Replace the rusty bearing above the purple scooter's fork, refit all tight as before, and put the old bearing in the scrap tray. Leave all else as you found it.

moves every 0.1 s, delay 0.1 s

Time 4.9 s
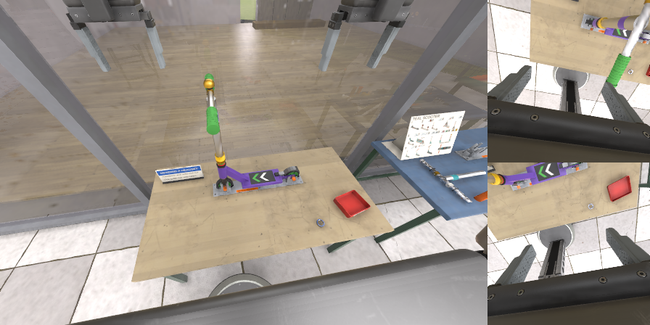C550 R558537350500600500599500514110e583475292 L437536351500600500599500514110e434481287

hold
B500500497
B500500489
B500500478
R502500499 B500500467
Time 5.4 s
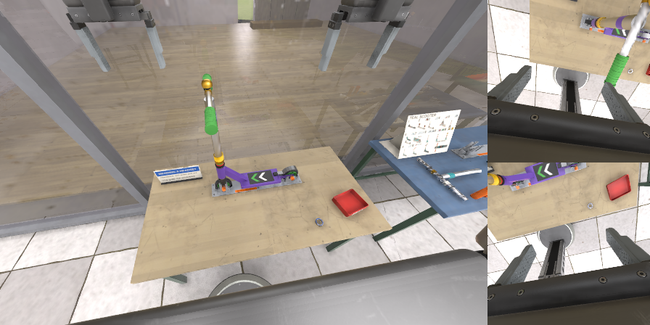C550 R558536350500600500599500514110e583475293 L437537351500600500599500514110e434481287

L503499500 B500500456
L504499500 B500500448
R503500500 B500500440
B500500434
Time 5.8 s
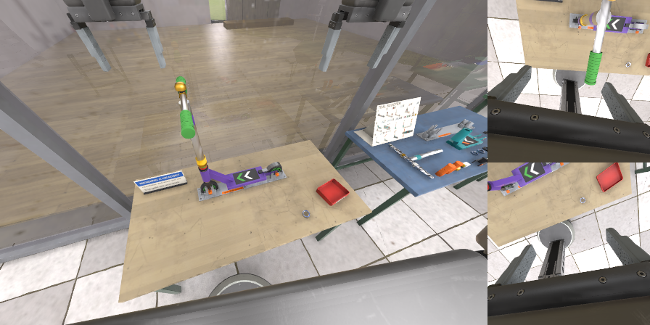C551 R558537350500600500599500514110e582474294 L438536351500600500599500514110e433481286

B500500427
L501500500 B500500424
R501500499 B500500421
B500500419
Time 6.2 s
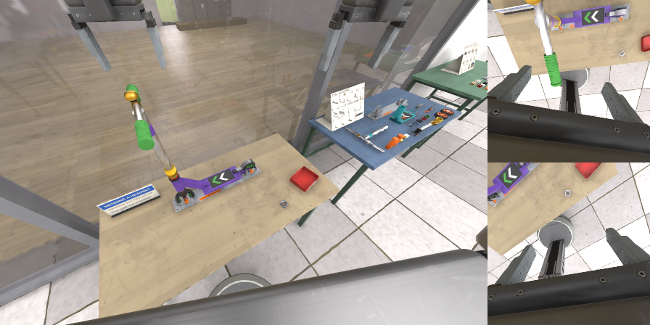C551 R559537350500600500599500514110e582475295 L438537351500600500599500514110e433481285

B500500419
B500500423
R499499498 B500500426
B500500431
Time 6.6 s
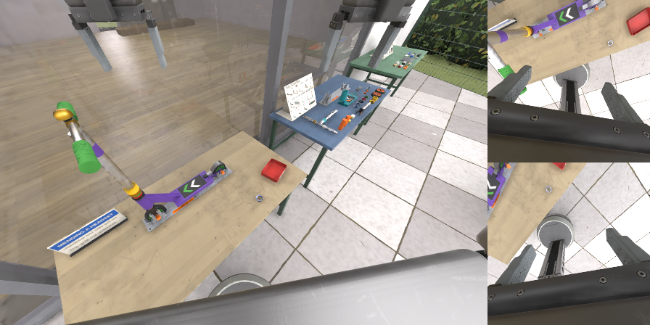C551 R559537350500600500599500514110e581475294 L438536351500600500599500514110e433481285

B500500438
B500500445
R499500500 L498500499 B500500454
B500500464
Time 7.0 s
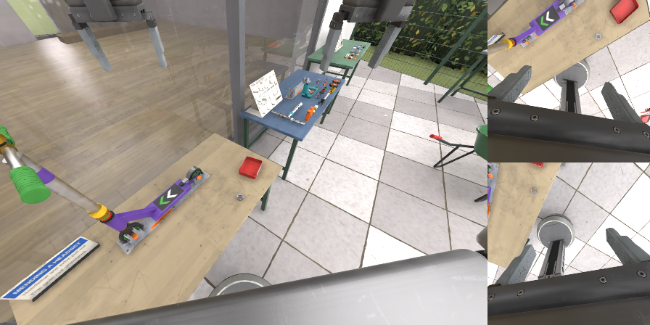C551 R559537350500600500599500514110e582475294 L438536351500600500599500514110e433481286

R498499500 B500500475
R497499500 B500500485
R496500500 L497500499 B503500495
R497500500 B513500500
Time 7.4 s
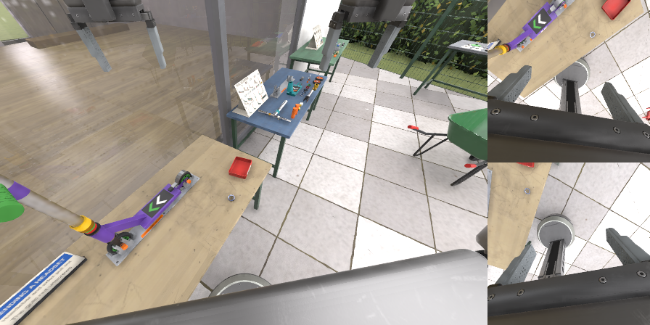C550 R559537350500600500599500514110e583475292 L438536351500600500599500514110e434481287

B528500501
B541500500
B549500500
B551500500
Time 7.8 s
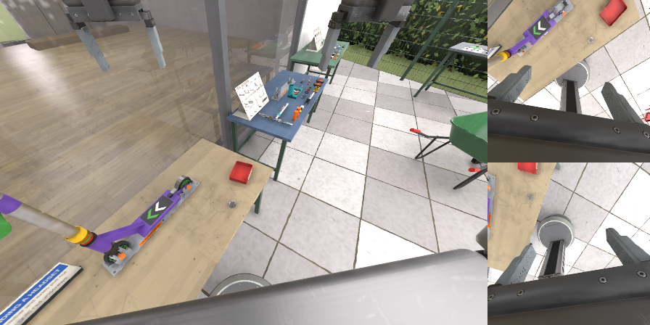C550 R558536350500600501599500514110e584475291 L437536351500600501599500514110e434481286

R500501503 B545500500
B532500500
B517500500
B505500504
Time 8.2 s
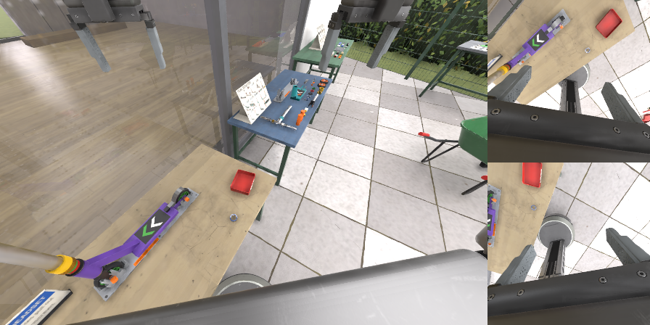C551 R558537350500600499599500514110e584474288 L437538350500600499599500514110e434481283

B501500514
B503500527
R497500501 L497500500 B507500539
B509500550
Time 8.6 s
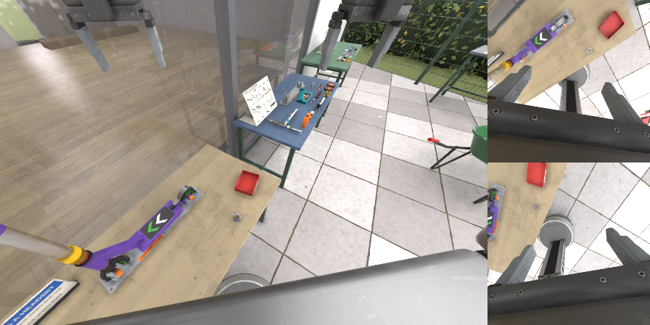C550 R558536351499600501599501514110e584475294 L437535351500600501599500514110e434481291

B511501560
B513501568
R498497495 B513501572
L499497492 B513501575
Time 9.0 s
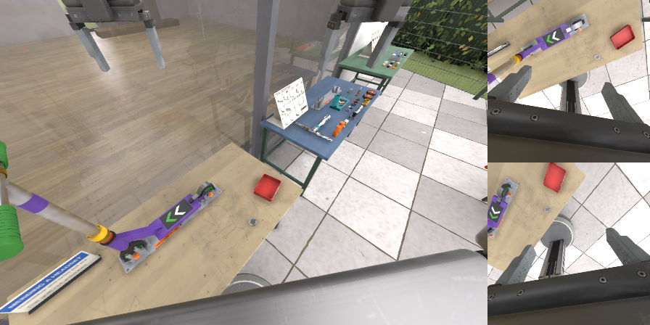C551 R558537350500600499599500514110e585475288 L437537351500600499599500514110e436481287

R499498496 L499498495 B513501577
B514501577
B514501574
B513501569
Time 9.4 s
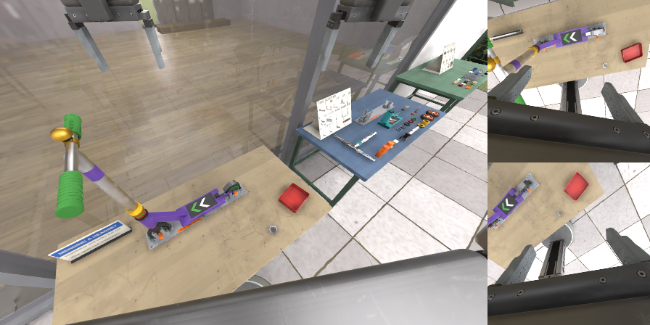C550 R558536351500600500599500514110e585475290 L437536350500600500599500514110e435481288

B511501563
B509501553
L501498496 B508500543
R503499498 B506500531
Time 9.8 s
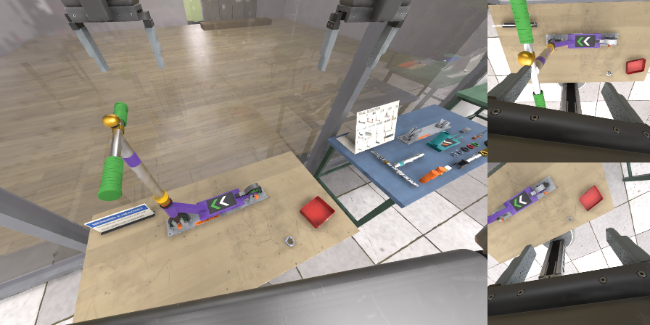C551 R558537351500600500599500514110e585475291 L437537350500600500599500514110e435481287

L504500501 B503500520
R504501501
R503500498 L503499500
R502499497
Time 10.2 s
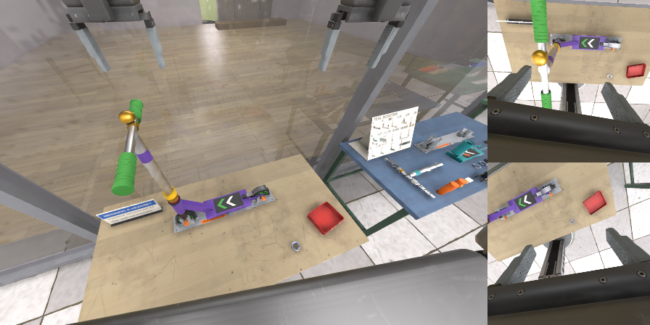C551 R558537351500600500599500514110e583475292 L437537351500600500599500514110e434481286

hold
hold
L499501501
hold
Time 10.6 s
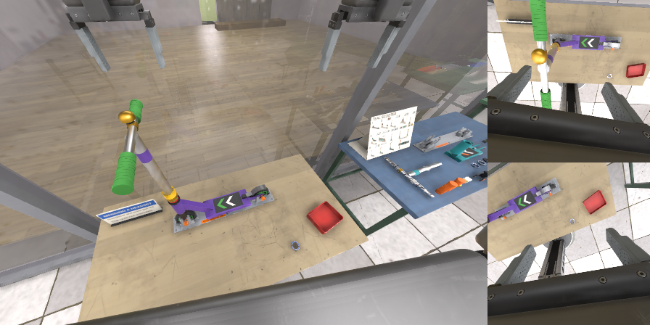C550 R558536350500600500599500514110e584475293 L437536351500600500599500514110e434481287

hold
hold
hold
R497502499501499500470 L500500499500503500500
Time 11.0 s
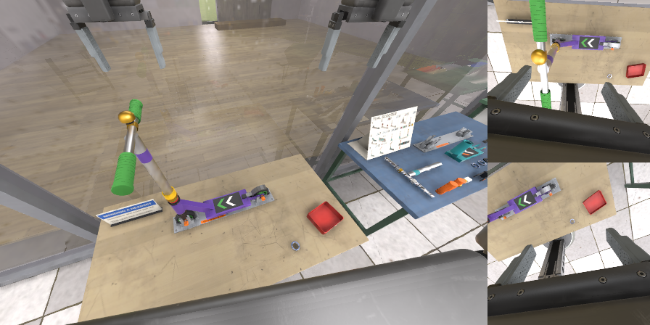C550 R558537350500600500599500514110e583475292 L437536351500600500599500514110e434481287

R481512498503495503500e514504500 L499500500500521500500
R464522495506490506500e524510504 L499500500500540500500e498497496
R455527493507487507500e526515509 L500500500500550500500e499499498
R452528492508486508500e521517514 L501500500500552500500e499500500
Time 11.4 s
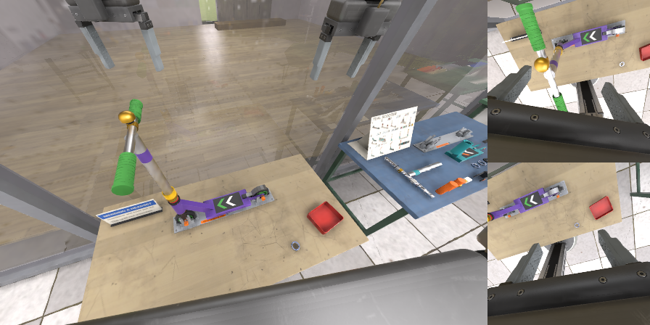C550 R549542349495600505597504523081e589476293 L437536351500600500597500478110e434480286

R451529493508486509500e515517516 L501500500500552500500e500500500
R451529493508487509500 L500500500500552500500e500501500
R451528493508487508500 L499500500500552500500e500501501
R451528492508486508500 L499500500500553500500e500500501
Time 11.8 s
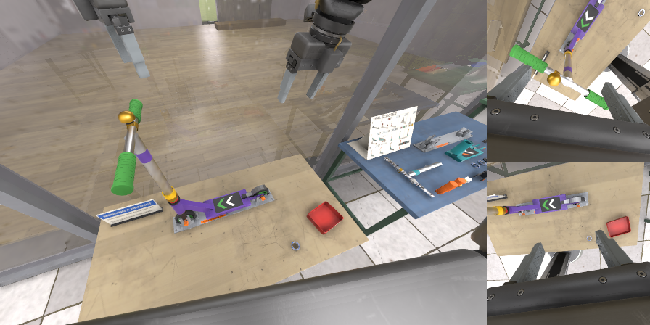C551 R530554347483598514590510542080e594483299 L437536351500600500557500418110e433480286

R451528491508486509500 L499500500500553500500e500500501
R451529491508486509500 L500500500500553500500e501501500
R451529492508486508500 L500500500500553500500e501501501
R451529492508486508500 L500500500500553500500e501501501
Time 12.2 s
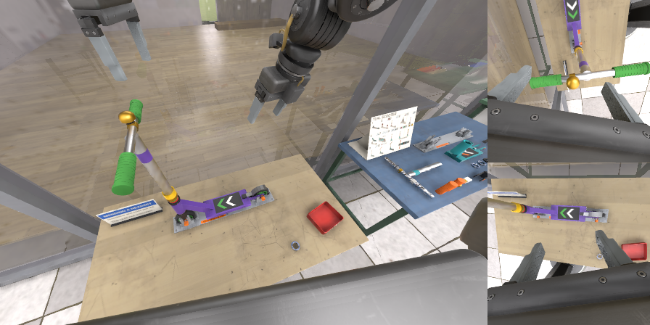C550 R510566344469593520579513559080e591489307 L437536351500600500486500401110e433480286

R451528491508486508500 L500500500500552500500e501501501
R452528491508486508500 L500500500500552500500e501501501
R452528491508486508500 L500500499500553500500e501501501
R451528491508486508500 L500500499500553500500e500500500
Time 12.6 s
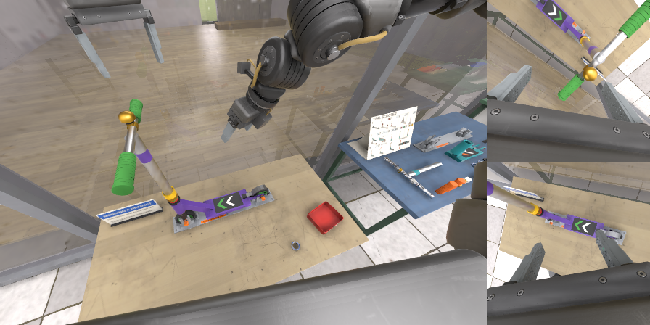C550 R491577340456587523565513575080e581495316 L438537351500600500423500437110e434481287

R452528491508486508500 L500500500500552500500e500500500
R452527491508486508500 L499500500501549499470e494499499
R455526491508487508500 L495503498504535497500
R458525491507488507500 L492505496509519494500e433495483
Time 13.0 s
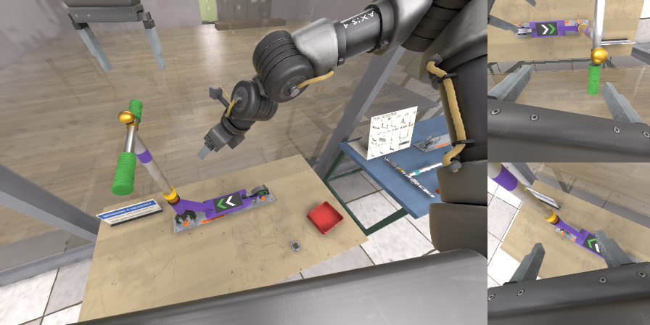C551 R471588337443579522548510587080e569505325 L437537351501600500400501502108e433481286

R456525491507488507500 L489506494513511491500e417497475
R453526490508488507500 L488506493514509489500e420504473
R452527489508487508500 L489506493514509488500e425514475
R454527490508486508500 L491506494514509488500e430523478
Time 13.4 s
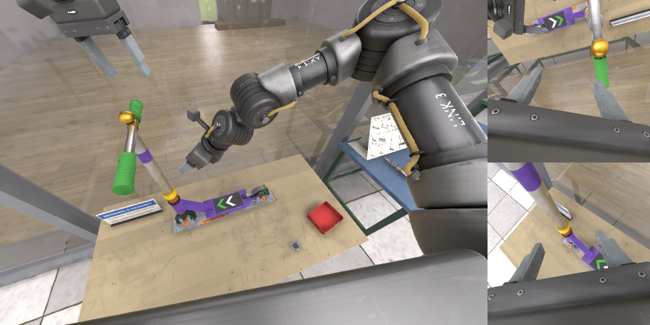C550 R454599334432571519532505595080e558519332 L433540349514598516403511521080e405480279

R467521494506490506500 L492506495514510489500
R484511497503495504500 L491506495514510489500
L490506493515510488500
R500499499 L490506491515510488500
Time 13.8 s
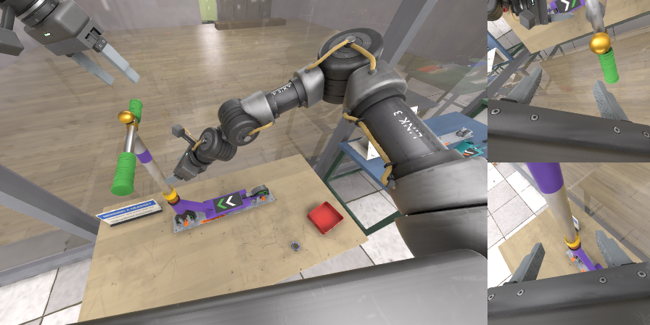C551 R442606331425564515520500598080e549531335 L429542346533589532409520537080e379490269

L490505491514510489500
L490505492514510489500
L490506493514510489500
L490506493514510489500
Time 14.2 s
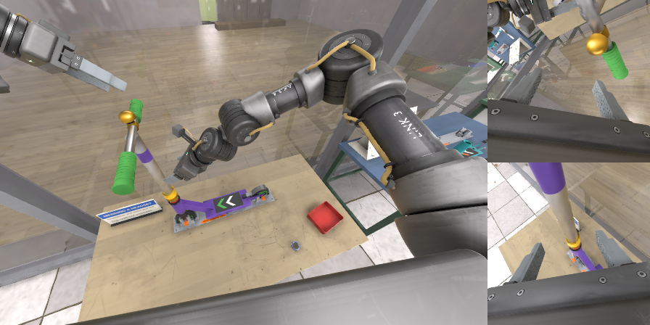C550 R442605331425564515520500598080e549532335 L425544343551574543419524554080e360504260

L490505492514510489500
L489505491514510489500
L489505491514510489500
L489505491514510489500
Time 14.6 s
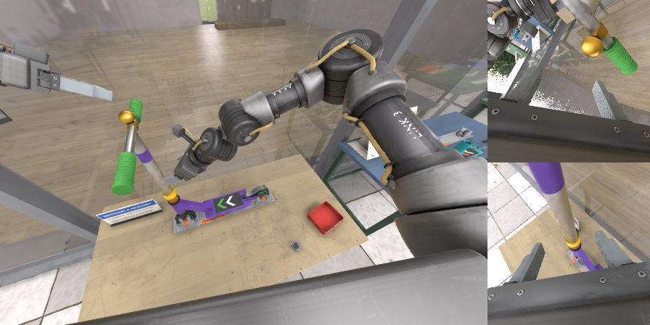C550 R442605331425564515520500598080e549532335 L421547340568556547432524569080e348520251

L489505491514510489500
L489504491514510489500
L489504490514510489500
L489504490514510489500
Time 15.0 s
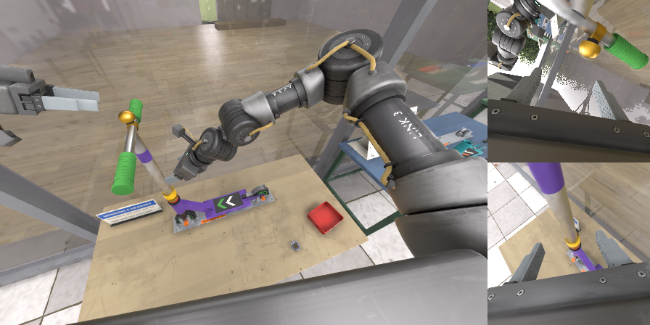C550 R442605331425564515520500598080e549532335 L416549336582535546446518582080e342535242

L489505489514510489500
L489505489514510489500
L489504489514510489500
L488504490514510489500
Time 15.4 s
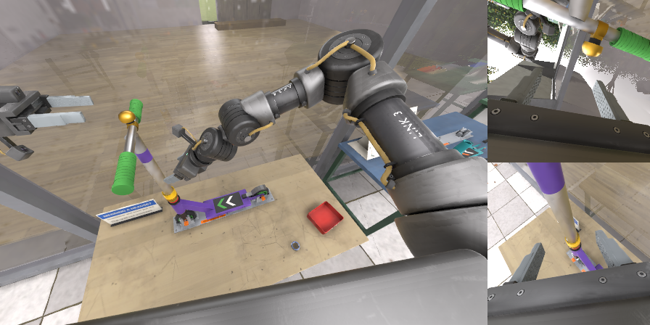C550 R442605331425564515520500598080e549532335 L411550332591513539460508591080e339544236

L491504492510508492500
L496502496505504496500
hold
hold
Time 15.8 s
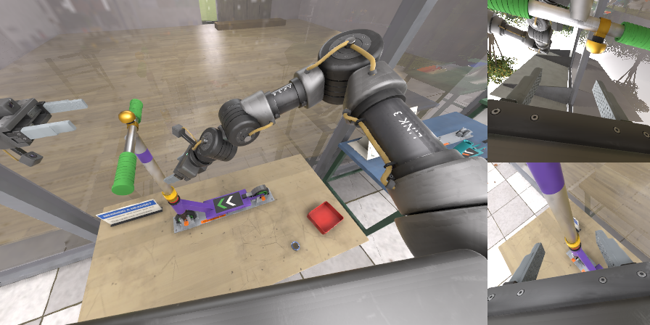C551 R442605331425564515520500598080e549532335 L408552329595500531469500595080e339548236

hold
hold
L500500500
R500502500 L500502500
R500507500e498504499 L500507500e500504500
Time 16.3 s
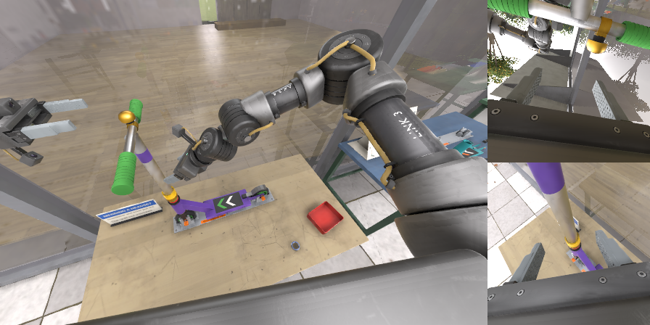C550 R442605331425564515520500598080e549532335 L408552329595500531469500595080e339548236

R501513500e499511499 L501513500e500512500
R501519500e499519500 L500519500e500519500
R500524500e500525501 L500525500e500521500
R500527500e499527501 L500527500e500522500
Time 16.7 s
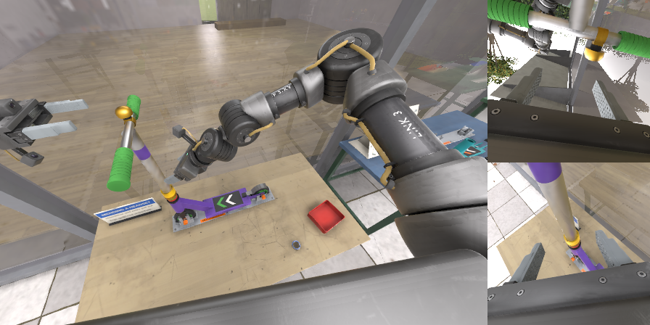C550 R442606331425564515520500598080e549532335 L408552329595500531469500595080e339548236

R500525500e499525500 L501525500e500523500
R500521500e499522500 L500521500e500523500
R500519500e499520500 L500519499e500521500
R500518499e500519500 L500519499e500519500
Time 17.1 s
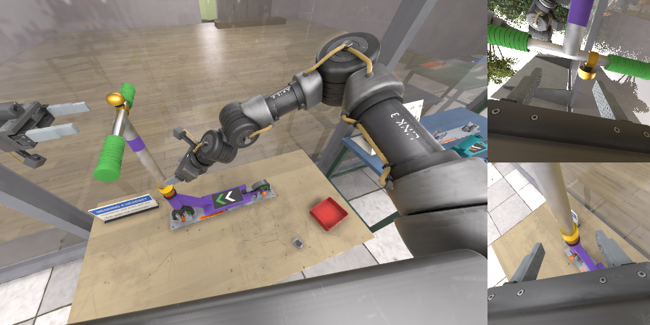C551 R442607331425564515520500598080e549533335 L408553329595500531469500595080e339548236

R500519500e500520500 L501520500e500519500
R500519500e500519500 L501519500e500519500
R501520500e500519500 L500520500e500519500
R501518500e500518500 L500518500e500519500
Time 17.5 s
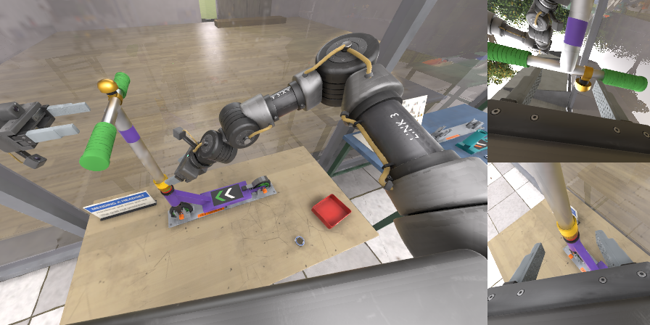C550 R442608331425564515520500598080e548533336 L408554329595500531469500595080e339548236

R500516500e500517499 L500516500e500518500
R500519500e499520500 L501519500e500520500
R500519499e499519500 L501518500e500519500
R500517500e500517500 L500517500e500517500
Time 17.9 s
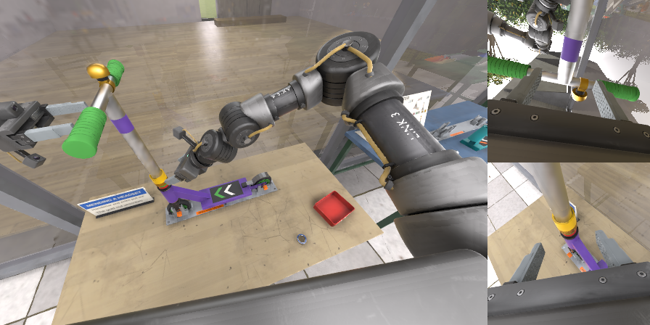C550 R442607331425564515520500598080e548533336 L408553329595500531469500595080e339548236

R500515500e500516499 L500515500e500517500
R501512500e500513498 L500512500e500517500
Re501507499
hold
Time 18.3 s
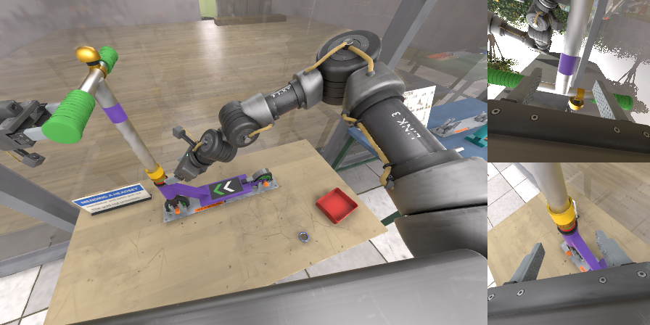C550 R442606331425564515520500598080e549532335 L408552329595500531469500595080e339548236

L501499499
hold
hold
hold
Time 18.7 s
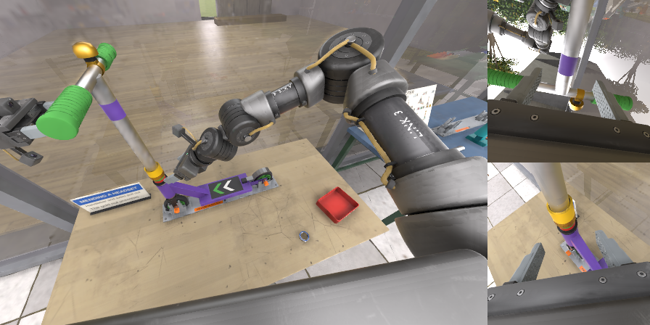C550 R442605331425564515520500598080e549531335 L408551329595500531469500595080e339547236

R483505501500500499490 L516502505500500500482
R468509502 L532502510500499499500
R463509503 L537502512
R468506505e471507494 L531502511
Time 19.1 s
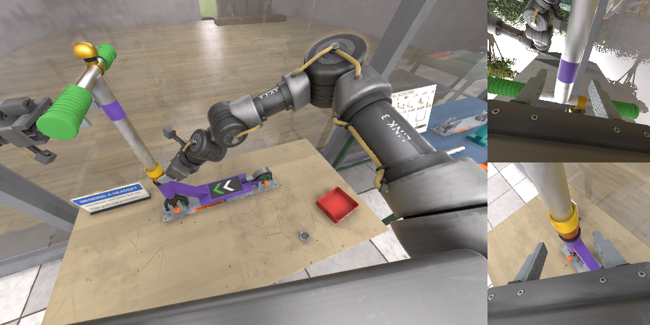C550 R434608332425565515520500598070e542534335 L416552332595500532468500595062e340547240

R473502504 L527500509
R477500503 L523499507
R486499502 L514500504
hold
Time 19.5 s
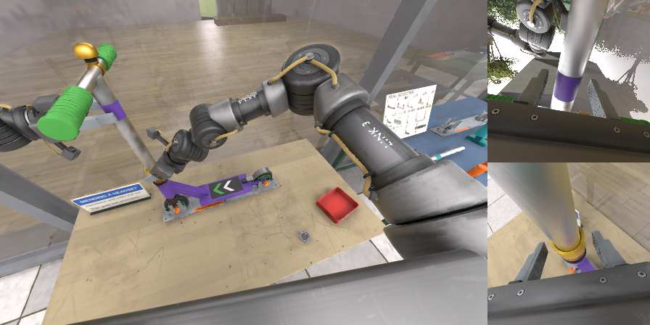C550 R423609334425565515520500598070e532537332 L427552335595500532468500595062e341546247

hold
R501500500500500500464 L500499499500500500460
L501499499500500500460
L501500500500500500460
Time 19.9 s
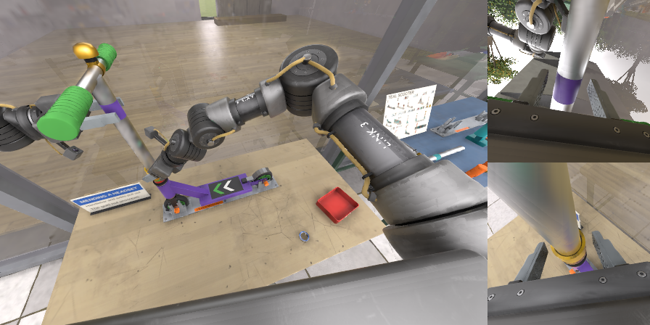C550 R422609334425565515520500598070e531537332 L427552335595499532468500595062e341546248

L500501501500500500465
hold
L500500500
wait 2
R500502500 L500495500
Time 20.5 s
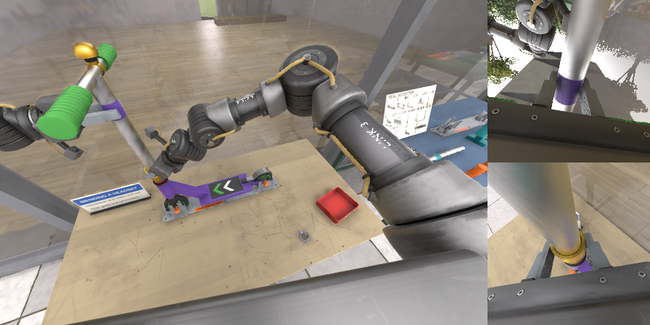C550 R423609334425565515520500598046e531537332 L427552335595499532468500595034e341546248

R500503500 L500490500
R500504499 L500484500
L500483499
L500490500
hold
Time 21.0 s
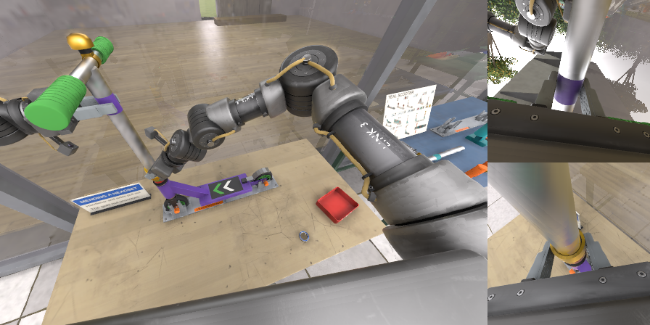C550 R422609334425564516520500598046e531537332 L427548335595500532468500595034e341544248

R500504500 L500499501
hold
hold
L500483500
L500468500
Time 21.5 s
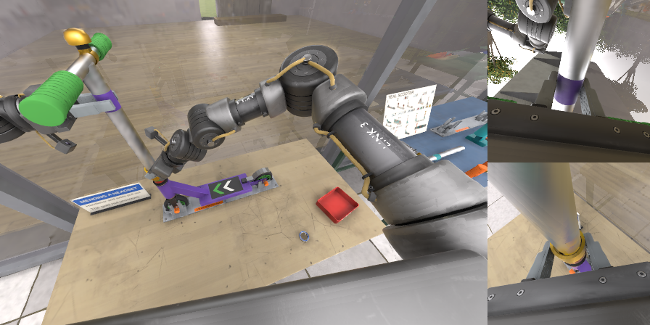C550 R422609334425565516520500598046e531537332 L427547335595500532468500595034e341544248

L498461498500500501500
L495468494500500502500
L486486483499500505500
L477507472498500509500
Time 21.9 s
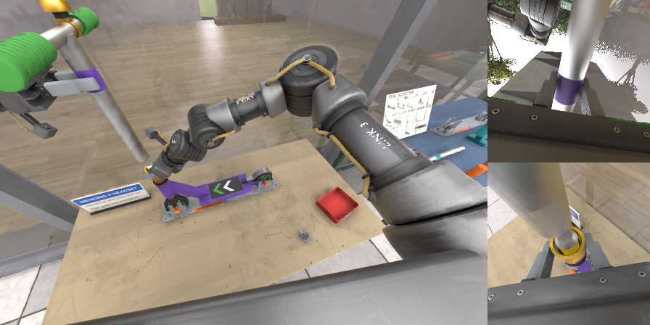C550 R422609334425564516520500598046e531537332 L426534334595502532468500595034e341540246

L469521464496500511500
R500501500 L468527461495500512500
R500489500 L470532463495500513500
R500474500e502479496 L474535466495500514500
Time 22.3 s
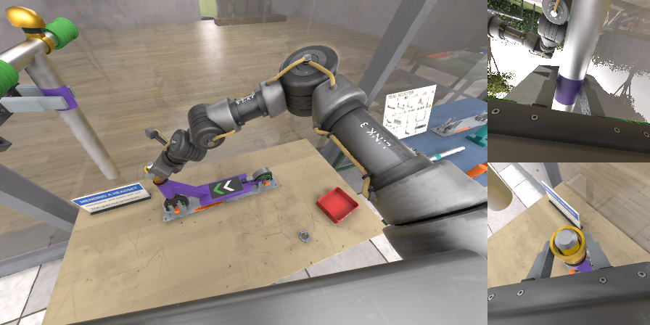C550 R423609334425565516520500598046e531537332 L415541321593517532468500595034e339544232

R501464500e503471494 L479540469495500515500
R504465498 L483545471495500516500
R516479495 L487550477494501517500
R531496492 L491555481493501518500
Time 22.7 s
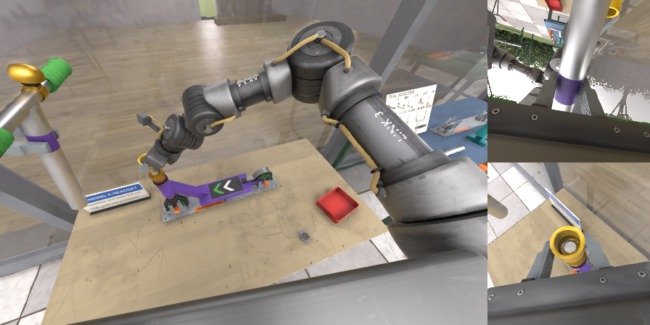C550 R423597334425565515520500598046e533527330 L406557308587538531467499594034e339549221

R543510490e534499509 L494558484493500518500
R550517488500499500500e539503510 L495559484494500518500
R551518485e541508510 L493558483494500517500
R550519485e539510508 L492558483494500517500
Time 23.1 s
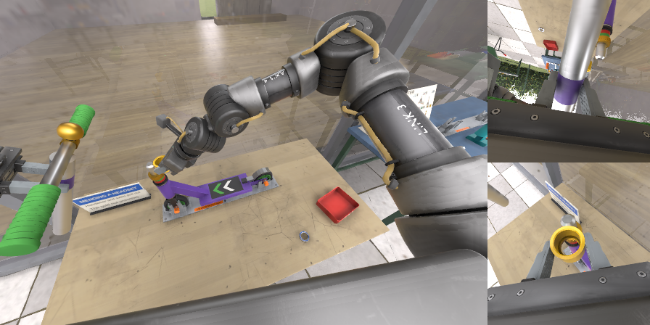C551 R438598330425565515520500598046e546526333 L402580301575561526468499595034e339550219

R550521486 L492558483493500518500
R550522488 L493557483493500518500
R549524489 L493556483494500517500
R546526491500499500500e545529503 L492556483494500517500
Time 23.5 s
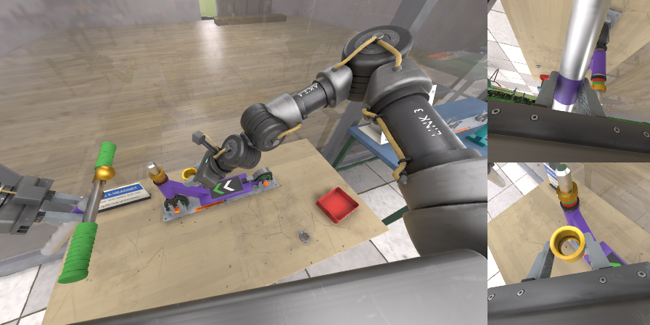C550 R459607324425565515520500598046e563532336 L399604294557580520468500595034e339551221

R543531493500498500500e544533499 L491555483494500517500e500496519
R539534496500498500500 L491555483494500517500e501496524
R537537498500497500500 L491554484494500518500e500500530
R536540500500497500500 L492555482494500517500e504507536
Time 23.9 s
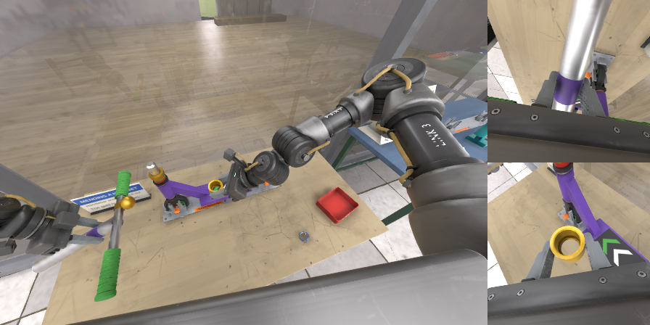C550 R477619321425565514518500598046e581545336 L395628288536592512468500595034e339551228

R535543502500497500500 L493554483494500517500
R533544503500497500500 L493553484495500516500
R532546503500496500500 L494553485496500513500
R532546503500496500500e534538478 L496553487497500510500e510532529
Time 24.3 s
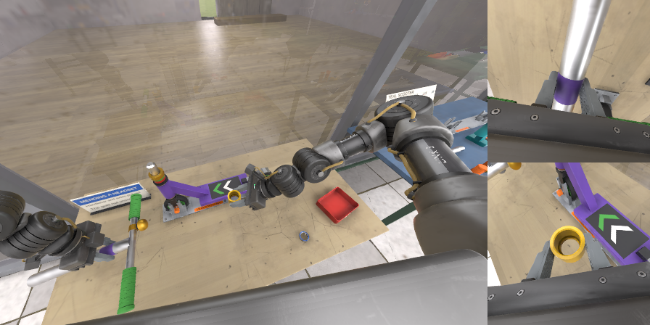C550 R491636321425565510513500599046e598563331 L392652281512599504468500595034e340554245

R532546503500496500500e530535477 L498554488498500507500e510539520
R532545503500497500500e524528480 L500551490498500504500e510537513
R532545504500497500500e518523482 L501538494
R532545504500497500500e518526479 L501523498
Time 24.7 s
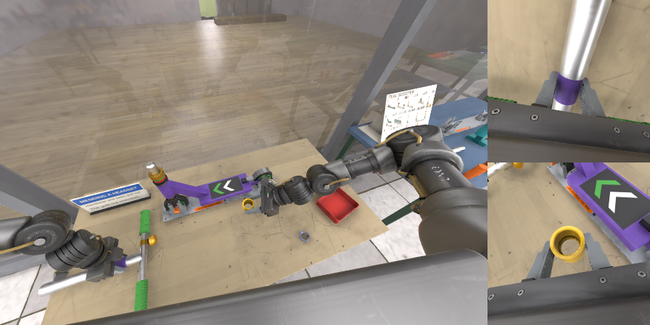C551 R504655322424565506508500600046e610576322 L391674276501600500468500595034e344568255

R531544503500497500500 L500510500
R529542502500497500500
R518533502
R507523501
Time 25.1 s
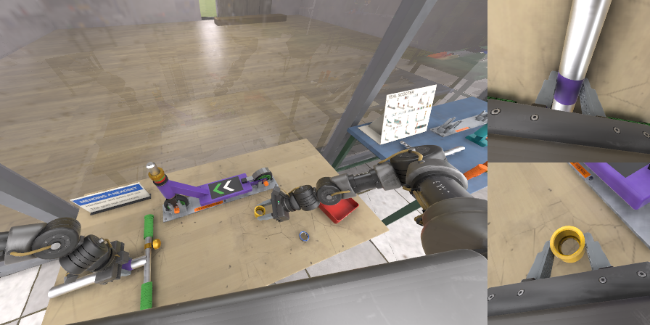C550 R516673324424565502503500600046e615586315 L391681275501600500468500595034e345572256

R501511500
hold
R500501500
hold
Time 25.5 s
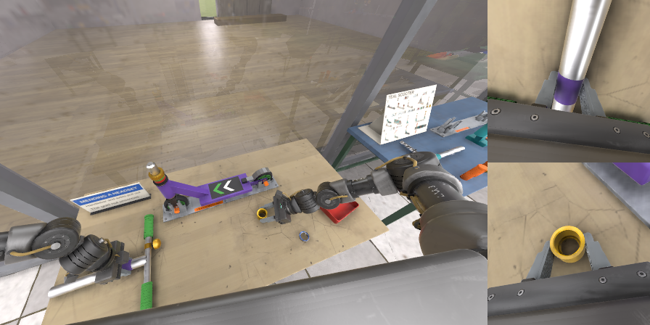C550 R518679324424565502503500600046e615589314 L391681275501600500468500595034e345572256

hold
R500501500500500500524 L500501500500500501528
hold
hold
hold
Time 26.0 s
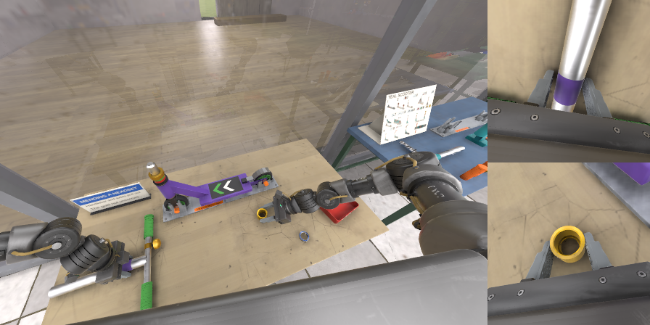C550 R518680324424565502503500600054e615589314 L391681276500600500468500595053e346572257

hold
hold
hold
hold
R507492499 L499477503
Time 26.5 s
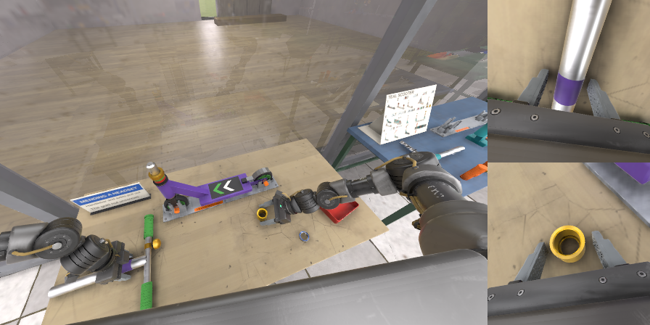C550 R518680324424565502503500600070e615589314 L391681275500600500468500595062e346572256

R514483499 L499454507
R519479499 L499443512500502500500
R519480499 L500445515500504500500
R518480500 L502447521500508500500
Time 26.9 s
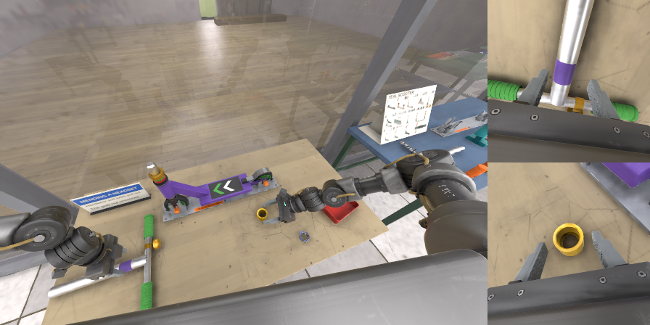C550 R523674324424565502503500600070e620585312 L391667278500600500469500595062e344565255

R517481501e515481494 L505450525500513500500e504471516
R511488500 L510452527499517501500
L514454528499519501500e510468528
L516454528500520500500e513463526
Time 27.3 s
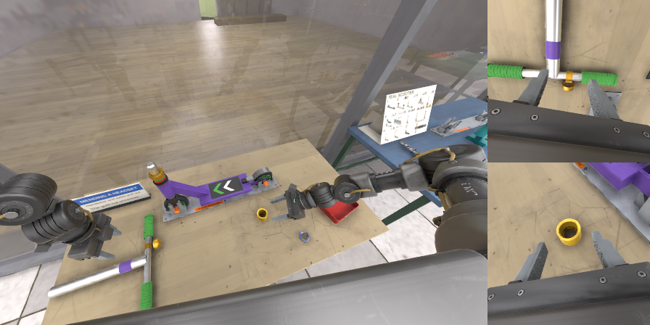C550 R529667324424565503503500600070e626578309 L393646287500600501485499599062e345553259

R500500500 L516455527500520500500e515457524
L517454525500520500500e518455522
L518455523500520500500e519459519
L518455521500519500500e521459515
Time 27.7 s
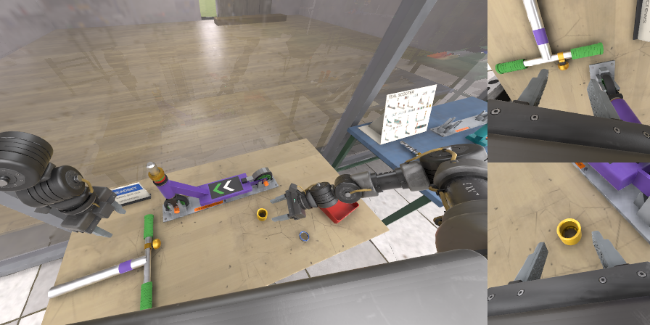C550 R529667324424565502503500600070e626578309 L400627298500600501514499599062e351536269

L518455521500520500500e521459512
L518455520499520500500e520462509
L518457520499519500500e524460508
L519462522500518500500e526464509
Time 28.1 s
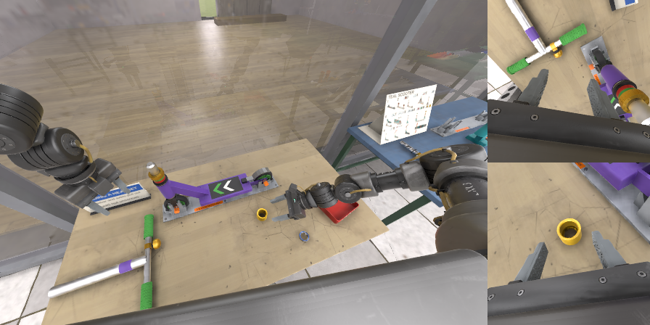C550 R529667324424565502503500600070e626578309 L407609307500600500541500591062e359520274

L520470526500517500500e526473513
L522481533500515500500
L523492539500512500500
L524501545500510500500
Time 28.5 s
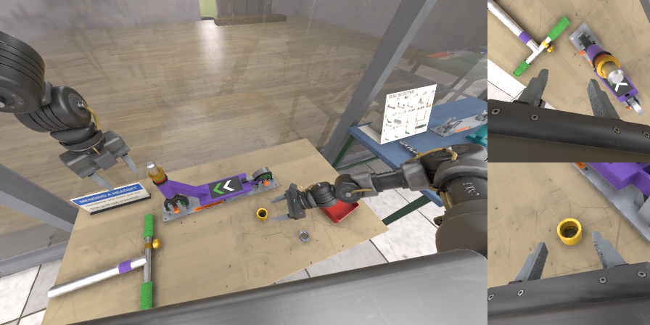C550 R529667324424565502503500600070e626578309 L415595318500600500562500579062e370508280

L523505545500509500500
L515505530501506500500
hold
L499500501
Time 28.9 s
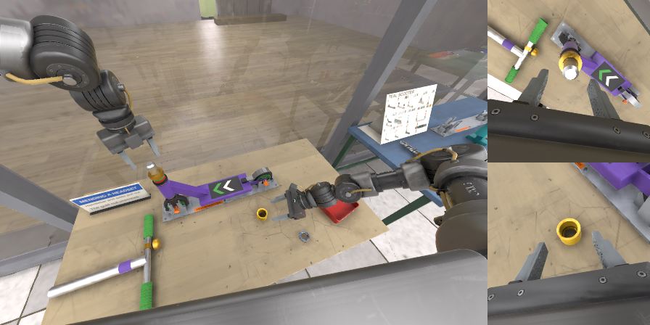C551 R529667323424565502503500600070e626578309 L424596333500600499571501570062e382508291

hold
hold
L500516500500504500500
L499531500500508500500
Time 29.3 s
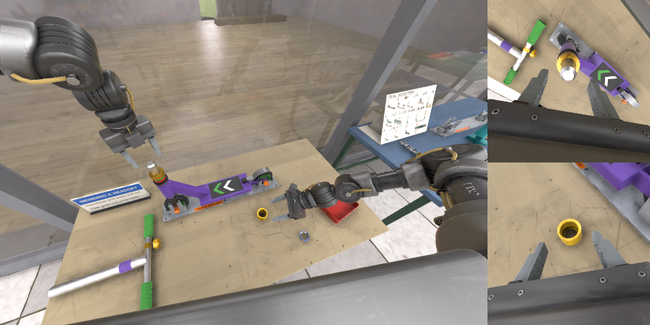C550 R529667324424565502503500600070e626578309 L424596334500600500571500570062e382509292

L498537499500508500500
L498532500500505500500e499516509
L499526500500503500500
L501520500
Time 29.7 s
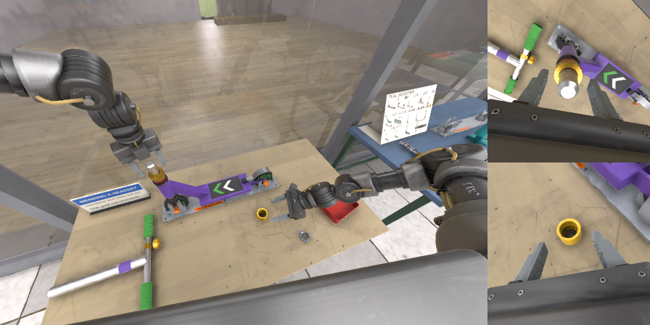C551 R530667324424565502503500600070e626578309 L424609334500600500578500563062e382516296

R500500500 L501511500
L500504500
hold
L500500499500500500472
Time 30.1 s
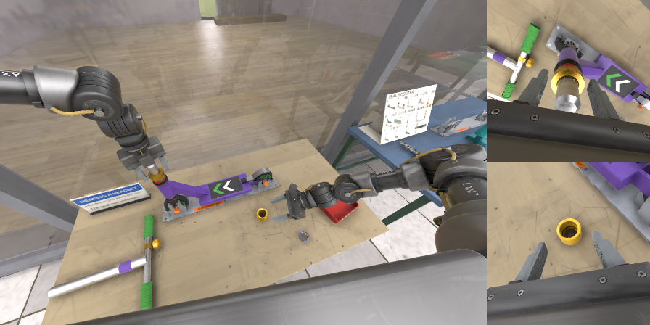C551 R529667324424565502503500600070e626578309 L424615334500600500578500562062e382519297

L500500500
hold
hold
hold
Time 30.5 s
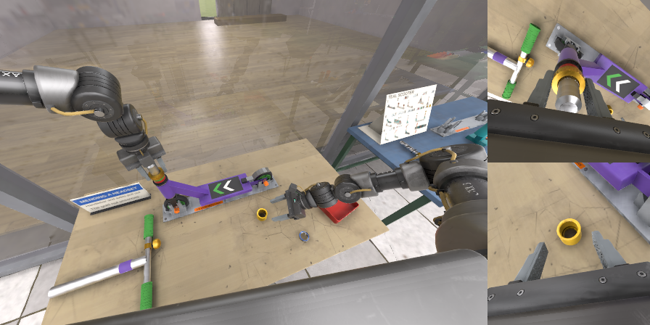C550 R529667324424565502503500600070e626578309 L424615334500600500578500562046e381519298

hold
L500500500500477500500
L500500500500453500500
L500500500500441500500
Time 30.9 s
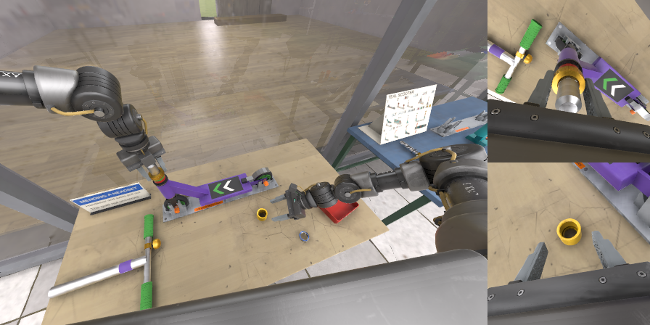C550 R529667324424565502503500600070e626578309 L424615334500600500565500576045e381520298

L500500500500440500500e497505500
L500500501500440500500
L500500501500441500500
L500500501501441500500
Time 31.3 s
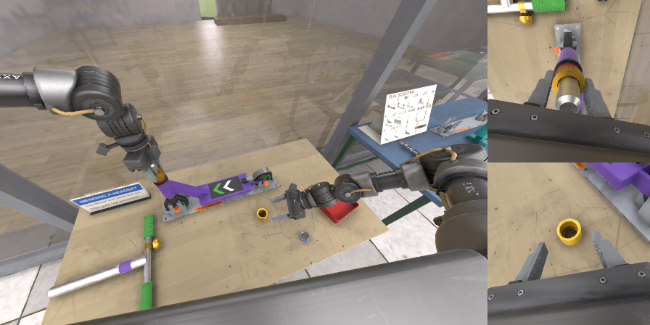C550 R529667324424565502503500600070e626578309 L423615334500600500486500599045e380522298

L500500500501440500500
L500500501501441500500e500498499
L500500501501441500500e502493499
L500500501501441500500
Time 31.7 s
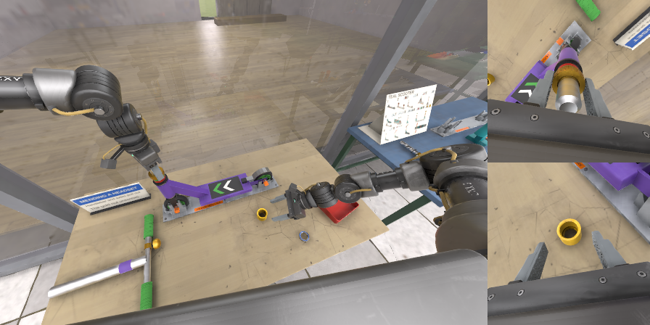C550 R529667324424565502503500600070e626578309 L424615334500600499417500556045e379525298

L500500501501441501500
L500500501501441500500e501499500
L499500501501440500500e502494499
L499500501501441501500
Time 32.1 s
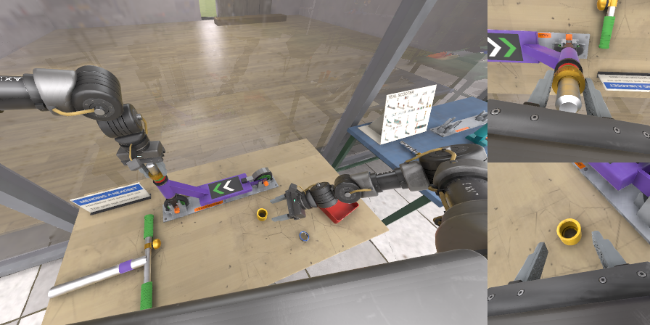C550 R529667324424565502503500600070e626578309 L424615334500600500403500476045e379525298

L499500501500441501500
L499500501500441500500e501499500
L499500501500440500500e502494499
L499500500500440501500
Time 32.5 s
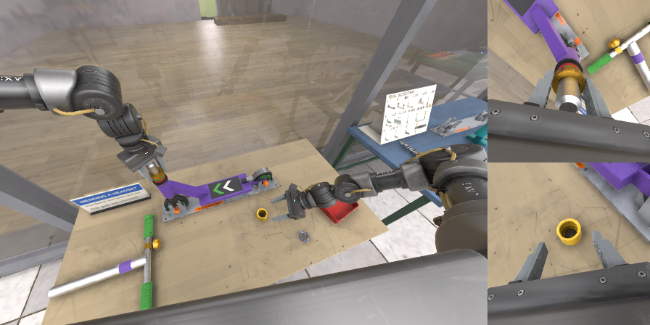C550 R529667324424565502503500600070e626578309 L424615334500600499453499412045e379525298

L499501500500441501500
L499501500501441500500e499503500
L499501500500440500500e502494499
L499501500500441501500
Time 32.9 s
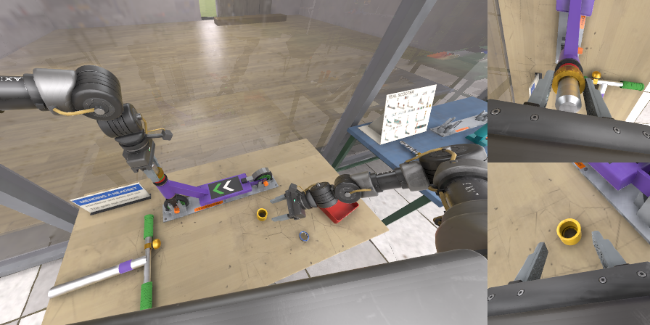C550 R529667324424565502503500600070e626578309 L424615334500600499534499406045e379525298

L499500500500445501500
L499500500500464500500
L499500500500485500510
hold
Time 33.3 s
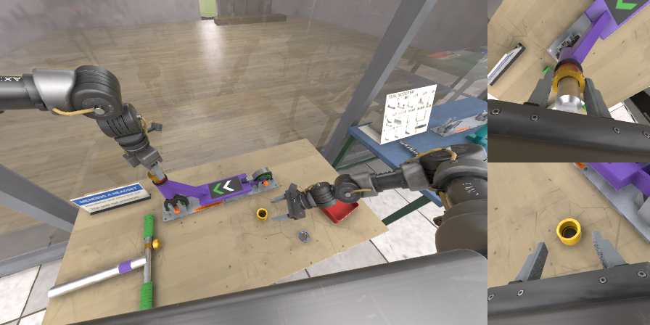C551 R529667324424565502503500600070e626578309 L424615334501600499582499443045e379525298

hold
hold
L500500500500504500500
L500499500500523500500e502494499
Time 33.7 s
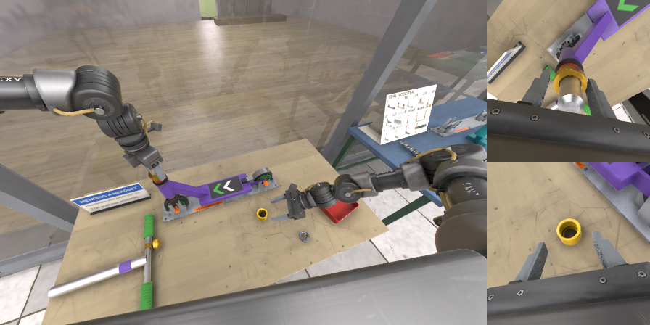C551 R529667324424565502503500600070e626578309 L424615334500600499583500444055e379525298

L500499500500544500500
L500500500500556500500
L501500500500559500500e503491499
L500500500500560500500
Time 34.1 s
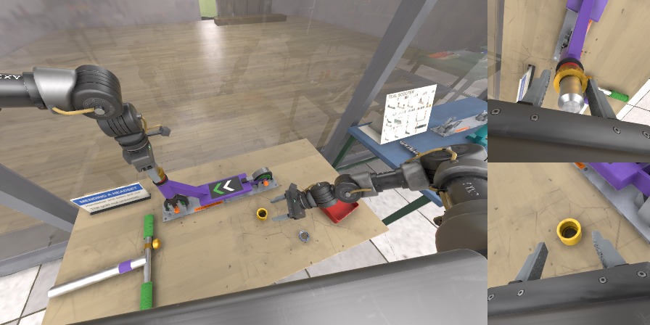C550 R529667324424565502503500600070e626578309 L423615334500600499536499407055e380523298

L500499499500559500500
L500500499500559500500e503493499
L500500500501559500500
L500500500500559500500
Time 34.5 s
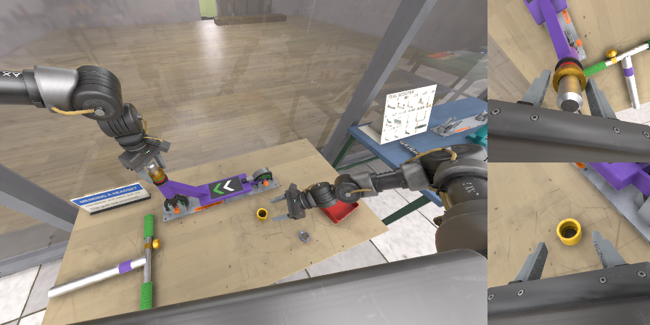C550 R529667324424565502503500600070e626578309 L424615334499600500454499411055e381520298

L500500500500559500500e504492499
L500500501500559500500
L500499500500560500500
L500500500500559500500e498503500
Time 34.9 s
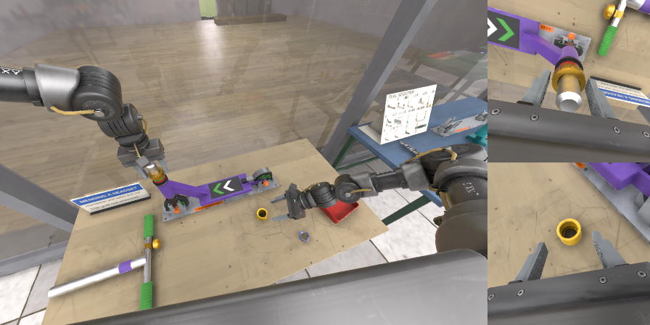C550 R529667324424565502503500600070e626578309 L424615334499600500403499474055e383517297

L499500500500559500500
L499500500500559500500
L500500500500560500500e498500499
L501500499500559500500
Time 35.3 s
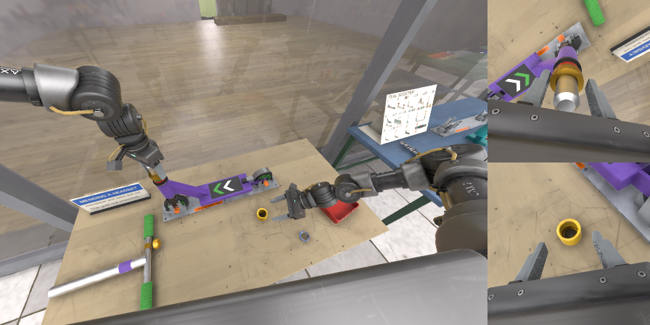C551 R529667324424565502503500600070e626578309 L424615334500600500416499555055e383517297

L500500500500559500500
L500500500500559500500
L500500500500559500500e498503500
L500499499500559500500
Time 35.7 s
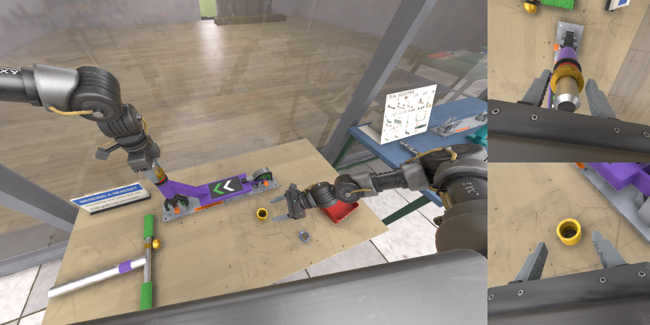C550 R529667324424565502503500600070e626578309 L424615334500600501485499599055e383516297

L499500500500559500500
L500500500500559500500
L500500500500555500500
L500499500500536500500
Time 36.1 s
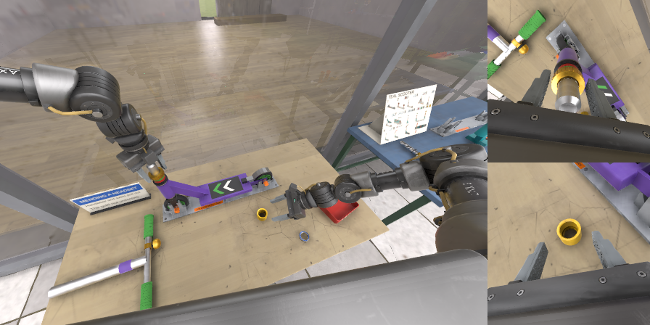C550 R529667324424565502503500600070e626578309 L424615334500600500562499578055e383516297

L500500500500515500500
hold
L500500499499500500478
hold
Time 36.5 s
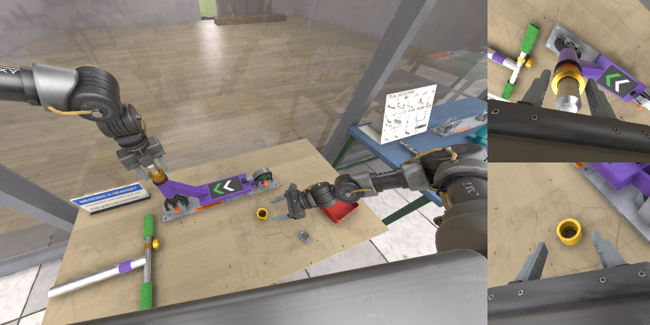C550 R529667324424565502503500600070e626578309 L424615334500600500578499562055e383515297

hold
L500500500
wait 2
L500500500500477500500
L500500500500453500500e497503500
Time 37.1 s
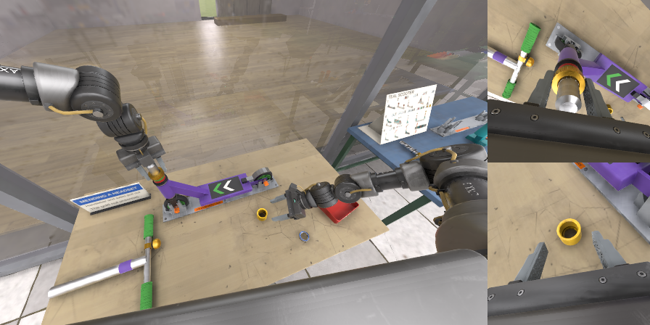C550 R529667324424565502503500600070e626578309 L424615334500600500578500562046e384515297

L500500500500441500500
L500500500500441500500
L500500501500441500500
L500500501500441500500
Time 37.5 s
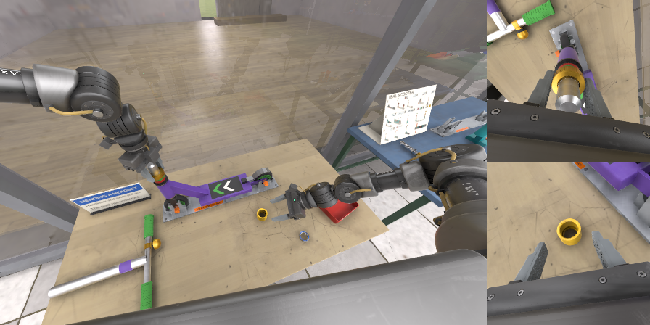C550 R529667324424565502503500600070e626578309 L424615334500600500517500598046e382518297

L500500501500441500500e499505501
L500500500501441501500
L500500500501441501500
L500500501500440500500
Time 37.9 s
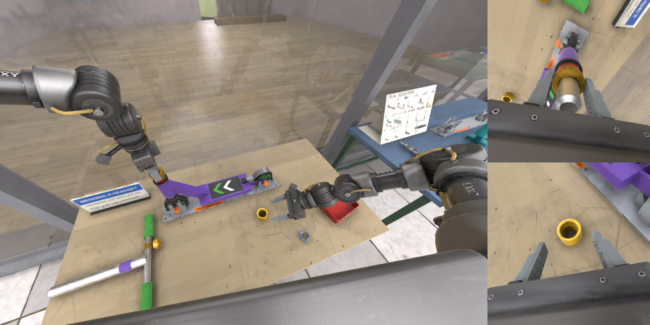C550 R529667324424565502503500600070e626578309 L424615334500600500439500579046e381520298

L499500501500441500500
L500500501501441501500e498505501
L500500500501441501500
L500501501501441501500e500502501
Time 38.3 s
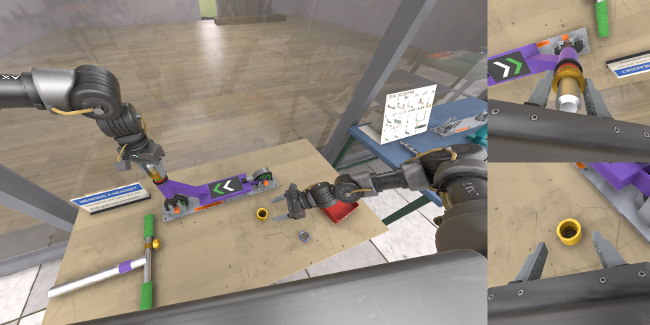C550 R529667324424565502503500600070e626578309 L424615334500600500400500507046e379524298

L499501501500440500500e502494499
L499501501500440500500
L499501500500441500500
L499501500500441500500
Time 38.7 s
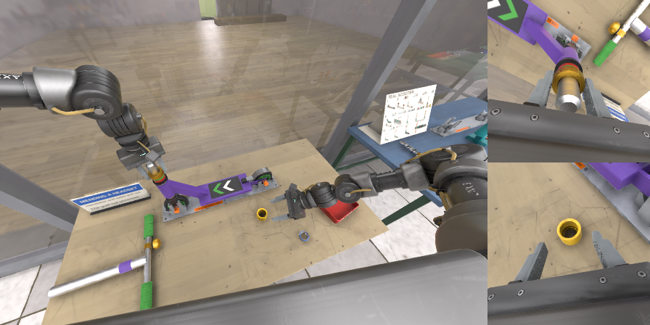C550 R529667324424564502503500600070e626578309 L423615334500600500428500430046e380523298

L499501500500441500500e502497500
L500501500500441500500
L500501500500441501500e500499500
L499501500500441500500
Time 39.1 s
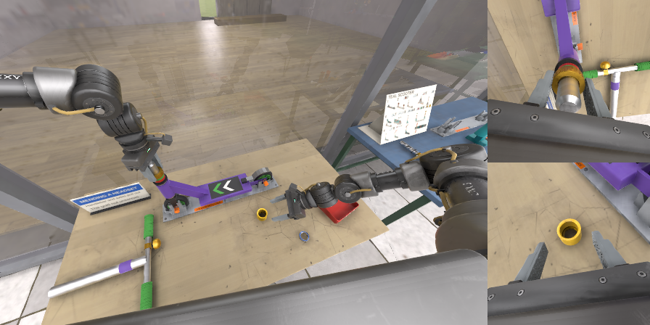C550 R529667324424565502503500600070e626578309 L424614334500600499503499400046e380524298

L499501500500441500500e501496499
L499501500501445500500
L500500500501464500500
L499500501500485500510
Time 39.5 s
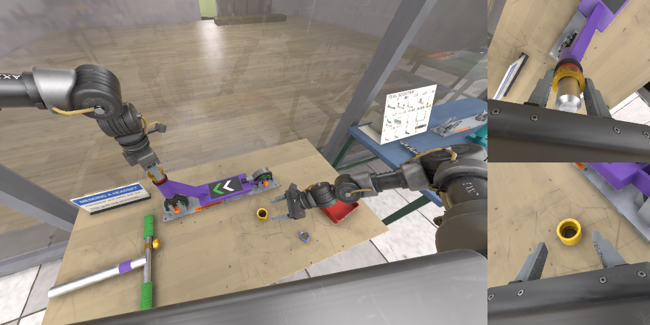C550 R529667324424565502503500600070e626578309 L424614334500600499575499434046e379524298

L499500501500497500509
hold
hold
L500500499500504500500e502496500
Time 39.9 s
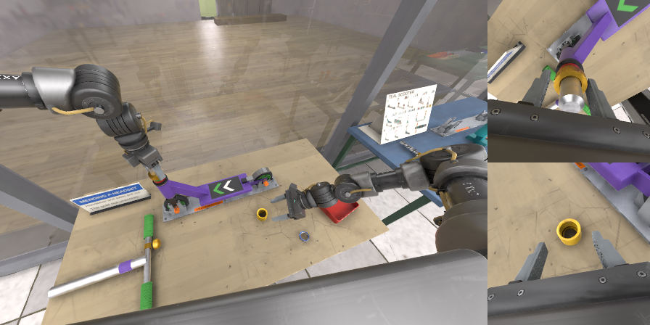C551 R529667324424565502503500600070e626578309 L424614334500600499583499444055e379524298

L500500500500523500500e504493500
L500499500501545500500
L500499500501557500500
L500500500500559500500
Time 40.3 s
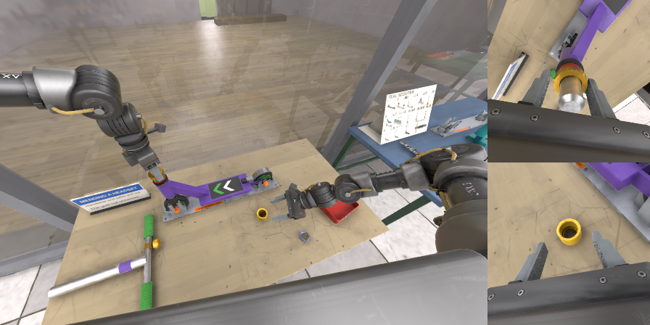C551 R529667324424565502503500600070e626578309 L423614334500600500562500422055e380522298

L500500500500559500500e505492500
L500500500500559500500
L500499500500559500500
L500500500500559500500e505492500
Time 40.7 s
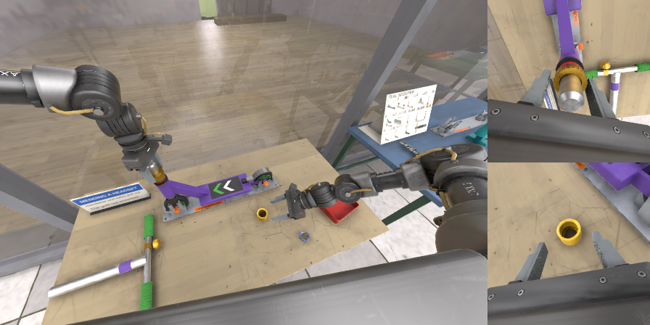C551 R529667324424565502503500600070e626578309 L424614334500600500484500401055e381519297

L500500500500559500500
L500500500501559500500
L500500499500559500500e498501499
L500500500500559500500
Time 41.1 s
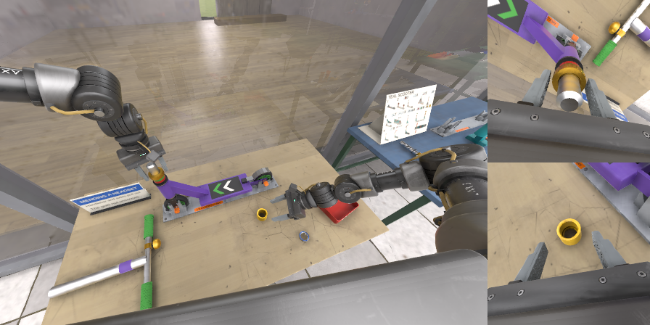C550 R529667324424565502503500600070e626578309 L424615334500600500416500446055e383517297

L500500500500559500500
L500500500500559500500
L500499500500560500500e498502500
L500500500500559500500
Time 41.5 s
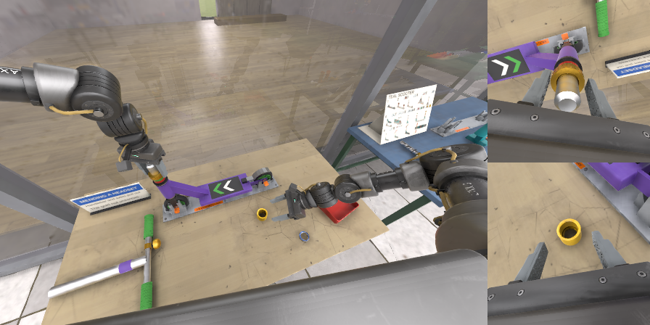C551 R529667324424565502503500600070e626578309 L424615334500600500404500526055e383516297

L500500500500559500500
L500500500500559500500e500499499
L500499499500559500500
L500500499500559500500
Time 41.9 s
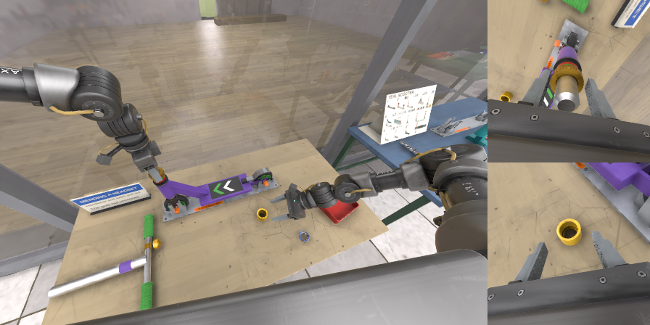C550 R529667324424565502503500600070e626578309 L424615334500600500455500589055e383517297

L500500500500559500500
L500500500500559500500e497505501
L500500500500559500500
L500500500500555500500
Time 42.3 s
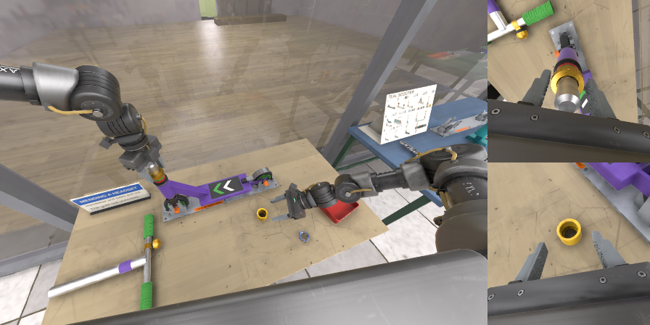C550 R529667324424565502503500600070e626578309 L424614334500600500536500593055e383516297

L500500500500536500500
L500500500500515500500
L500500500
L500500500500500500479
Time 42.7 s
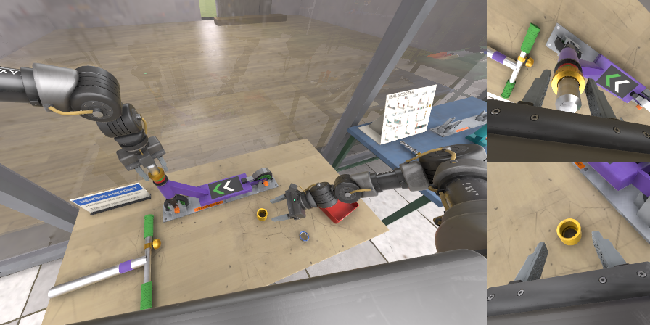C550 R529667324424565502503500600070e626578309 L424615334500600500578500562055e383517297

hold
hold
hold
hold
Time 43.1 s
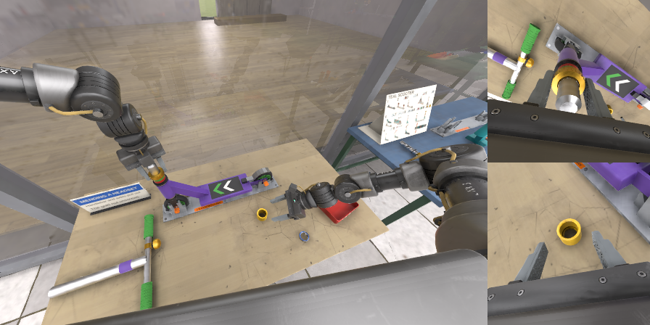C550 R529667324424565502503500600070e626578309 L424615334500600500578500562046e383517297

hold
L500500500500476500500
L500500500500453500500
L500500500500441500500
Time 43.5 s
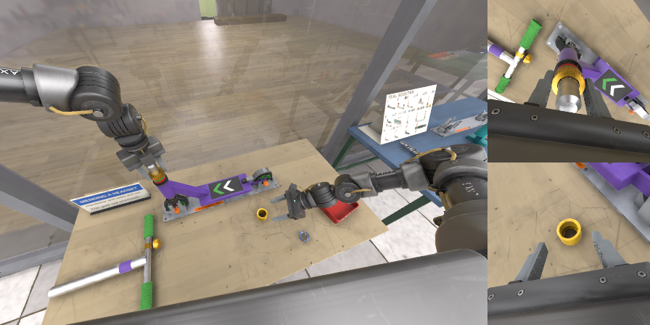C550 R529667324424565502503500600070e626578309 L424615334500600500564500577045e383517297

L500500500500442500500
L500500500500441499500e497506500
L500500500500440499500
L501500501500441500500
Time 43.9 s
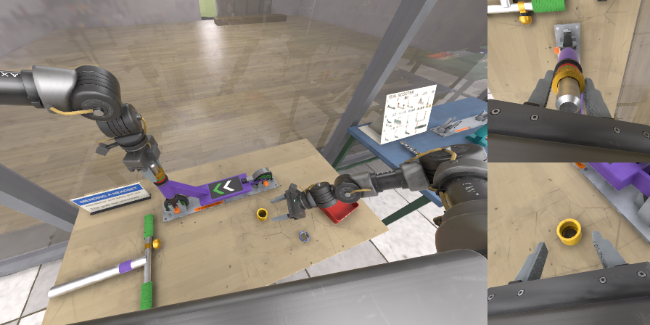C550 R529667324424565502503500600070e626578309 L423615334500600500486500599045e381520297

L501500501500441500500
L500500501501441500500e497506500
L500500501501440500500
L500500501501441500500
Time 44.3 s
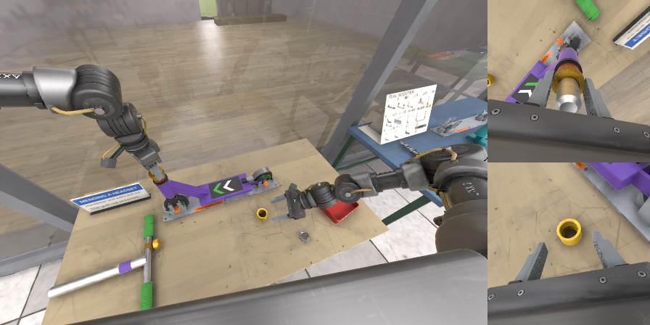C550 R529667324424565502503500600070e626578309 L424614334500600499417500556045e380523298

L500500501501441500500e498503500
L500500501501441500500e501495499
L500500501501440501500
L499500501501440501500e499502500
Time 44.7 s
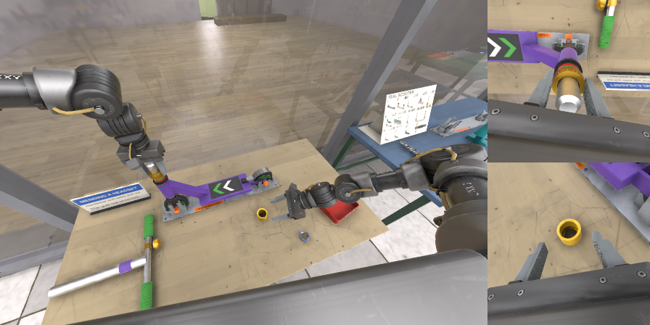C550 R529667324424565502503500600070e626578309 L424614334500600499403500476045e380524298

L499500501501441500500e498502499
L499500500501441500500e501496499
L499500500501441500500
L499500500501441500500e500501500
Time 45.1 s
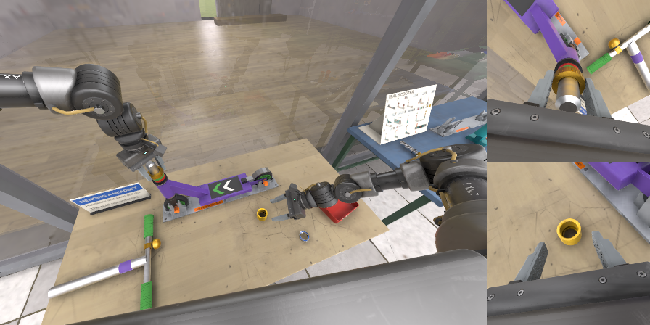C550 R529667324424565502503500600070e626578309 L424614334500600499452499412045e380524298

L499500501500440500500
L499500501500440500500e502497500
L499500500501440501500
L499500500501441501500e499499499
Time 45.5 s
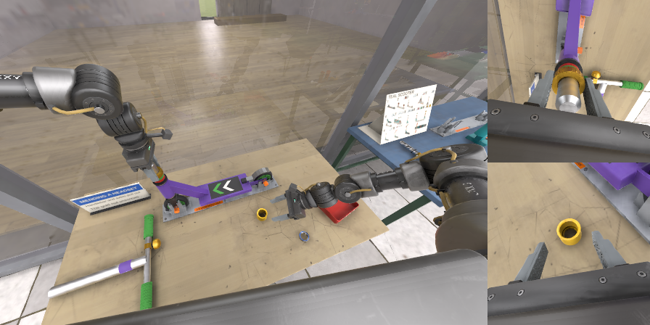C550 R529667324424565502503500600070e626578309 L424614334500600499534499406045e379524298

L499500500501445500500
L499500501500464500500
L499500500501485500510
hold
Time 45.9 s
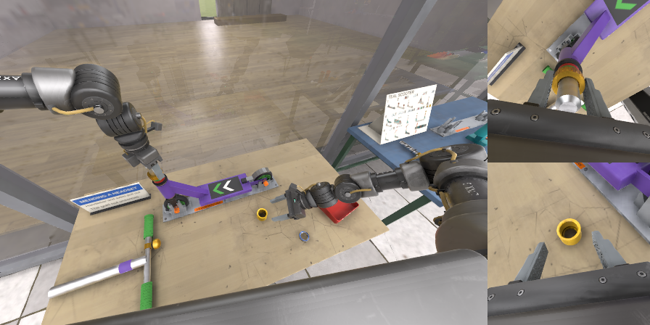C550 R529667324424565502503500600070e626578309 L424614334501600499583499444045e379525298

L500500500
hold
L500499500500504501500
L500500500500523501500
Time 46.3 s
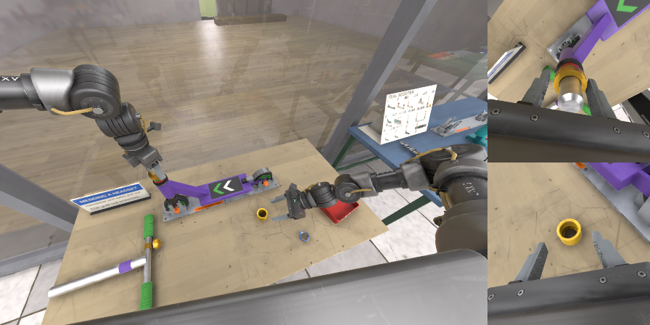C550 R529667324424565502503500600070e626578309 L424614334500600500583500444055e379525298

L500500500500545500500e504493500
L500500500500557500500
L500499499500559500500
L500500499500559500500e504492499
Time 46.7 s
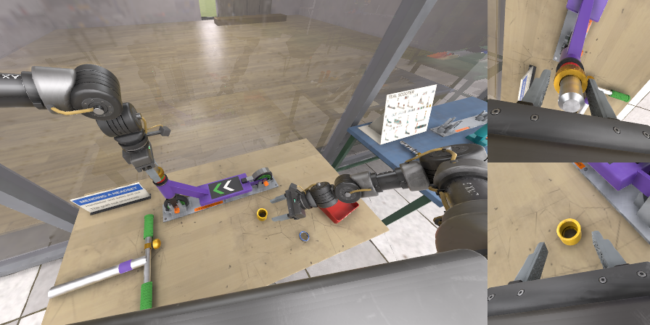C550 R529667324424565502503500600070e626578309 L424614334500600500535500406055e380523298

L500500500500559500500
L500500500500559500500
L500499500500559500500
L500500500500559500500e505492500
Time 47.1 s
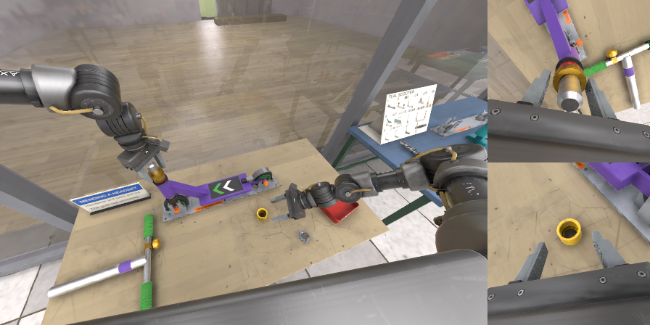C550 R529667324424565502503500600070e626578309 L424614334500600500454500411055e381520297

L500500500500559500500
L500500500500559500500
L500500500500560500500e504492499
L500500500500559500500e500500500
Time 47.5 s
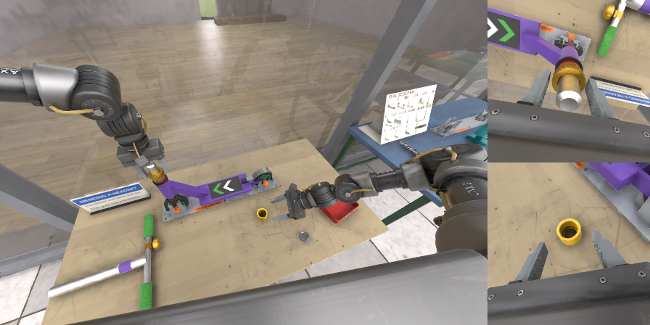C550 R529667324424565502503500600070e626578309 L424614334500600500403500475055e382517297

L500499500500559500500
L499500500500559500500
L500500500500559500500
L501500500500559500500e497502499
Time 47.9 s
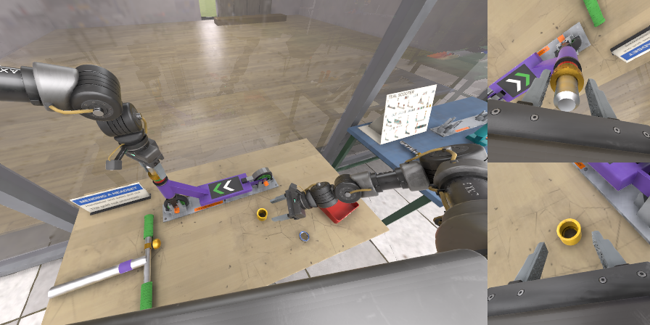C550 R529667324424565502503500600070e626578309 L424614334500600500416500554055e383517297

L500499500500560500500
L499500500500559500500
L500500500500559500500e499499500
L500500499500559500500
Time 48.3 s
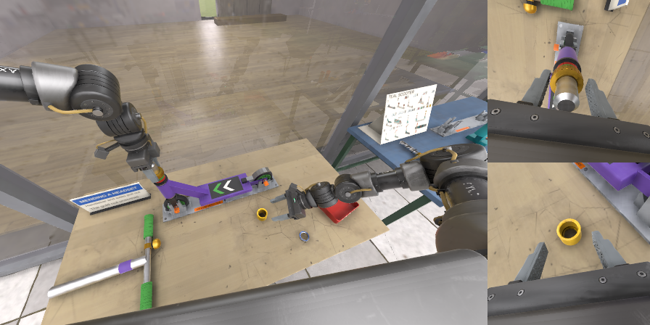C551 R529667324424565502503500600070e626578309 L424614334500600500485500599055e383516297

L500500499500559500500
L500500500500559500500
L500500500500556500500
L500500500500536500500
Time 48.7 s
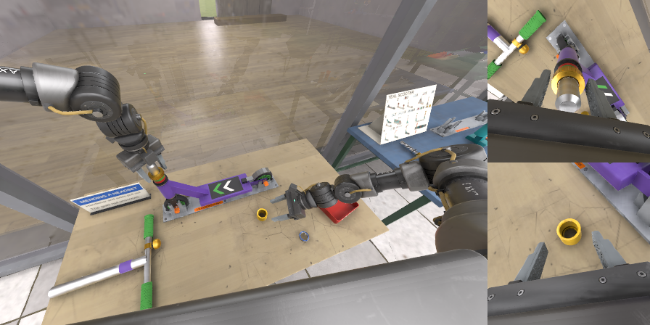C550 R529667324424565502503500600070e626578309 L424615334500600500563500578055e383516297

hold
L500500500499502500500
L500500500500500500479
L500500500500500500500
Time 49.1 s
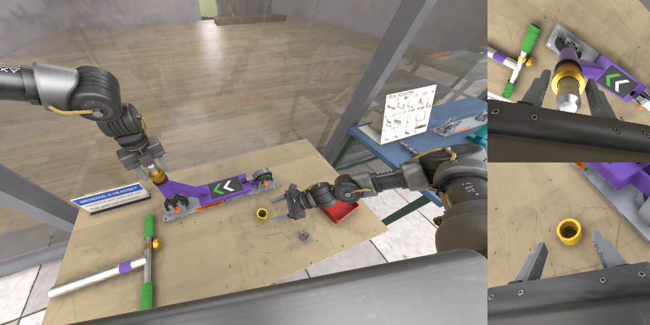C550 R529667324424565502503500600070e626578309 L424615334500600500578500562055e384515297

hold
hold
L500499500500496500500
L500499500500477500500
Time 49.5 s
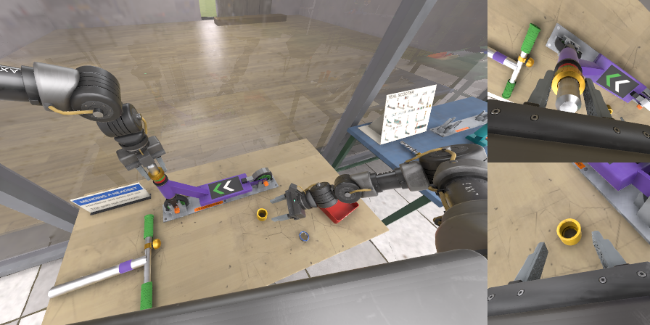C550 R529667324424565502503500600070e626578309 L424615334500600500578500563046e384515297

L500499500500456500500
L500499500500444500500
L500499500500441500500
L501500500500440500500e496506500
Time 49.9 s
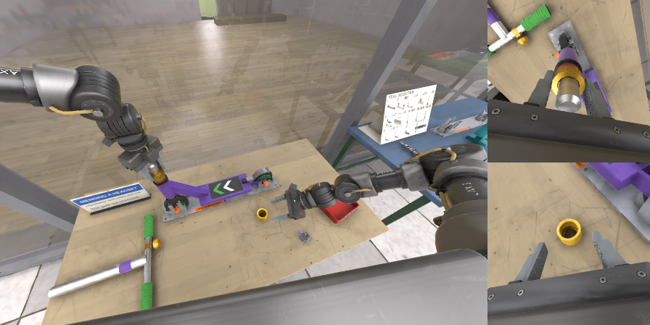C550 R529667324424565502503500600070e626578309 L424615334500600500528500596046e383517297

L501500500500441500500
L501500500500441500500
L500500501501441500500
L500500501501441500500e496506500
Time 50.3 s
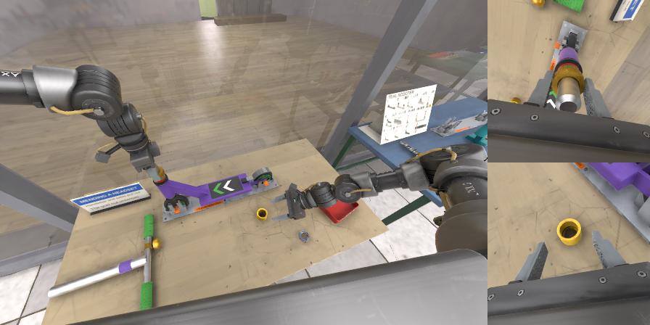C550 R529667324424565502503500600070e626578309 L424614334500600500447500585046e381520298

L500500501501441500500
L500500501501440500500
L500500501501441500500e497505500
L499500501501441500500
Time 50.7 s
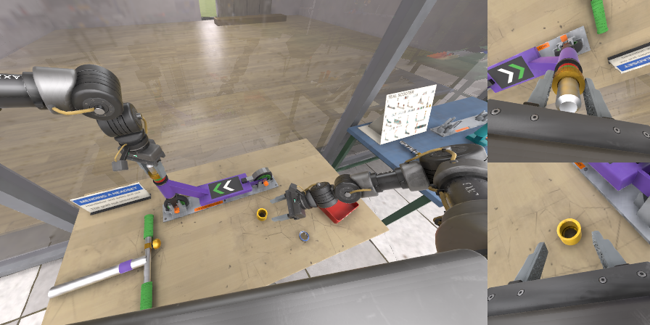C550 R529667324424565502503500600070e626578309 L424614334500600499401500517046e380523298

L499500501501441500500e501497499
L499500501501440501500
L500500500501441501500e501499500
L499500500500441500500
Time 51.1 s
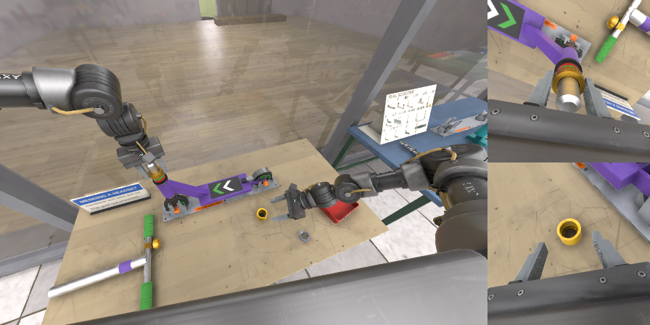C550 R529667324424565502503500600070e626578309 L424614334500600500421500439046e380523298

L499500500500441500500e501496499
L499500500500441500500
L500500500501441501500e500499500
L500500500500440500500
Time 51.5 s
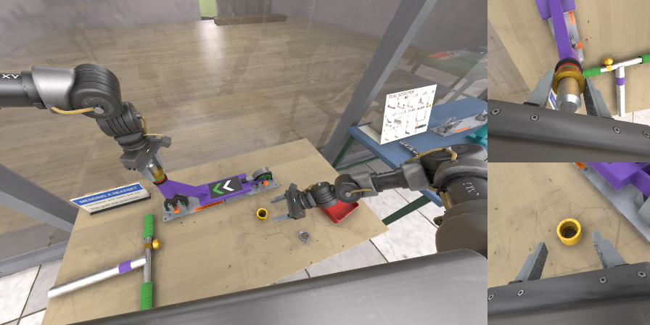C550 R529667324424565502503500600070e626578309 L424614334500600500492500400046e380523298

L499500500500445500500e500500500
L499500500500464500500e502495499
L500500500500485500500
hold
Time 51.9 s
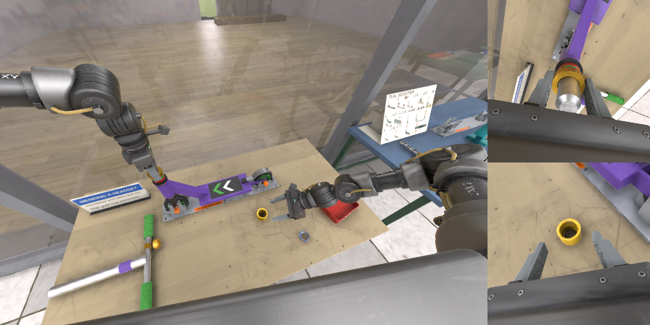C550 R529667324424565502503500600070e626578309 L424614334500600500552500415046e380523298

hold
hold
L499500500500500500529
hold
hold
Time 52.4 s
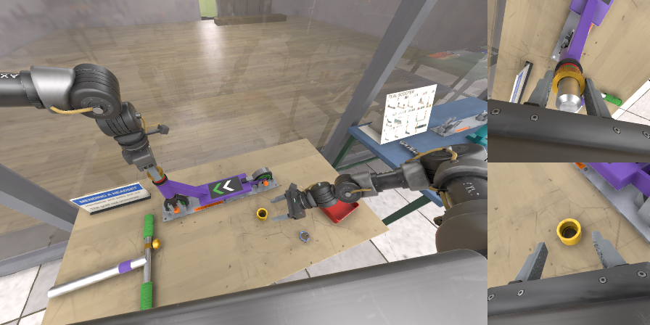C550 R529667324424565502503500600070e626578309 L424614334500600500553499415047e380523298

L500500500
hold
hold
hold
hold
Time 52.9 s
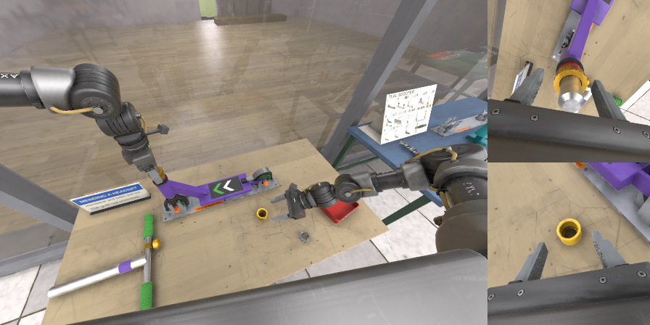C550 R529667324424565502503500600070e626578309 L424614334500600500553500415075e380523298

L518498509500506500535e519494511
L536497518500511500500
L546497523500513501500
L546500522500512500500
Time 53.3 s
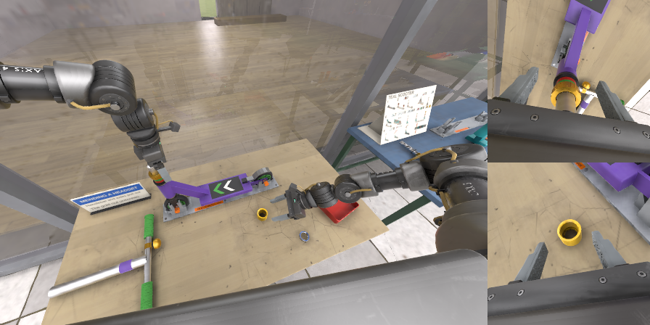C550 R529667324424565502503500600070e626578309 L433613339500600499545499411097e387521302

L542506519500510500500
L538514516501507500500
L535525512501504500500
L533533509e531521516
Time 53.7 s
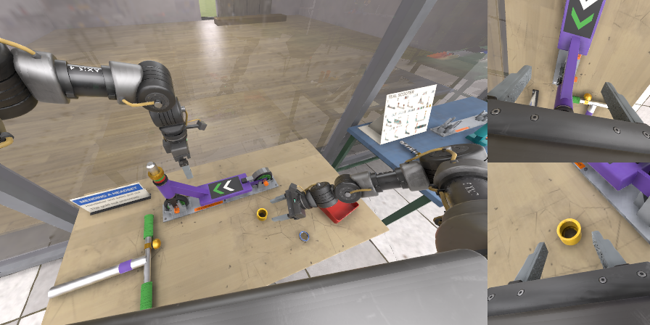C550 R529667324424565502503500600070e626578309 L450617346499600500533500406110e403524311

L531538507500501500500
L530539506
L530540505
L530540506
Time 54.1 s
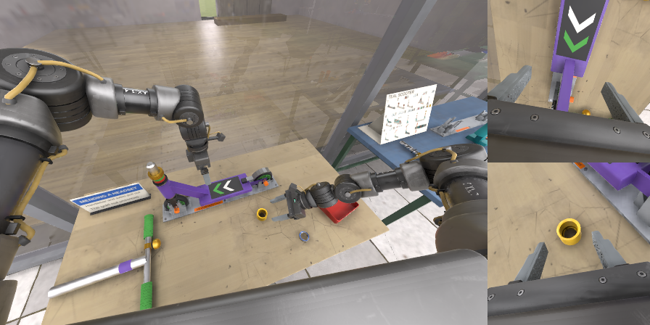C550 R529667324424565502503500600070e626578309 L462633349499600499532499405110e416534317

L530540506
L528538505
L518525503
hold
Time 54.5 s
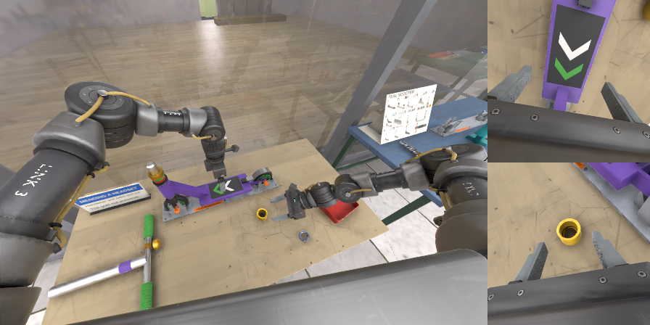C551 R529667324424565502503500600070e626578309 L474648351499600499532499405110e429548320

hold
L499499499
hold
L500508500
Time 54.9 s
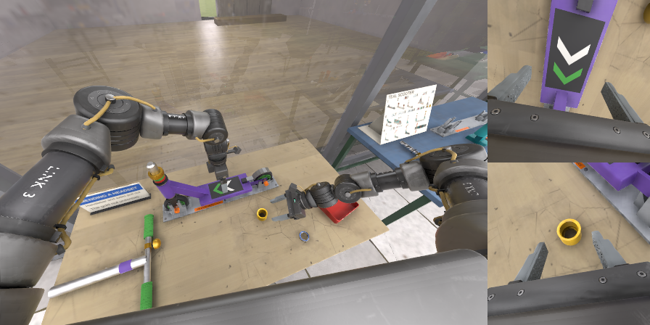C550 R529667324424565502503500600070e626578309 L475649351500600500532500405110e432550320

L500523500e505514501
L499534499e507522500
L499535500
L500531500
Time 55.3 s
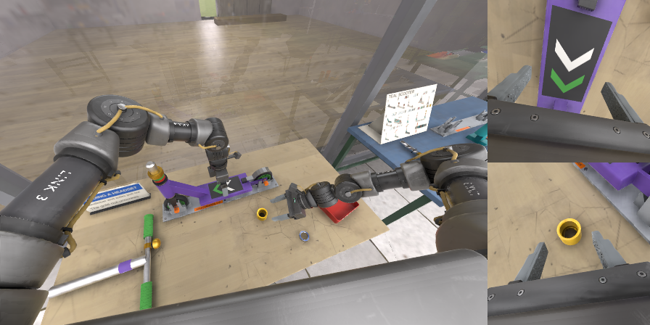C551 R529667324424565502503500600070e626578309 L475659351499600499532500405110e433555320

L500526499
L500522500
L500521500
L500517499
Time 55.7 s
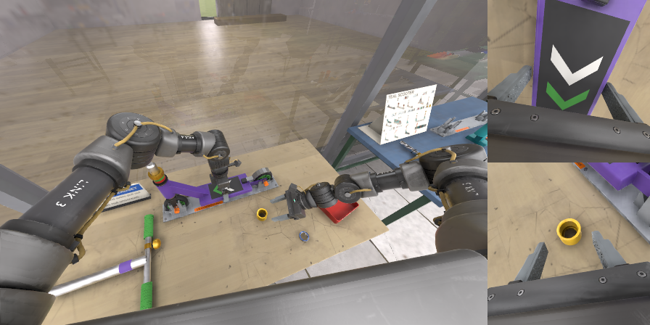C550 R529667324424565502503500600070e626578309 L475670351499600499532500405110e436564320

hold
hold
hold
L500500500500500500475
hold
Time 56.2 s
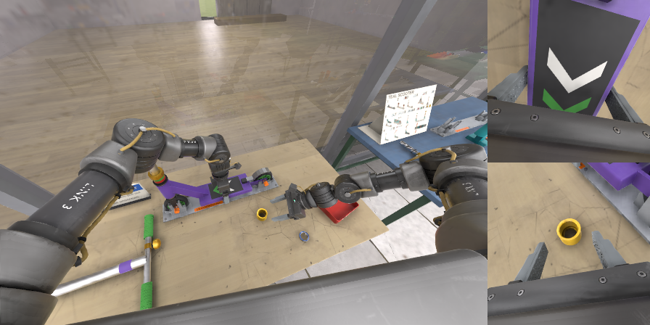C550 R529667324424565502503500600070e626578309 L475673351500600500532500405110e437567319

hold
hold
hold
hold
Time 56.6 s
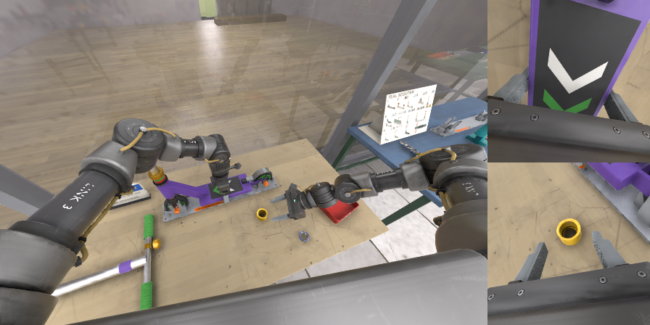C551 R529667324424565502503500600070e626578309 L475673351499600500532500405100e437567319

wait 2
L500492500
L500484500
L500477500
L500476500
L500480500
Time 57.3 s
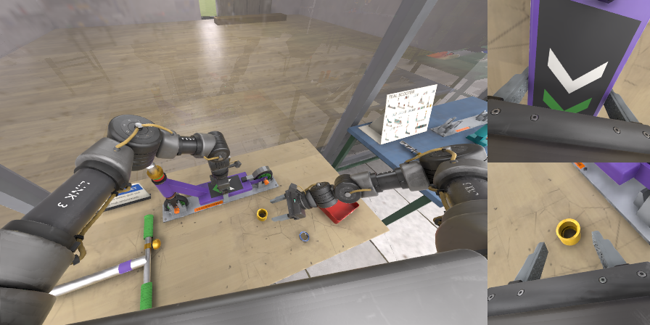C551 R529667323424565502503500600070e626578309 L475669350500600500532500405100e435564319

L500488500
hold
hold
hold
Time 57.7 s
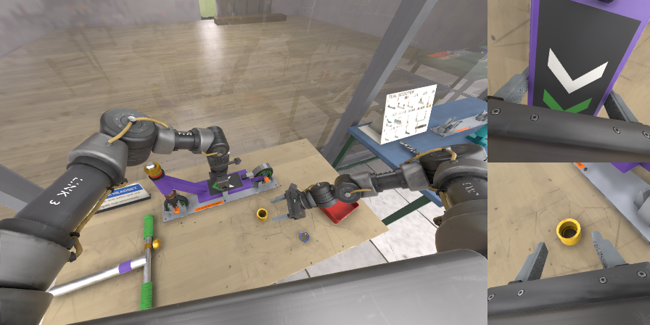C551 R529667324424565502503500600070e626578309 L475665351500600499532500405100e434561319

hold
L500480500e497485501
Re499499501 L500464500e494473501
Re500499501 L500454500e492466501
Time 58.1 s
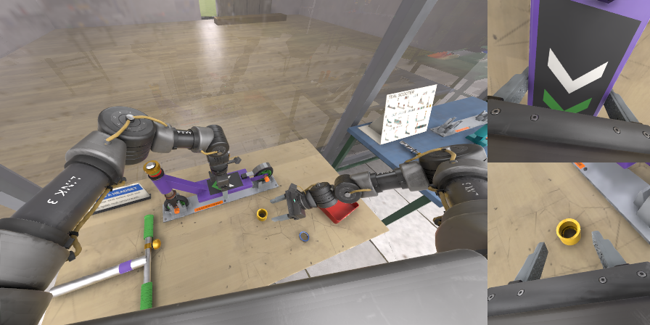C551 R529668323424565502503500600070e626578308 L475662351500600500532500405100e434561319

L500456498e493465500
L500455499
L500455500
L500456500
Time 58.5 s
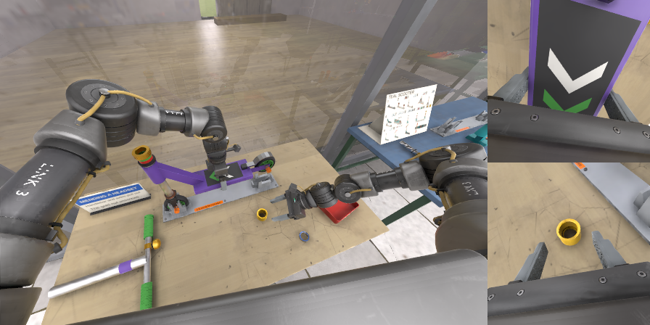C551 R529667324424565502503500600070e626578309 L475644351500600500532500405100e431547320

L500456500
L500457499
L499460499500502500500
L495468500500506500500
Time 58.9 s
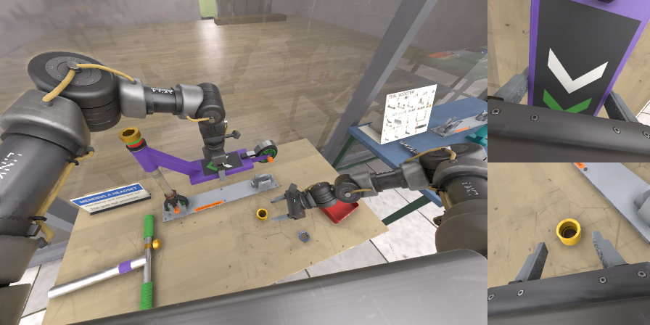C551 R529667324424565502503500600070e626578309 L475628351499600500532500405100e429536318

R497498499 L491476501500511500500e493481495
R481488497 L485485503500512500500e490485495
R464478494 L479490506500512500500e488489496
R454472493 L469494511e483494496
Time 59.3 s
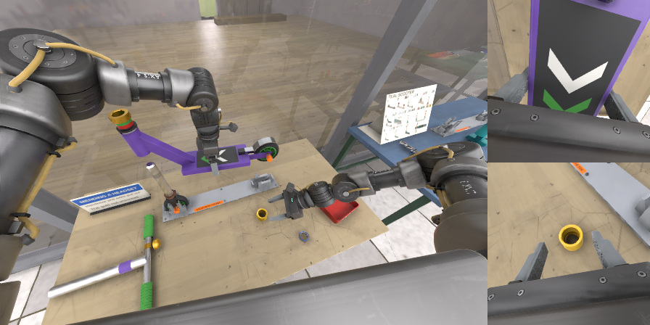C551 R524664323424564502503500600070e624577310 L470621352500600499516499401100e426528316

R452471493 L460494516e479496496
R452472493 L454496519501495501500e477499496
R452473494 L452496520501494501500e478499496
R451476496500501500500 L450497518501493501500e478499495
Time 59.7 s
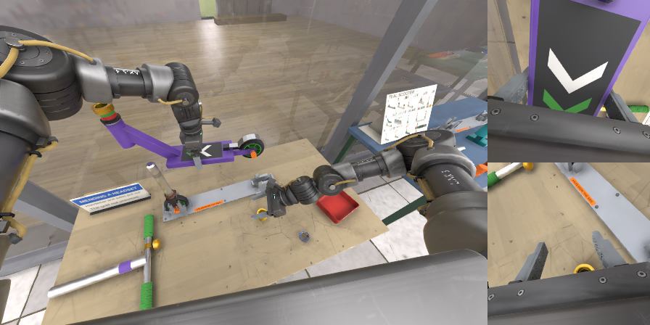C551 R505653320424565502503500600070e614576319 L454620359500600499515499401100e418527315

R451479498500503500492 L450496514501494501500e478500495
R451482500500504500500 L450496509501494501500e475500493
R450485502500505499500 L450496503501495501500e472499491
R449489505500506499500 L449497497500496501500e470498489
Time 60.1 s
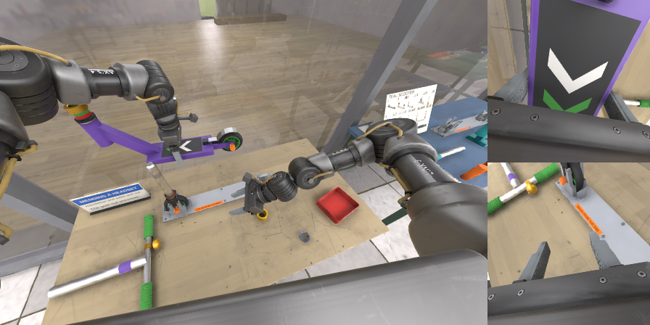C551 R485645321424565505507500600062e597574329 L433620364500600500522500403100e408528313

R447491506501507499500 L449497492500496500500e465502487
R447494508501508499500 L448497488500496500500
R447496509500509499500 L448497485500496501500
R448497510500509499500 L449497485500497501500
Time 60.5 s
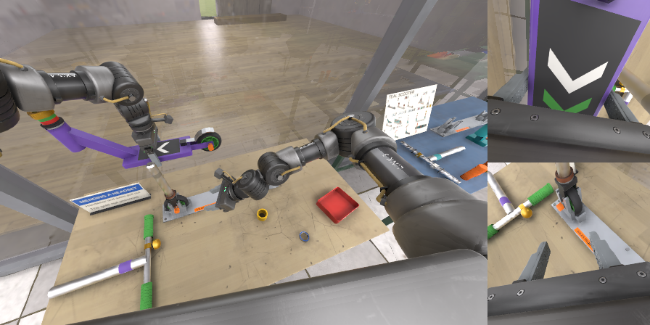C551 R463642324426566513517500599062e574573335 L412621361500600500527499404100e393529308

R447497510500509499500 L449497485500496501500
R448497510500509499500e442499495 L449498485500496501500
R451497509500509500500e446498493 L451497486501496501500e472505482
R469497505501506500500 L469496491
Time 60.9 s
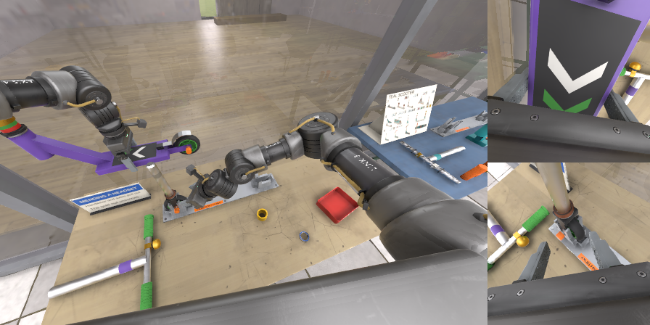C551 R441641329429567522530500596062e550574335 L391622356500600499531499405100e380530300

R489498501
hold
L505494500
hold
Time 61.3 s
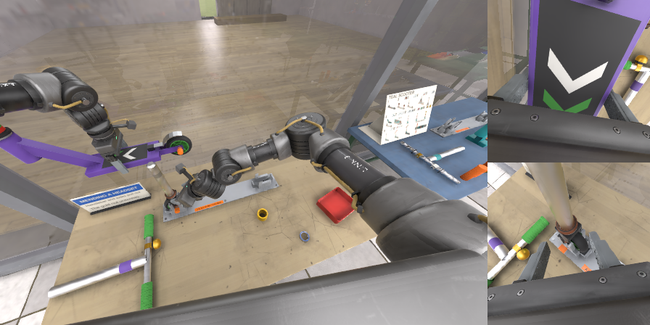C551 R436641330430567525533500594062e541573334 L385622354500600500533500406100e375532296

hold
hold
R500499498 L500495498
R501499498 L501495498499501500500
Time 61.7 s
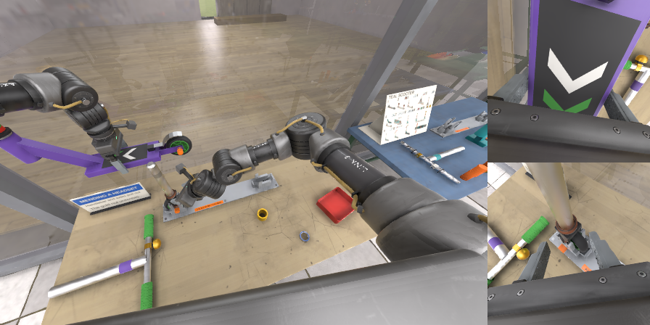C551 R436641330430567525533500594062e542573334 L385622354500600500533500406100e376532297

hold
hold
hold
R491505502 L501495499
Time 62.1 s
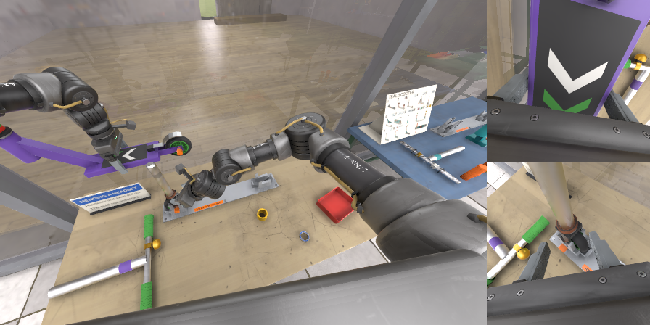C551 R436641329430567525533500594062e542573334 L385622354500600499532499405100e375532297

R482511505
R478511506
R479507507
R481505506
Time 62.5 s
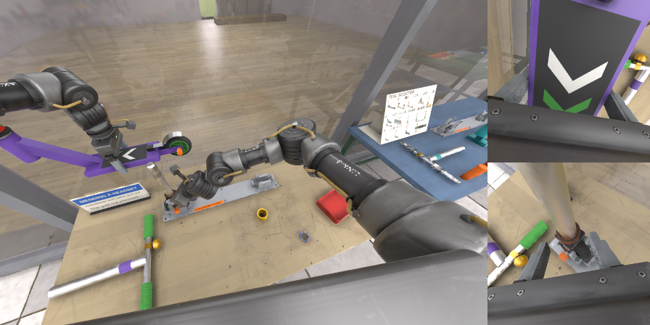C551 R428645332430567525533500594062e536576332 L385622354500600499532499405100e375532297

R484503505e484501494
R490500503
R497499501
hold
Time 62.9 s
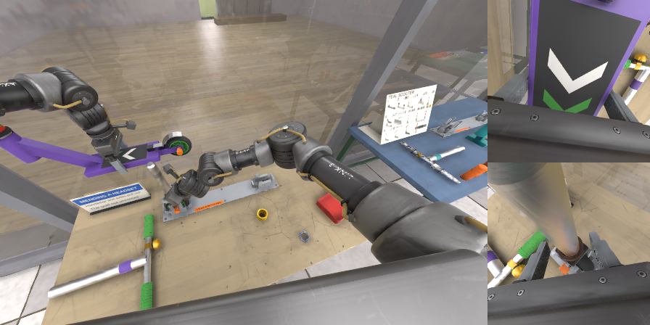C551 R423646334430567525533500594062e530577329 L385622354500600499532499405100e375532297

R502499499500500500469
hold
hold
hold
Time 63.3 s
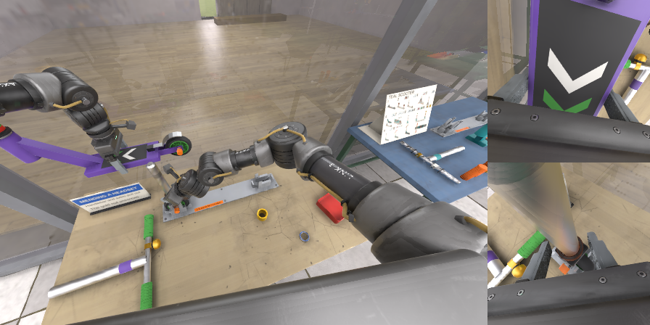C551 R423646334430567525533500594049e530577329 L385622354500600499532499405100e375532297

hold
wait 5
R502498500
hold
hold
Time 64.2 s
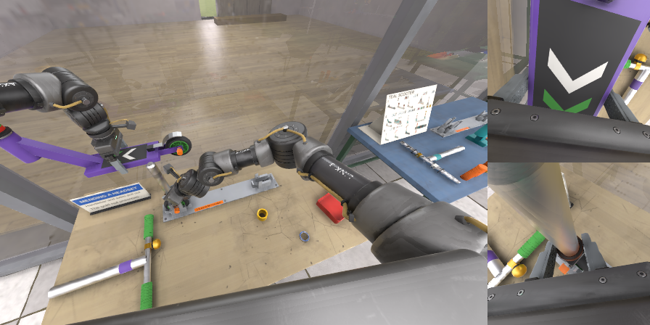C551 R423646334430567525533500594040e530577329 L385622354500600499532499405100e375532297

R501499499
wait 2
R501488499
R501476499
R501461499e502473507
R501452499e501466507
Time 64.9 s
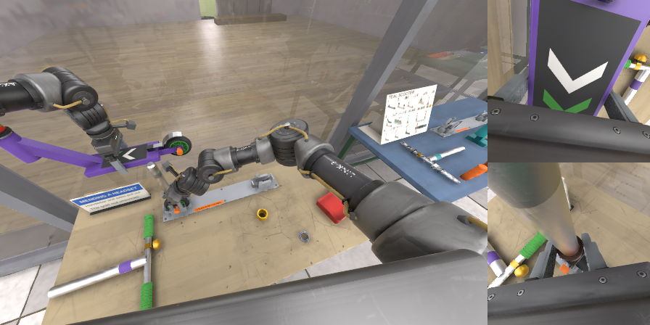C551 R423642334430567525533500594040e531574330 L385622354500600499532499405100e375532297

R501444499e502461507
R501442499e500459504
R501441500e500458503
R501441499e499459501
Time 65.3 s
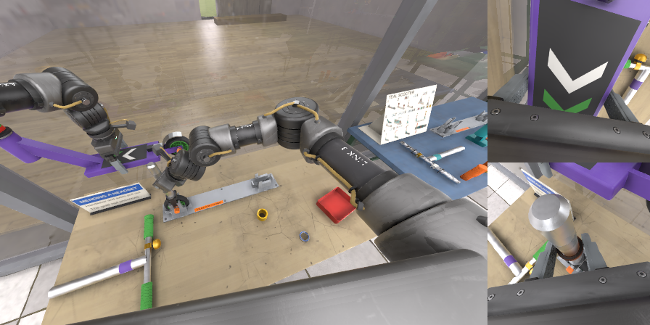C551 R423621334430567525533500594040e531559333 L385622354500600499532499405100e375532297

R501442499e499461499
R503446499e503463498
R515467500500501500500e512475501
R528490501
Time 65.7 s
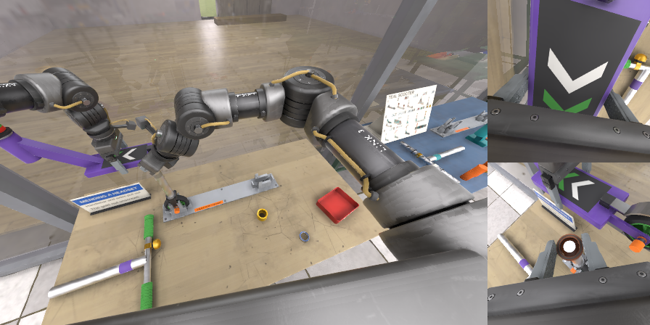C551 R424598334430568525533500594040e532543333 L385622354500600499532499405100e375532297

R540513502500502501500
R547524504500502501500
R550530503500502500500e545521510
R550531503500502500500e545520508
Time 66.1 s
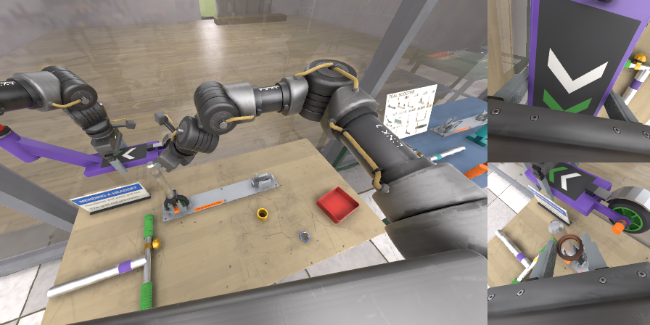C551 R438599335431567527536500593040e545544336 L385621354500600499532499405100e375531297

R550530502500503500500e546522506
R550531502
R550530503500502500500
R550531503500503500500
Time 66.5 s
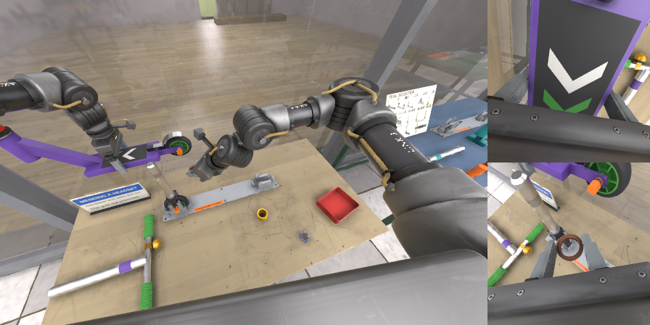C551 R458612336432567529539500592040e564554338 L385622354500600499532499405100e375532297

R550530503500503500500
R550531502500502500500e554527486
R550530502500502500500
R550530503500503500500
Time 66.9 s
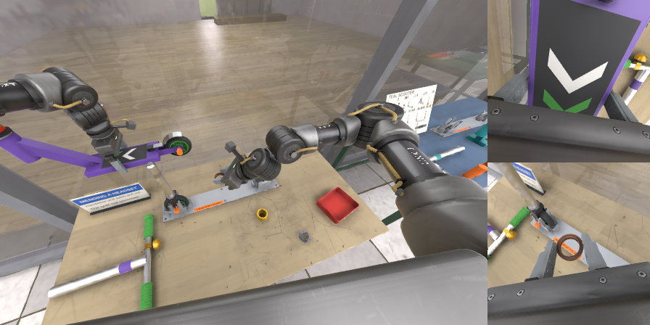C551 R478625338433567531542500591040e586566334 L385622354500600499532499405100e375532297

R550530503500503500500
R549530503500502500500
R550530503500502500500e547519467
R550530503500503500500e544515466
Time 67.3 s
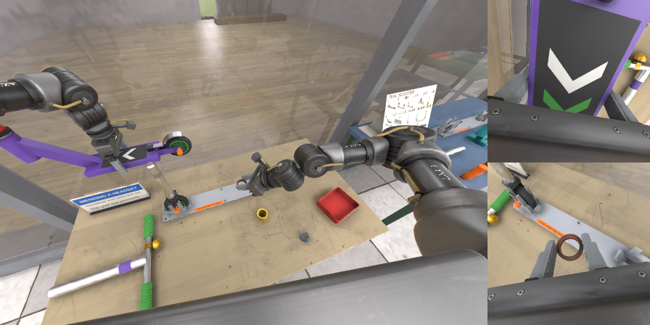C551 R498638339434568533545500589040e607577323 L385622354500600499532499405100e375532297

R550531503e541511466
R550531503501502501500e536508466
R550530503501503501500
R550530503500503500500
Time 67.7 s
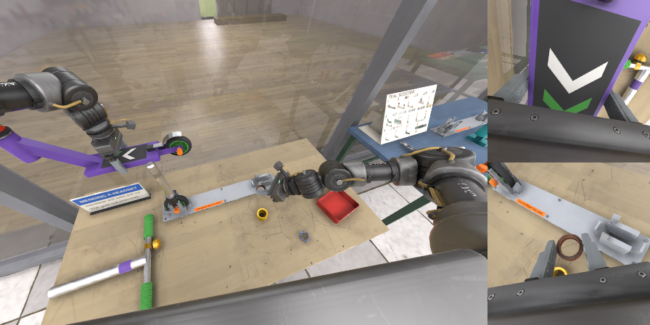C551 R518651340435567535548500588040e624582310 L385622354500600499532499405100e375532297

R549530503500503500500
R547532503
R536538502500502500500
R524542501
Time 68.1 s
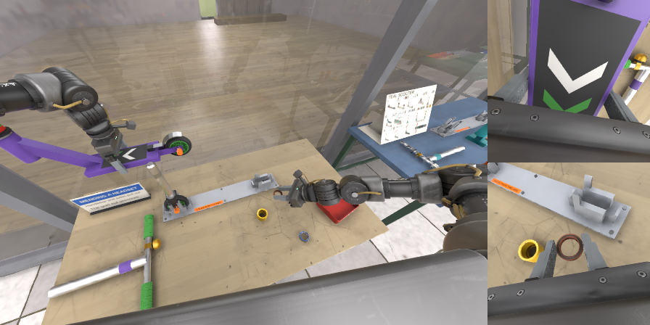C551 R538664342436567538551500586040e634583298 L385622354500600499532499405100e375532297

R511537500e492517500
R504527500e492512503
R500513499
hold
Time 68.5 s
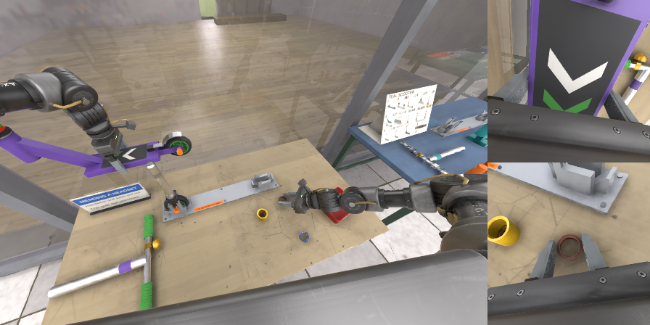C551 R545678342437567538552500585040e632589296 L385622354500600499532499405100e375532297

hold
hold
hold
R501500500500500500522
hold
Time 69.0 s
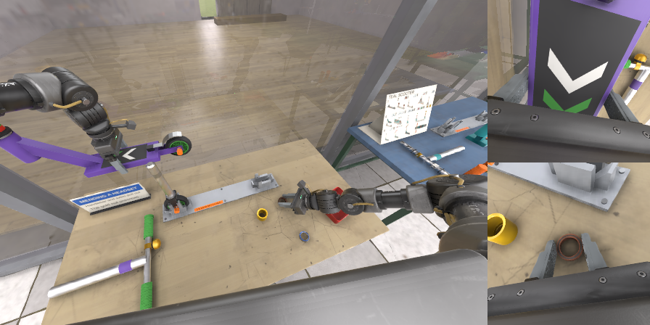C551 R545679342437567538552500585040e632590296 L385622354500600499532499405100e375532297

hold
R500499499
hold
hold
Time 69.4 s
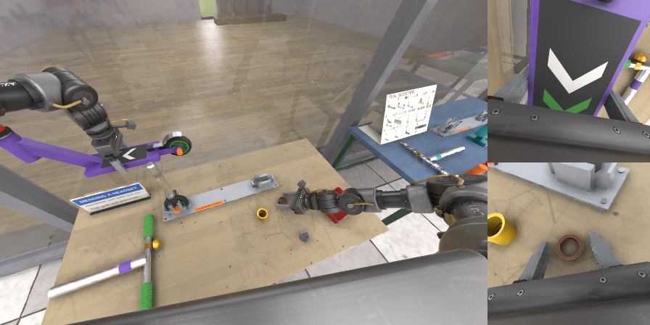C551 R545680342437568538552500585062e632590296 L385622354500600499532499405100e375532297

hold
hold
R501483498
R503468495
R510467485
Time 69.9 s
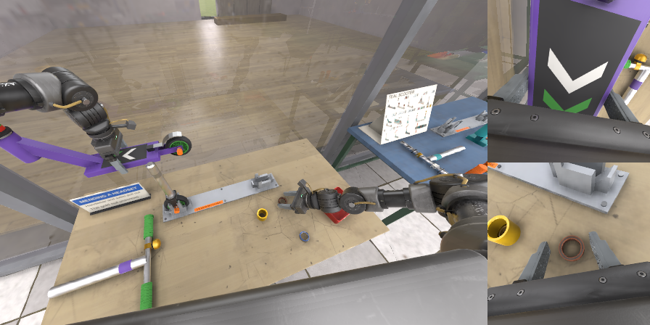C551 R545675342437568538552500585062e632589296 L385622354500600499532499405100e375532297

R516479472500498500500
R523490462
R527496456500497501500
R528499453500497501500
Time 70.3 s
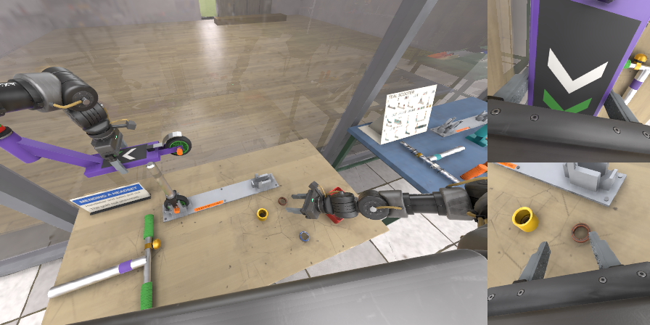C551 R552668330437568537551500586062e641582288 L385622354500600499532499405100e375532297

R528499453501497500500
R528499453500497500500
R528499453500497500500
R528499453
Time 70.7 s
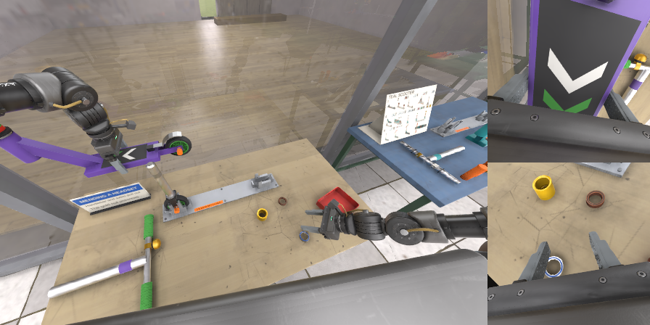C551 R563667311435568535547500588062e649576275 L385622354500600499532499405100e375532297

R526499456500498501500
R517499472500498501500
R507500489
hold
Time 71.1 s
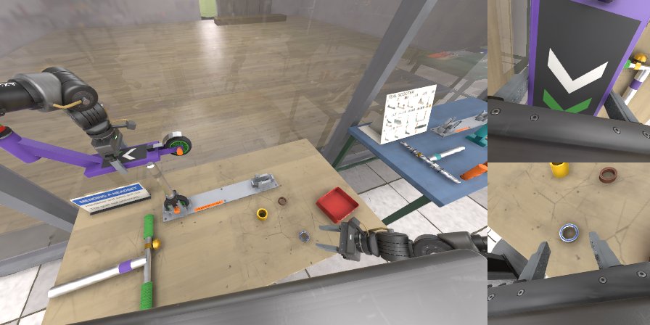C550 R571667297434567533544500590062e653569265 L385622354500600499532499405100e375532297

hold
hold
hold
hold
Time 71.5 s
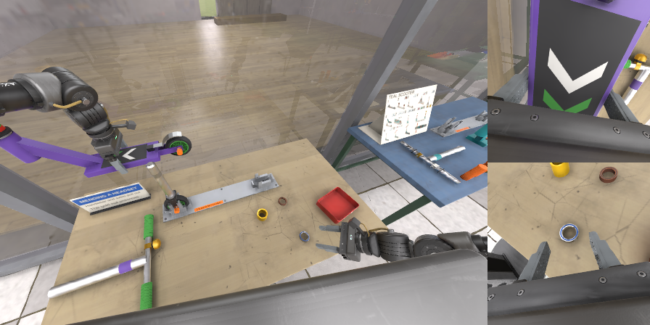C551 R571667297434567533544500590062e653569265 L385622354500600499532499405100e375532297

hold
hold
R492511503e494513512
R483521506
R479524508
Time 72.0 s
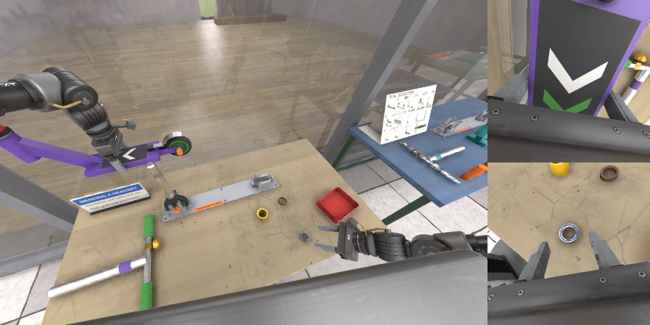C550 R569670298434567533544500590062e653571266 L385622354500600499532499405100e375532297

R482522507
R485518506
R488514505
R493508503
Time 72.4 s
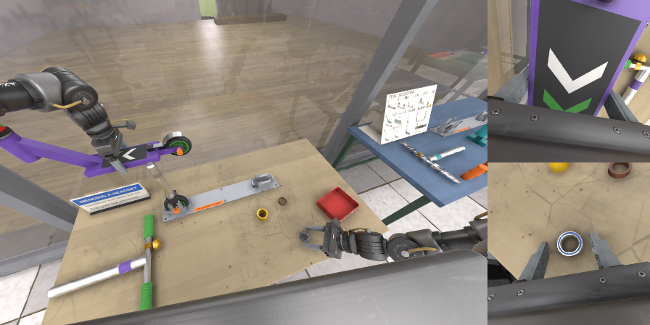C551 R562678301434567533544500590062e648581274 L385622354500600499532499405100e375532297

hold
hold
R501499499500500500469
hold
R500500500
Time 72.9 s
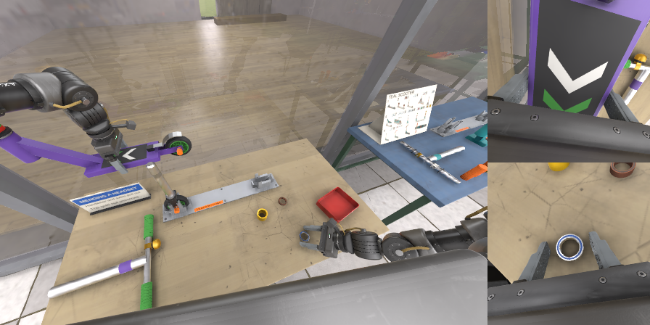C551 R561680302434567533544500590062e646584275 L385622354500600499532499405100e375532297

hold
hold
hold
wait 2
R500485499
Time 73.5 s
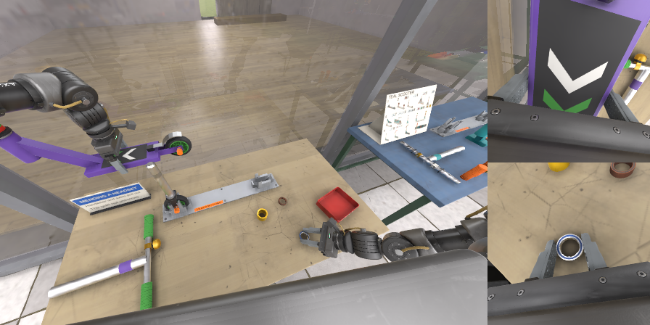C551 R561680302434567533544500590040e646584275 L385622354500600499532499405100e375532297

R497470501
R487464506
R474466511
R463470517500499500500
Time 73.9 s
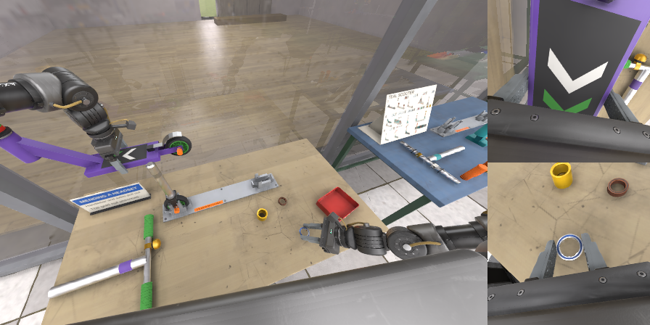C551 R557669304434567533545500589040e648579274 L385622354500600499532499405100e375532297

R457471521500498500500e486505529
R454472522e481507535
R453471521501498500500e477507539
R452472520e473506542
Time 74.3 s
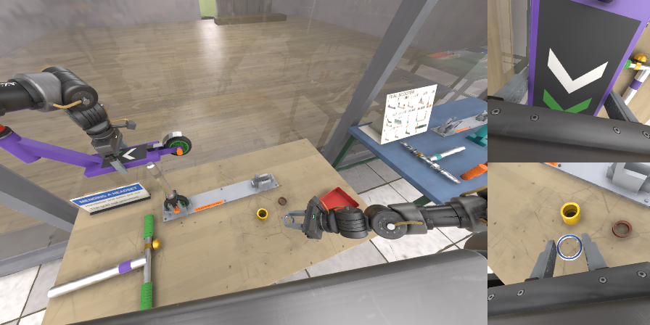C551 R539657312433568532543500590040e644580284 L385622354500600499532499405100e375532297

R452472521500499500500
R452472520500499500500
R453472519500499500500
R452471516500499500500
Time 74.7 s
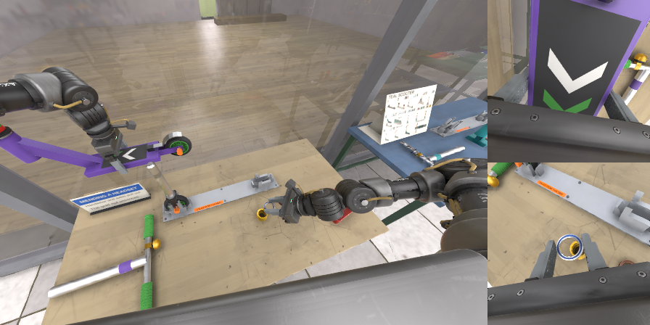C551 R520646321433567531541500591040e631581302 L385622354500600499532499405100e375532297

R452470514500498500500e450479549
R453470511e447473546
R454470509500499500500e446469541
R454469507500499500500
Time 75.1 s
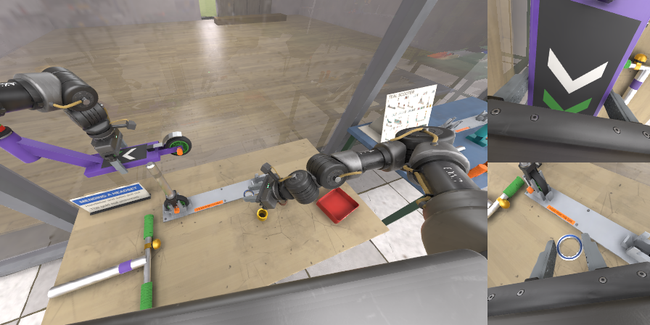C551 R500634327432567529539500592040e612574322 L385622354500600499532499405100e375532297

R454469506
R454468505500499500500
R454468503500498500500
R454468502e446463512
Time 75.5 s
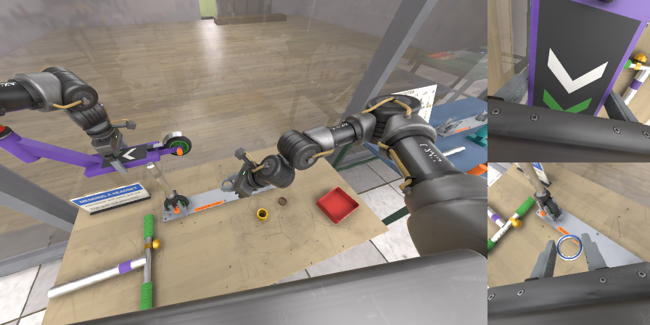C551 R481622330432568528538500593040e589560334 L385622354500600499532499405100e375532297

R454467501500499500500e447462507
R454466499500499501500e450465503
R453466498500498501500e453468499
R453466499
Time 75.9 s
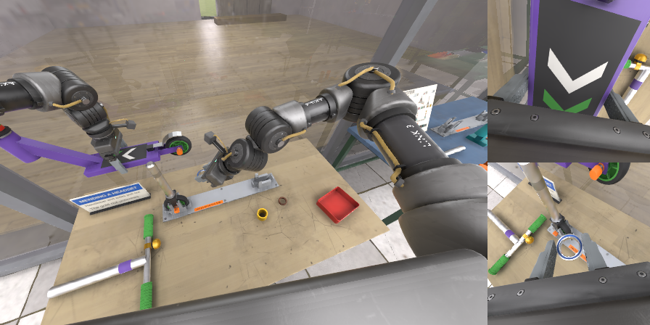C551 R461608330431567527536500593040e567545338 L385622354500600499532499405100e375532297

R454467499501499500500
R455470499501499500500
R457475500500499500500
R460484502e466491491
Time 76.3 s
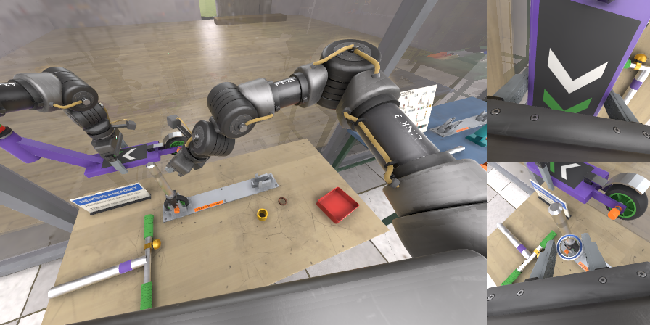C551 R442596331431568525534500594040e549535336 L385622354500600499532499405100e375532297

R463493505e468499492
R465502506e471506493
R468504506e473508493
R480503504e483505495
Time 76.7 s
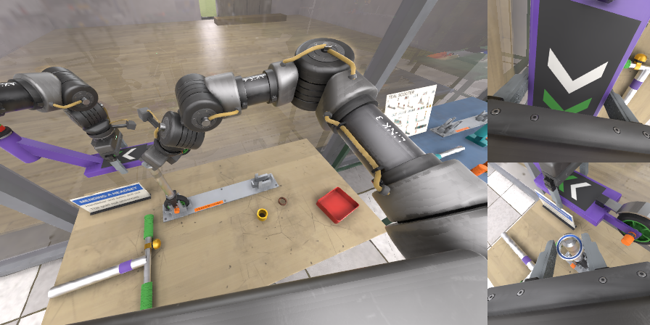C551 R426594333431568525534500594040e535534332 L385622354500600499532499405100e375532297

Re494502498
hold
R503499498
hold
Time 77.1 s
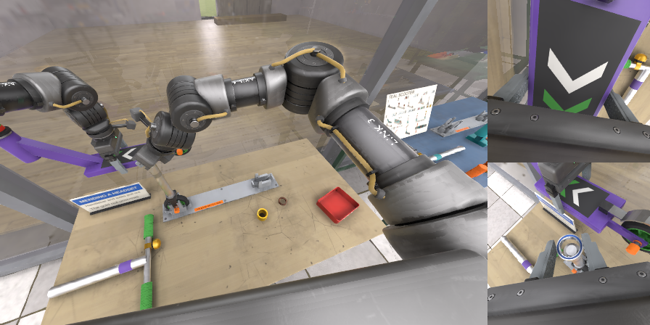C551 R423595334431568525534500594040e530535331 L385622354500600499532499405100e375532297

R501501499
R501508499
R501514499
R502518498
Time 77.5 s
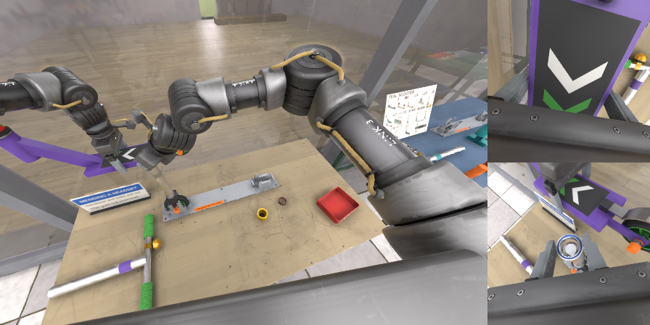C551 R423597334431568525534500594040e531536331 L385622354500600499532499405100e375531297

R502517498
R502510498
R501503499
hold
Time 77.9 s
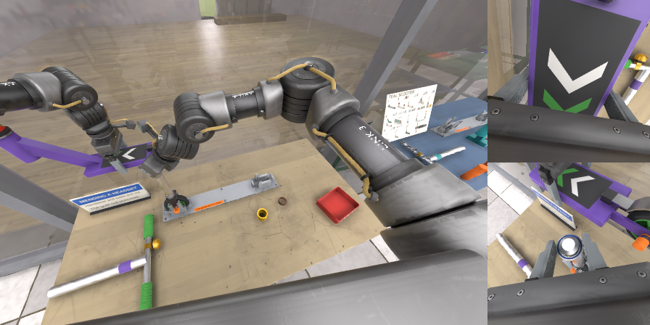C551 R423603334431568525534500594040e530541332 L385622354500600499532499405100e375531297

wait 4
R502498498
hold
R502498499
hold
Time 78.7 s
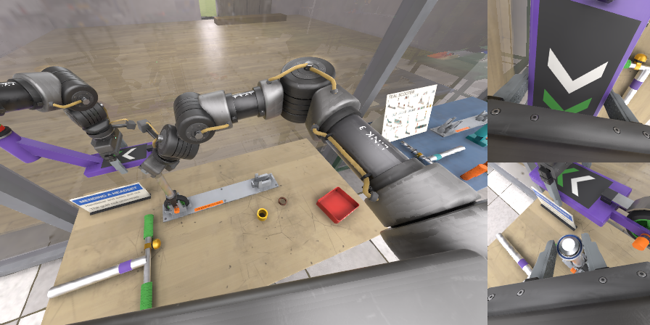C551 R423603334431568525534500594040e531541332 L385622354500600499532499405100e375531297

hold
R501502499e500500500
R501518499e499511501
R501536499e497525502
R501547499e497535502
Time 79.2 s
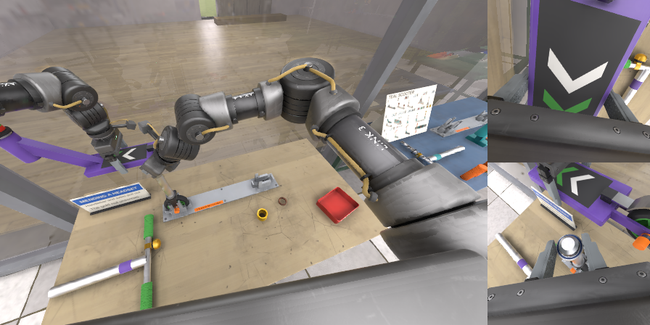C551 R423606334431567525534500594040e530543332 L385622354500600499532499405100e375532297

R501547499e498535501
R501547499e499534500
R502547498e499535498
R502547499e498535496
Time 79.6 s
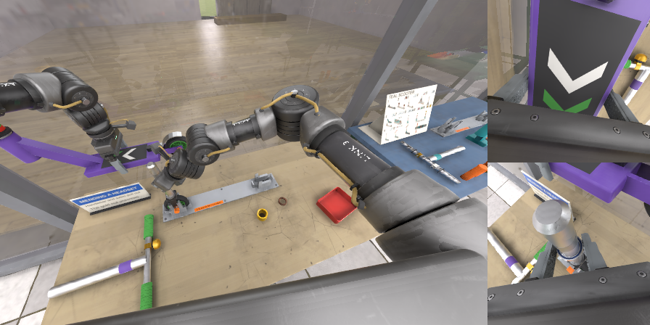C551 R423625334431568525534500594040e529557332 L385622354500600499532499405100e375532297

R502544499e498532495
R501535499e498525495
R502525499e498518496
R502512499
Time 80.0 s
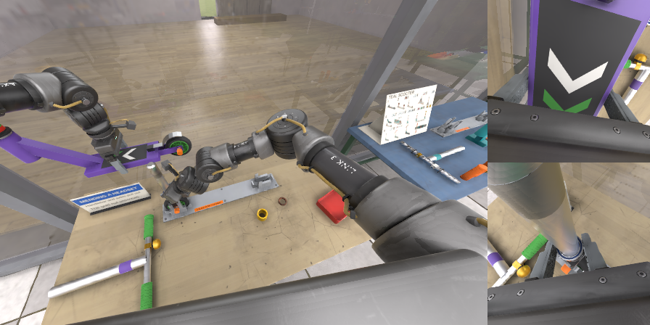C551 R423643334430567525534500594040e528570330 L385622354500600499532499405100e375532297

R502503498500499500500
hold
hold
R502499499500500500522
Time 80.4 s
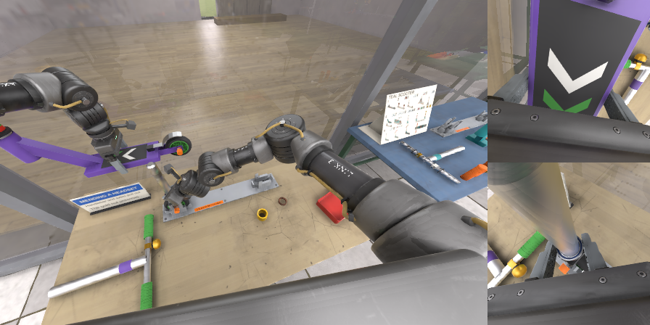C551 R423646334430567525533500594040e528572330 L385622354500600499532499405100e375532297

hold
hold
hold
hold
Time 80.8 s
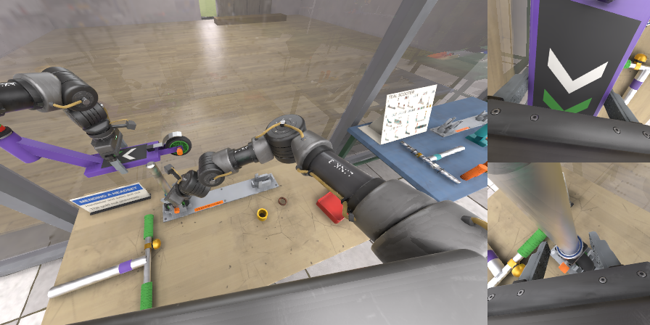C551 R423646334430567525533500594062e529572330 L385622354500600499532499405100e375532297

hold
R516497494
R533495488500500500508
R545494486e536493513
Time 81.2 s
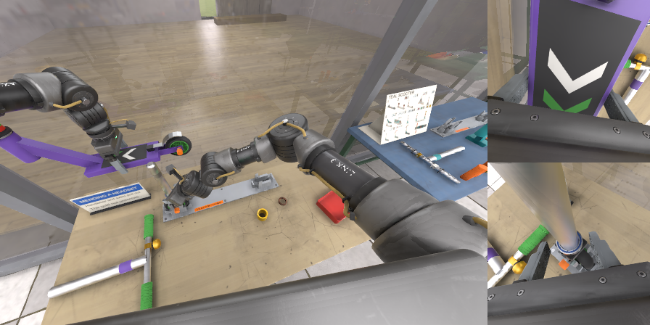C551 R427646332430567525533500594062e531572331 L385622354500600499532499405100e376532297

R548495487e539493512
R551498488e542495510
R554500489e547498508 L504495500
R558502489e553501506 L521495505500501501500
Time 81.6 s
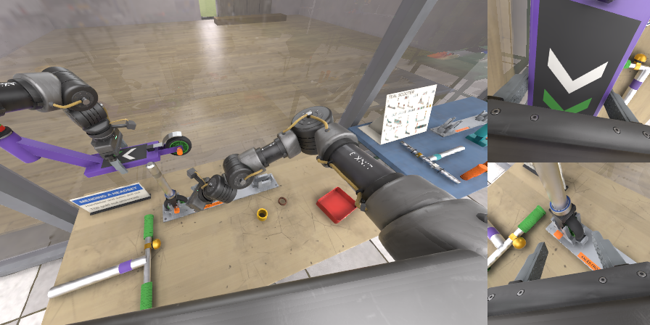C551 R447645327430567525533500594070e546570335 L385622354500600499532499405100e375532297

R559502490e555504502 L542494510500502501500
R558503491e556505499 L555493513500504500500
R558504491 L556492514500505500500
R556506491500499500500 L554494513500504500500
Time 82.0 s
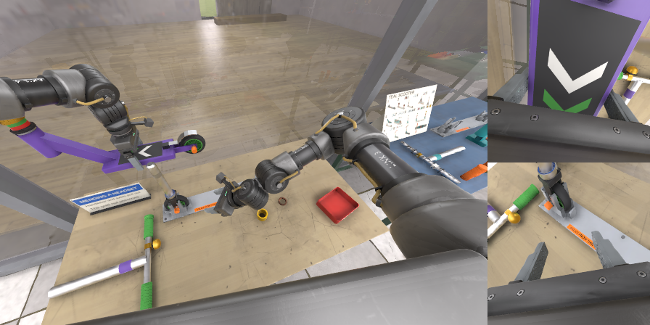C551 R470646323430567525533500594070e568571336 L401621358500600499529499404100e382531302

R555508493e564512484 L553494512501503499500
R555511495500498501500e564512478 L553494510501504499500
R555515496500497501500e568518469 L554493508500504500500
R554518498501496501500 L554494504500504500500
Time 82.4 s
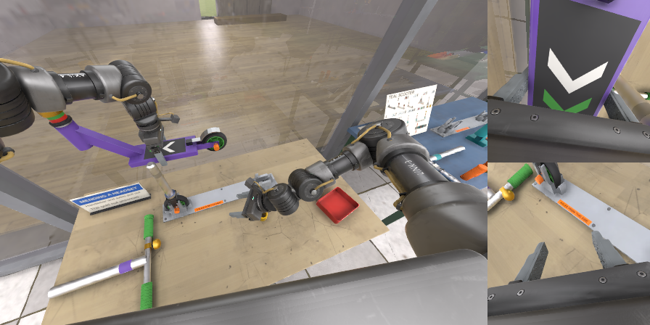C551 R493650321430567523531500595070e594575330 L423621363500600500525500403100e396532309

R553520499501496501500 L553494499500505500500
R551522500501495501500 L550495491500506499500
R550524501500495501500e544505464 L549495486500506499500e524497506
R551525502500495501500e539503465 L550496481500506499500e523496505
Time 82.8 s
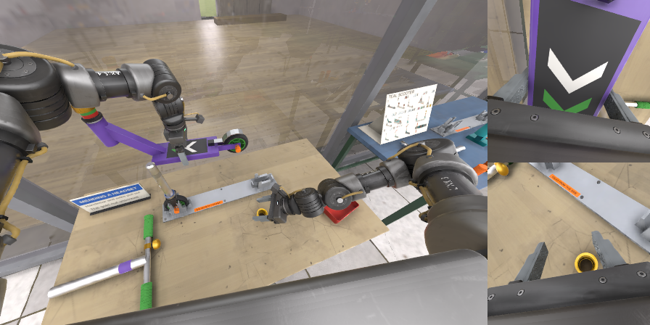C551 R514658321427566519525499597070e617580316 L444620362500600500518500402100e409532314

R549524502500495502500e530499472 L551496478500506500500e524496504
R532515501 L548496478e523498504
R512506500 L541497481e523497503
L532499486499495499500e521496502
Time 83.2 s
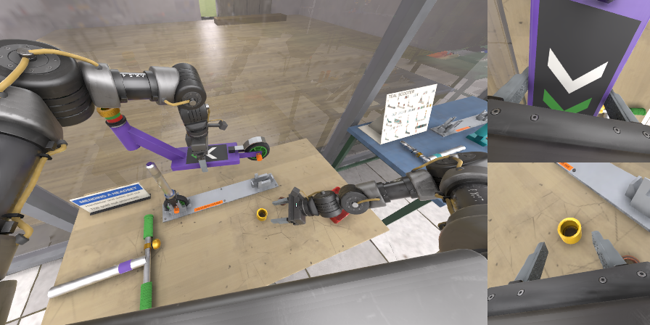C551 R530666321425564515520500598070e629580304 L464620354499600500513500401100e418531316

R499499500 L523501490499489499500e518496501
L516503495500486500500e514502502
L512505497500489500500e509505502
L506503498499494500500e505503501
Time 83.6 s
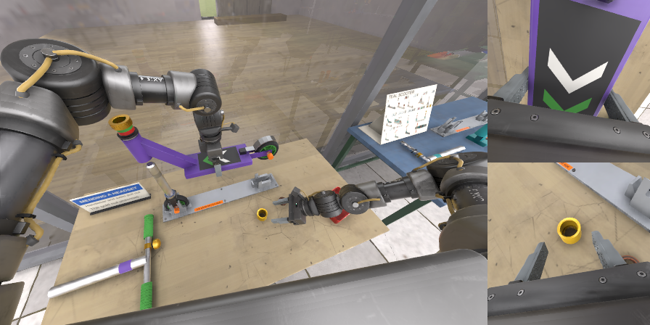C551 R530666322425564515520500598070e630580304 L473622351499600500529500404100e426531317

Le501500500
L499496499500500500500
hold
hold
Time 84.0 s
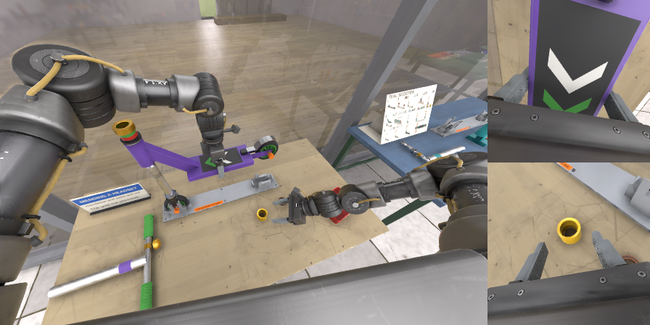C551 R530666322425565515520500598070e630580304 L474624350500600499532500405100e428533318

hold
hold
R499500500 L501495500
R498500500
R499500499
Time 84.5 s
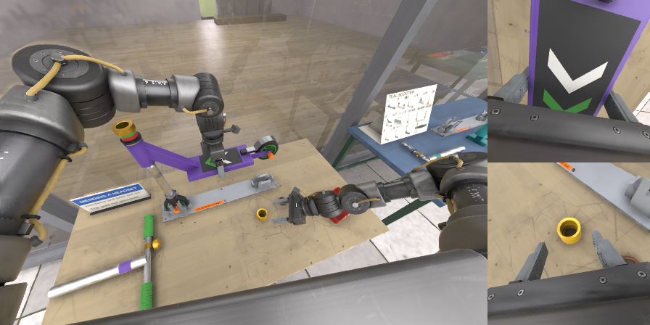C551 R530666322425565515520500598070e629580304 L474624350500600499532500405100e428533317

hold
hold
L500496499
L500501500
L500509500
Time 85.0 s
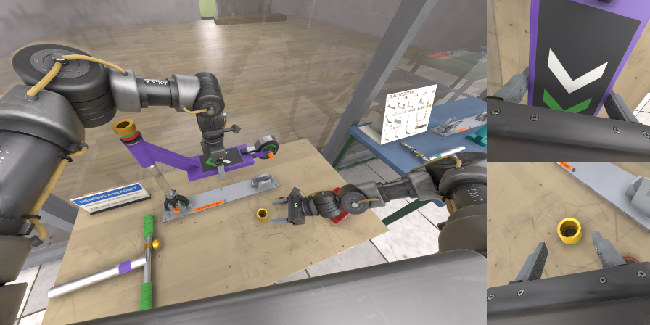C551 R530667322425565515520500598070e629580304 L475624351500600500532500405100e428533318

L500519499
L500526499e502517503
L500531499e503521503
L500535499e504524503
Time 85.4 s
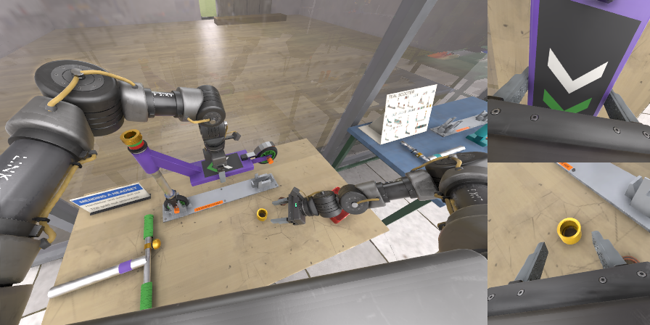C551 R530666322425565515520500598070e629580304 L475634351500600500532500405100e428539319

L500537499e505524503
Re499500500 L500537500e506527502
L500536499e507525502
L500536498e507526500
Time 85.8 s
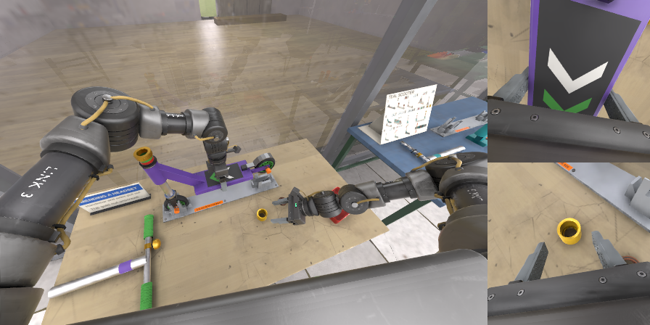C551 R530667322425565515520500598070e629580304 L475650351500600499532499405100e431550320

L500534499e507524499
L500532499e507523498
L500527499
L500519499
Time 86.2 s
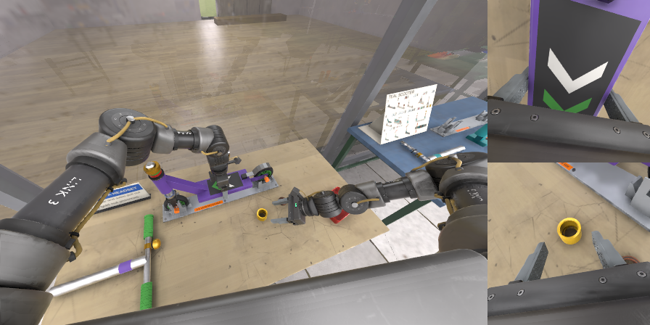C551 R530666322425565515520500598070e629580304 L475666351500600499532499405100e434561319

L500515499
L500514499
L500510499
hold
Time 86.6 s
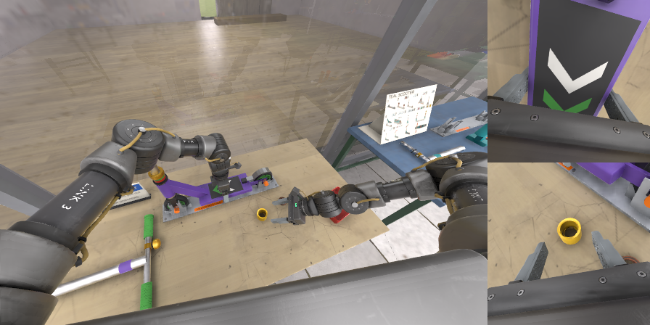C550 R530666322425564515520500598070e629580305 L475673351499600500532500405100e436568319

L500506499
hold
hold
L499500499
L499500499500500500510
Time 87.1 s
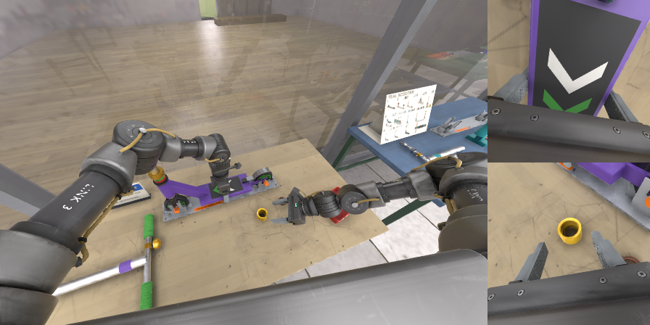C550 R530666322425564515520500598070e629580305 L475673351500600500532500405100e436568319

hold
L499499499
hold
hold
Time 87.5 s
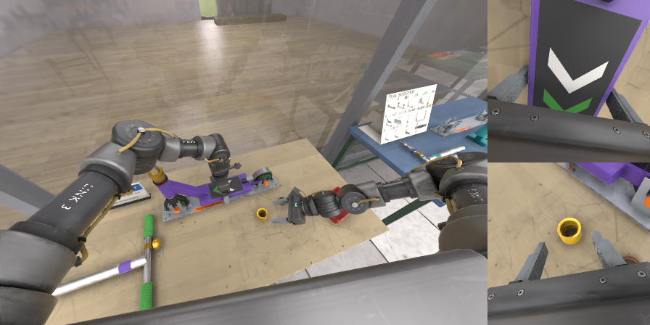C550 R530666322425564515520500598070e629580305 L475673351500600500532500405110e436568319

hold
hold
L500478500
L500455500
L498442500e485456503
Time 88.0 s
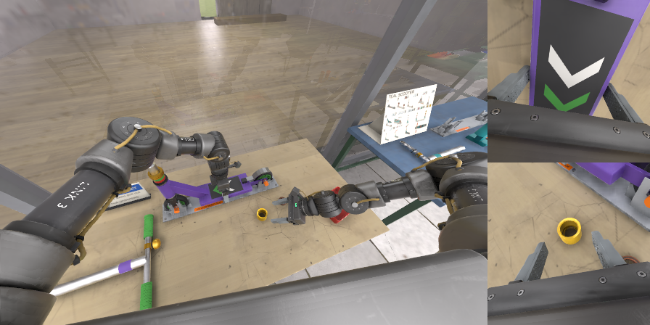C551 R530666322425564515520500598070e629580305 L475667351500600500532500405110e435566319

L495444498e485457501
L488447496e479458499
L481450494e473461496
L475452492e468463493
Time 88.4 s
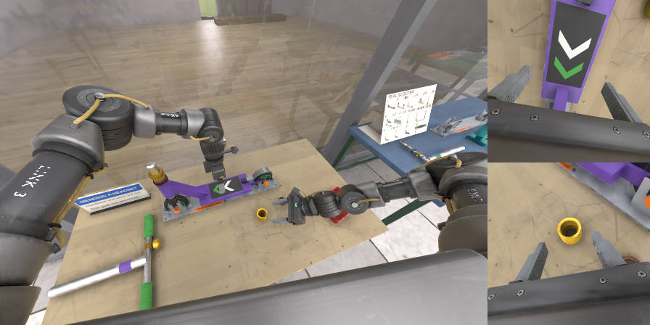C551 R530667322425564515520500598070e629581305 L471646350500600500532500405110e427550320

L471453491e466465490
L470453491e467465488
L469454490499499500460e466466485
L467459489499498500500
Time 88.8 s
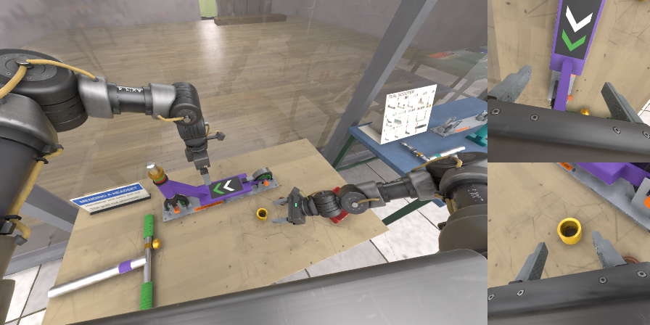C550 R530666322425564515520500598070e629580305 L460626346500600500532500405110e414534316

L463465489500496500500
L458478488500493500500
L454489486499489500500
L451498485499487500500e459498479
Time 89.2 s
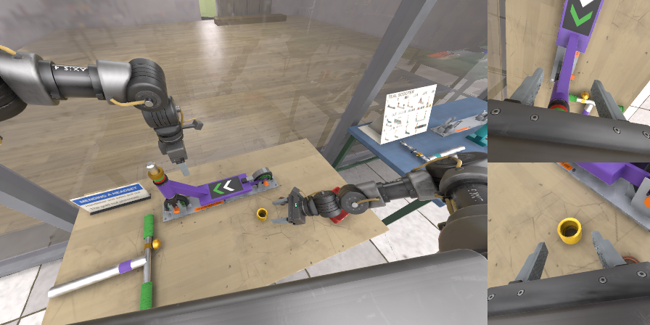C550 R530666322425564515520500598070e629580305 L444613342500600500539500408070e399524309

L452502484500487500500e462495477
L460502484500491500500e471491478
L471501485e479492482
L485500491e488497490
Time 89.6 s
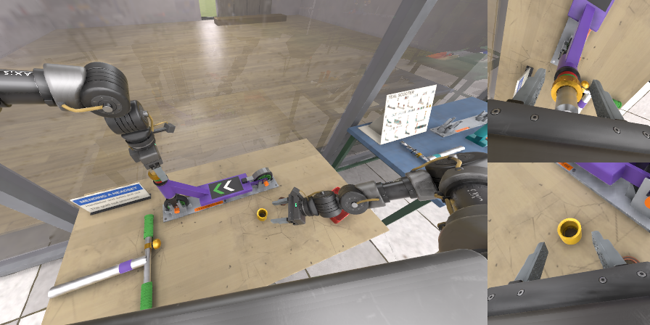C550 R530666322425565515520500598070e630580305 L426614335501600500553500415070e383522300

hold
L500500500
L500500500500500501464
hold
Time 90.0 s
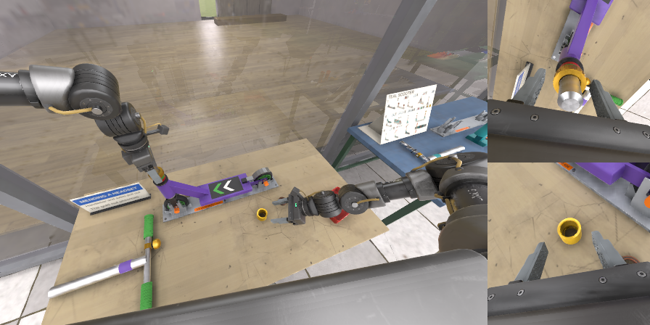C551 R530666322425564515520500598070e629580305 L424614334500600500553500415070e380522297

L500499500500500500500
hold
L500500500
hold
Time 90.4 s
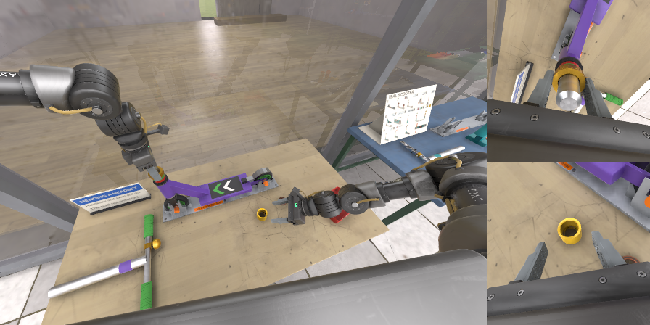C550 R530666322425564515520500598070e629580305 L424614334500600500553500415046e380522297

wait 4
L500501501
hold
L499501501
hold
hold
hold
L500502500
L500502500500504500500
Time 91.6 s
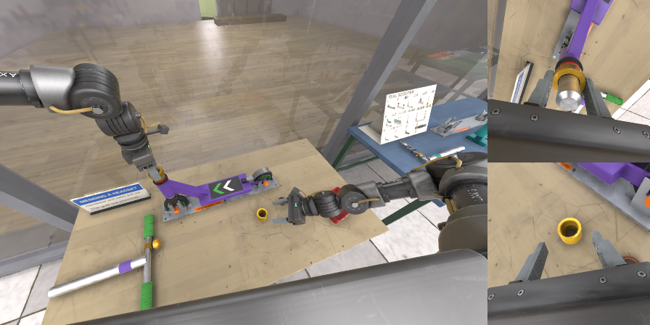C550 R530666322425564515520500598070e629580305 L423614334500600500553500415046e380522298

L500502500500523500500
L500502501500545500500
L499502501500557500500e504493500
L499502501500559500500
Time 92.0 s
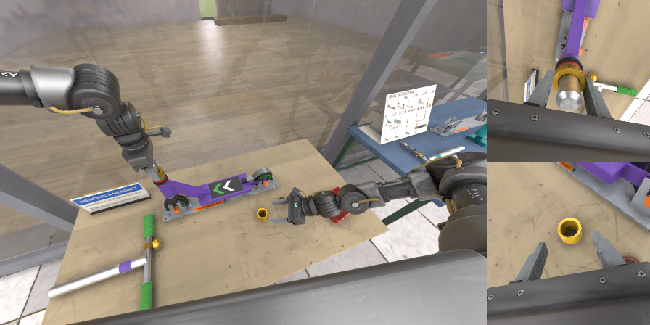C550 R530666322425564515520500598070e629580305 L424614334500600500525500403046e380521298

L499502500500559500500
L500502500500560501500e505493500
L499502500500560501500
L499502500500560500500
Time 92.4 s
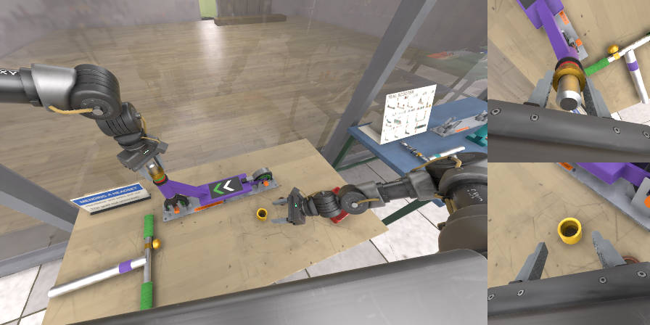C550 R530667322425564515520500598070e629580305 L424614334500600500445500416046e382518297

L499502500500559500500
L499502500500559501500e501500501
L499502500500560501500
L499502501500560500500
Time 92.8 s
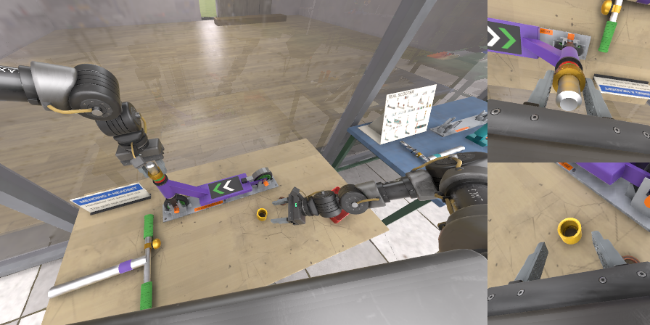C550 R530666322425564515520500598070e629580305 L424614334500600500401500485046e383517297

L499502501500560501500e499502501
L499502500501559501500
L498502501501560500500
L498502501501560500500e500500500
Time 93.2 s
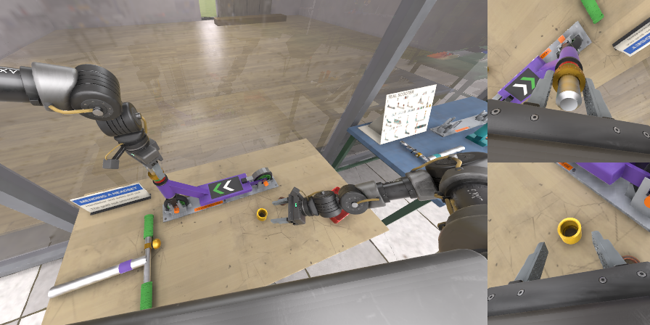C550 R530666322425564515520500598070e629580305 L424614334500600500422500563046e382517297

L499502501501560501500e499503501
L499502501501559501500
L499502501501559500500
L499502501501559500500
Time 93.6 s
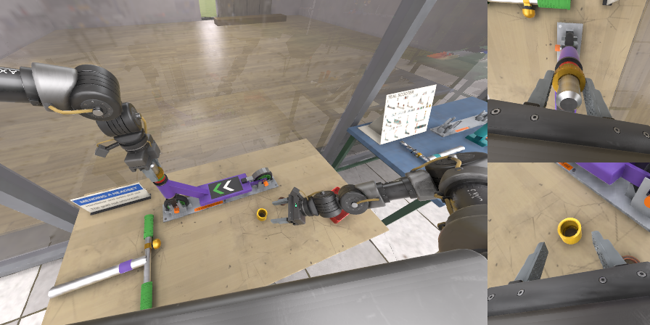C550 R530667322425564515520500598070e629580305 L424614334500600499495501600046e382517297

L499502501501560500500e505492499
L499502501501556500500
L499502501501537500500
L499502501501516500510
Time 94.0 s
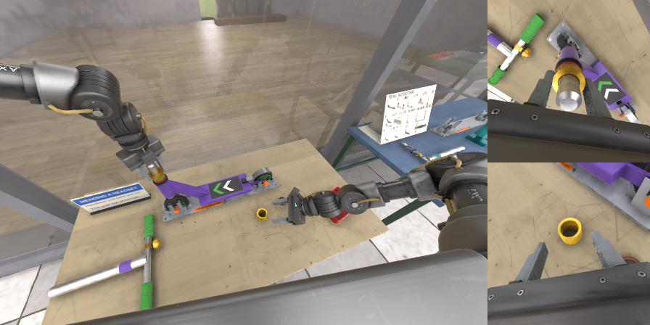C550 R530666322425564515520500598070e629580305 L424614334500600499569500572046e384514297

L499502502501503500509
hold
hold
L500500500500497500500
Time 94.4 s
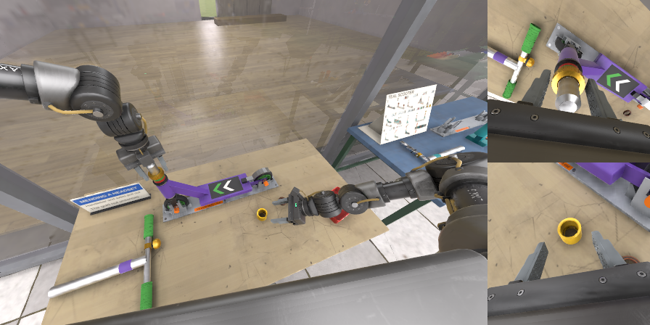C550 R530666322425564515520500598070e629580305 L424614334500600500578500562055e385514297

L500499499500477500500
R500500500 L500500499500455500500
L500500500500444500500e495506500
L500501500500442500500
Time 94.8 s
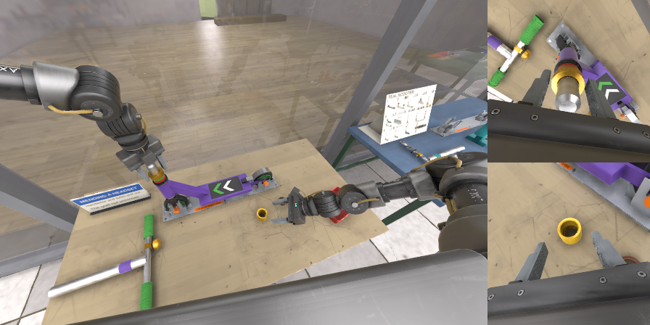C550 R530666322425564515520500598070e629580305 L424614334500600500556500583055e383515297

L500500500500441500500
L500500500500441500500
L500500500500441500500e497505500
L500500500500441500500
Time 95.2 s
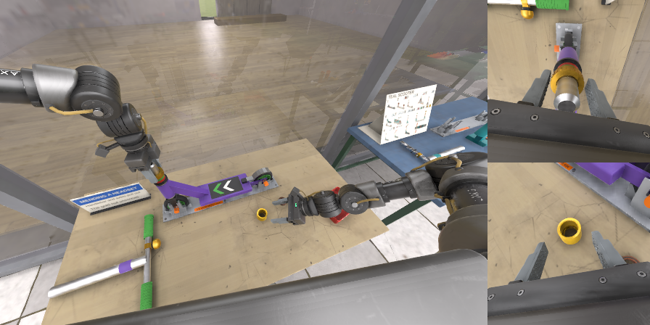C550 R530666322425564515520500598070e629580305 L423615334500600500477500597055e382519297

L500500500500440500500
L500500500500440500500
L500500500500441500500e498505501
L500500500500441500500
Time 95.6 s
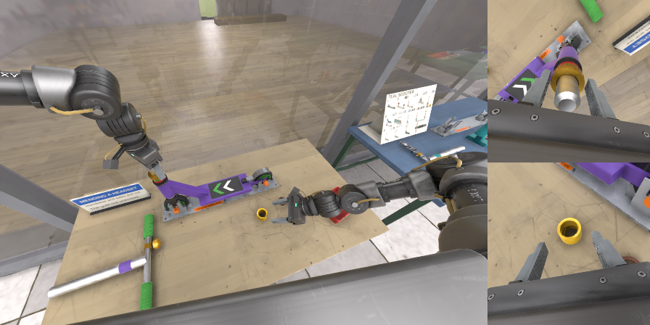C550 R530666322425564515520500598070e629580305 L424614334500600500412500547055e380521297

L500500499500441500500
L500500499500441500500
L500500500500441501500e499504501
L500500500500441500500e503495500
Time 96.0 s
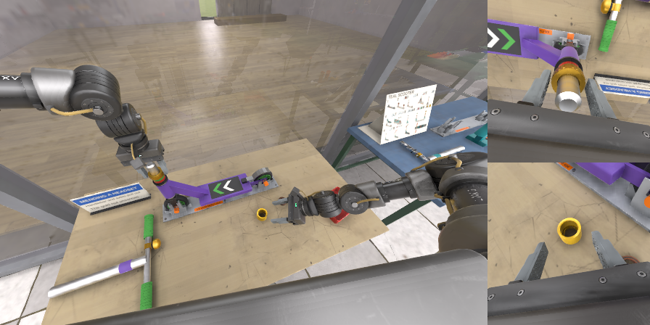C550 R530666322425564515520500598070e629580305 L424615334500600500406500466055e379524298

L500500500500440500500
L500499500500440500500e500500500
L500500500500441500500
L500500500500441500500e502497500
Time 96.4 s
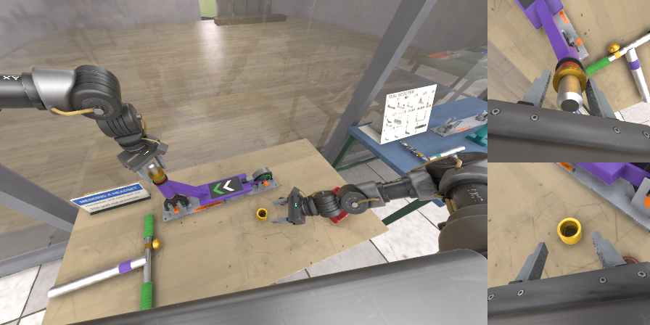C550 R530666322425564515520500598070e629580305 L423614334500600500462500407055e379524298

L500500499499441500500e502496500
L500499500500441500500
L500500500500441500500e497505500
L499501500500445500500e499501500
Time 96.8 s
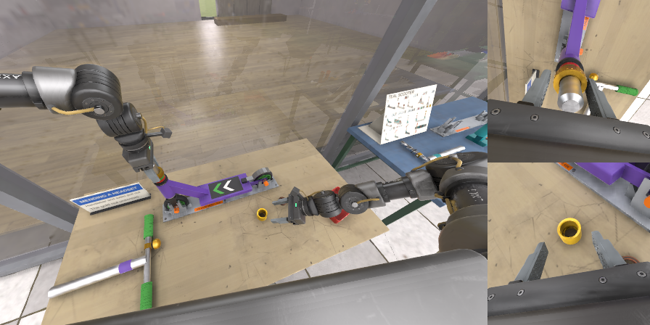C550 R530666322425564515520500598070e629580305 L424614334500600500543500410055e379524298

L500500500500464500500
L501499500500485500500
L501500499
L500500499500500500479
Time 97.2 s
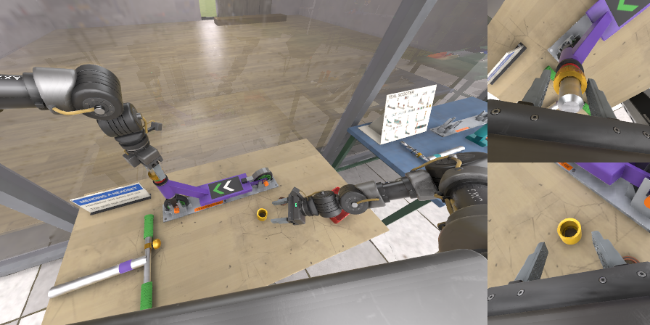C550 R530667322425564515520500598070e629580305 L424614334500600500583500444055e380524298

hold
L499500500
hold
hold
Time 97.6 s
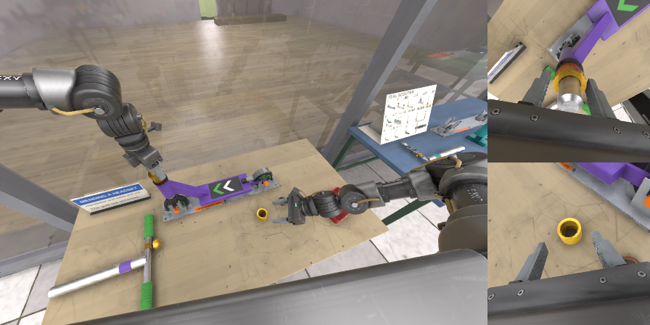C550 R530667322425564515520500598070e629580305 L424615334500600500583500444055e379524298

hold
hold
hold
L500500500500504500500
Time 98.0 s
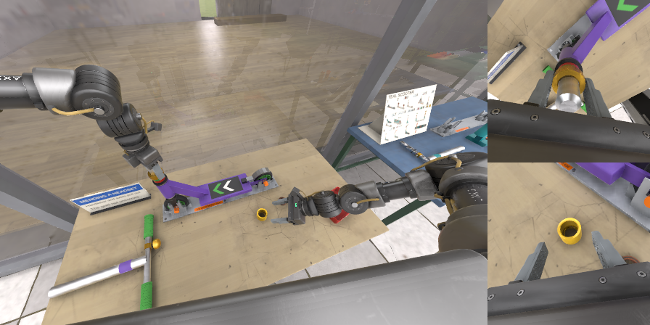C550 R530667322425564515520500598070e629580305 L424615334500600500583500444045e379524298

L500500500500523500500
L500500500500545500500e503493499
L499500500500556500500
L499500500500559500500
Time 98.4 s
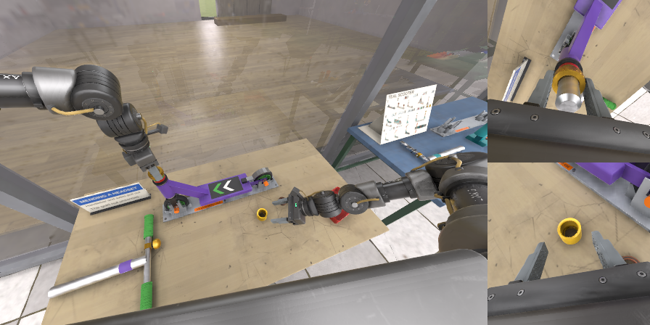C550 R530666322425564515520500598070e629580305 L424614334500600500553500415045e380523298

L499500500500560500500e505492500
L499500500500559500500
L499500500500559501500
L499500501500559501500e505492500
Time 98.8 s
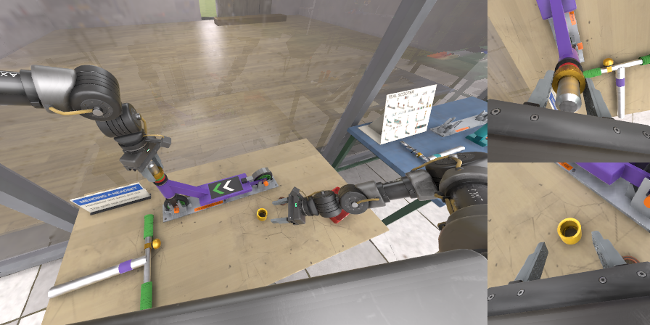C550 R530666322425564515520500598070e629580305 L424614334500600500473500404045e381520297

L499500501500559501500
L499500501500559501500
L499500500500559501500
L499500500500559501500e500499500
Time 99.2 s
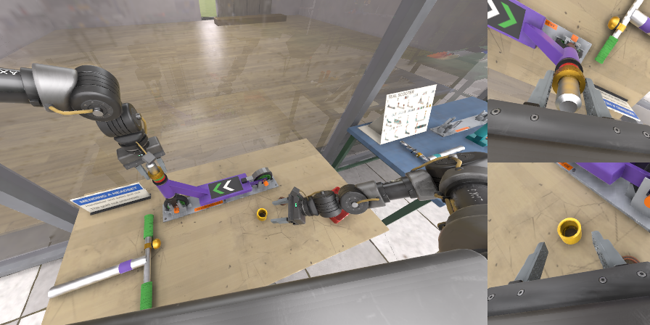C550 R530666322425564515520500598070e629580305 L424614334501600500410500456045e382518297

L499500500501559501500
L499500501501560501500
L499500501501560501500
L500500501501559501500e501500501
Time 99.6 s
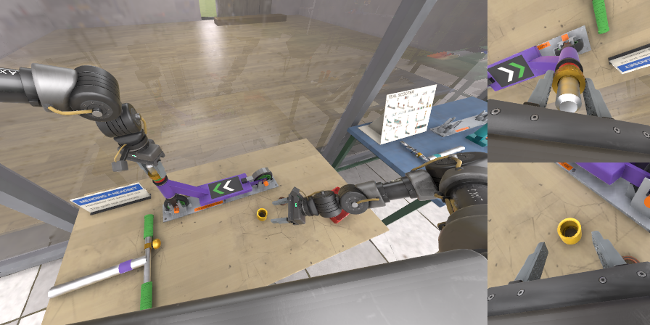C550 R530666322425564515520500598070e629580305 L424615334501600500407501537045e382517297

L500500501501559501500
L499500501501560501500
L499500501501560501500e500501500
L499499501501559501500
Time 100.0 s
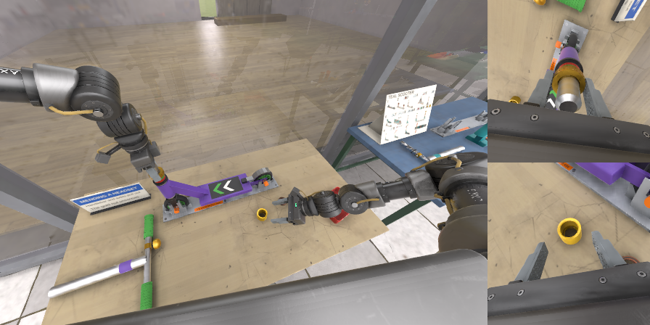C550 R530667322425564515520500598070e629580305 L424615334501600499465501594045e383517297

L499499501501559500500
L500499501501559500500
L500499501501559500500
L500499501501555500500
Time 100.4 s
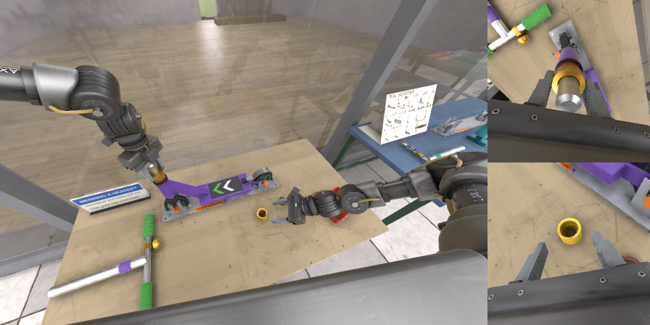C550 R530666322425564515520500598070e629580305 L424614334500600499546501589045e383516297

L500500501501537500500
hold
hold
hold
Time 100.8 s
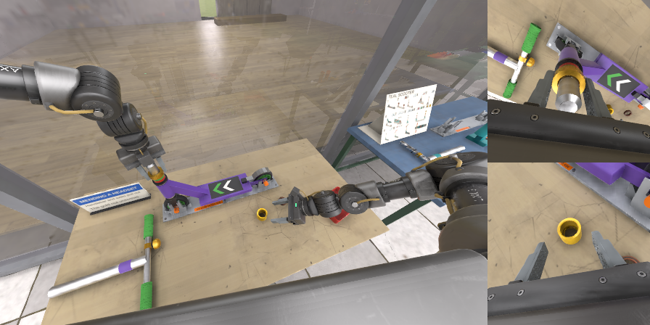C550 R530666322425564515520500598070e629580305 L424614334500600499578500562045e384515297

L500500501501500500510
hold
hold
hold
L500500499500488500500
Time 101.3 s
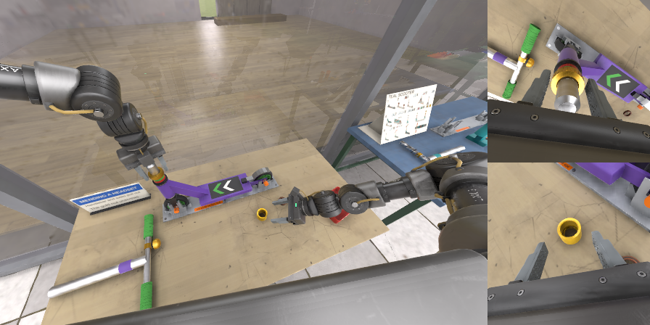C551 R530666322425564515520500598070e629580305 L424614334500600500578500562055e384515297

L500500499500465500500e497502500
L500500499500448500500
L499500500500442500500
L500500500500441500500
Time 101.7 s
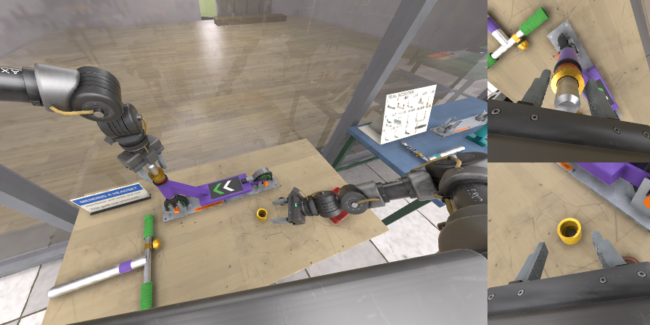C550 R530667322425564515520500598070e629580305 L424615334500600500537500593055e383516297

L500500500500441500500e496506500
L500500500500441500500
L500500500500441500500
L500500500500441500500
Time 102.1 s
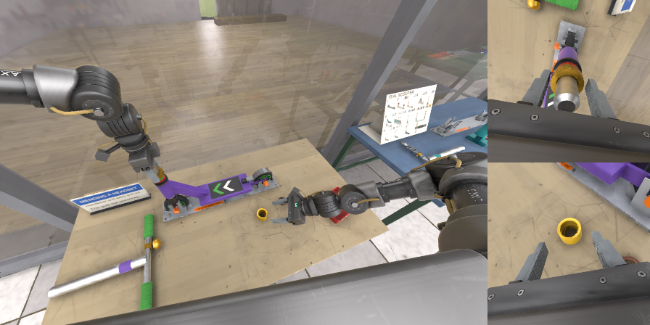C550 R530667322425564515520500598070e629580305 L424615334500600500457500590055e382519297

L499500500500441500500e497505500
L500500500500441500500
L500500499500441500500
L500500499500441500500
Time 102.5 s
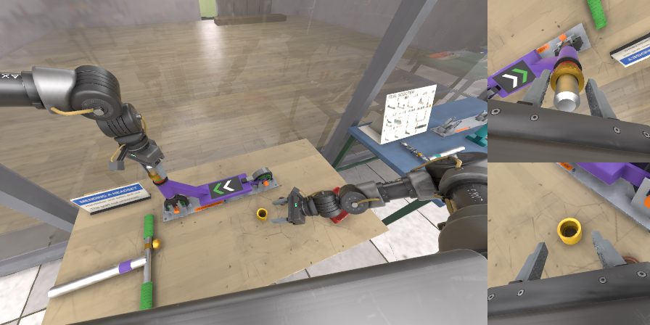C550 R530666322425564515520500598070e629580305 L424615334500600500404500528055e380522298

L500500500500441501500e498505501
L500500500500440501500
L500500500500441500500e503496500
L500500500500441500500
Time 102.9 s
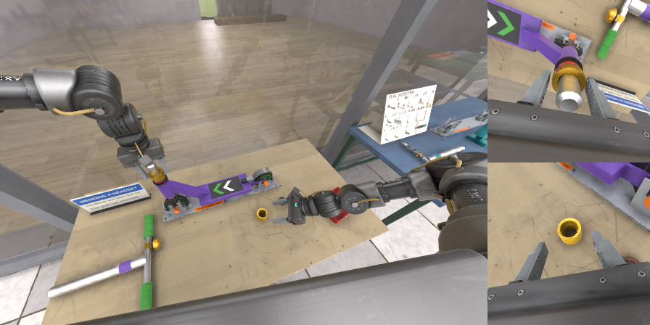C550 R530666322425564515520500598070e629580305 L424615334499600500415500448055e379525298

L500499500500441500500e500499500
L500500500500440500500
L500500500500441500500e501498500
L500501499500441500500e501496499
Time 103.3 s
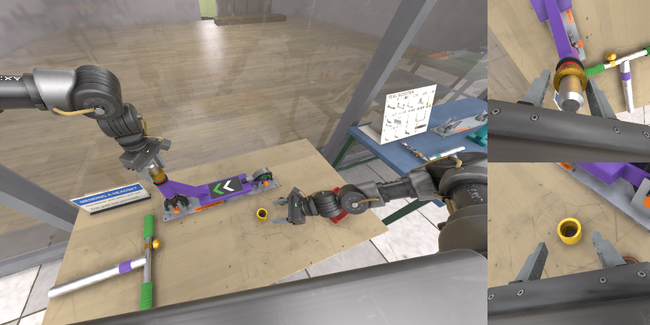C550 R530667322425564515520500598070e629580305 L423615334500600500482500402055e379525298

L501499500500441500500
L501499500500440500500
L500500500500441500500e499498499
L499501500500454500500e502493499
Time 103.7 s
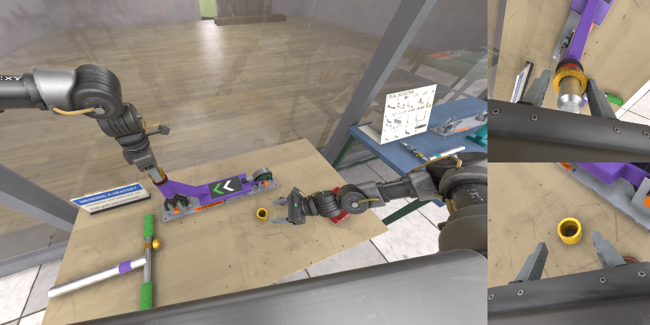C550 R530666322425564515520500598070e629580305 L424615334500600500561500421055e379525298

L500499500500476500500
hold
hold
L499500500500500500479
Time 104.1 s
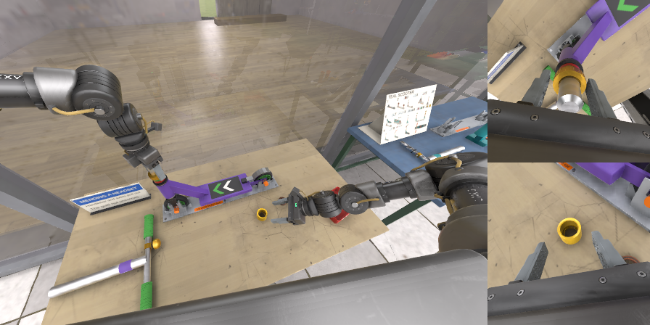C550 R530667322425564515520500598070e629580305 L424615334500600500583500444055e380523298

hold
hold
L500500500
L500500500500513500500
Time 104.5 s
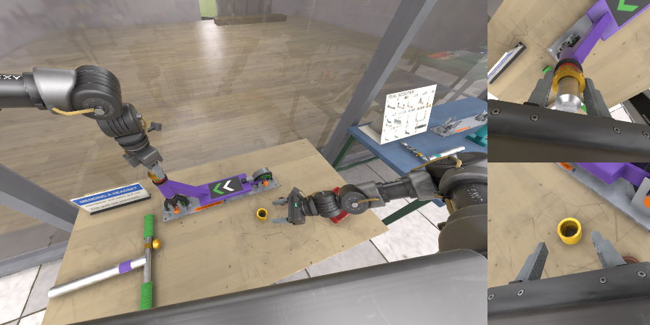C550 R530666322425564515520500598070e629580305 L423615334500600500583500444046e380523298

L500500500500535500500e502494499
L500500500500552500500
L500500500500559500500
L499500500500559500500e504492499
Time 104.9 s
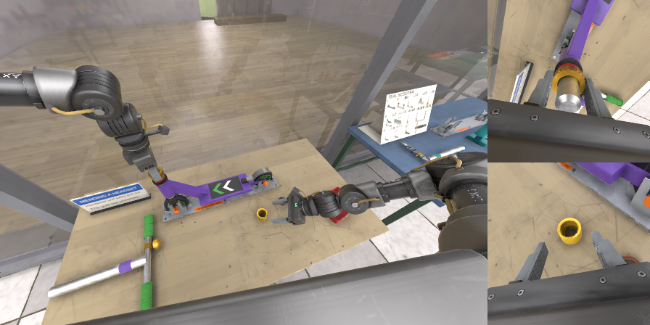C550 R530666322425564515520500598070e629580305 L424615334500600500544500410046e380522298

L499500500500559500500
L499500500500559500500
L499500500500559501500e505492500
L499500500500559501500
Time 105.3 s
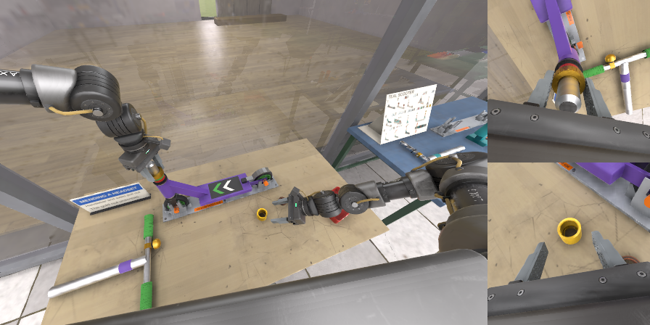C550 R530666322425564515520500598070e629580305 L424615334501600500463500407046e381519297

L499500500500559501500
L499500500500560501500e501501501
L499500501500560501500
L499500501500560501500
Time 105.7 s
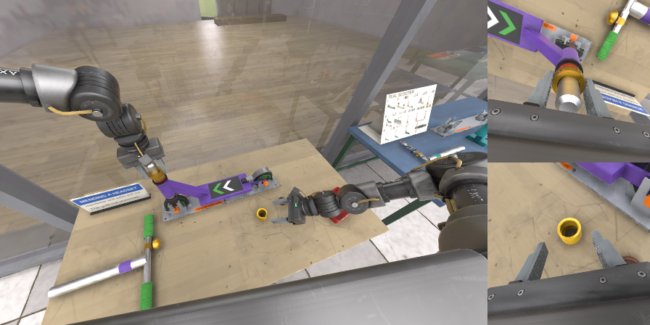C550 R530666322425564515520500598070e629580305 L424615334501600500406501465046e382517297

L499500500501559501500e502499501
L499500500501559501500
L499500501501559501500
L499500501501559501500
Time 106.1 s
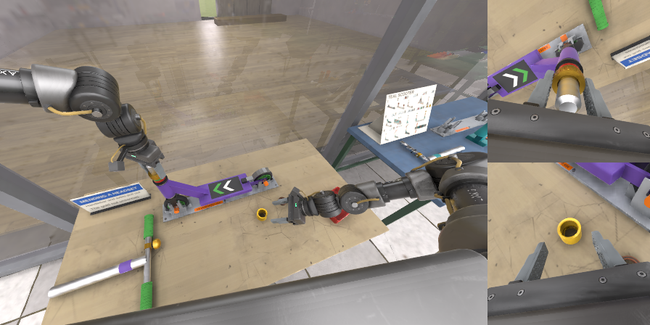C550 R530666322425564515520500598070e629580305 L424615334501600500411501546046e382517297

L500500501501560501500e500503501
L500500501501560501500
L500500501501560501500
L500500501502559500500e501497500
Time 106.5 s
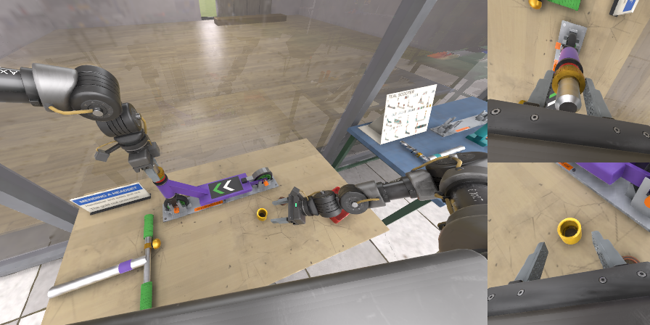C550 R530666322425564515520500598070e629580305 L424615334501600499475501597046e382517297

L500500501502559500500e498502500
L499499501501559500500
L500499501501560500500
L500500501501547500500
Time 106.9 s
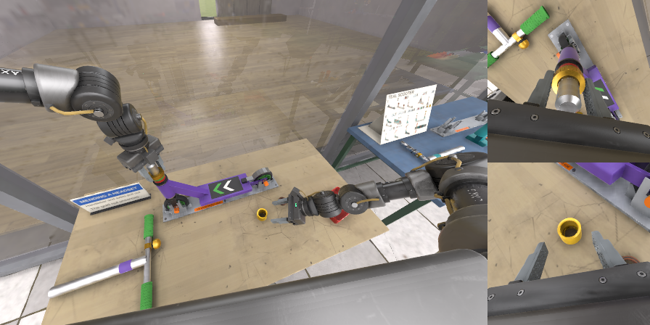C551 R530667322425564515520500598070e629580305 L424615334500600499555501584046e383517297

L500500501501525500500
L500500501501507500510
L500500501501500500509
hold
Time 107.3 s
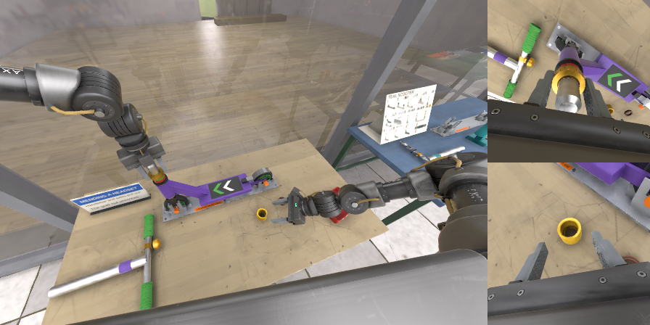C550 R530666322425564515520500598070e629580305 L424615334500600499579501562046e384516297

hold
hold
hold
L500500499500488500500
L500500500500466500500
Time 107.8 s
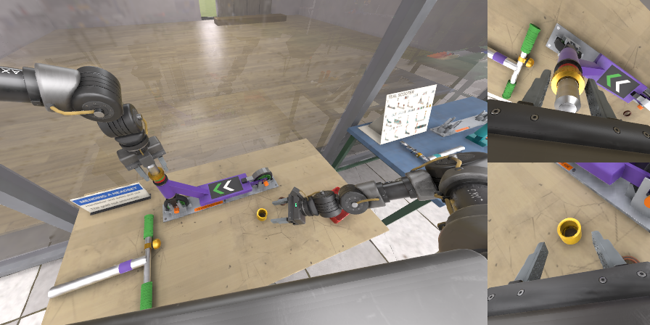C550 R530666322425564515520500598070e629580305 L424615334500600500578500562055e383516297

L499500500500448500500
L499500500500441500500
L500500500500440500500e496506500
L500500500500441500500
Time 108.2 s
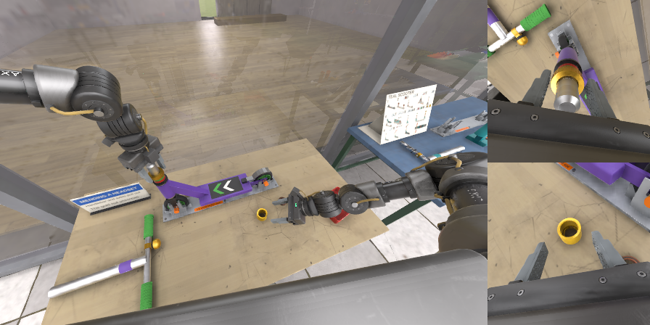C550 R530667322425564515520500598070e629580305 L423615334500600500528500596055e382519297

L500500500500441500500
L500500500500441500500e496506500
L500500500500441500500
L500500499500441500500
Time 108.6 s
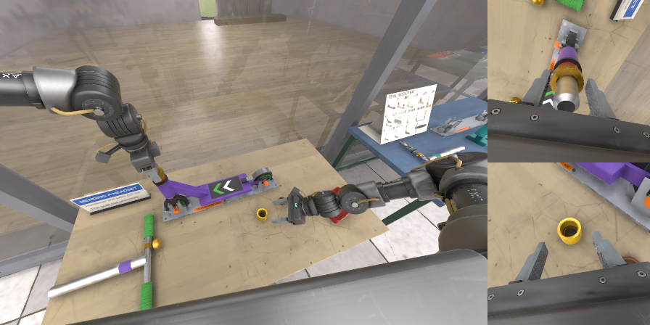C550 R530666322425564515520500598070e629580305 L423615334500600500447500585055e380522298

L500500499500441500500
L500500500500441500500e499505501
L500500500500441500500
L500500500500441500500e502496500
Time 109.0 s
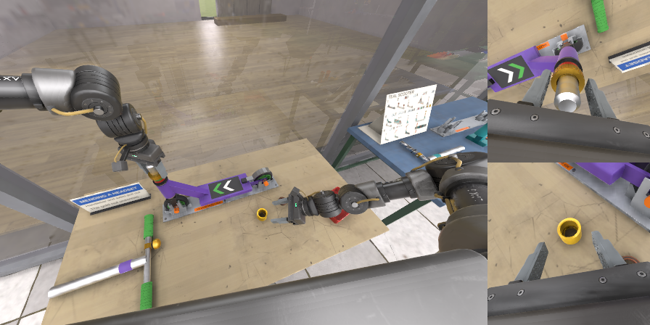C550 R530666322425564515520500598070e629580305 L424615334500600500402500518055e379524298

L500500499500440500500
L500500500500441501500e501499501
L500500500500441500500
L500500500500441500500e502496500
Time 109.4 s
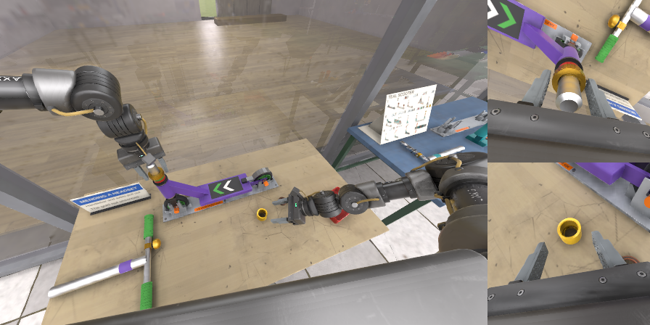C550 R530667322425564515520500598070e629580305 L424615334500600500421500439055e379525298

L500500499500441500500
L500499500500441500500e501499500
L500500500500441500500
L500500500500440500500e501498500
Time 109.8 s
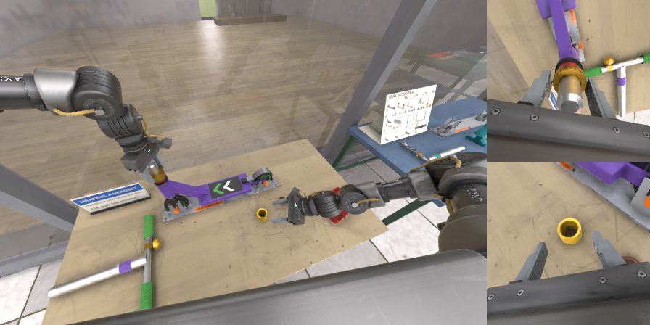C550 R530667322425564515520500598070e629580305 L424615334500600500491500400055e379524298

L500500500500440500500e500496499
L500500500500441499500
L500500500500454499500e499503500
L500500500500476500500
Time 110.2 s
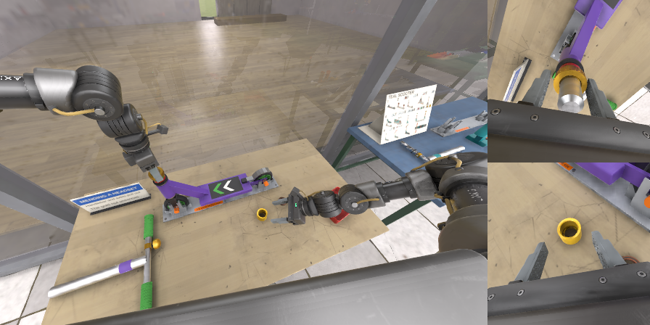C550 R530666322425564515520500598070e629580305 L424615334500600500569500428055e379524298

hold
L500500499
hold
hold
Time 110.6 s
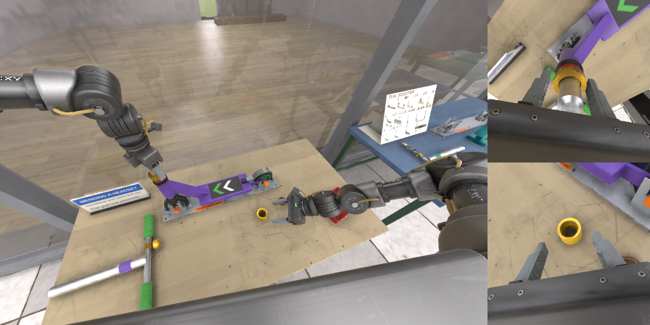C550 R530666322425564515520500598070e629580305 L424615334500600500583500444055e379524298

hold
L500500500500500500479
hold
hold
hold
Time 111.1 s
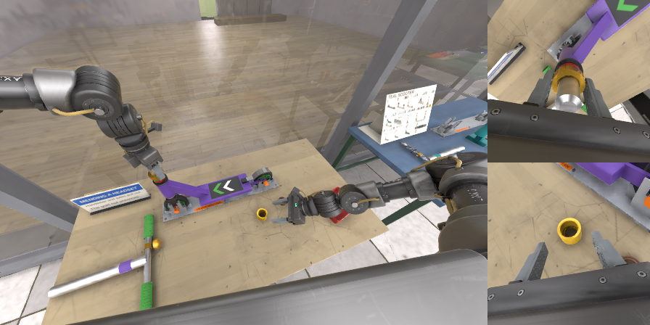C550 R530666322425564515520500598070e629580305 L424615334500600500583500444046e379524298

L499500500500512500500
L499500500500534500500
L499500500500552500500
L499500500500558500500e505492500
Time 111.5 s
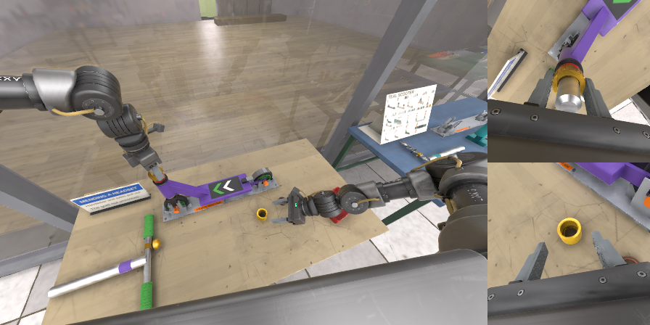C550 R530666322425564515520500598070e629580305 L424615334500600500569500428045e379524298

L499500500500560501500
L499500500500560501500
L500500500500559501500
L499500500500559501500e506491500
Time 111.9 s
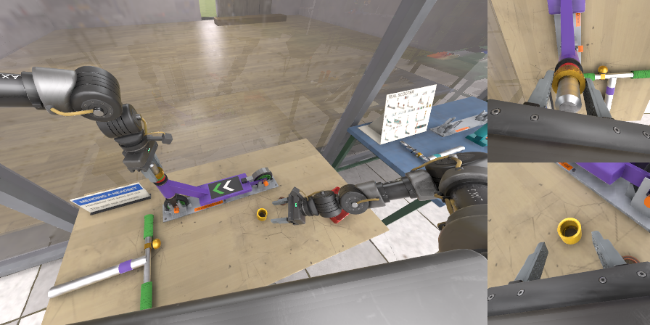C550 R530666322425564515520500598070e629580305 L424615334500600500494500400045e380522298

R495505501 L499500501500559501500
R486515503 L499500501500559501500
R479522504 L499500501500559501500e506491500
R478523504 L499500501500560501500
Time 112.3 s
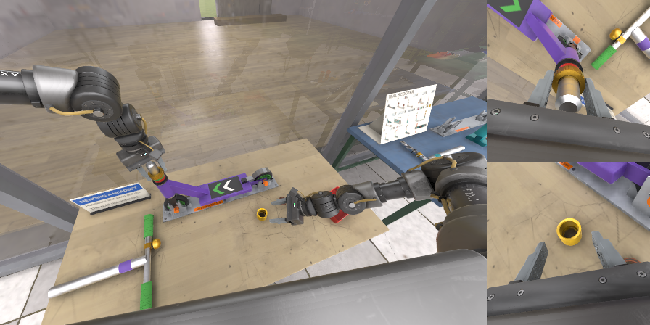C550 R527669323425564515520500598070e627583307 L424615334500600500422500438045e381519298

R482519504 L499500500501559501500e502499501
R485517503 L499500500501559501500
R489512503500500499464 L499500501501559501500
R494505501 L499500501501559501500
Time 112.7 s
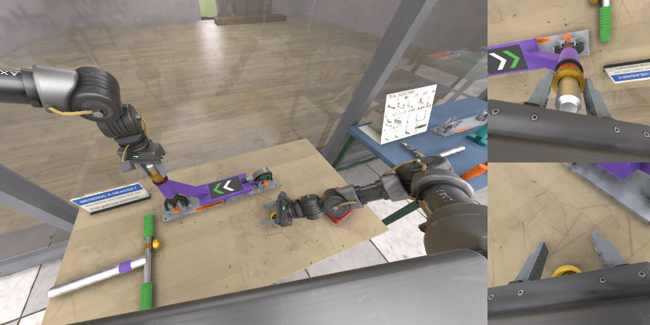C550 R520677324425564515520500598070e619590310 L424615334501600500401501517045e382518297

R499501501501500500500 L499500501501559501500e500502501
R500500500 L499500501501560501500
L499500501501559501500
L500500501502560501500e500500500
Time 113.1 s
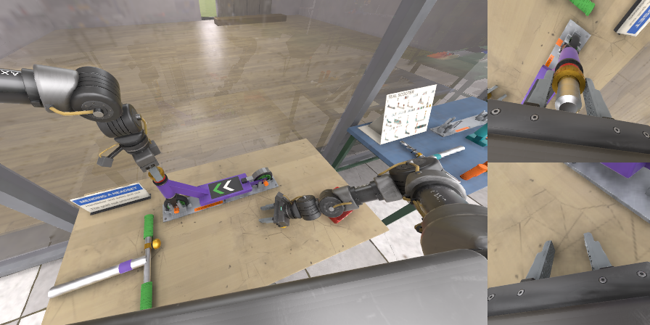C550 R518679324425565515520499598040e617592311 L424615334501600499446501584045e382518297

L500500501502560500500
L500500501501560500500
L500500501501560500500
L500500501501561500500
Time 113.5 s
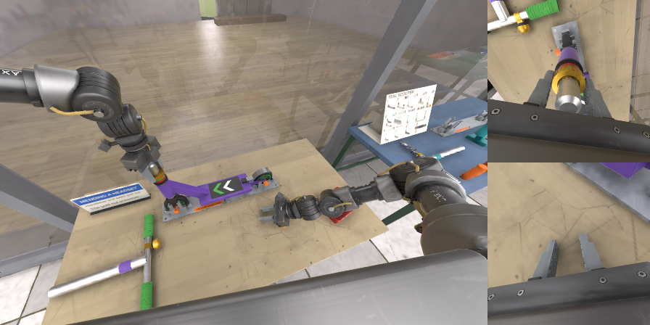C550 R518679324425565515520499598034e617592311 L424615334500600499525501597046e383517297

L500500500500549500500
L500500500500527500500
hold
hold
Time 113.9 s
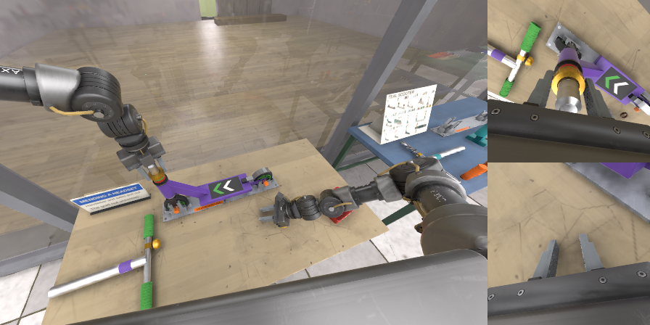C551 R518679324425565515520499598034e617592311 L423615334500600500577500564046e384515297

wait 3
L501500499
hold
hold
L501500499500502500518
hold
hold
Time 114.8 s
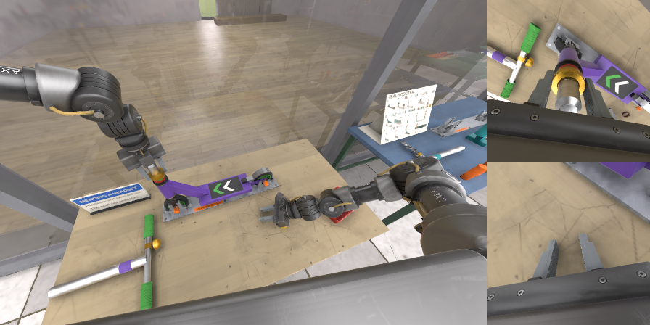C551 R518679324425565515520499598034e617592311 L424615334500600500577500563048e384515297

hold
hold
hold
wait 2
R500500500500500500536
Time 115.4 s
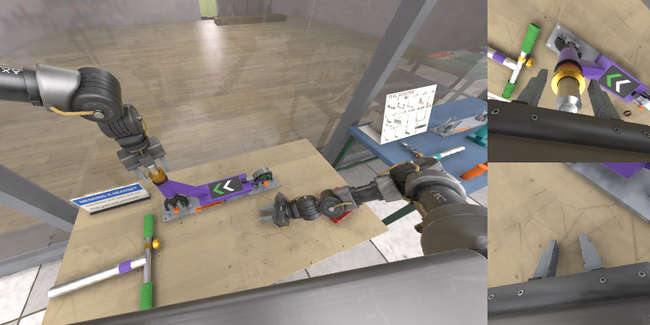C550 R518679324425565515520499598034e617592311 L424615334500600500578500562064e384515297

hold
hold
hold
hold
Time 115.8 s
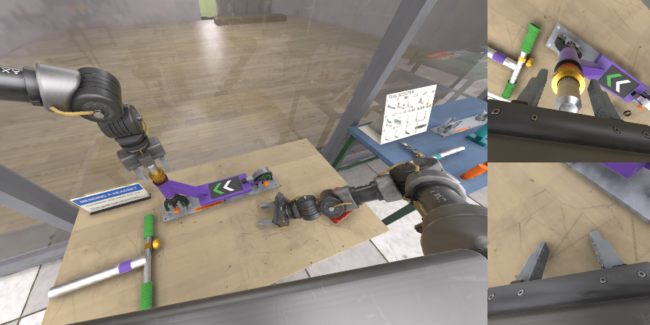C550 R518679324425565515520499598070e617592311 L424615334500600500578500562064e384515297

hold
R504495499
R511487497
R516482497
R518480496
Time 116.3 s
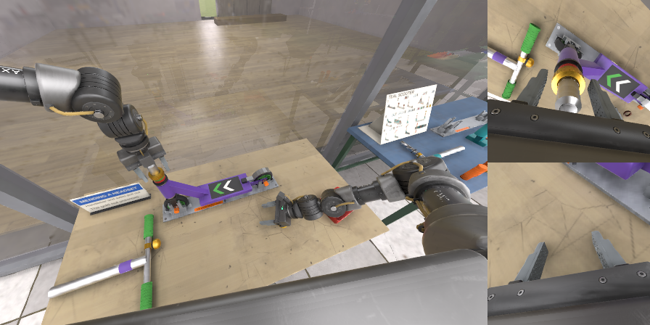C551 R520677324425565515520499598070e619590310 L424615334500600500578500562064e384515297

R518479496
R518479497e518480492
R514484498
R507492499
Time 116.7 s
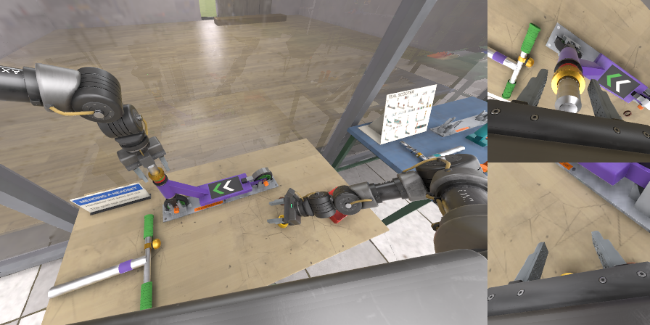C550 R527668322425565516520499598070e627582306 L424615334500600500578500562064e384515297

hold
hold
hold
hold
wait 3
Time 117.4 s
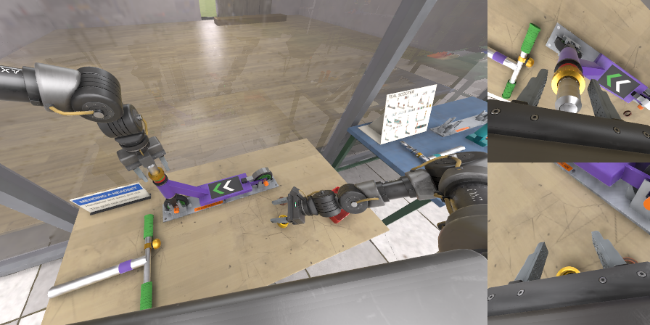C550 R529666322425565515520499598070e629580305 L424615334500600500578500562064e384515297

R521504492
R540507485e527497468
R545510483
R534512486
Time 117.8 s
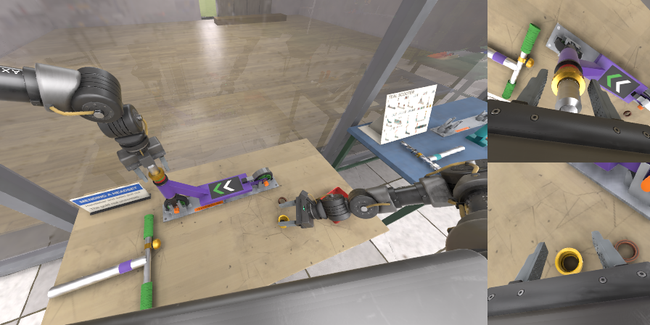C551 R539668318425565515520499598070e634580299 L424615334500600500578500562064e384515297

R514515493
R497519498
R486520502
R486519503
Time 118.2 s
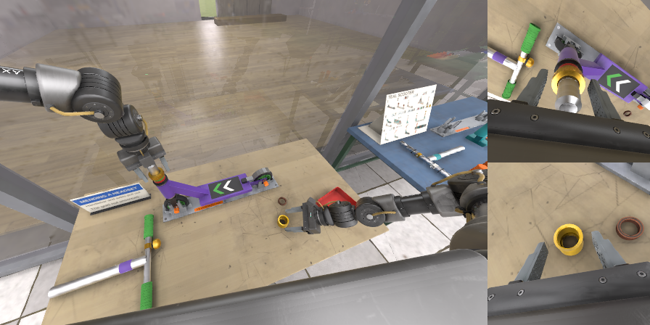C551 R544675316425564515520499598070e637582294 L424615334500600500578500562064e384515297

R491512502
hold
hold
R500499499500500500464
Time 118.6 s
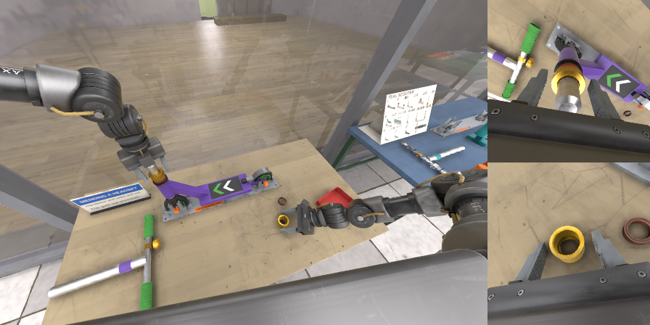C550 R540679317425564515520499598070e633587297 L424615334500600500578500562064e384515297

hold
R500500500
hold
hold
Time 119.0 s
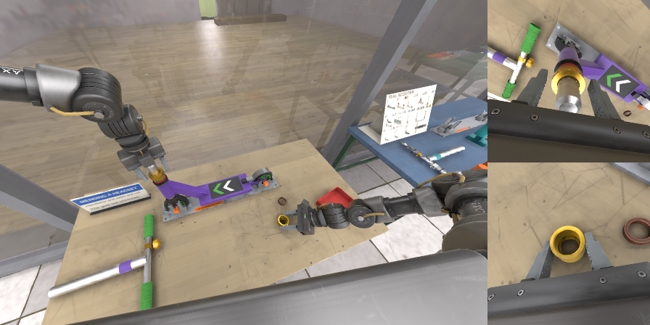C550 R541679317425564515520499598046e633586297 L424615334500600500578500562064e384515297

hold
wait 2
R499485500 L500482500
R497471500 L500463500
R489462500 L499454498
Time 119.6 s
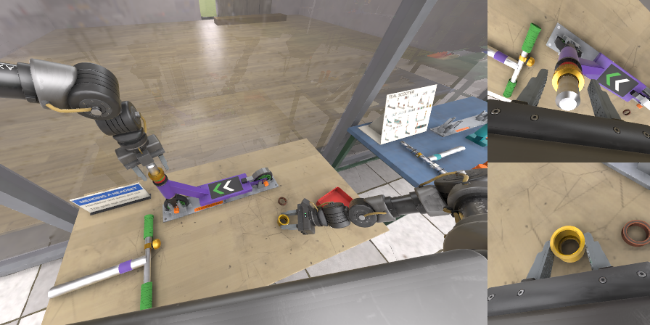C551 R540675316425564515520500598046e634585296 L424611334500600500578500562064e384514296

R478462500e499485509 L497458494
R467463502 L490476484
R461465502 L482495472
R457464502 L476508462e471501474
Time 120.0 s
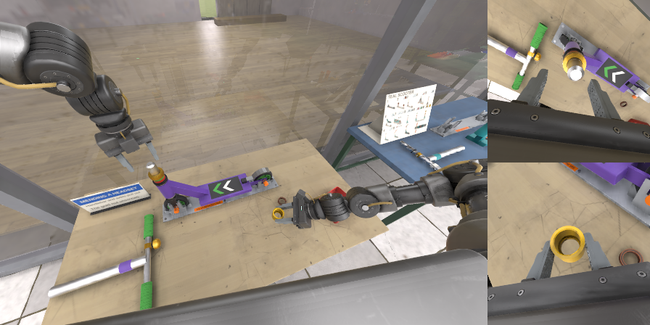C550 R530660317425564516520499598046e634579299 L421597330500600500578500562064e382505289

R457463501 L474512458e465510473
R458463501 L474514460500499500500e463519474
R458464502 L475516465500498500500
R458465503 L476519471500496500500
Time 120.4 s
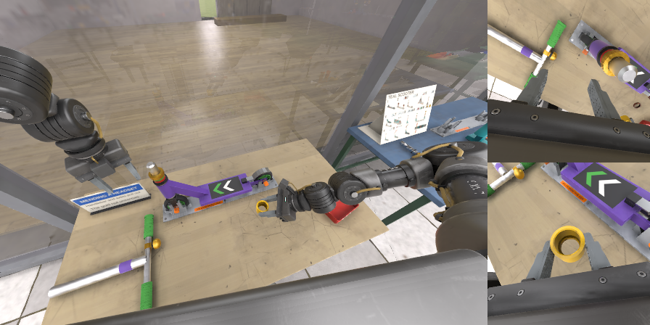C550 R513645318425565516520499598046e625576310 L411602314500600501578500563064e368509279

R458465502e458477536 L478520474499493500506
R458464502 L480522477499490500500
R458464502 L482524481500488500500
R457464502 L483526483500487500500
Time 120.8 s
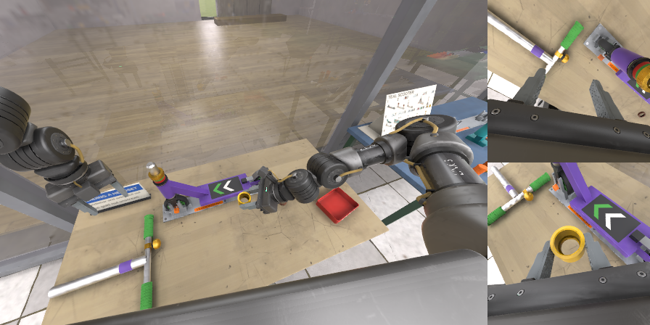C550 R496631319425564515520499598046e609568325 L402611303500600500570500571070e358516270

R457465503 L485526485500486500500
R457466504 L487528486500484500500e486529491
R457467505 L489529488500483500500e488528493
R456468507 L491530487500481500500e490526494
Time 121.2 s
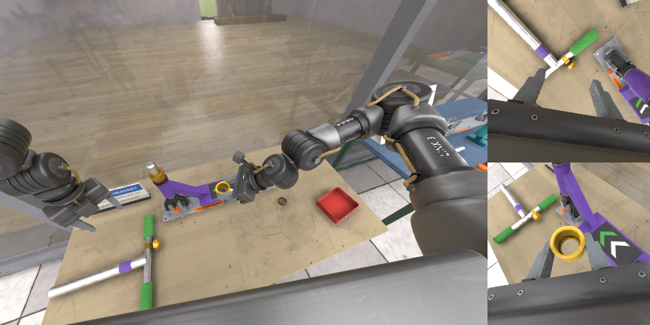C550 R478617320425565515520500598046e589554335 L396622297501600500554500584070e352526266

R456469509 L492530487500481500500e490527493
R455471511 L494530486500481500500e490530492
R455473512 L494530485500481500500
R454474513e459476496 L495530485500481500500
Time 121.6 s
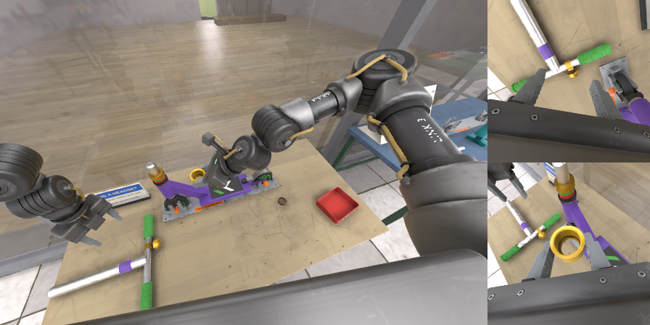C550 R460605325425565515520500598046e569539337 L393635292500600500529500596070e347538263

R455475514e461479494 L495530485500480500500e493527491
R455476514e463484494 L496530484500481500500e495528489
R457480513e463489493 L497531482500481500500e493528488
R460489511 L500530480501481500500e496525488
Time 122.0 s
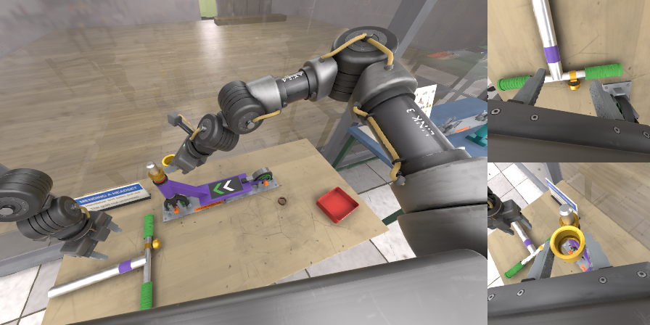C550 R441595330425565515519500598046e553531335 L391647286500600500502500600070e345548259

R463497508 L502530478501480500500e498523490
R466503506 L502530479500481500500e498522491
R469505505 L501528482500482500500e498523489
R481503503 L500518489500488500500e498517490
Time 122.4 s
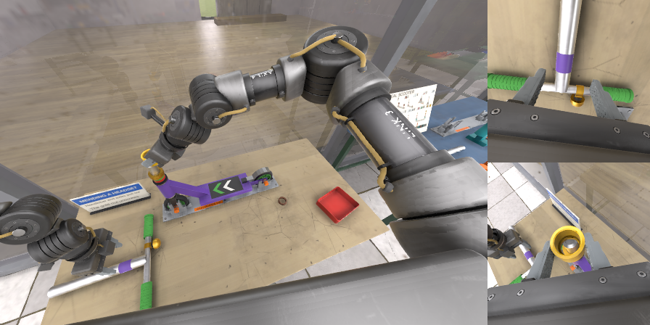C551 R426593334425565515520500598046e539531333 L391660277500600500475500597070e343558255

R493502500 L499507495e499508494
Le500501498
hold
hold
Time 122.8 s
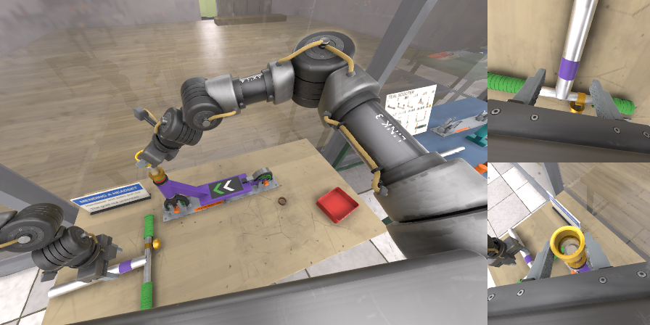C550 R423594334425565515520499598046e534532332 L391663275500600500468500595070e343563253

hold
R499506500 L500515501
R500512500 L501528502
R500516500 L501532501
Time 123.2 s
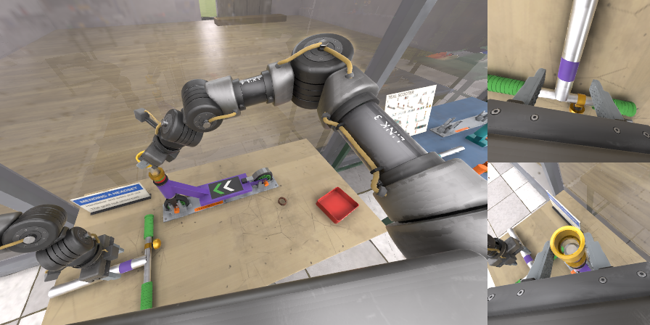C550 R423596334425565515520499598046e534533332 L391667276500600500468500595070e343564254

R500516500 L500527501
R500517500 L500525500
R500518500 L500522500
R500520500 L500514500
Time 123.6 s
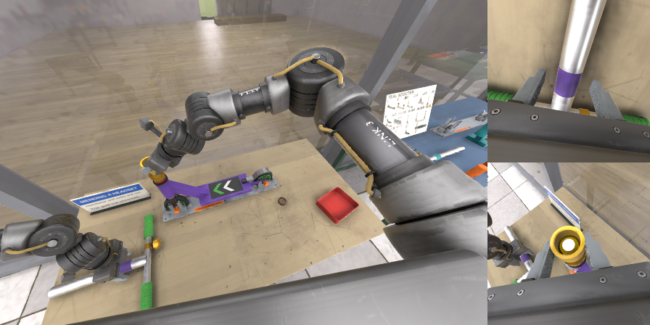C550 R422603334425565515520500598046e534538333 L391679276500600500468500595070e345571256

R500518500
R500511500
R501504500
hold
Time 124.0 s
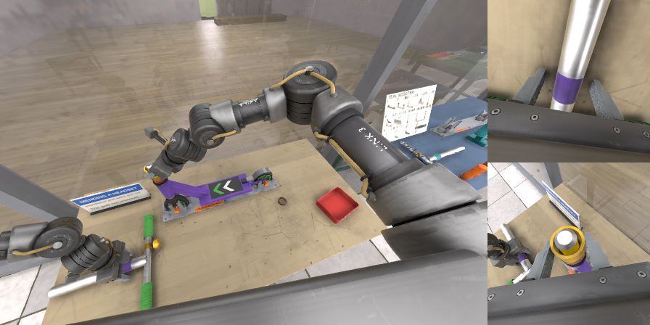C550 R422609334425564515520499598046e533543334 L391681276500600500468500595070e346573256

hold
hold
R500502500500500500526 L500500500500500500460
L500500500500500500460
L500500500500500500460
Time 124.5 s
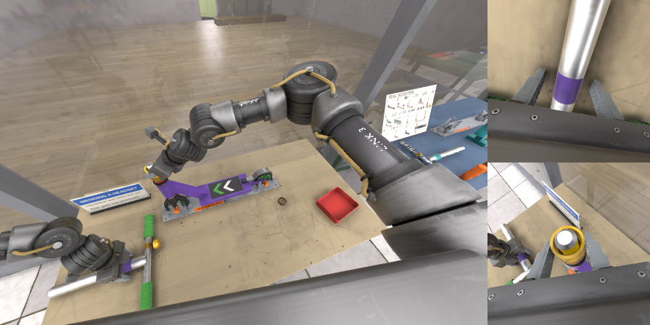C550 R423609334425564515520499598050e533543334 L391681276500600500468500595070e346573256

L500500500500500500460
L500499500500500500469
hold
hold
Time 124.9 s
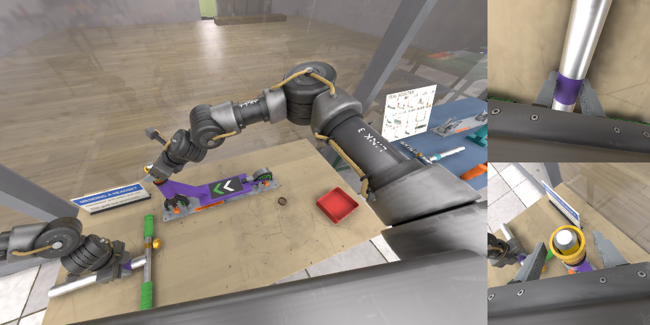C550 R423609334425564515520500598072e533544334 L391681276500600500468500595034e346573256

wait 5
L501498500
hold
hold
hold
R516497496e512493503 L500486501
R532495494e527488506 L500473502e495482498
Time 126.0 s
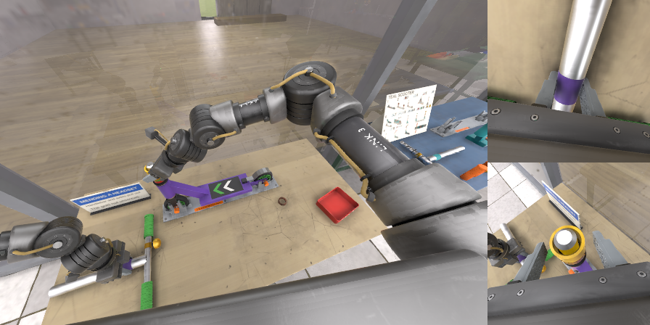C551 R423609334425564515520500598072e533544334 L391681276500600500468500595034e346573256

R543494493 L500458505501500498500
R545497493500501500500 L501448507501500497500
R547504496499502499500 L501444510502500494500
R549510499499503499500e542502505 L502445512503500491500
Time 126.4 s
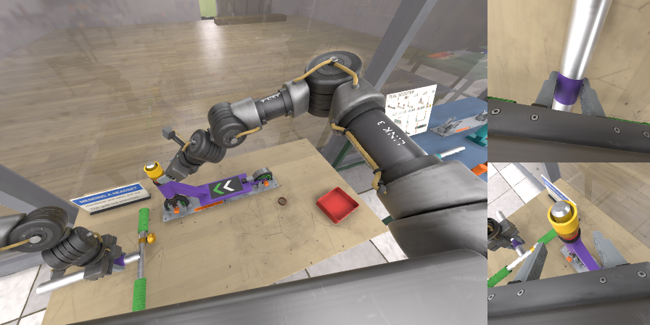C551 R437607332425564516520499598072e546540336 L391666277503600501468500595034e343564252

R552516502500504499500e545508504 L504446514504500488500
R554518502500504500500e549511502 L507446515505500486500
R555520503500505500500 L508445516506500484500
R555520503500505500500 L508446515506500484500
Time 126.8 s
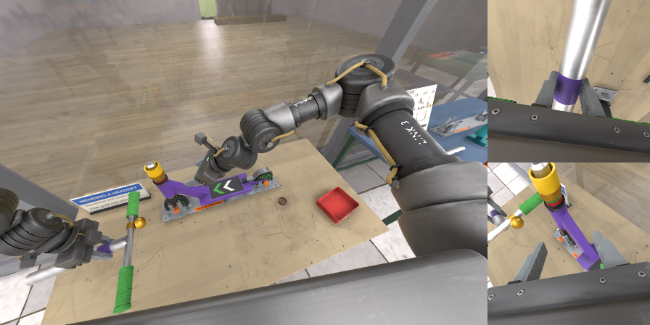C550 R459613332427565520525500597072e565542338 L393643283519598506468500595034e340554238

R554521503500505499500 L507445515506500484500
R554522504499504499500e555520489 L507445516506500484500
R553524504499504499500e554521486 L508445516506500484500
R552525503500504500490e554523481 L508445516506500483500
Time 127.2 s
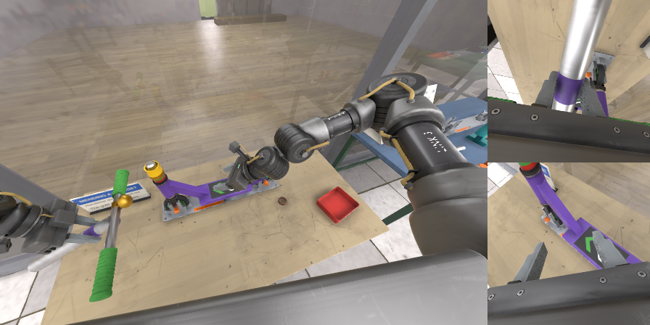C551 R481621333429566524532500595072e587551335 L396621289541590514468500595034e338552226

R551527503500505500500e553526477 L508444515506500483500
R550526503500505500500 L507444515506500484500
R550529503500505499500 L507445515506500484500
R550529503500504499500 L507443515506500483500
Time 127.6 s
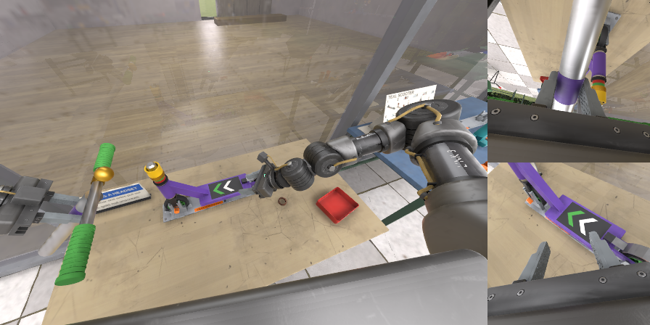C550 R502633334430566529538500592062e609562326 L399599295561577520468500595034e338551221

R549531503500504500500 L507443515506500483500
R549532503500504500500e535515467 L507443515506500483500
R548533502500504499500e530512469 L507443515506500484500
R548533503500504499500e526509471 L506444515506500484500
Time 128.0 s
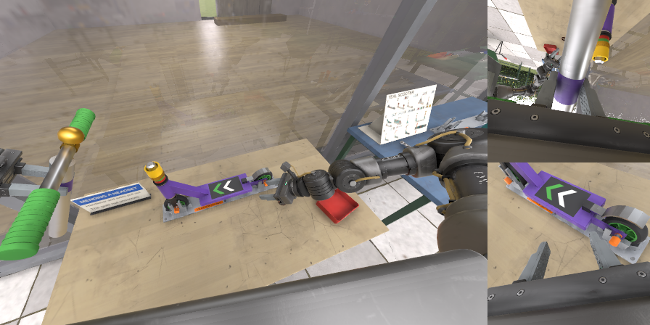C550 R522645335433566532543500590062e626569312 L402576302577558526468500595034e338550220

R547534503500505500500e523509472 L508447517506500484500
R548533503500505500500e520509473 L511449520506500483500
R548534503500504500500e519512471 L515454525506500483500
R545531503500504500500 L519460529506499483500
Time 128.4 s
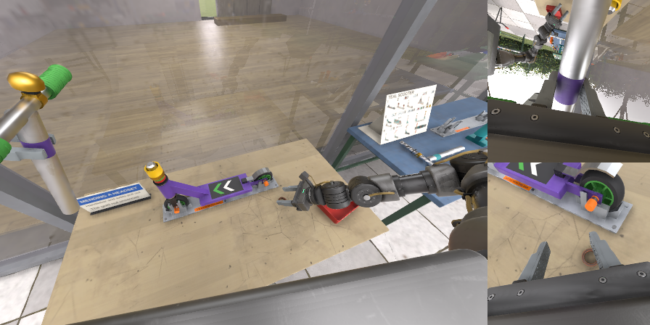C550 R541659336435567537549500587062e636573300 L405554309588537529468500595034e339548223

R529520501 L524467534506499483500
R511508501 L527473537506499483500e503495531
L529479538506500485500e503494536
L528486536505500488500
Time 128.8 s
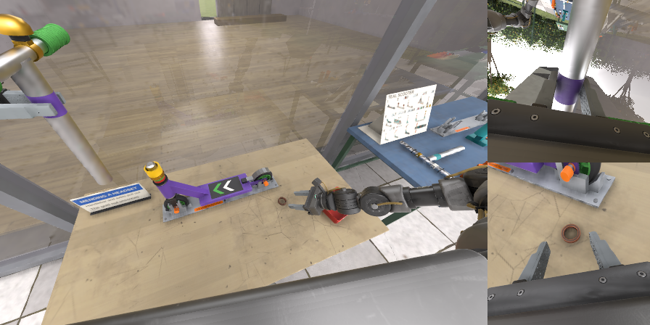C550 R554667337437567539552500585062e639576293 L414539322594513532468501595034e339547233

L528497530503499492500
R500499499 L526505522
L516506512
L506503504500500500500
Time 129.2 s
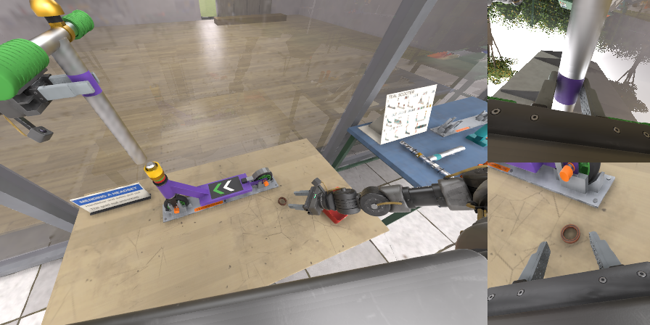C551 R554668337437567539552500585062e639576293 L425537334595500532468500595034e341546246

hold
hold
hold
hold
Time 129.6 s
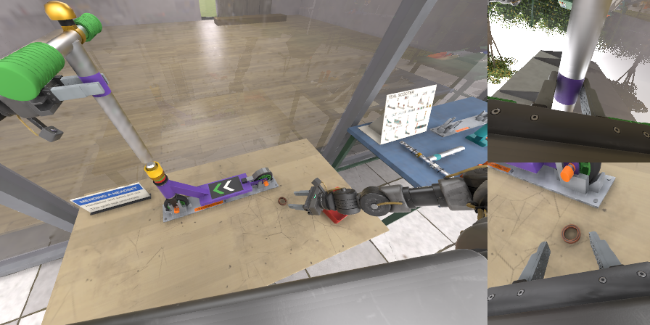C551 R554667337437567539552500585062e639576293 L427538335595500532468500595034e341546248

hold
hold
L500500499
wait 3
R493511505 L501505500
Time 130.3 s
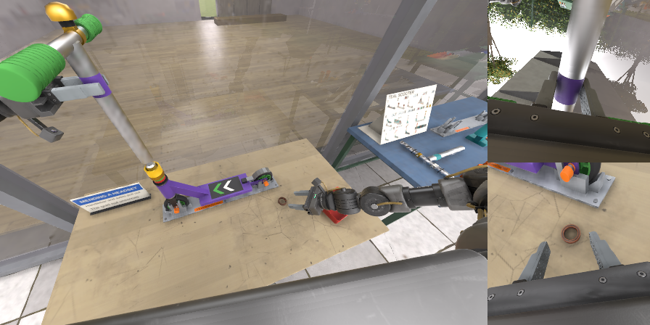C551 R554667337437567539552500585062e639576293 L427538335595500532468500595034e341546248

R486521510 L501511499
R482524511 L500516500
R484521510 L500516500
R486517508 L500515499
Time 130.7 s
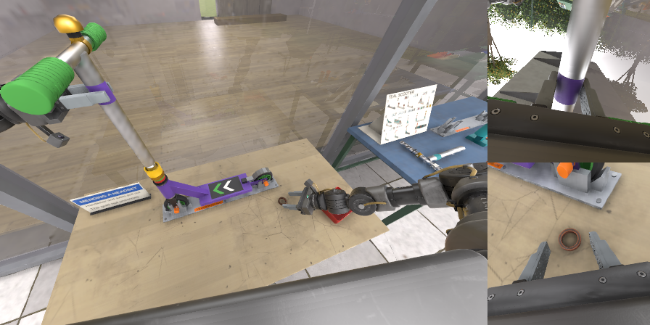C551 R548675340437567538552500586062e634582298 L427543335595500532468500595034e341547247

R489513506 L501514498
R493508503 L500515500
L500514500
L500514500
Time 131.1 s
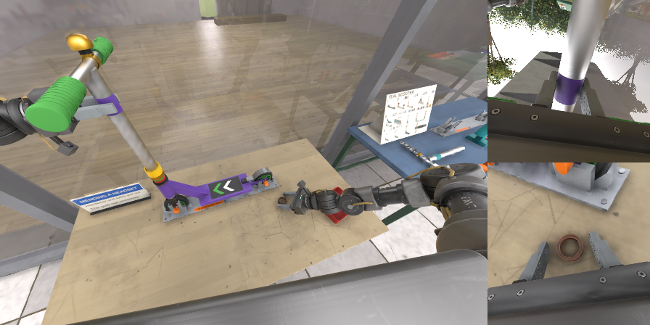C551 R544680343437567539552500585062e629587302 L427550335595500532468501595034e341549247

L500512499
L500512499
L500517501500500500500
hold
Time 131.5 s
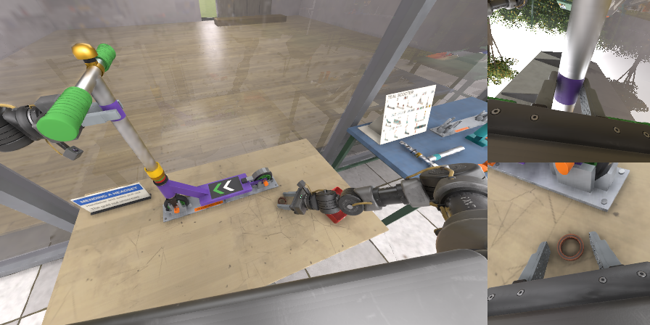C550 R544680343437567539552500585062e629587303 L427552335595499532468499595034e341551248

L499517503
hold
hold
hold
R499500502
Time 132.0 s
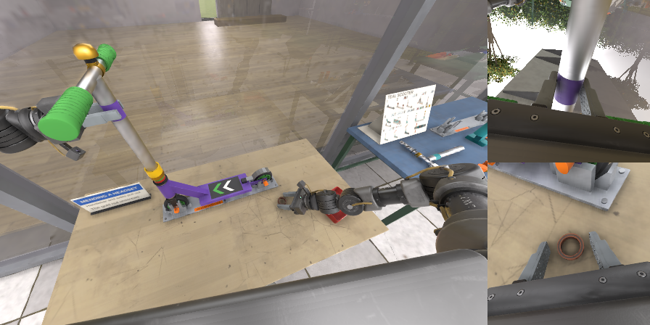C550 R544680343437567539552500585062e628587303 L427552335595497532468499595034e340552249

R499500503
R498500503
hold
hold
hold
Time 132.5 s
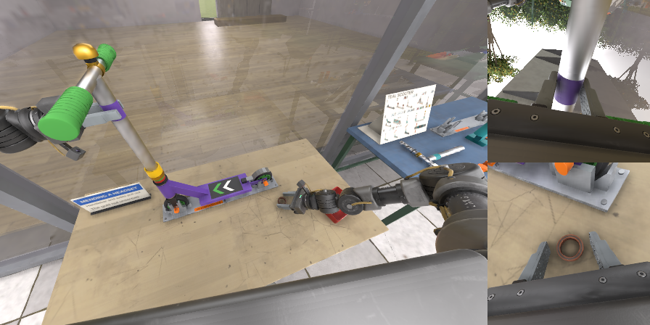C550 R544680344437567539552500585062e628587303 L427552335595497532468499595034e340552249

L498512502
L498507502
L498502502e500494500
L499498501e500493499
R500500500 L499497500e500495499
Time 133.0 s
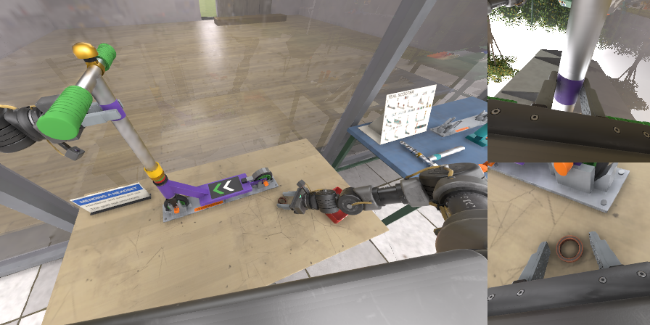C551 R544680343437567539552500585062e629587302 L427552335595498532468500595034e341551248

Le500497499
hold
hold
hold
R500500499500500500469 L500497499500500501540
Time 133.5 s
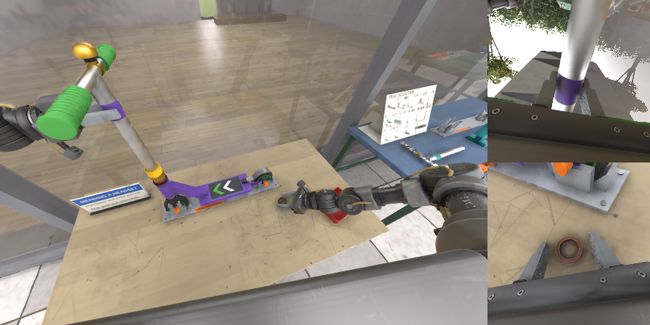C551 R544680343437567539552500585062e629587302 L427552335595499532468500595034e341550247

L501497499500500501540
L501499499499500501540
L500502500499500500528
hold
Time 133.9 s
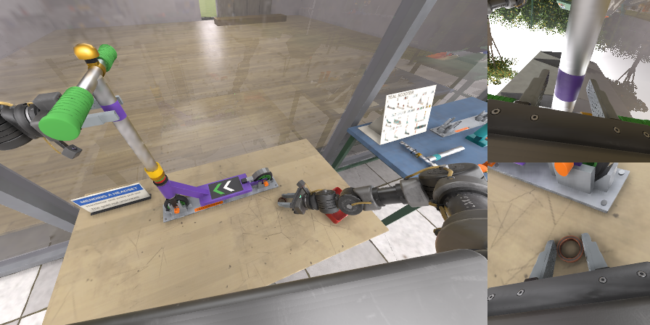C550 R544680343437567539552500585040e628587302 L427551335595500532468500595066e341550248

L500502500
hold
hold
hold
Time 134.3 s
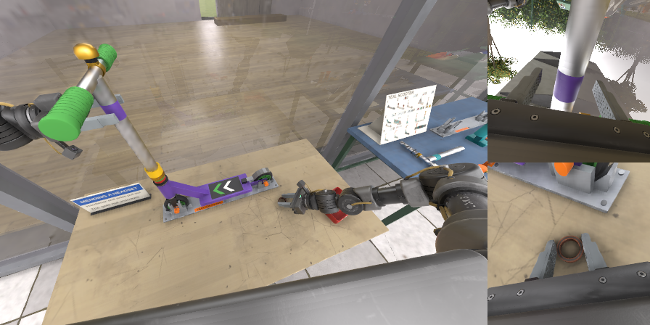C550 R544680343437567539552500585040e629587302 L427552335595500532468500595080e341550248

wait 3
L499500501
hold
L500501500
hold
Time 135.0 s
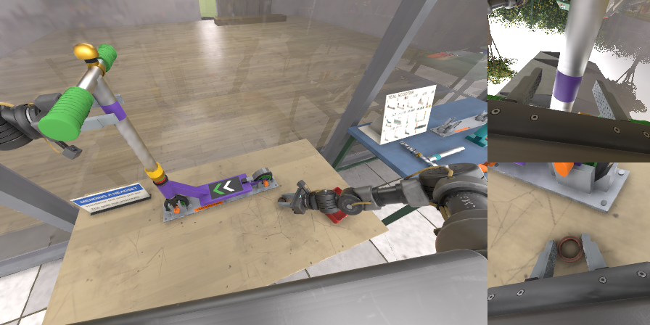C550 R544680343437567539552500585040e629587302 L427552335595500532468500595080e341550248

hold
hold
R500485500 L483500494
R502470500 L466500489
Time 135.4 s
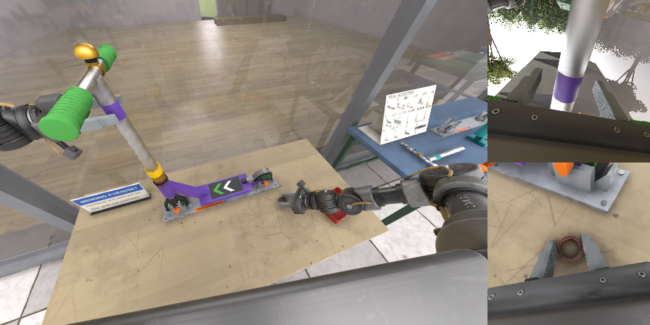C550 R544680343437567539552500585040e629587302 L427552335595500532468500595080e341550248

R508464500 L456499485
R517470498500499500500 L457500484
R531481497e521477483 L459500485
R544491497500498500500 L462500487
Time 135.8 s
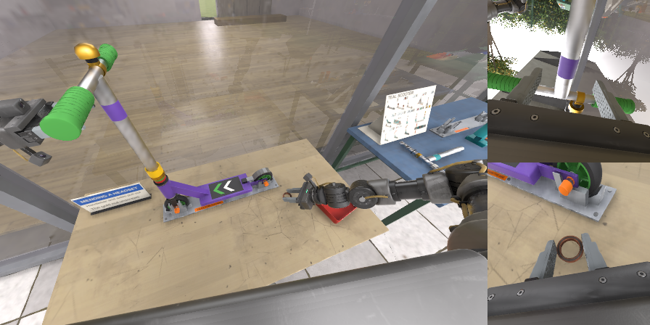C550 R549667343437567538552499586040e635579299 L409552330595500533467500595080e339551238

R551496496500497500500 L476499491
R553496496
R553497495500498500500
R553497496500498500500 L501501501
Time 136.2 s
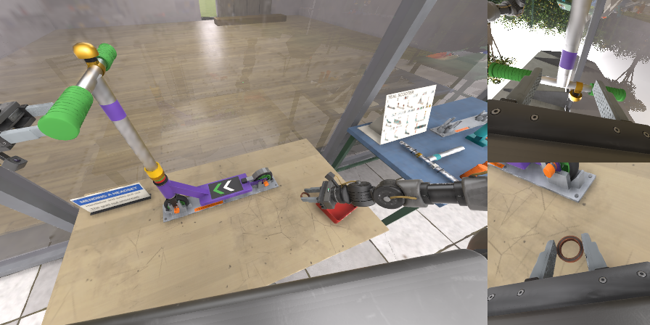C550 R570664341436567537549499587040e644571288 L401552326595500532468500595080e339552232

R554497496500497500500
R553497496
R553497495500498500500
R550497495500498500500
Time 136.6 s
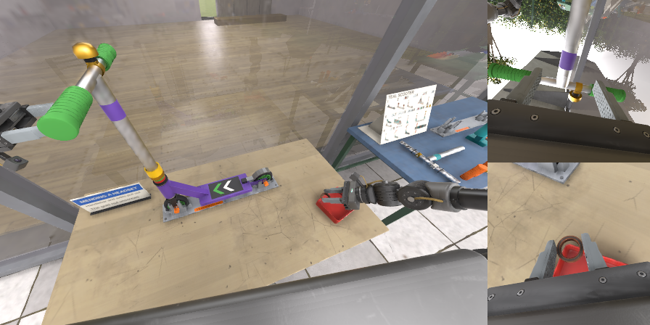C550 R591663339434567534546499589040e650566278 L401552327595500532468500595080e338552232

R532498497
hold
hold
R499500501 L499500500
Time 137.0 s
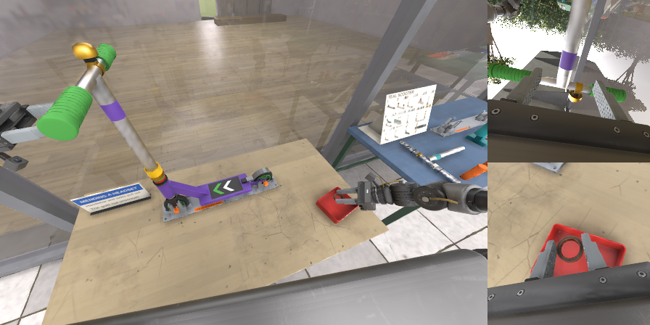C550 R602662338434567533545500589040e651564273 L401552327595500532468500595080e338552232

R500500500
R501508500
R503521500e494509514
R504531501
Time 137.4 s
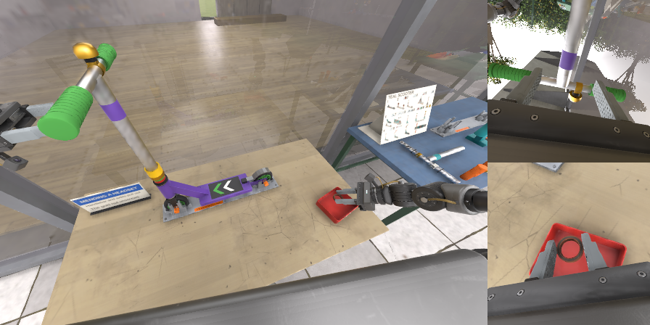C550 R603665338434567533545500589040e651565274 L401552327595500532468500595080e338552232

R503532502
R502528500
R501521500
R500512500
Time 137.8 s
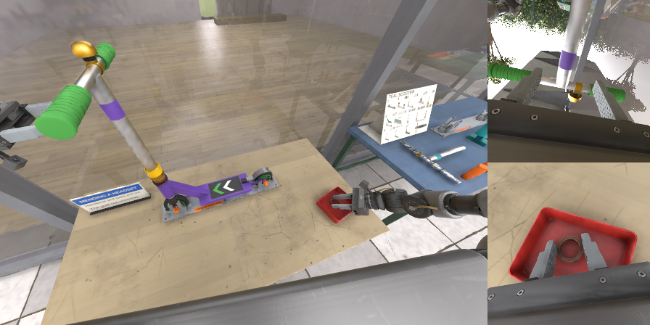C551 R604676338434567533545500590040e647571281 L401551326595500532468500595080e338552231

R500505500
hold
hold
hold
R500501499500500500522
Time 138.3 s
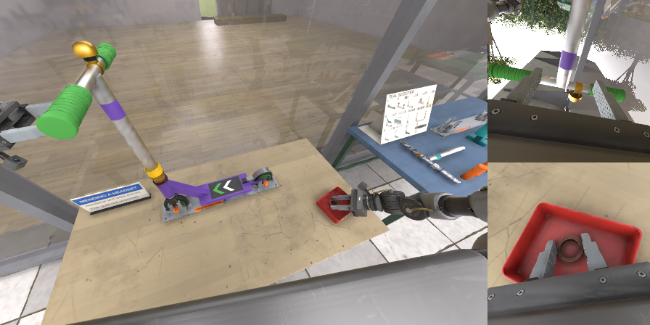C550 R604678338434567534545499589040e646574282 L401551327595500532468500595080e339552232

hold
hold
hold
R500489501
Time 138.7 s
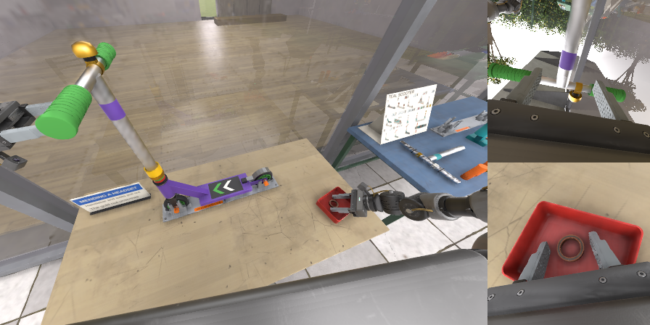C550 R604678338434567533545500589062e646574282 L401551326595500532468500595080e338552232

R500472501
R502458499
R505453497
R510454495
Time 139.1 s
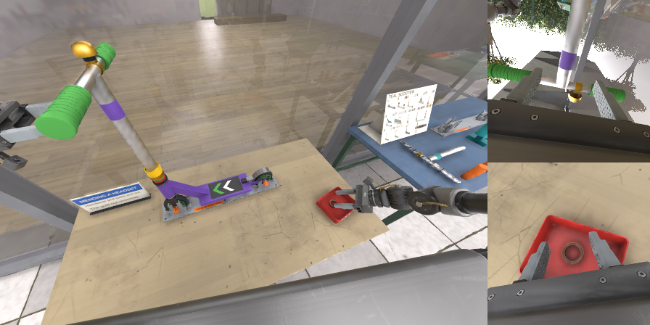C551 R604667338434567534545499589062e650567277 L401551326595500532468500595080e338552232

R515457493
R514468493
R507483496
hold
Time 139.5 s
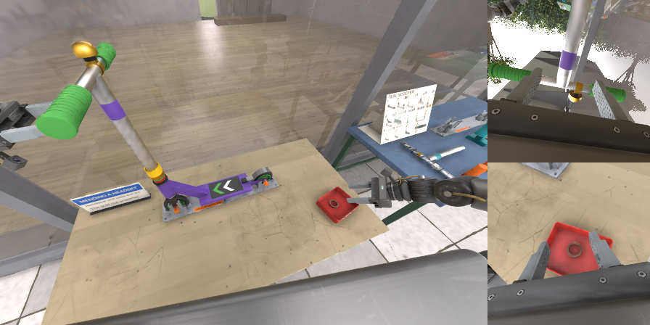C550 R609651335434567534545499589062e654559264 L401551327595500532468500595080e338552232

hold
R500501501
hold
hold
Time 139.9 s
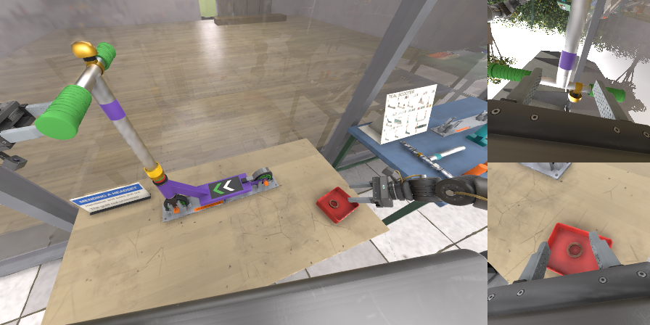C551 R609651335434567533545499589062e655558263 L401551326595500532468500595080e338552232

R501500499
R501500499
R501500499
hold
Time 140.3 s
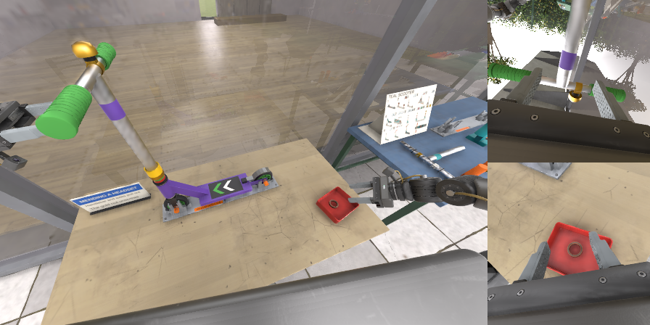C550 R610651335434567534545499589062e655558263 L401551326595500532468500595080e338552232

hold
hold
hold
hold
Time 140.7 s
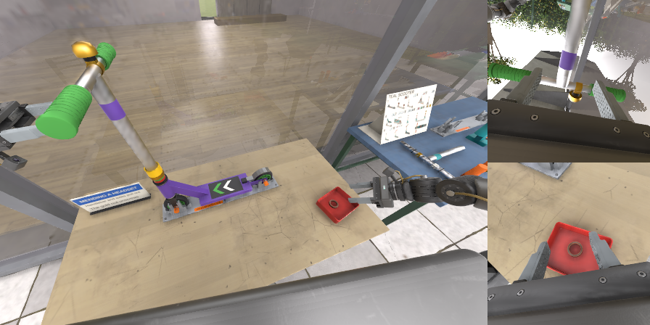C550 R610651335434567534545499589062e655558263 L401551327595500532468500595080e338552232

hold
hold
hold
hold
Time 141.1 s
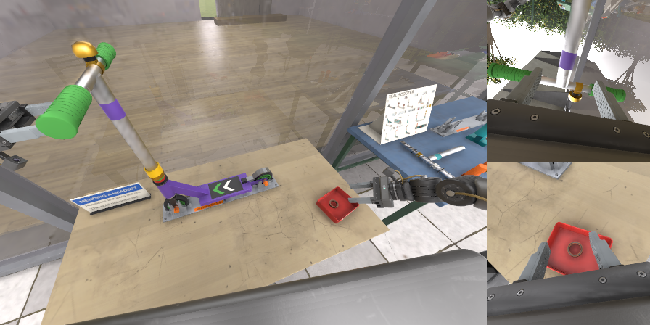C550 R610651335434567534545499589062e655558263 L401551327595500532468500595080e338552232

done
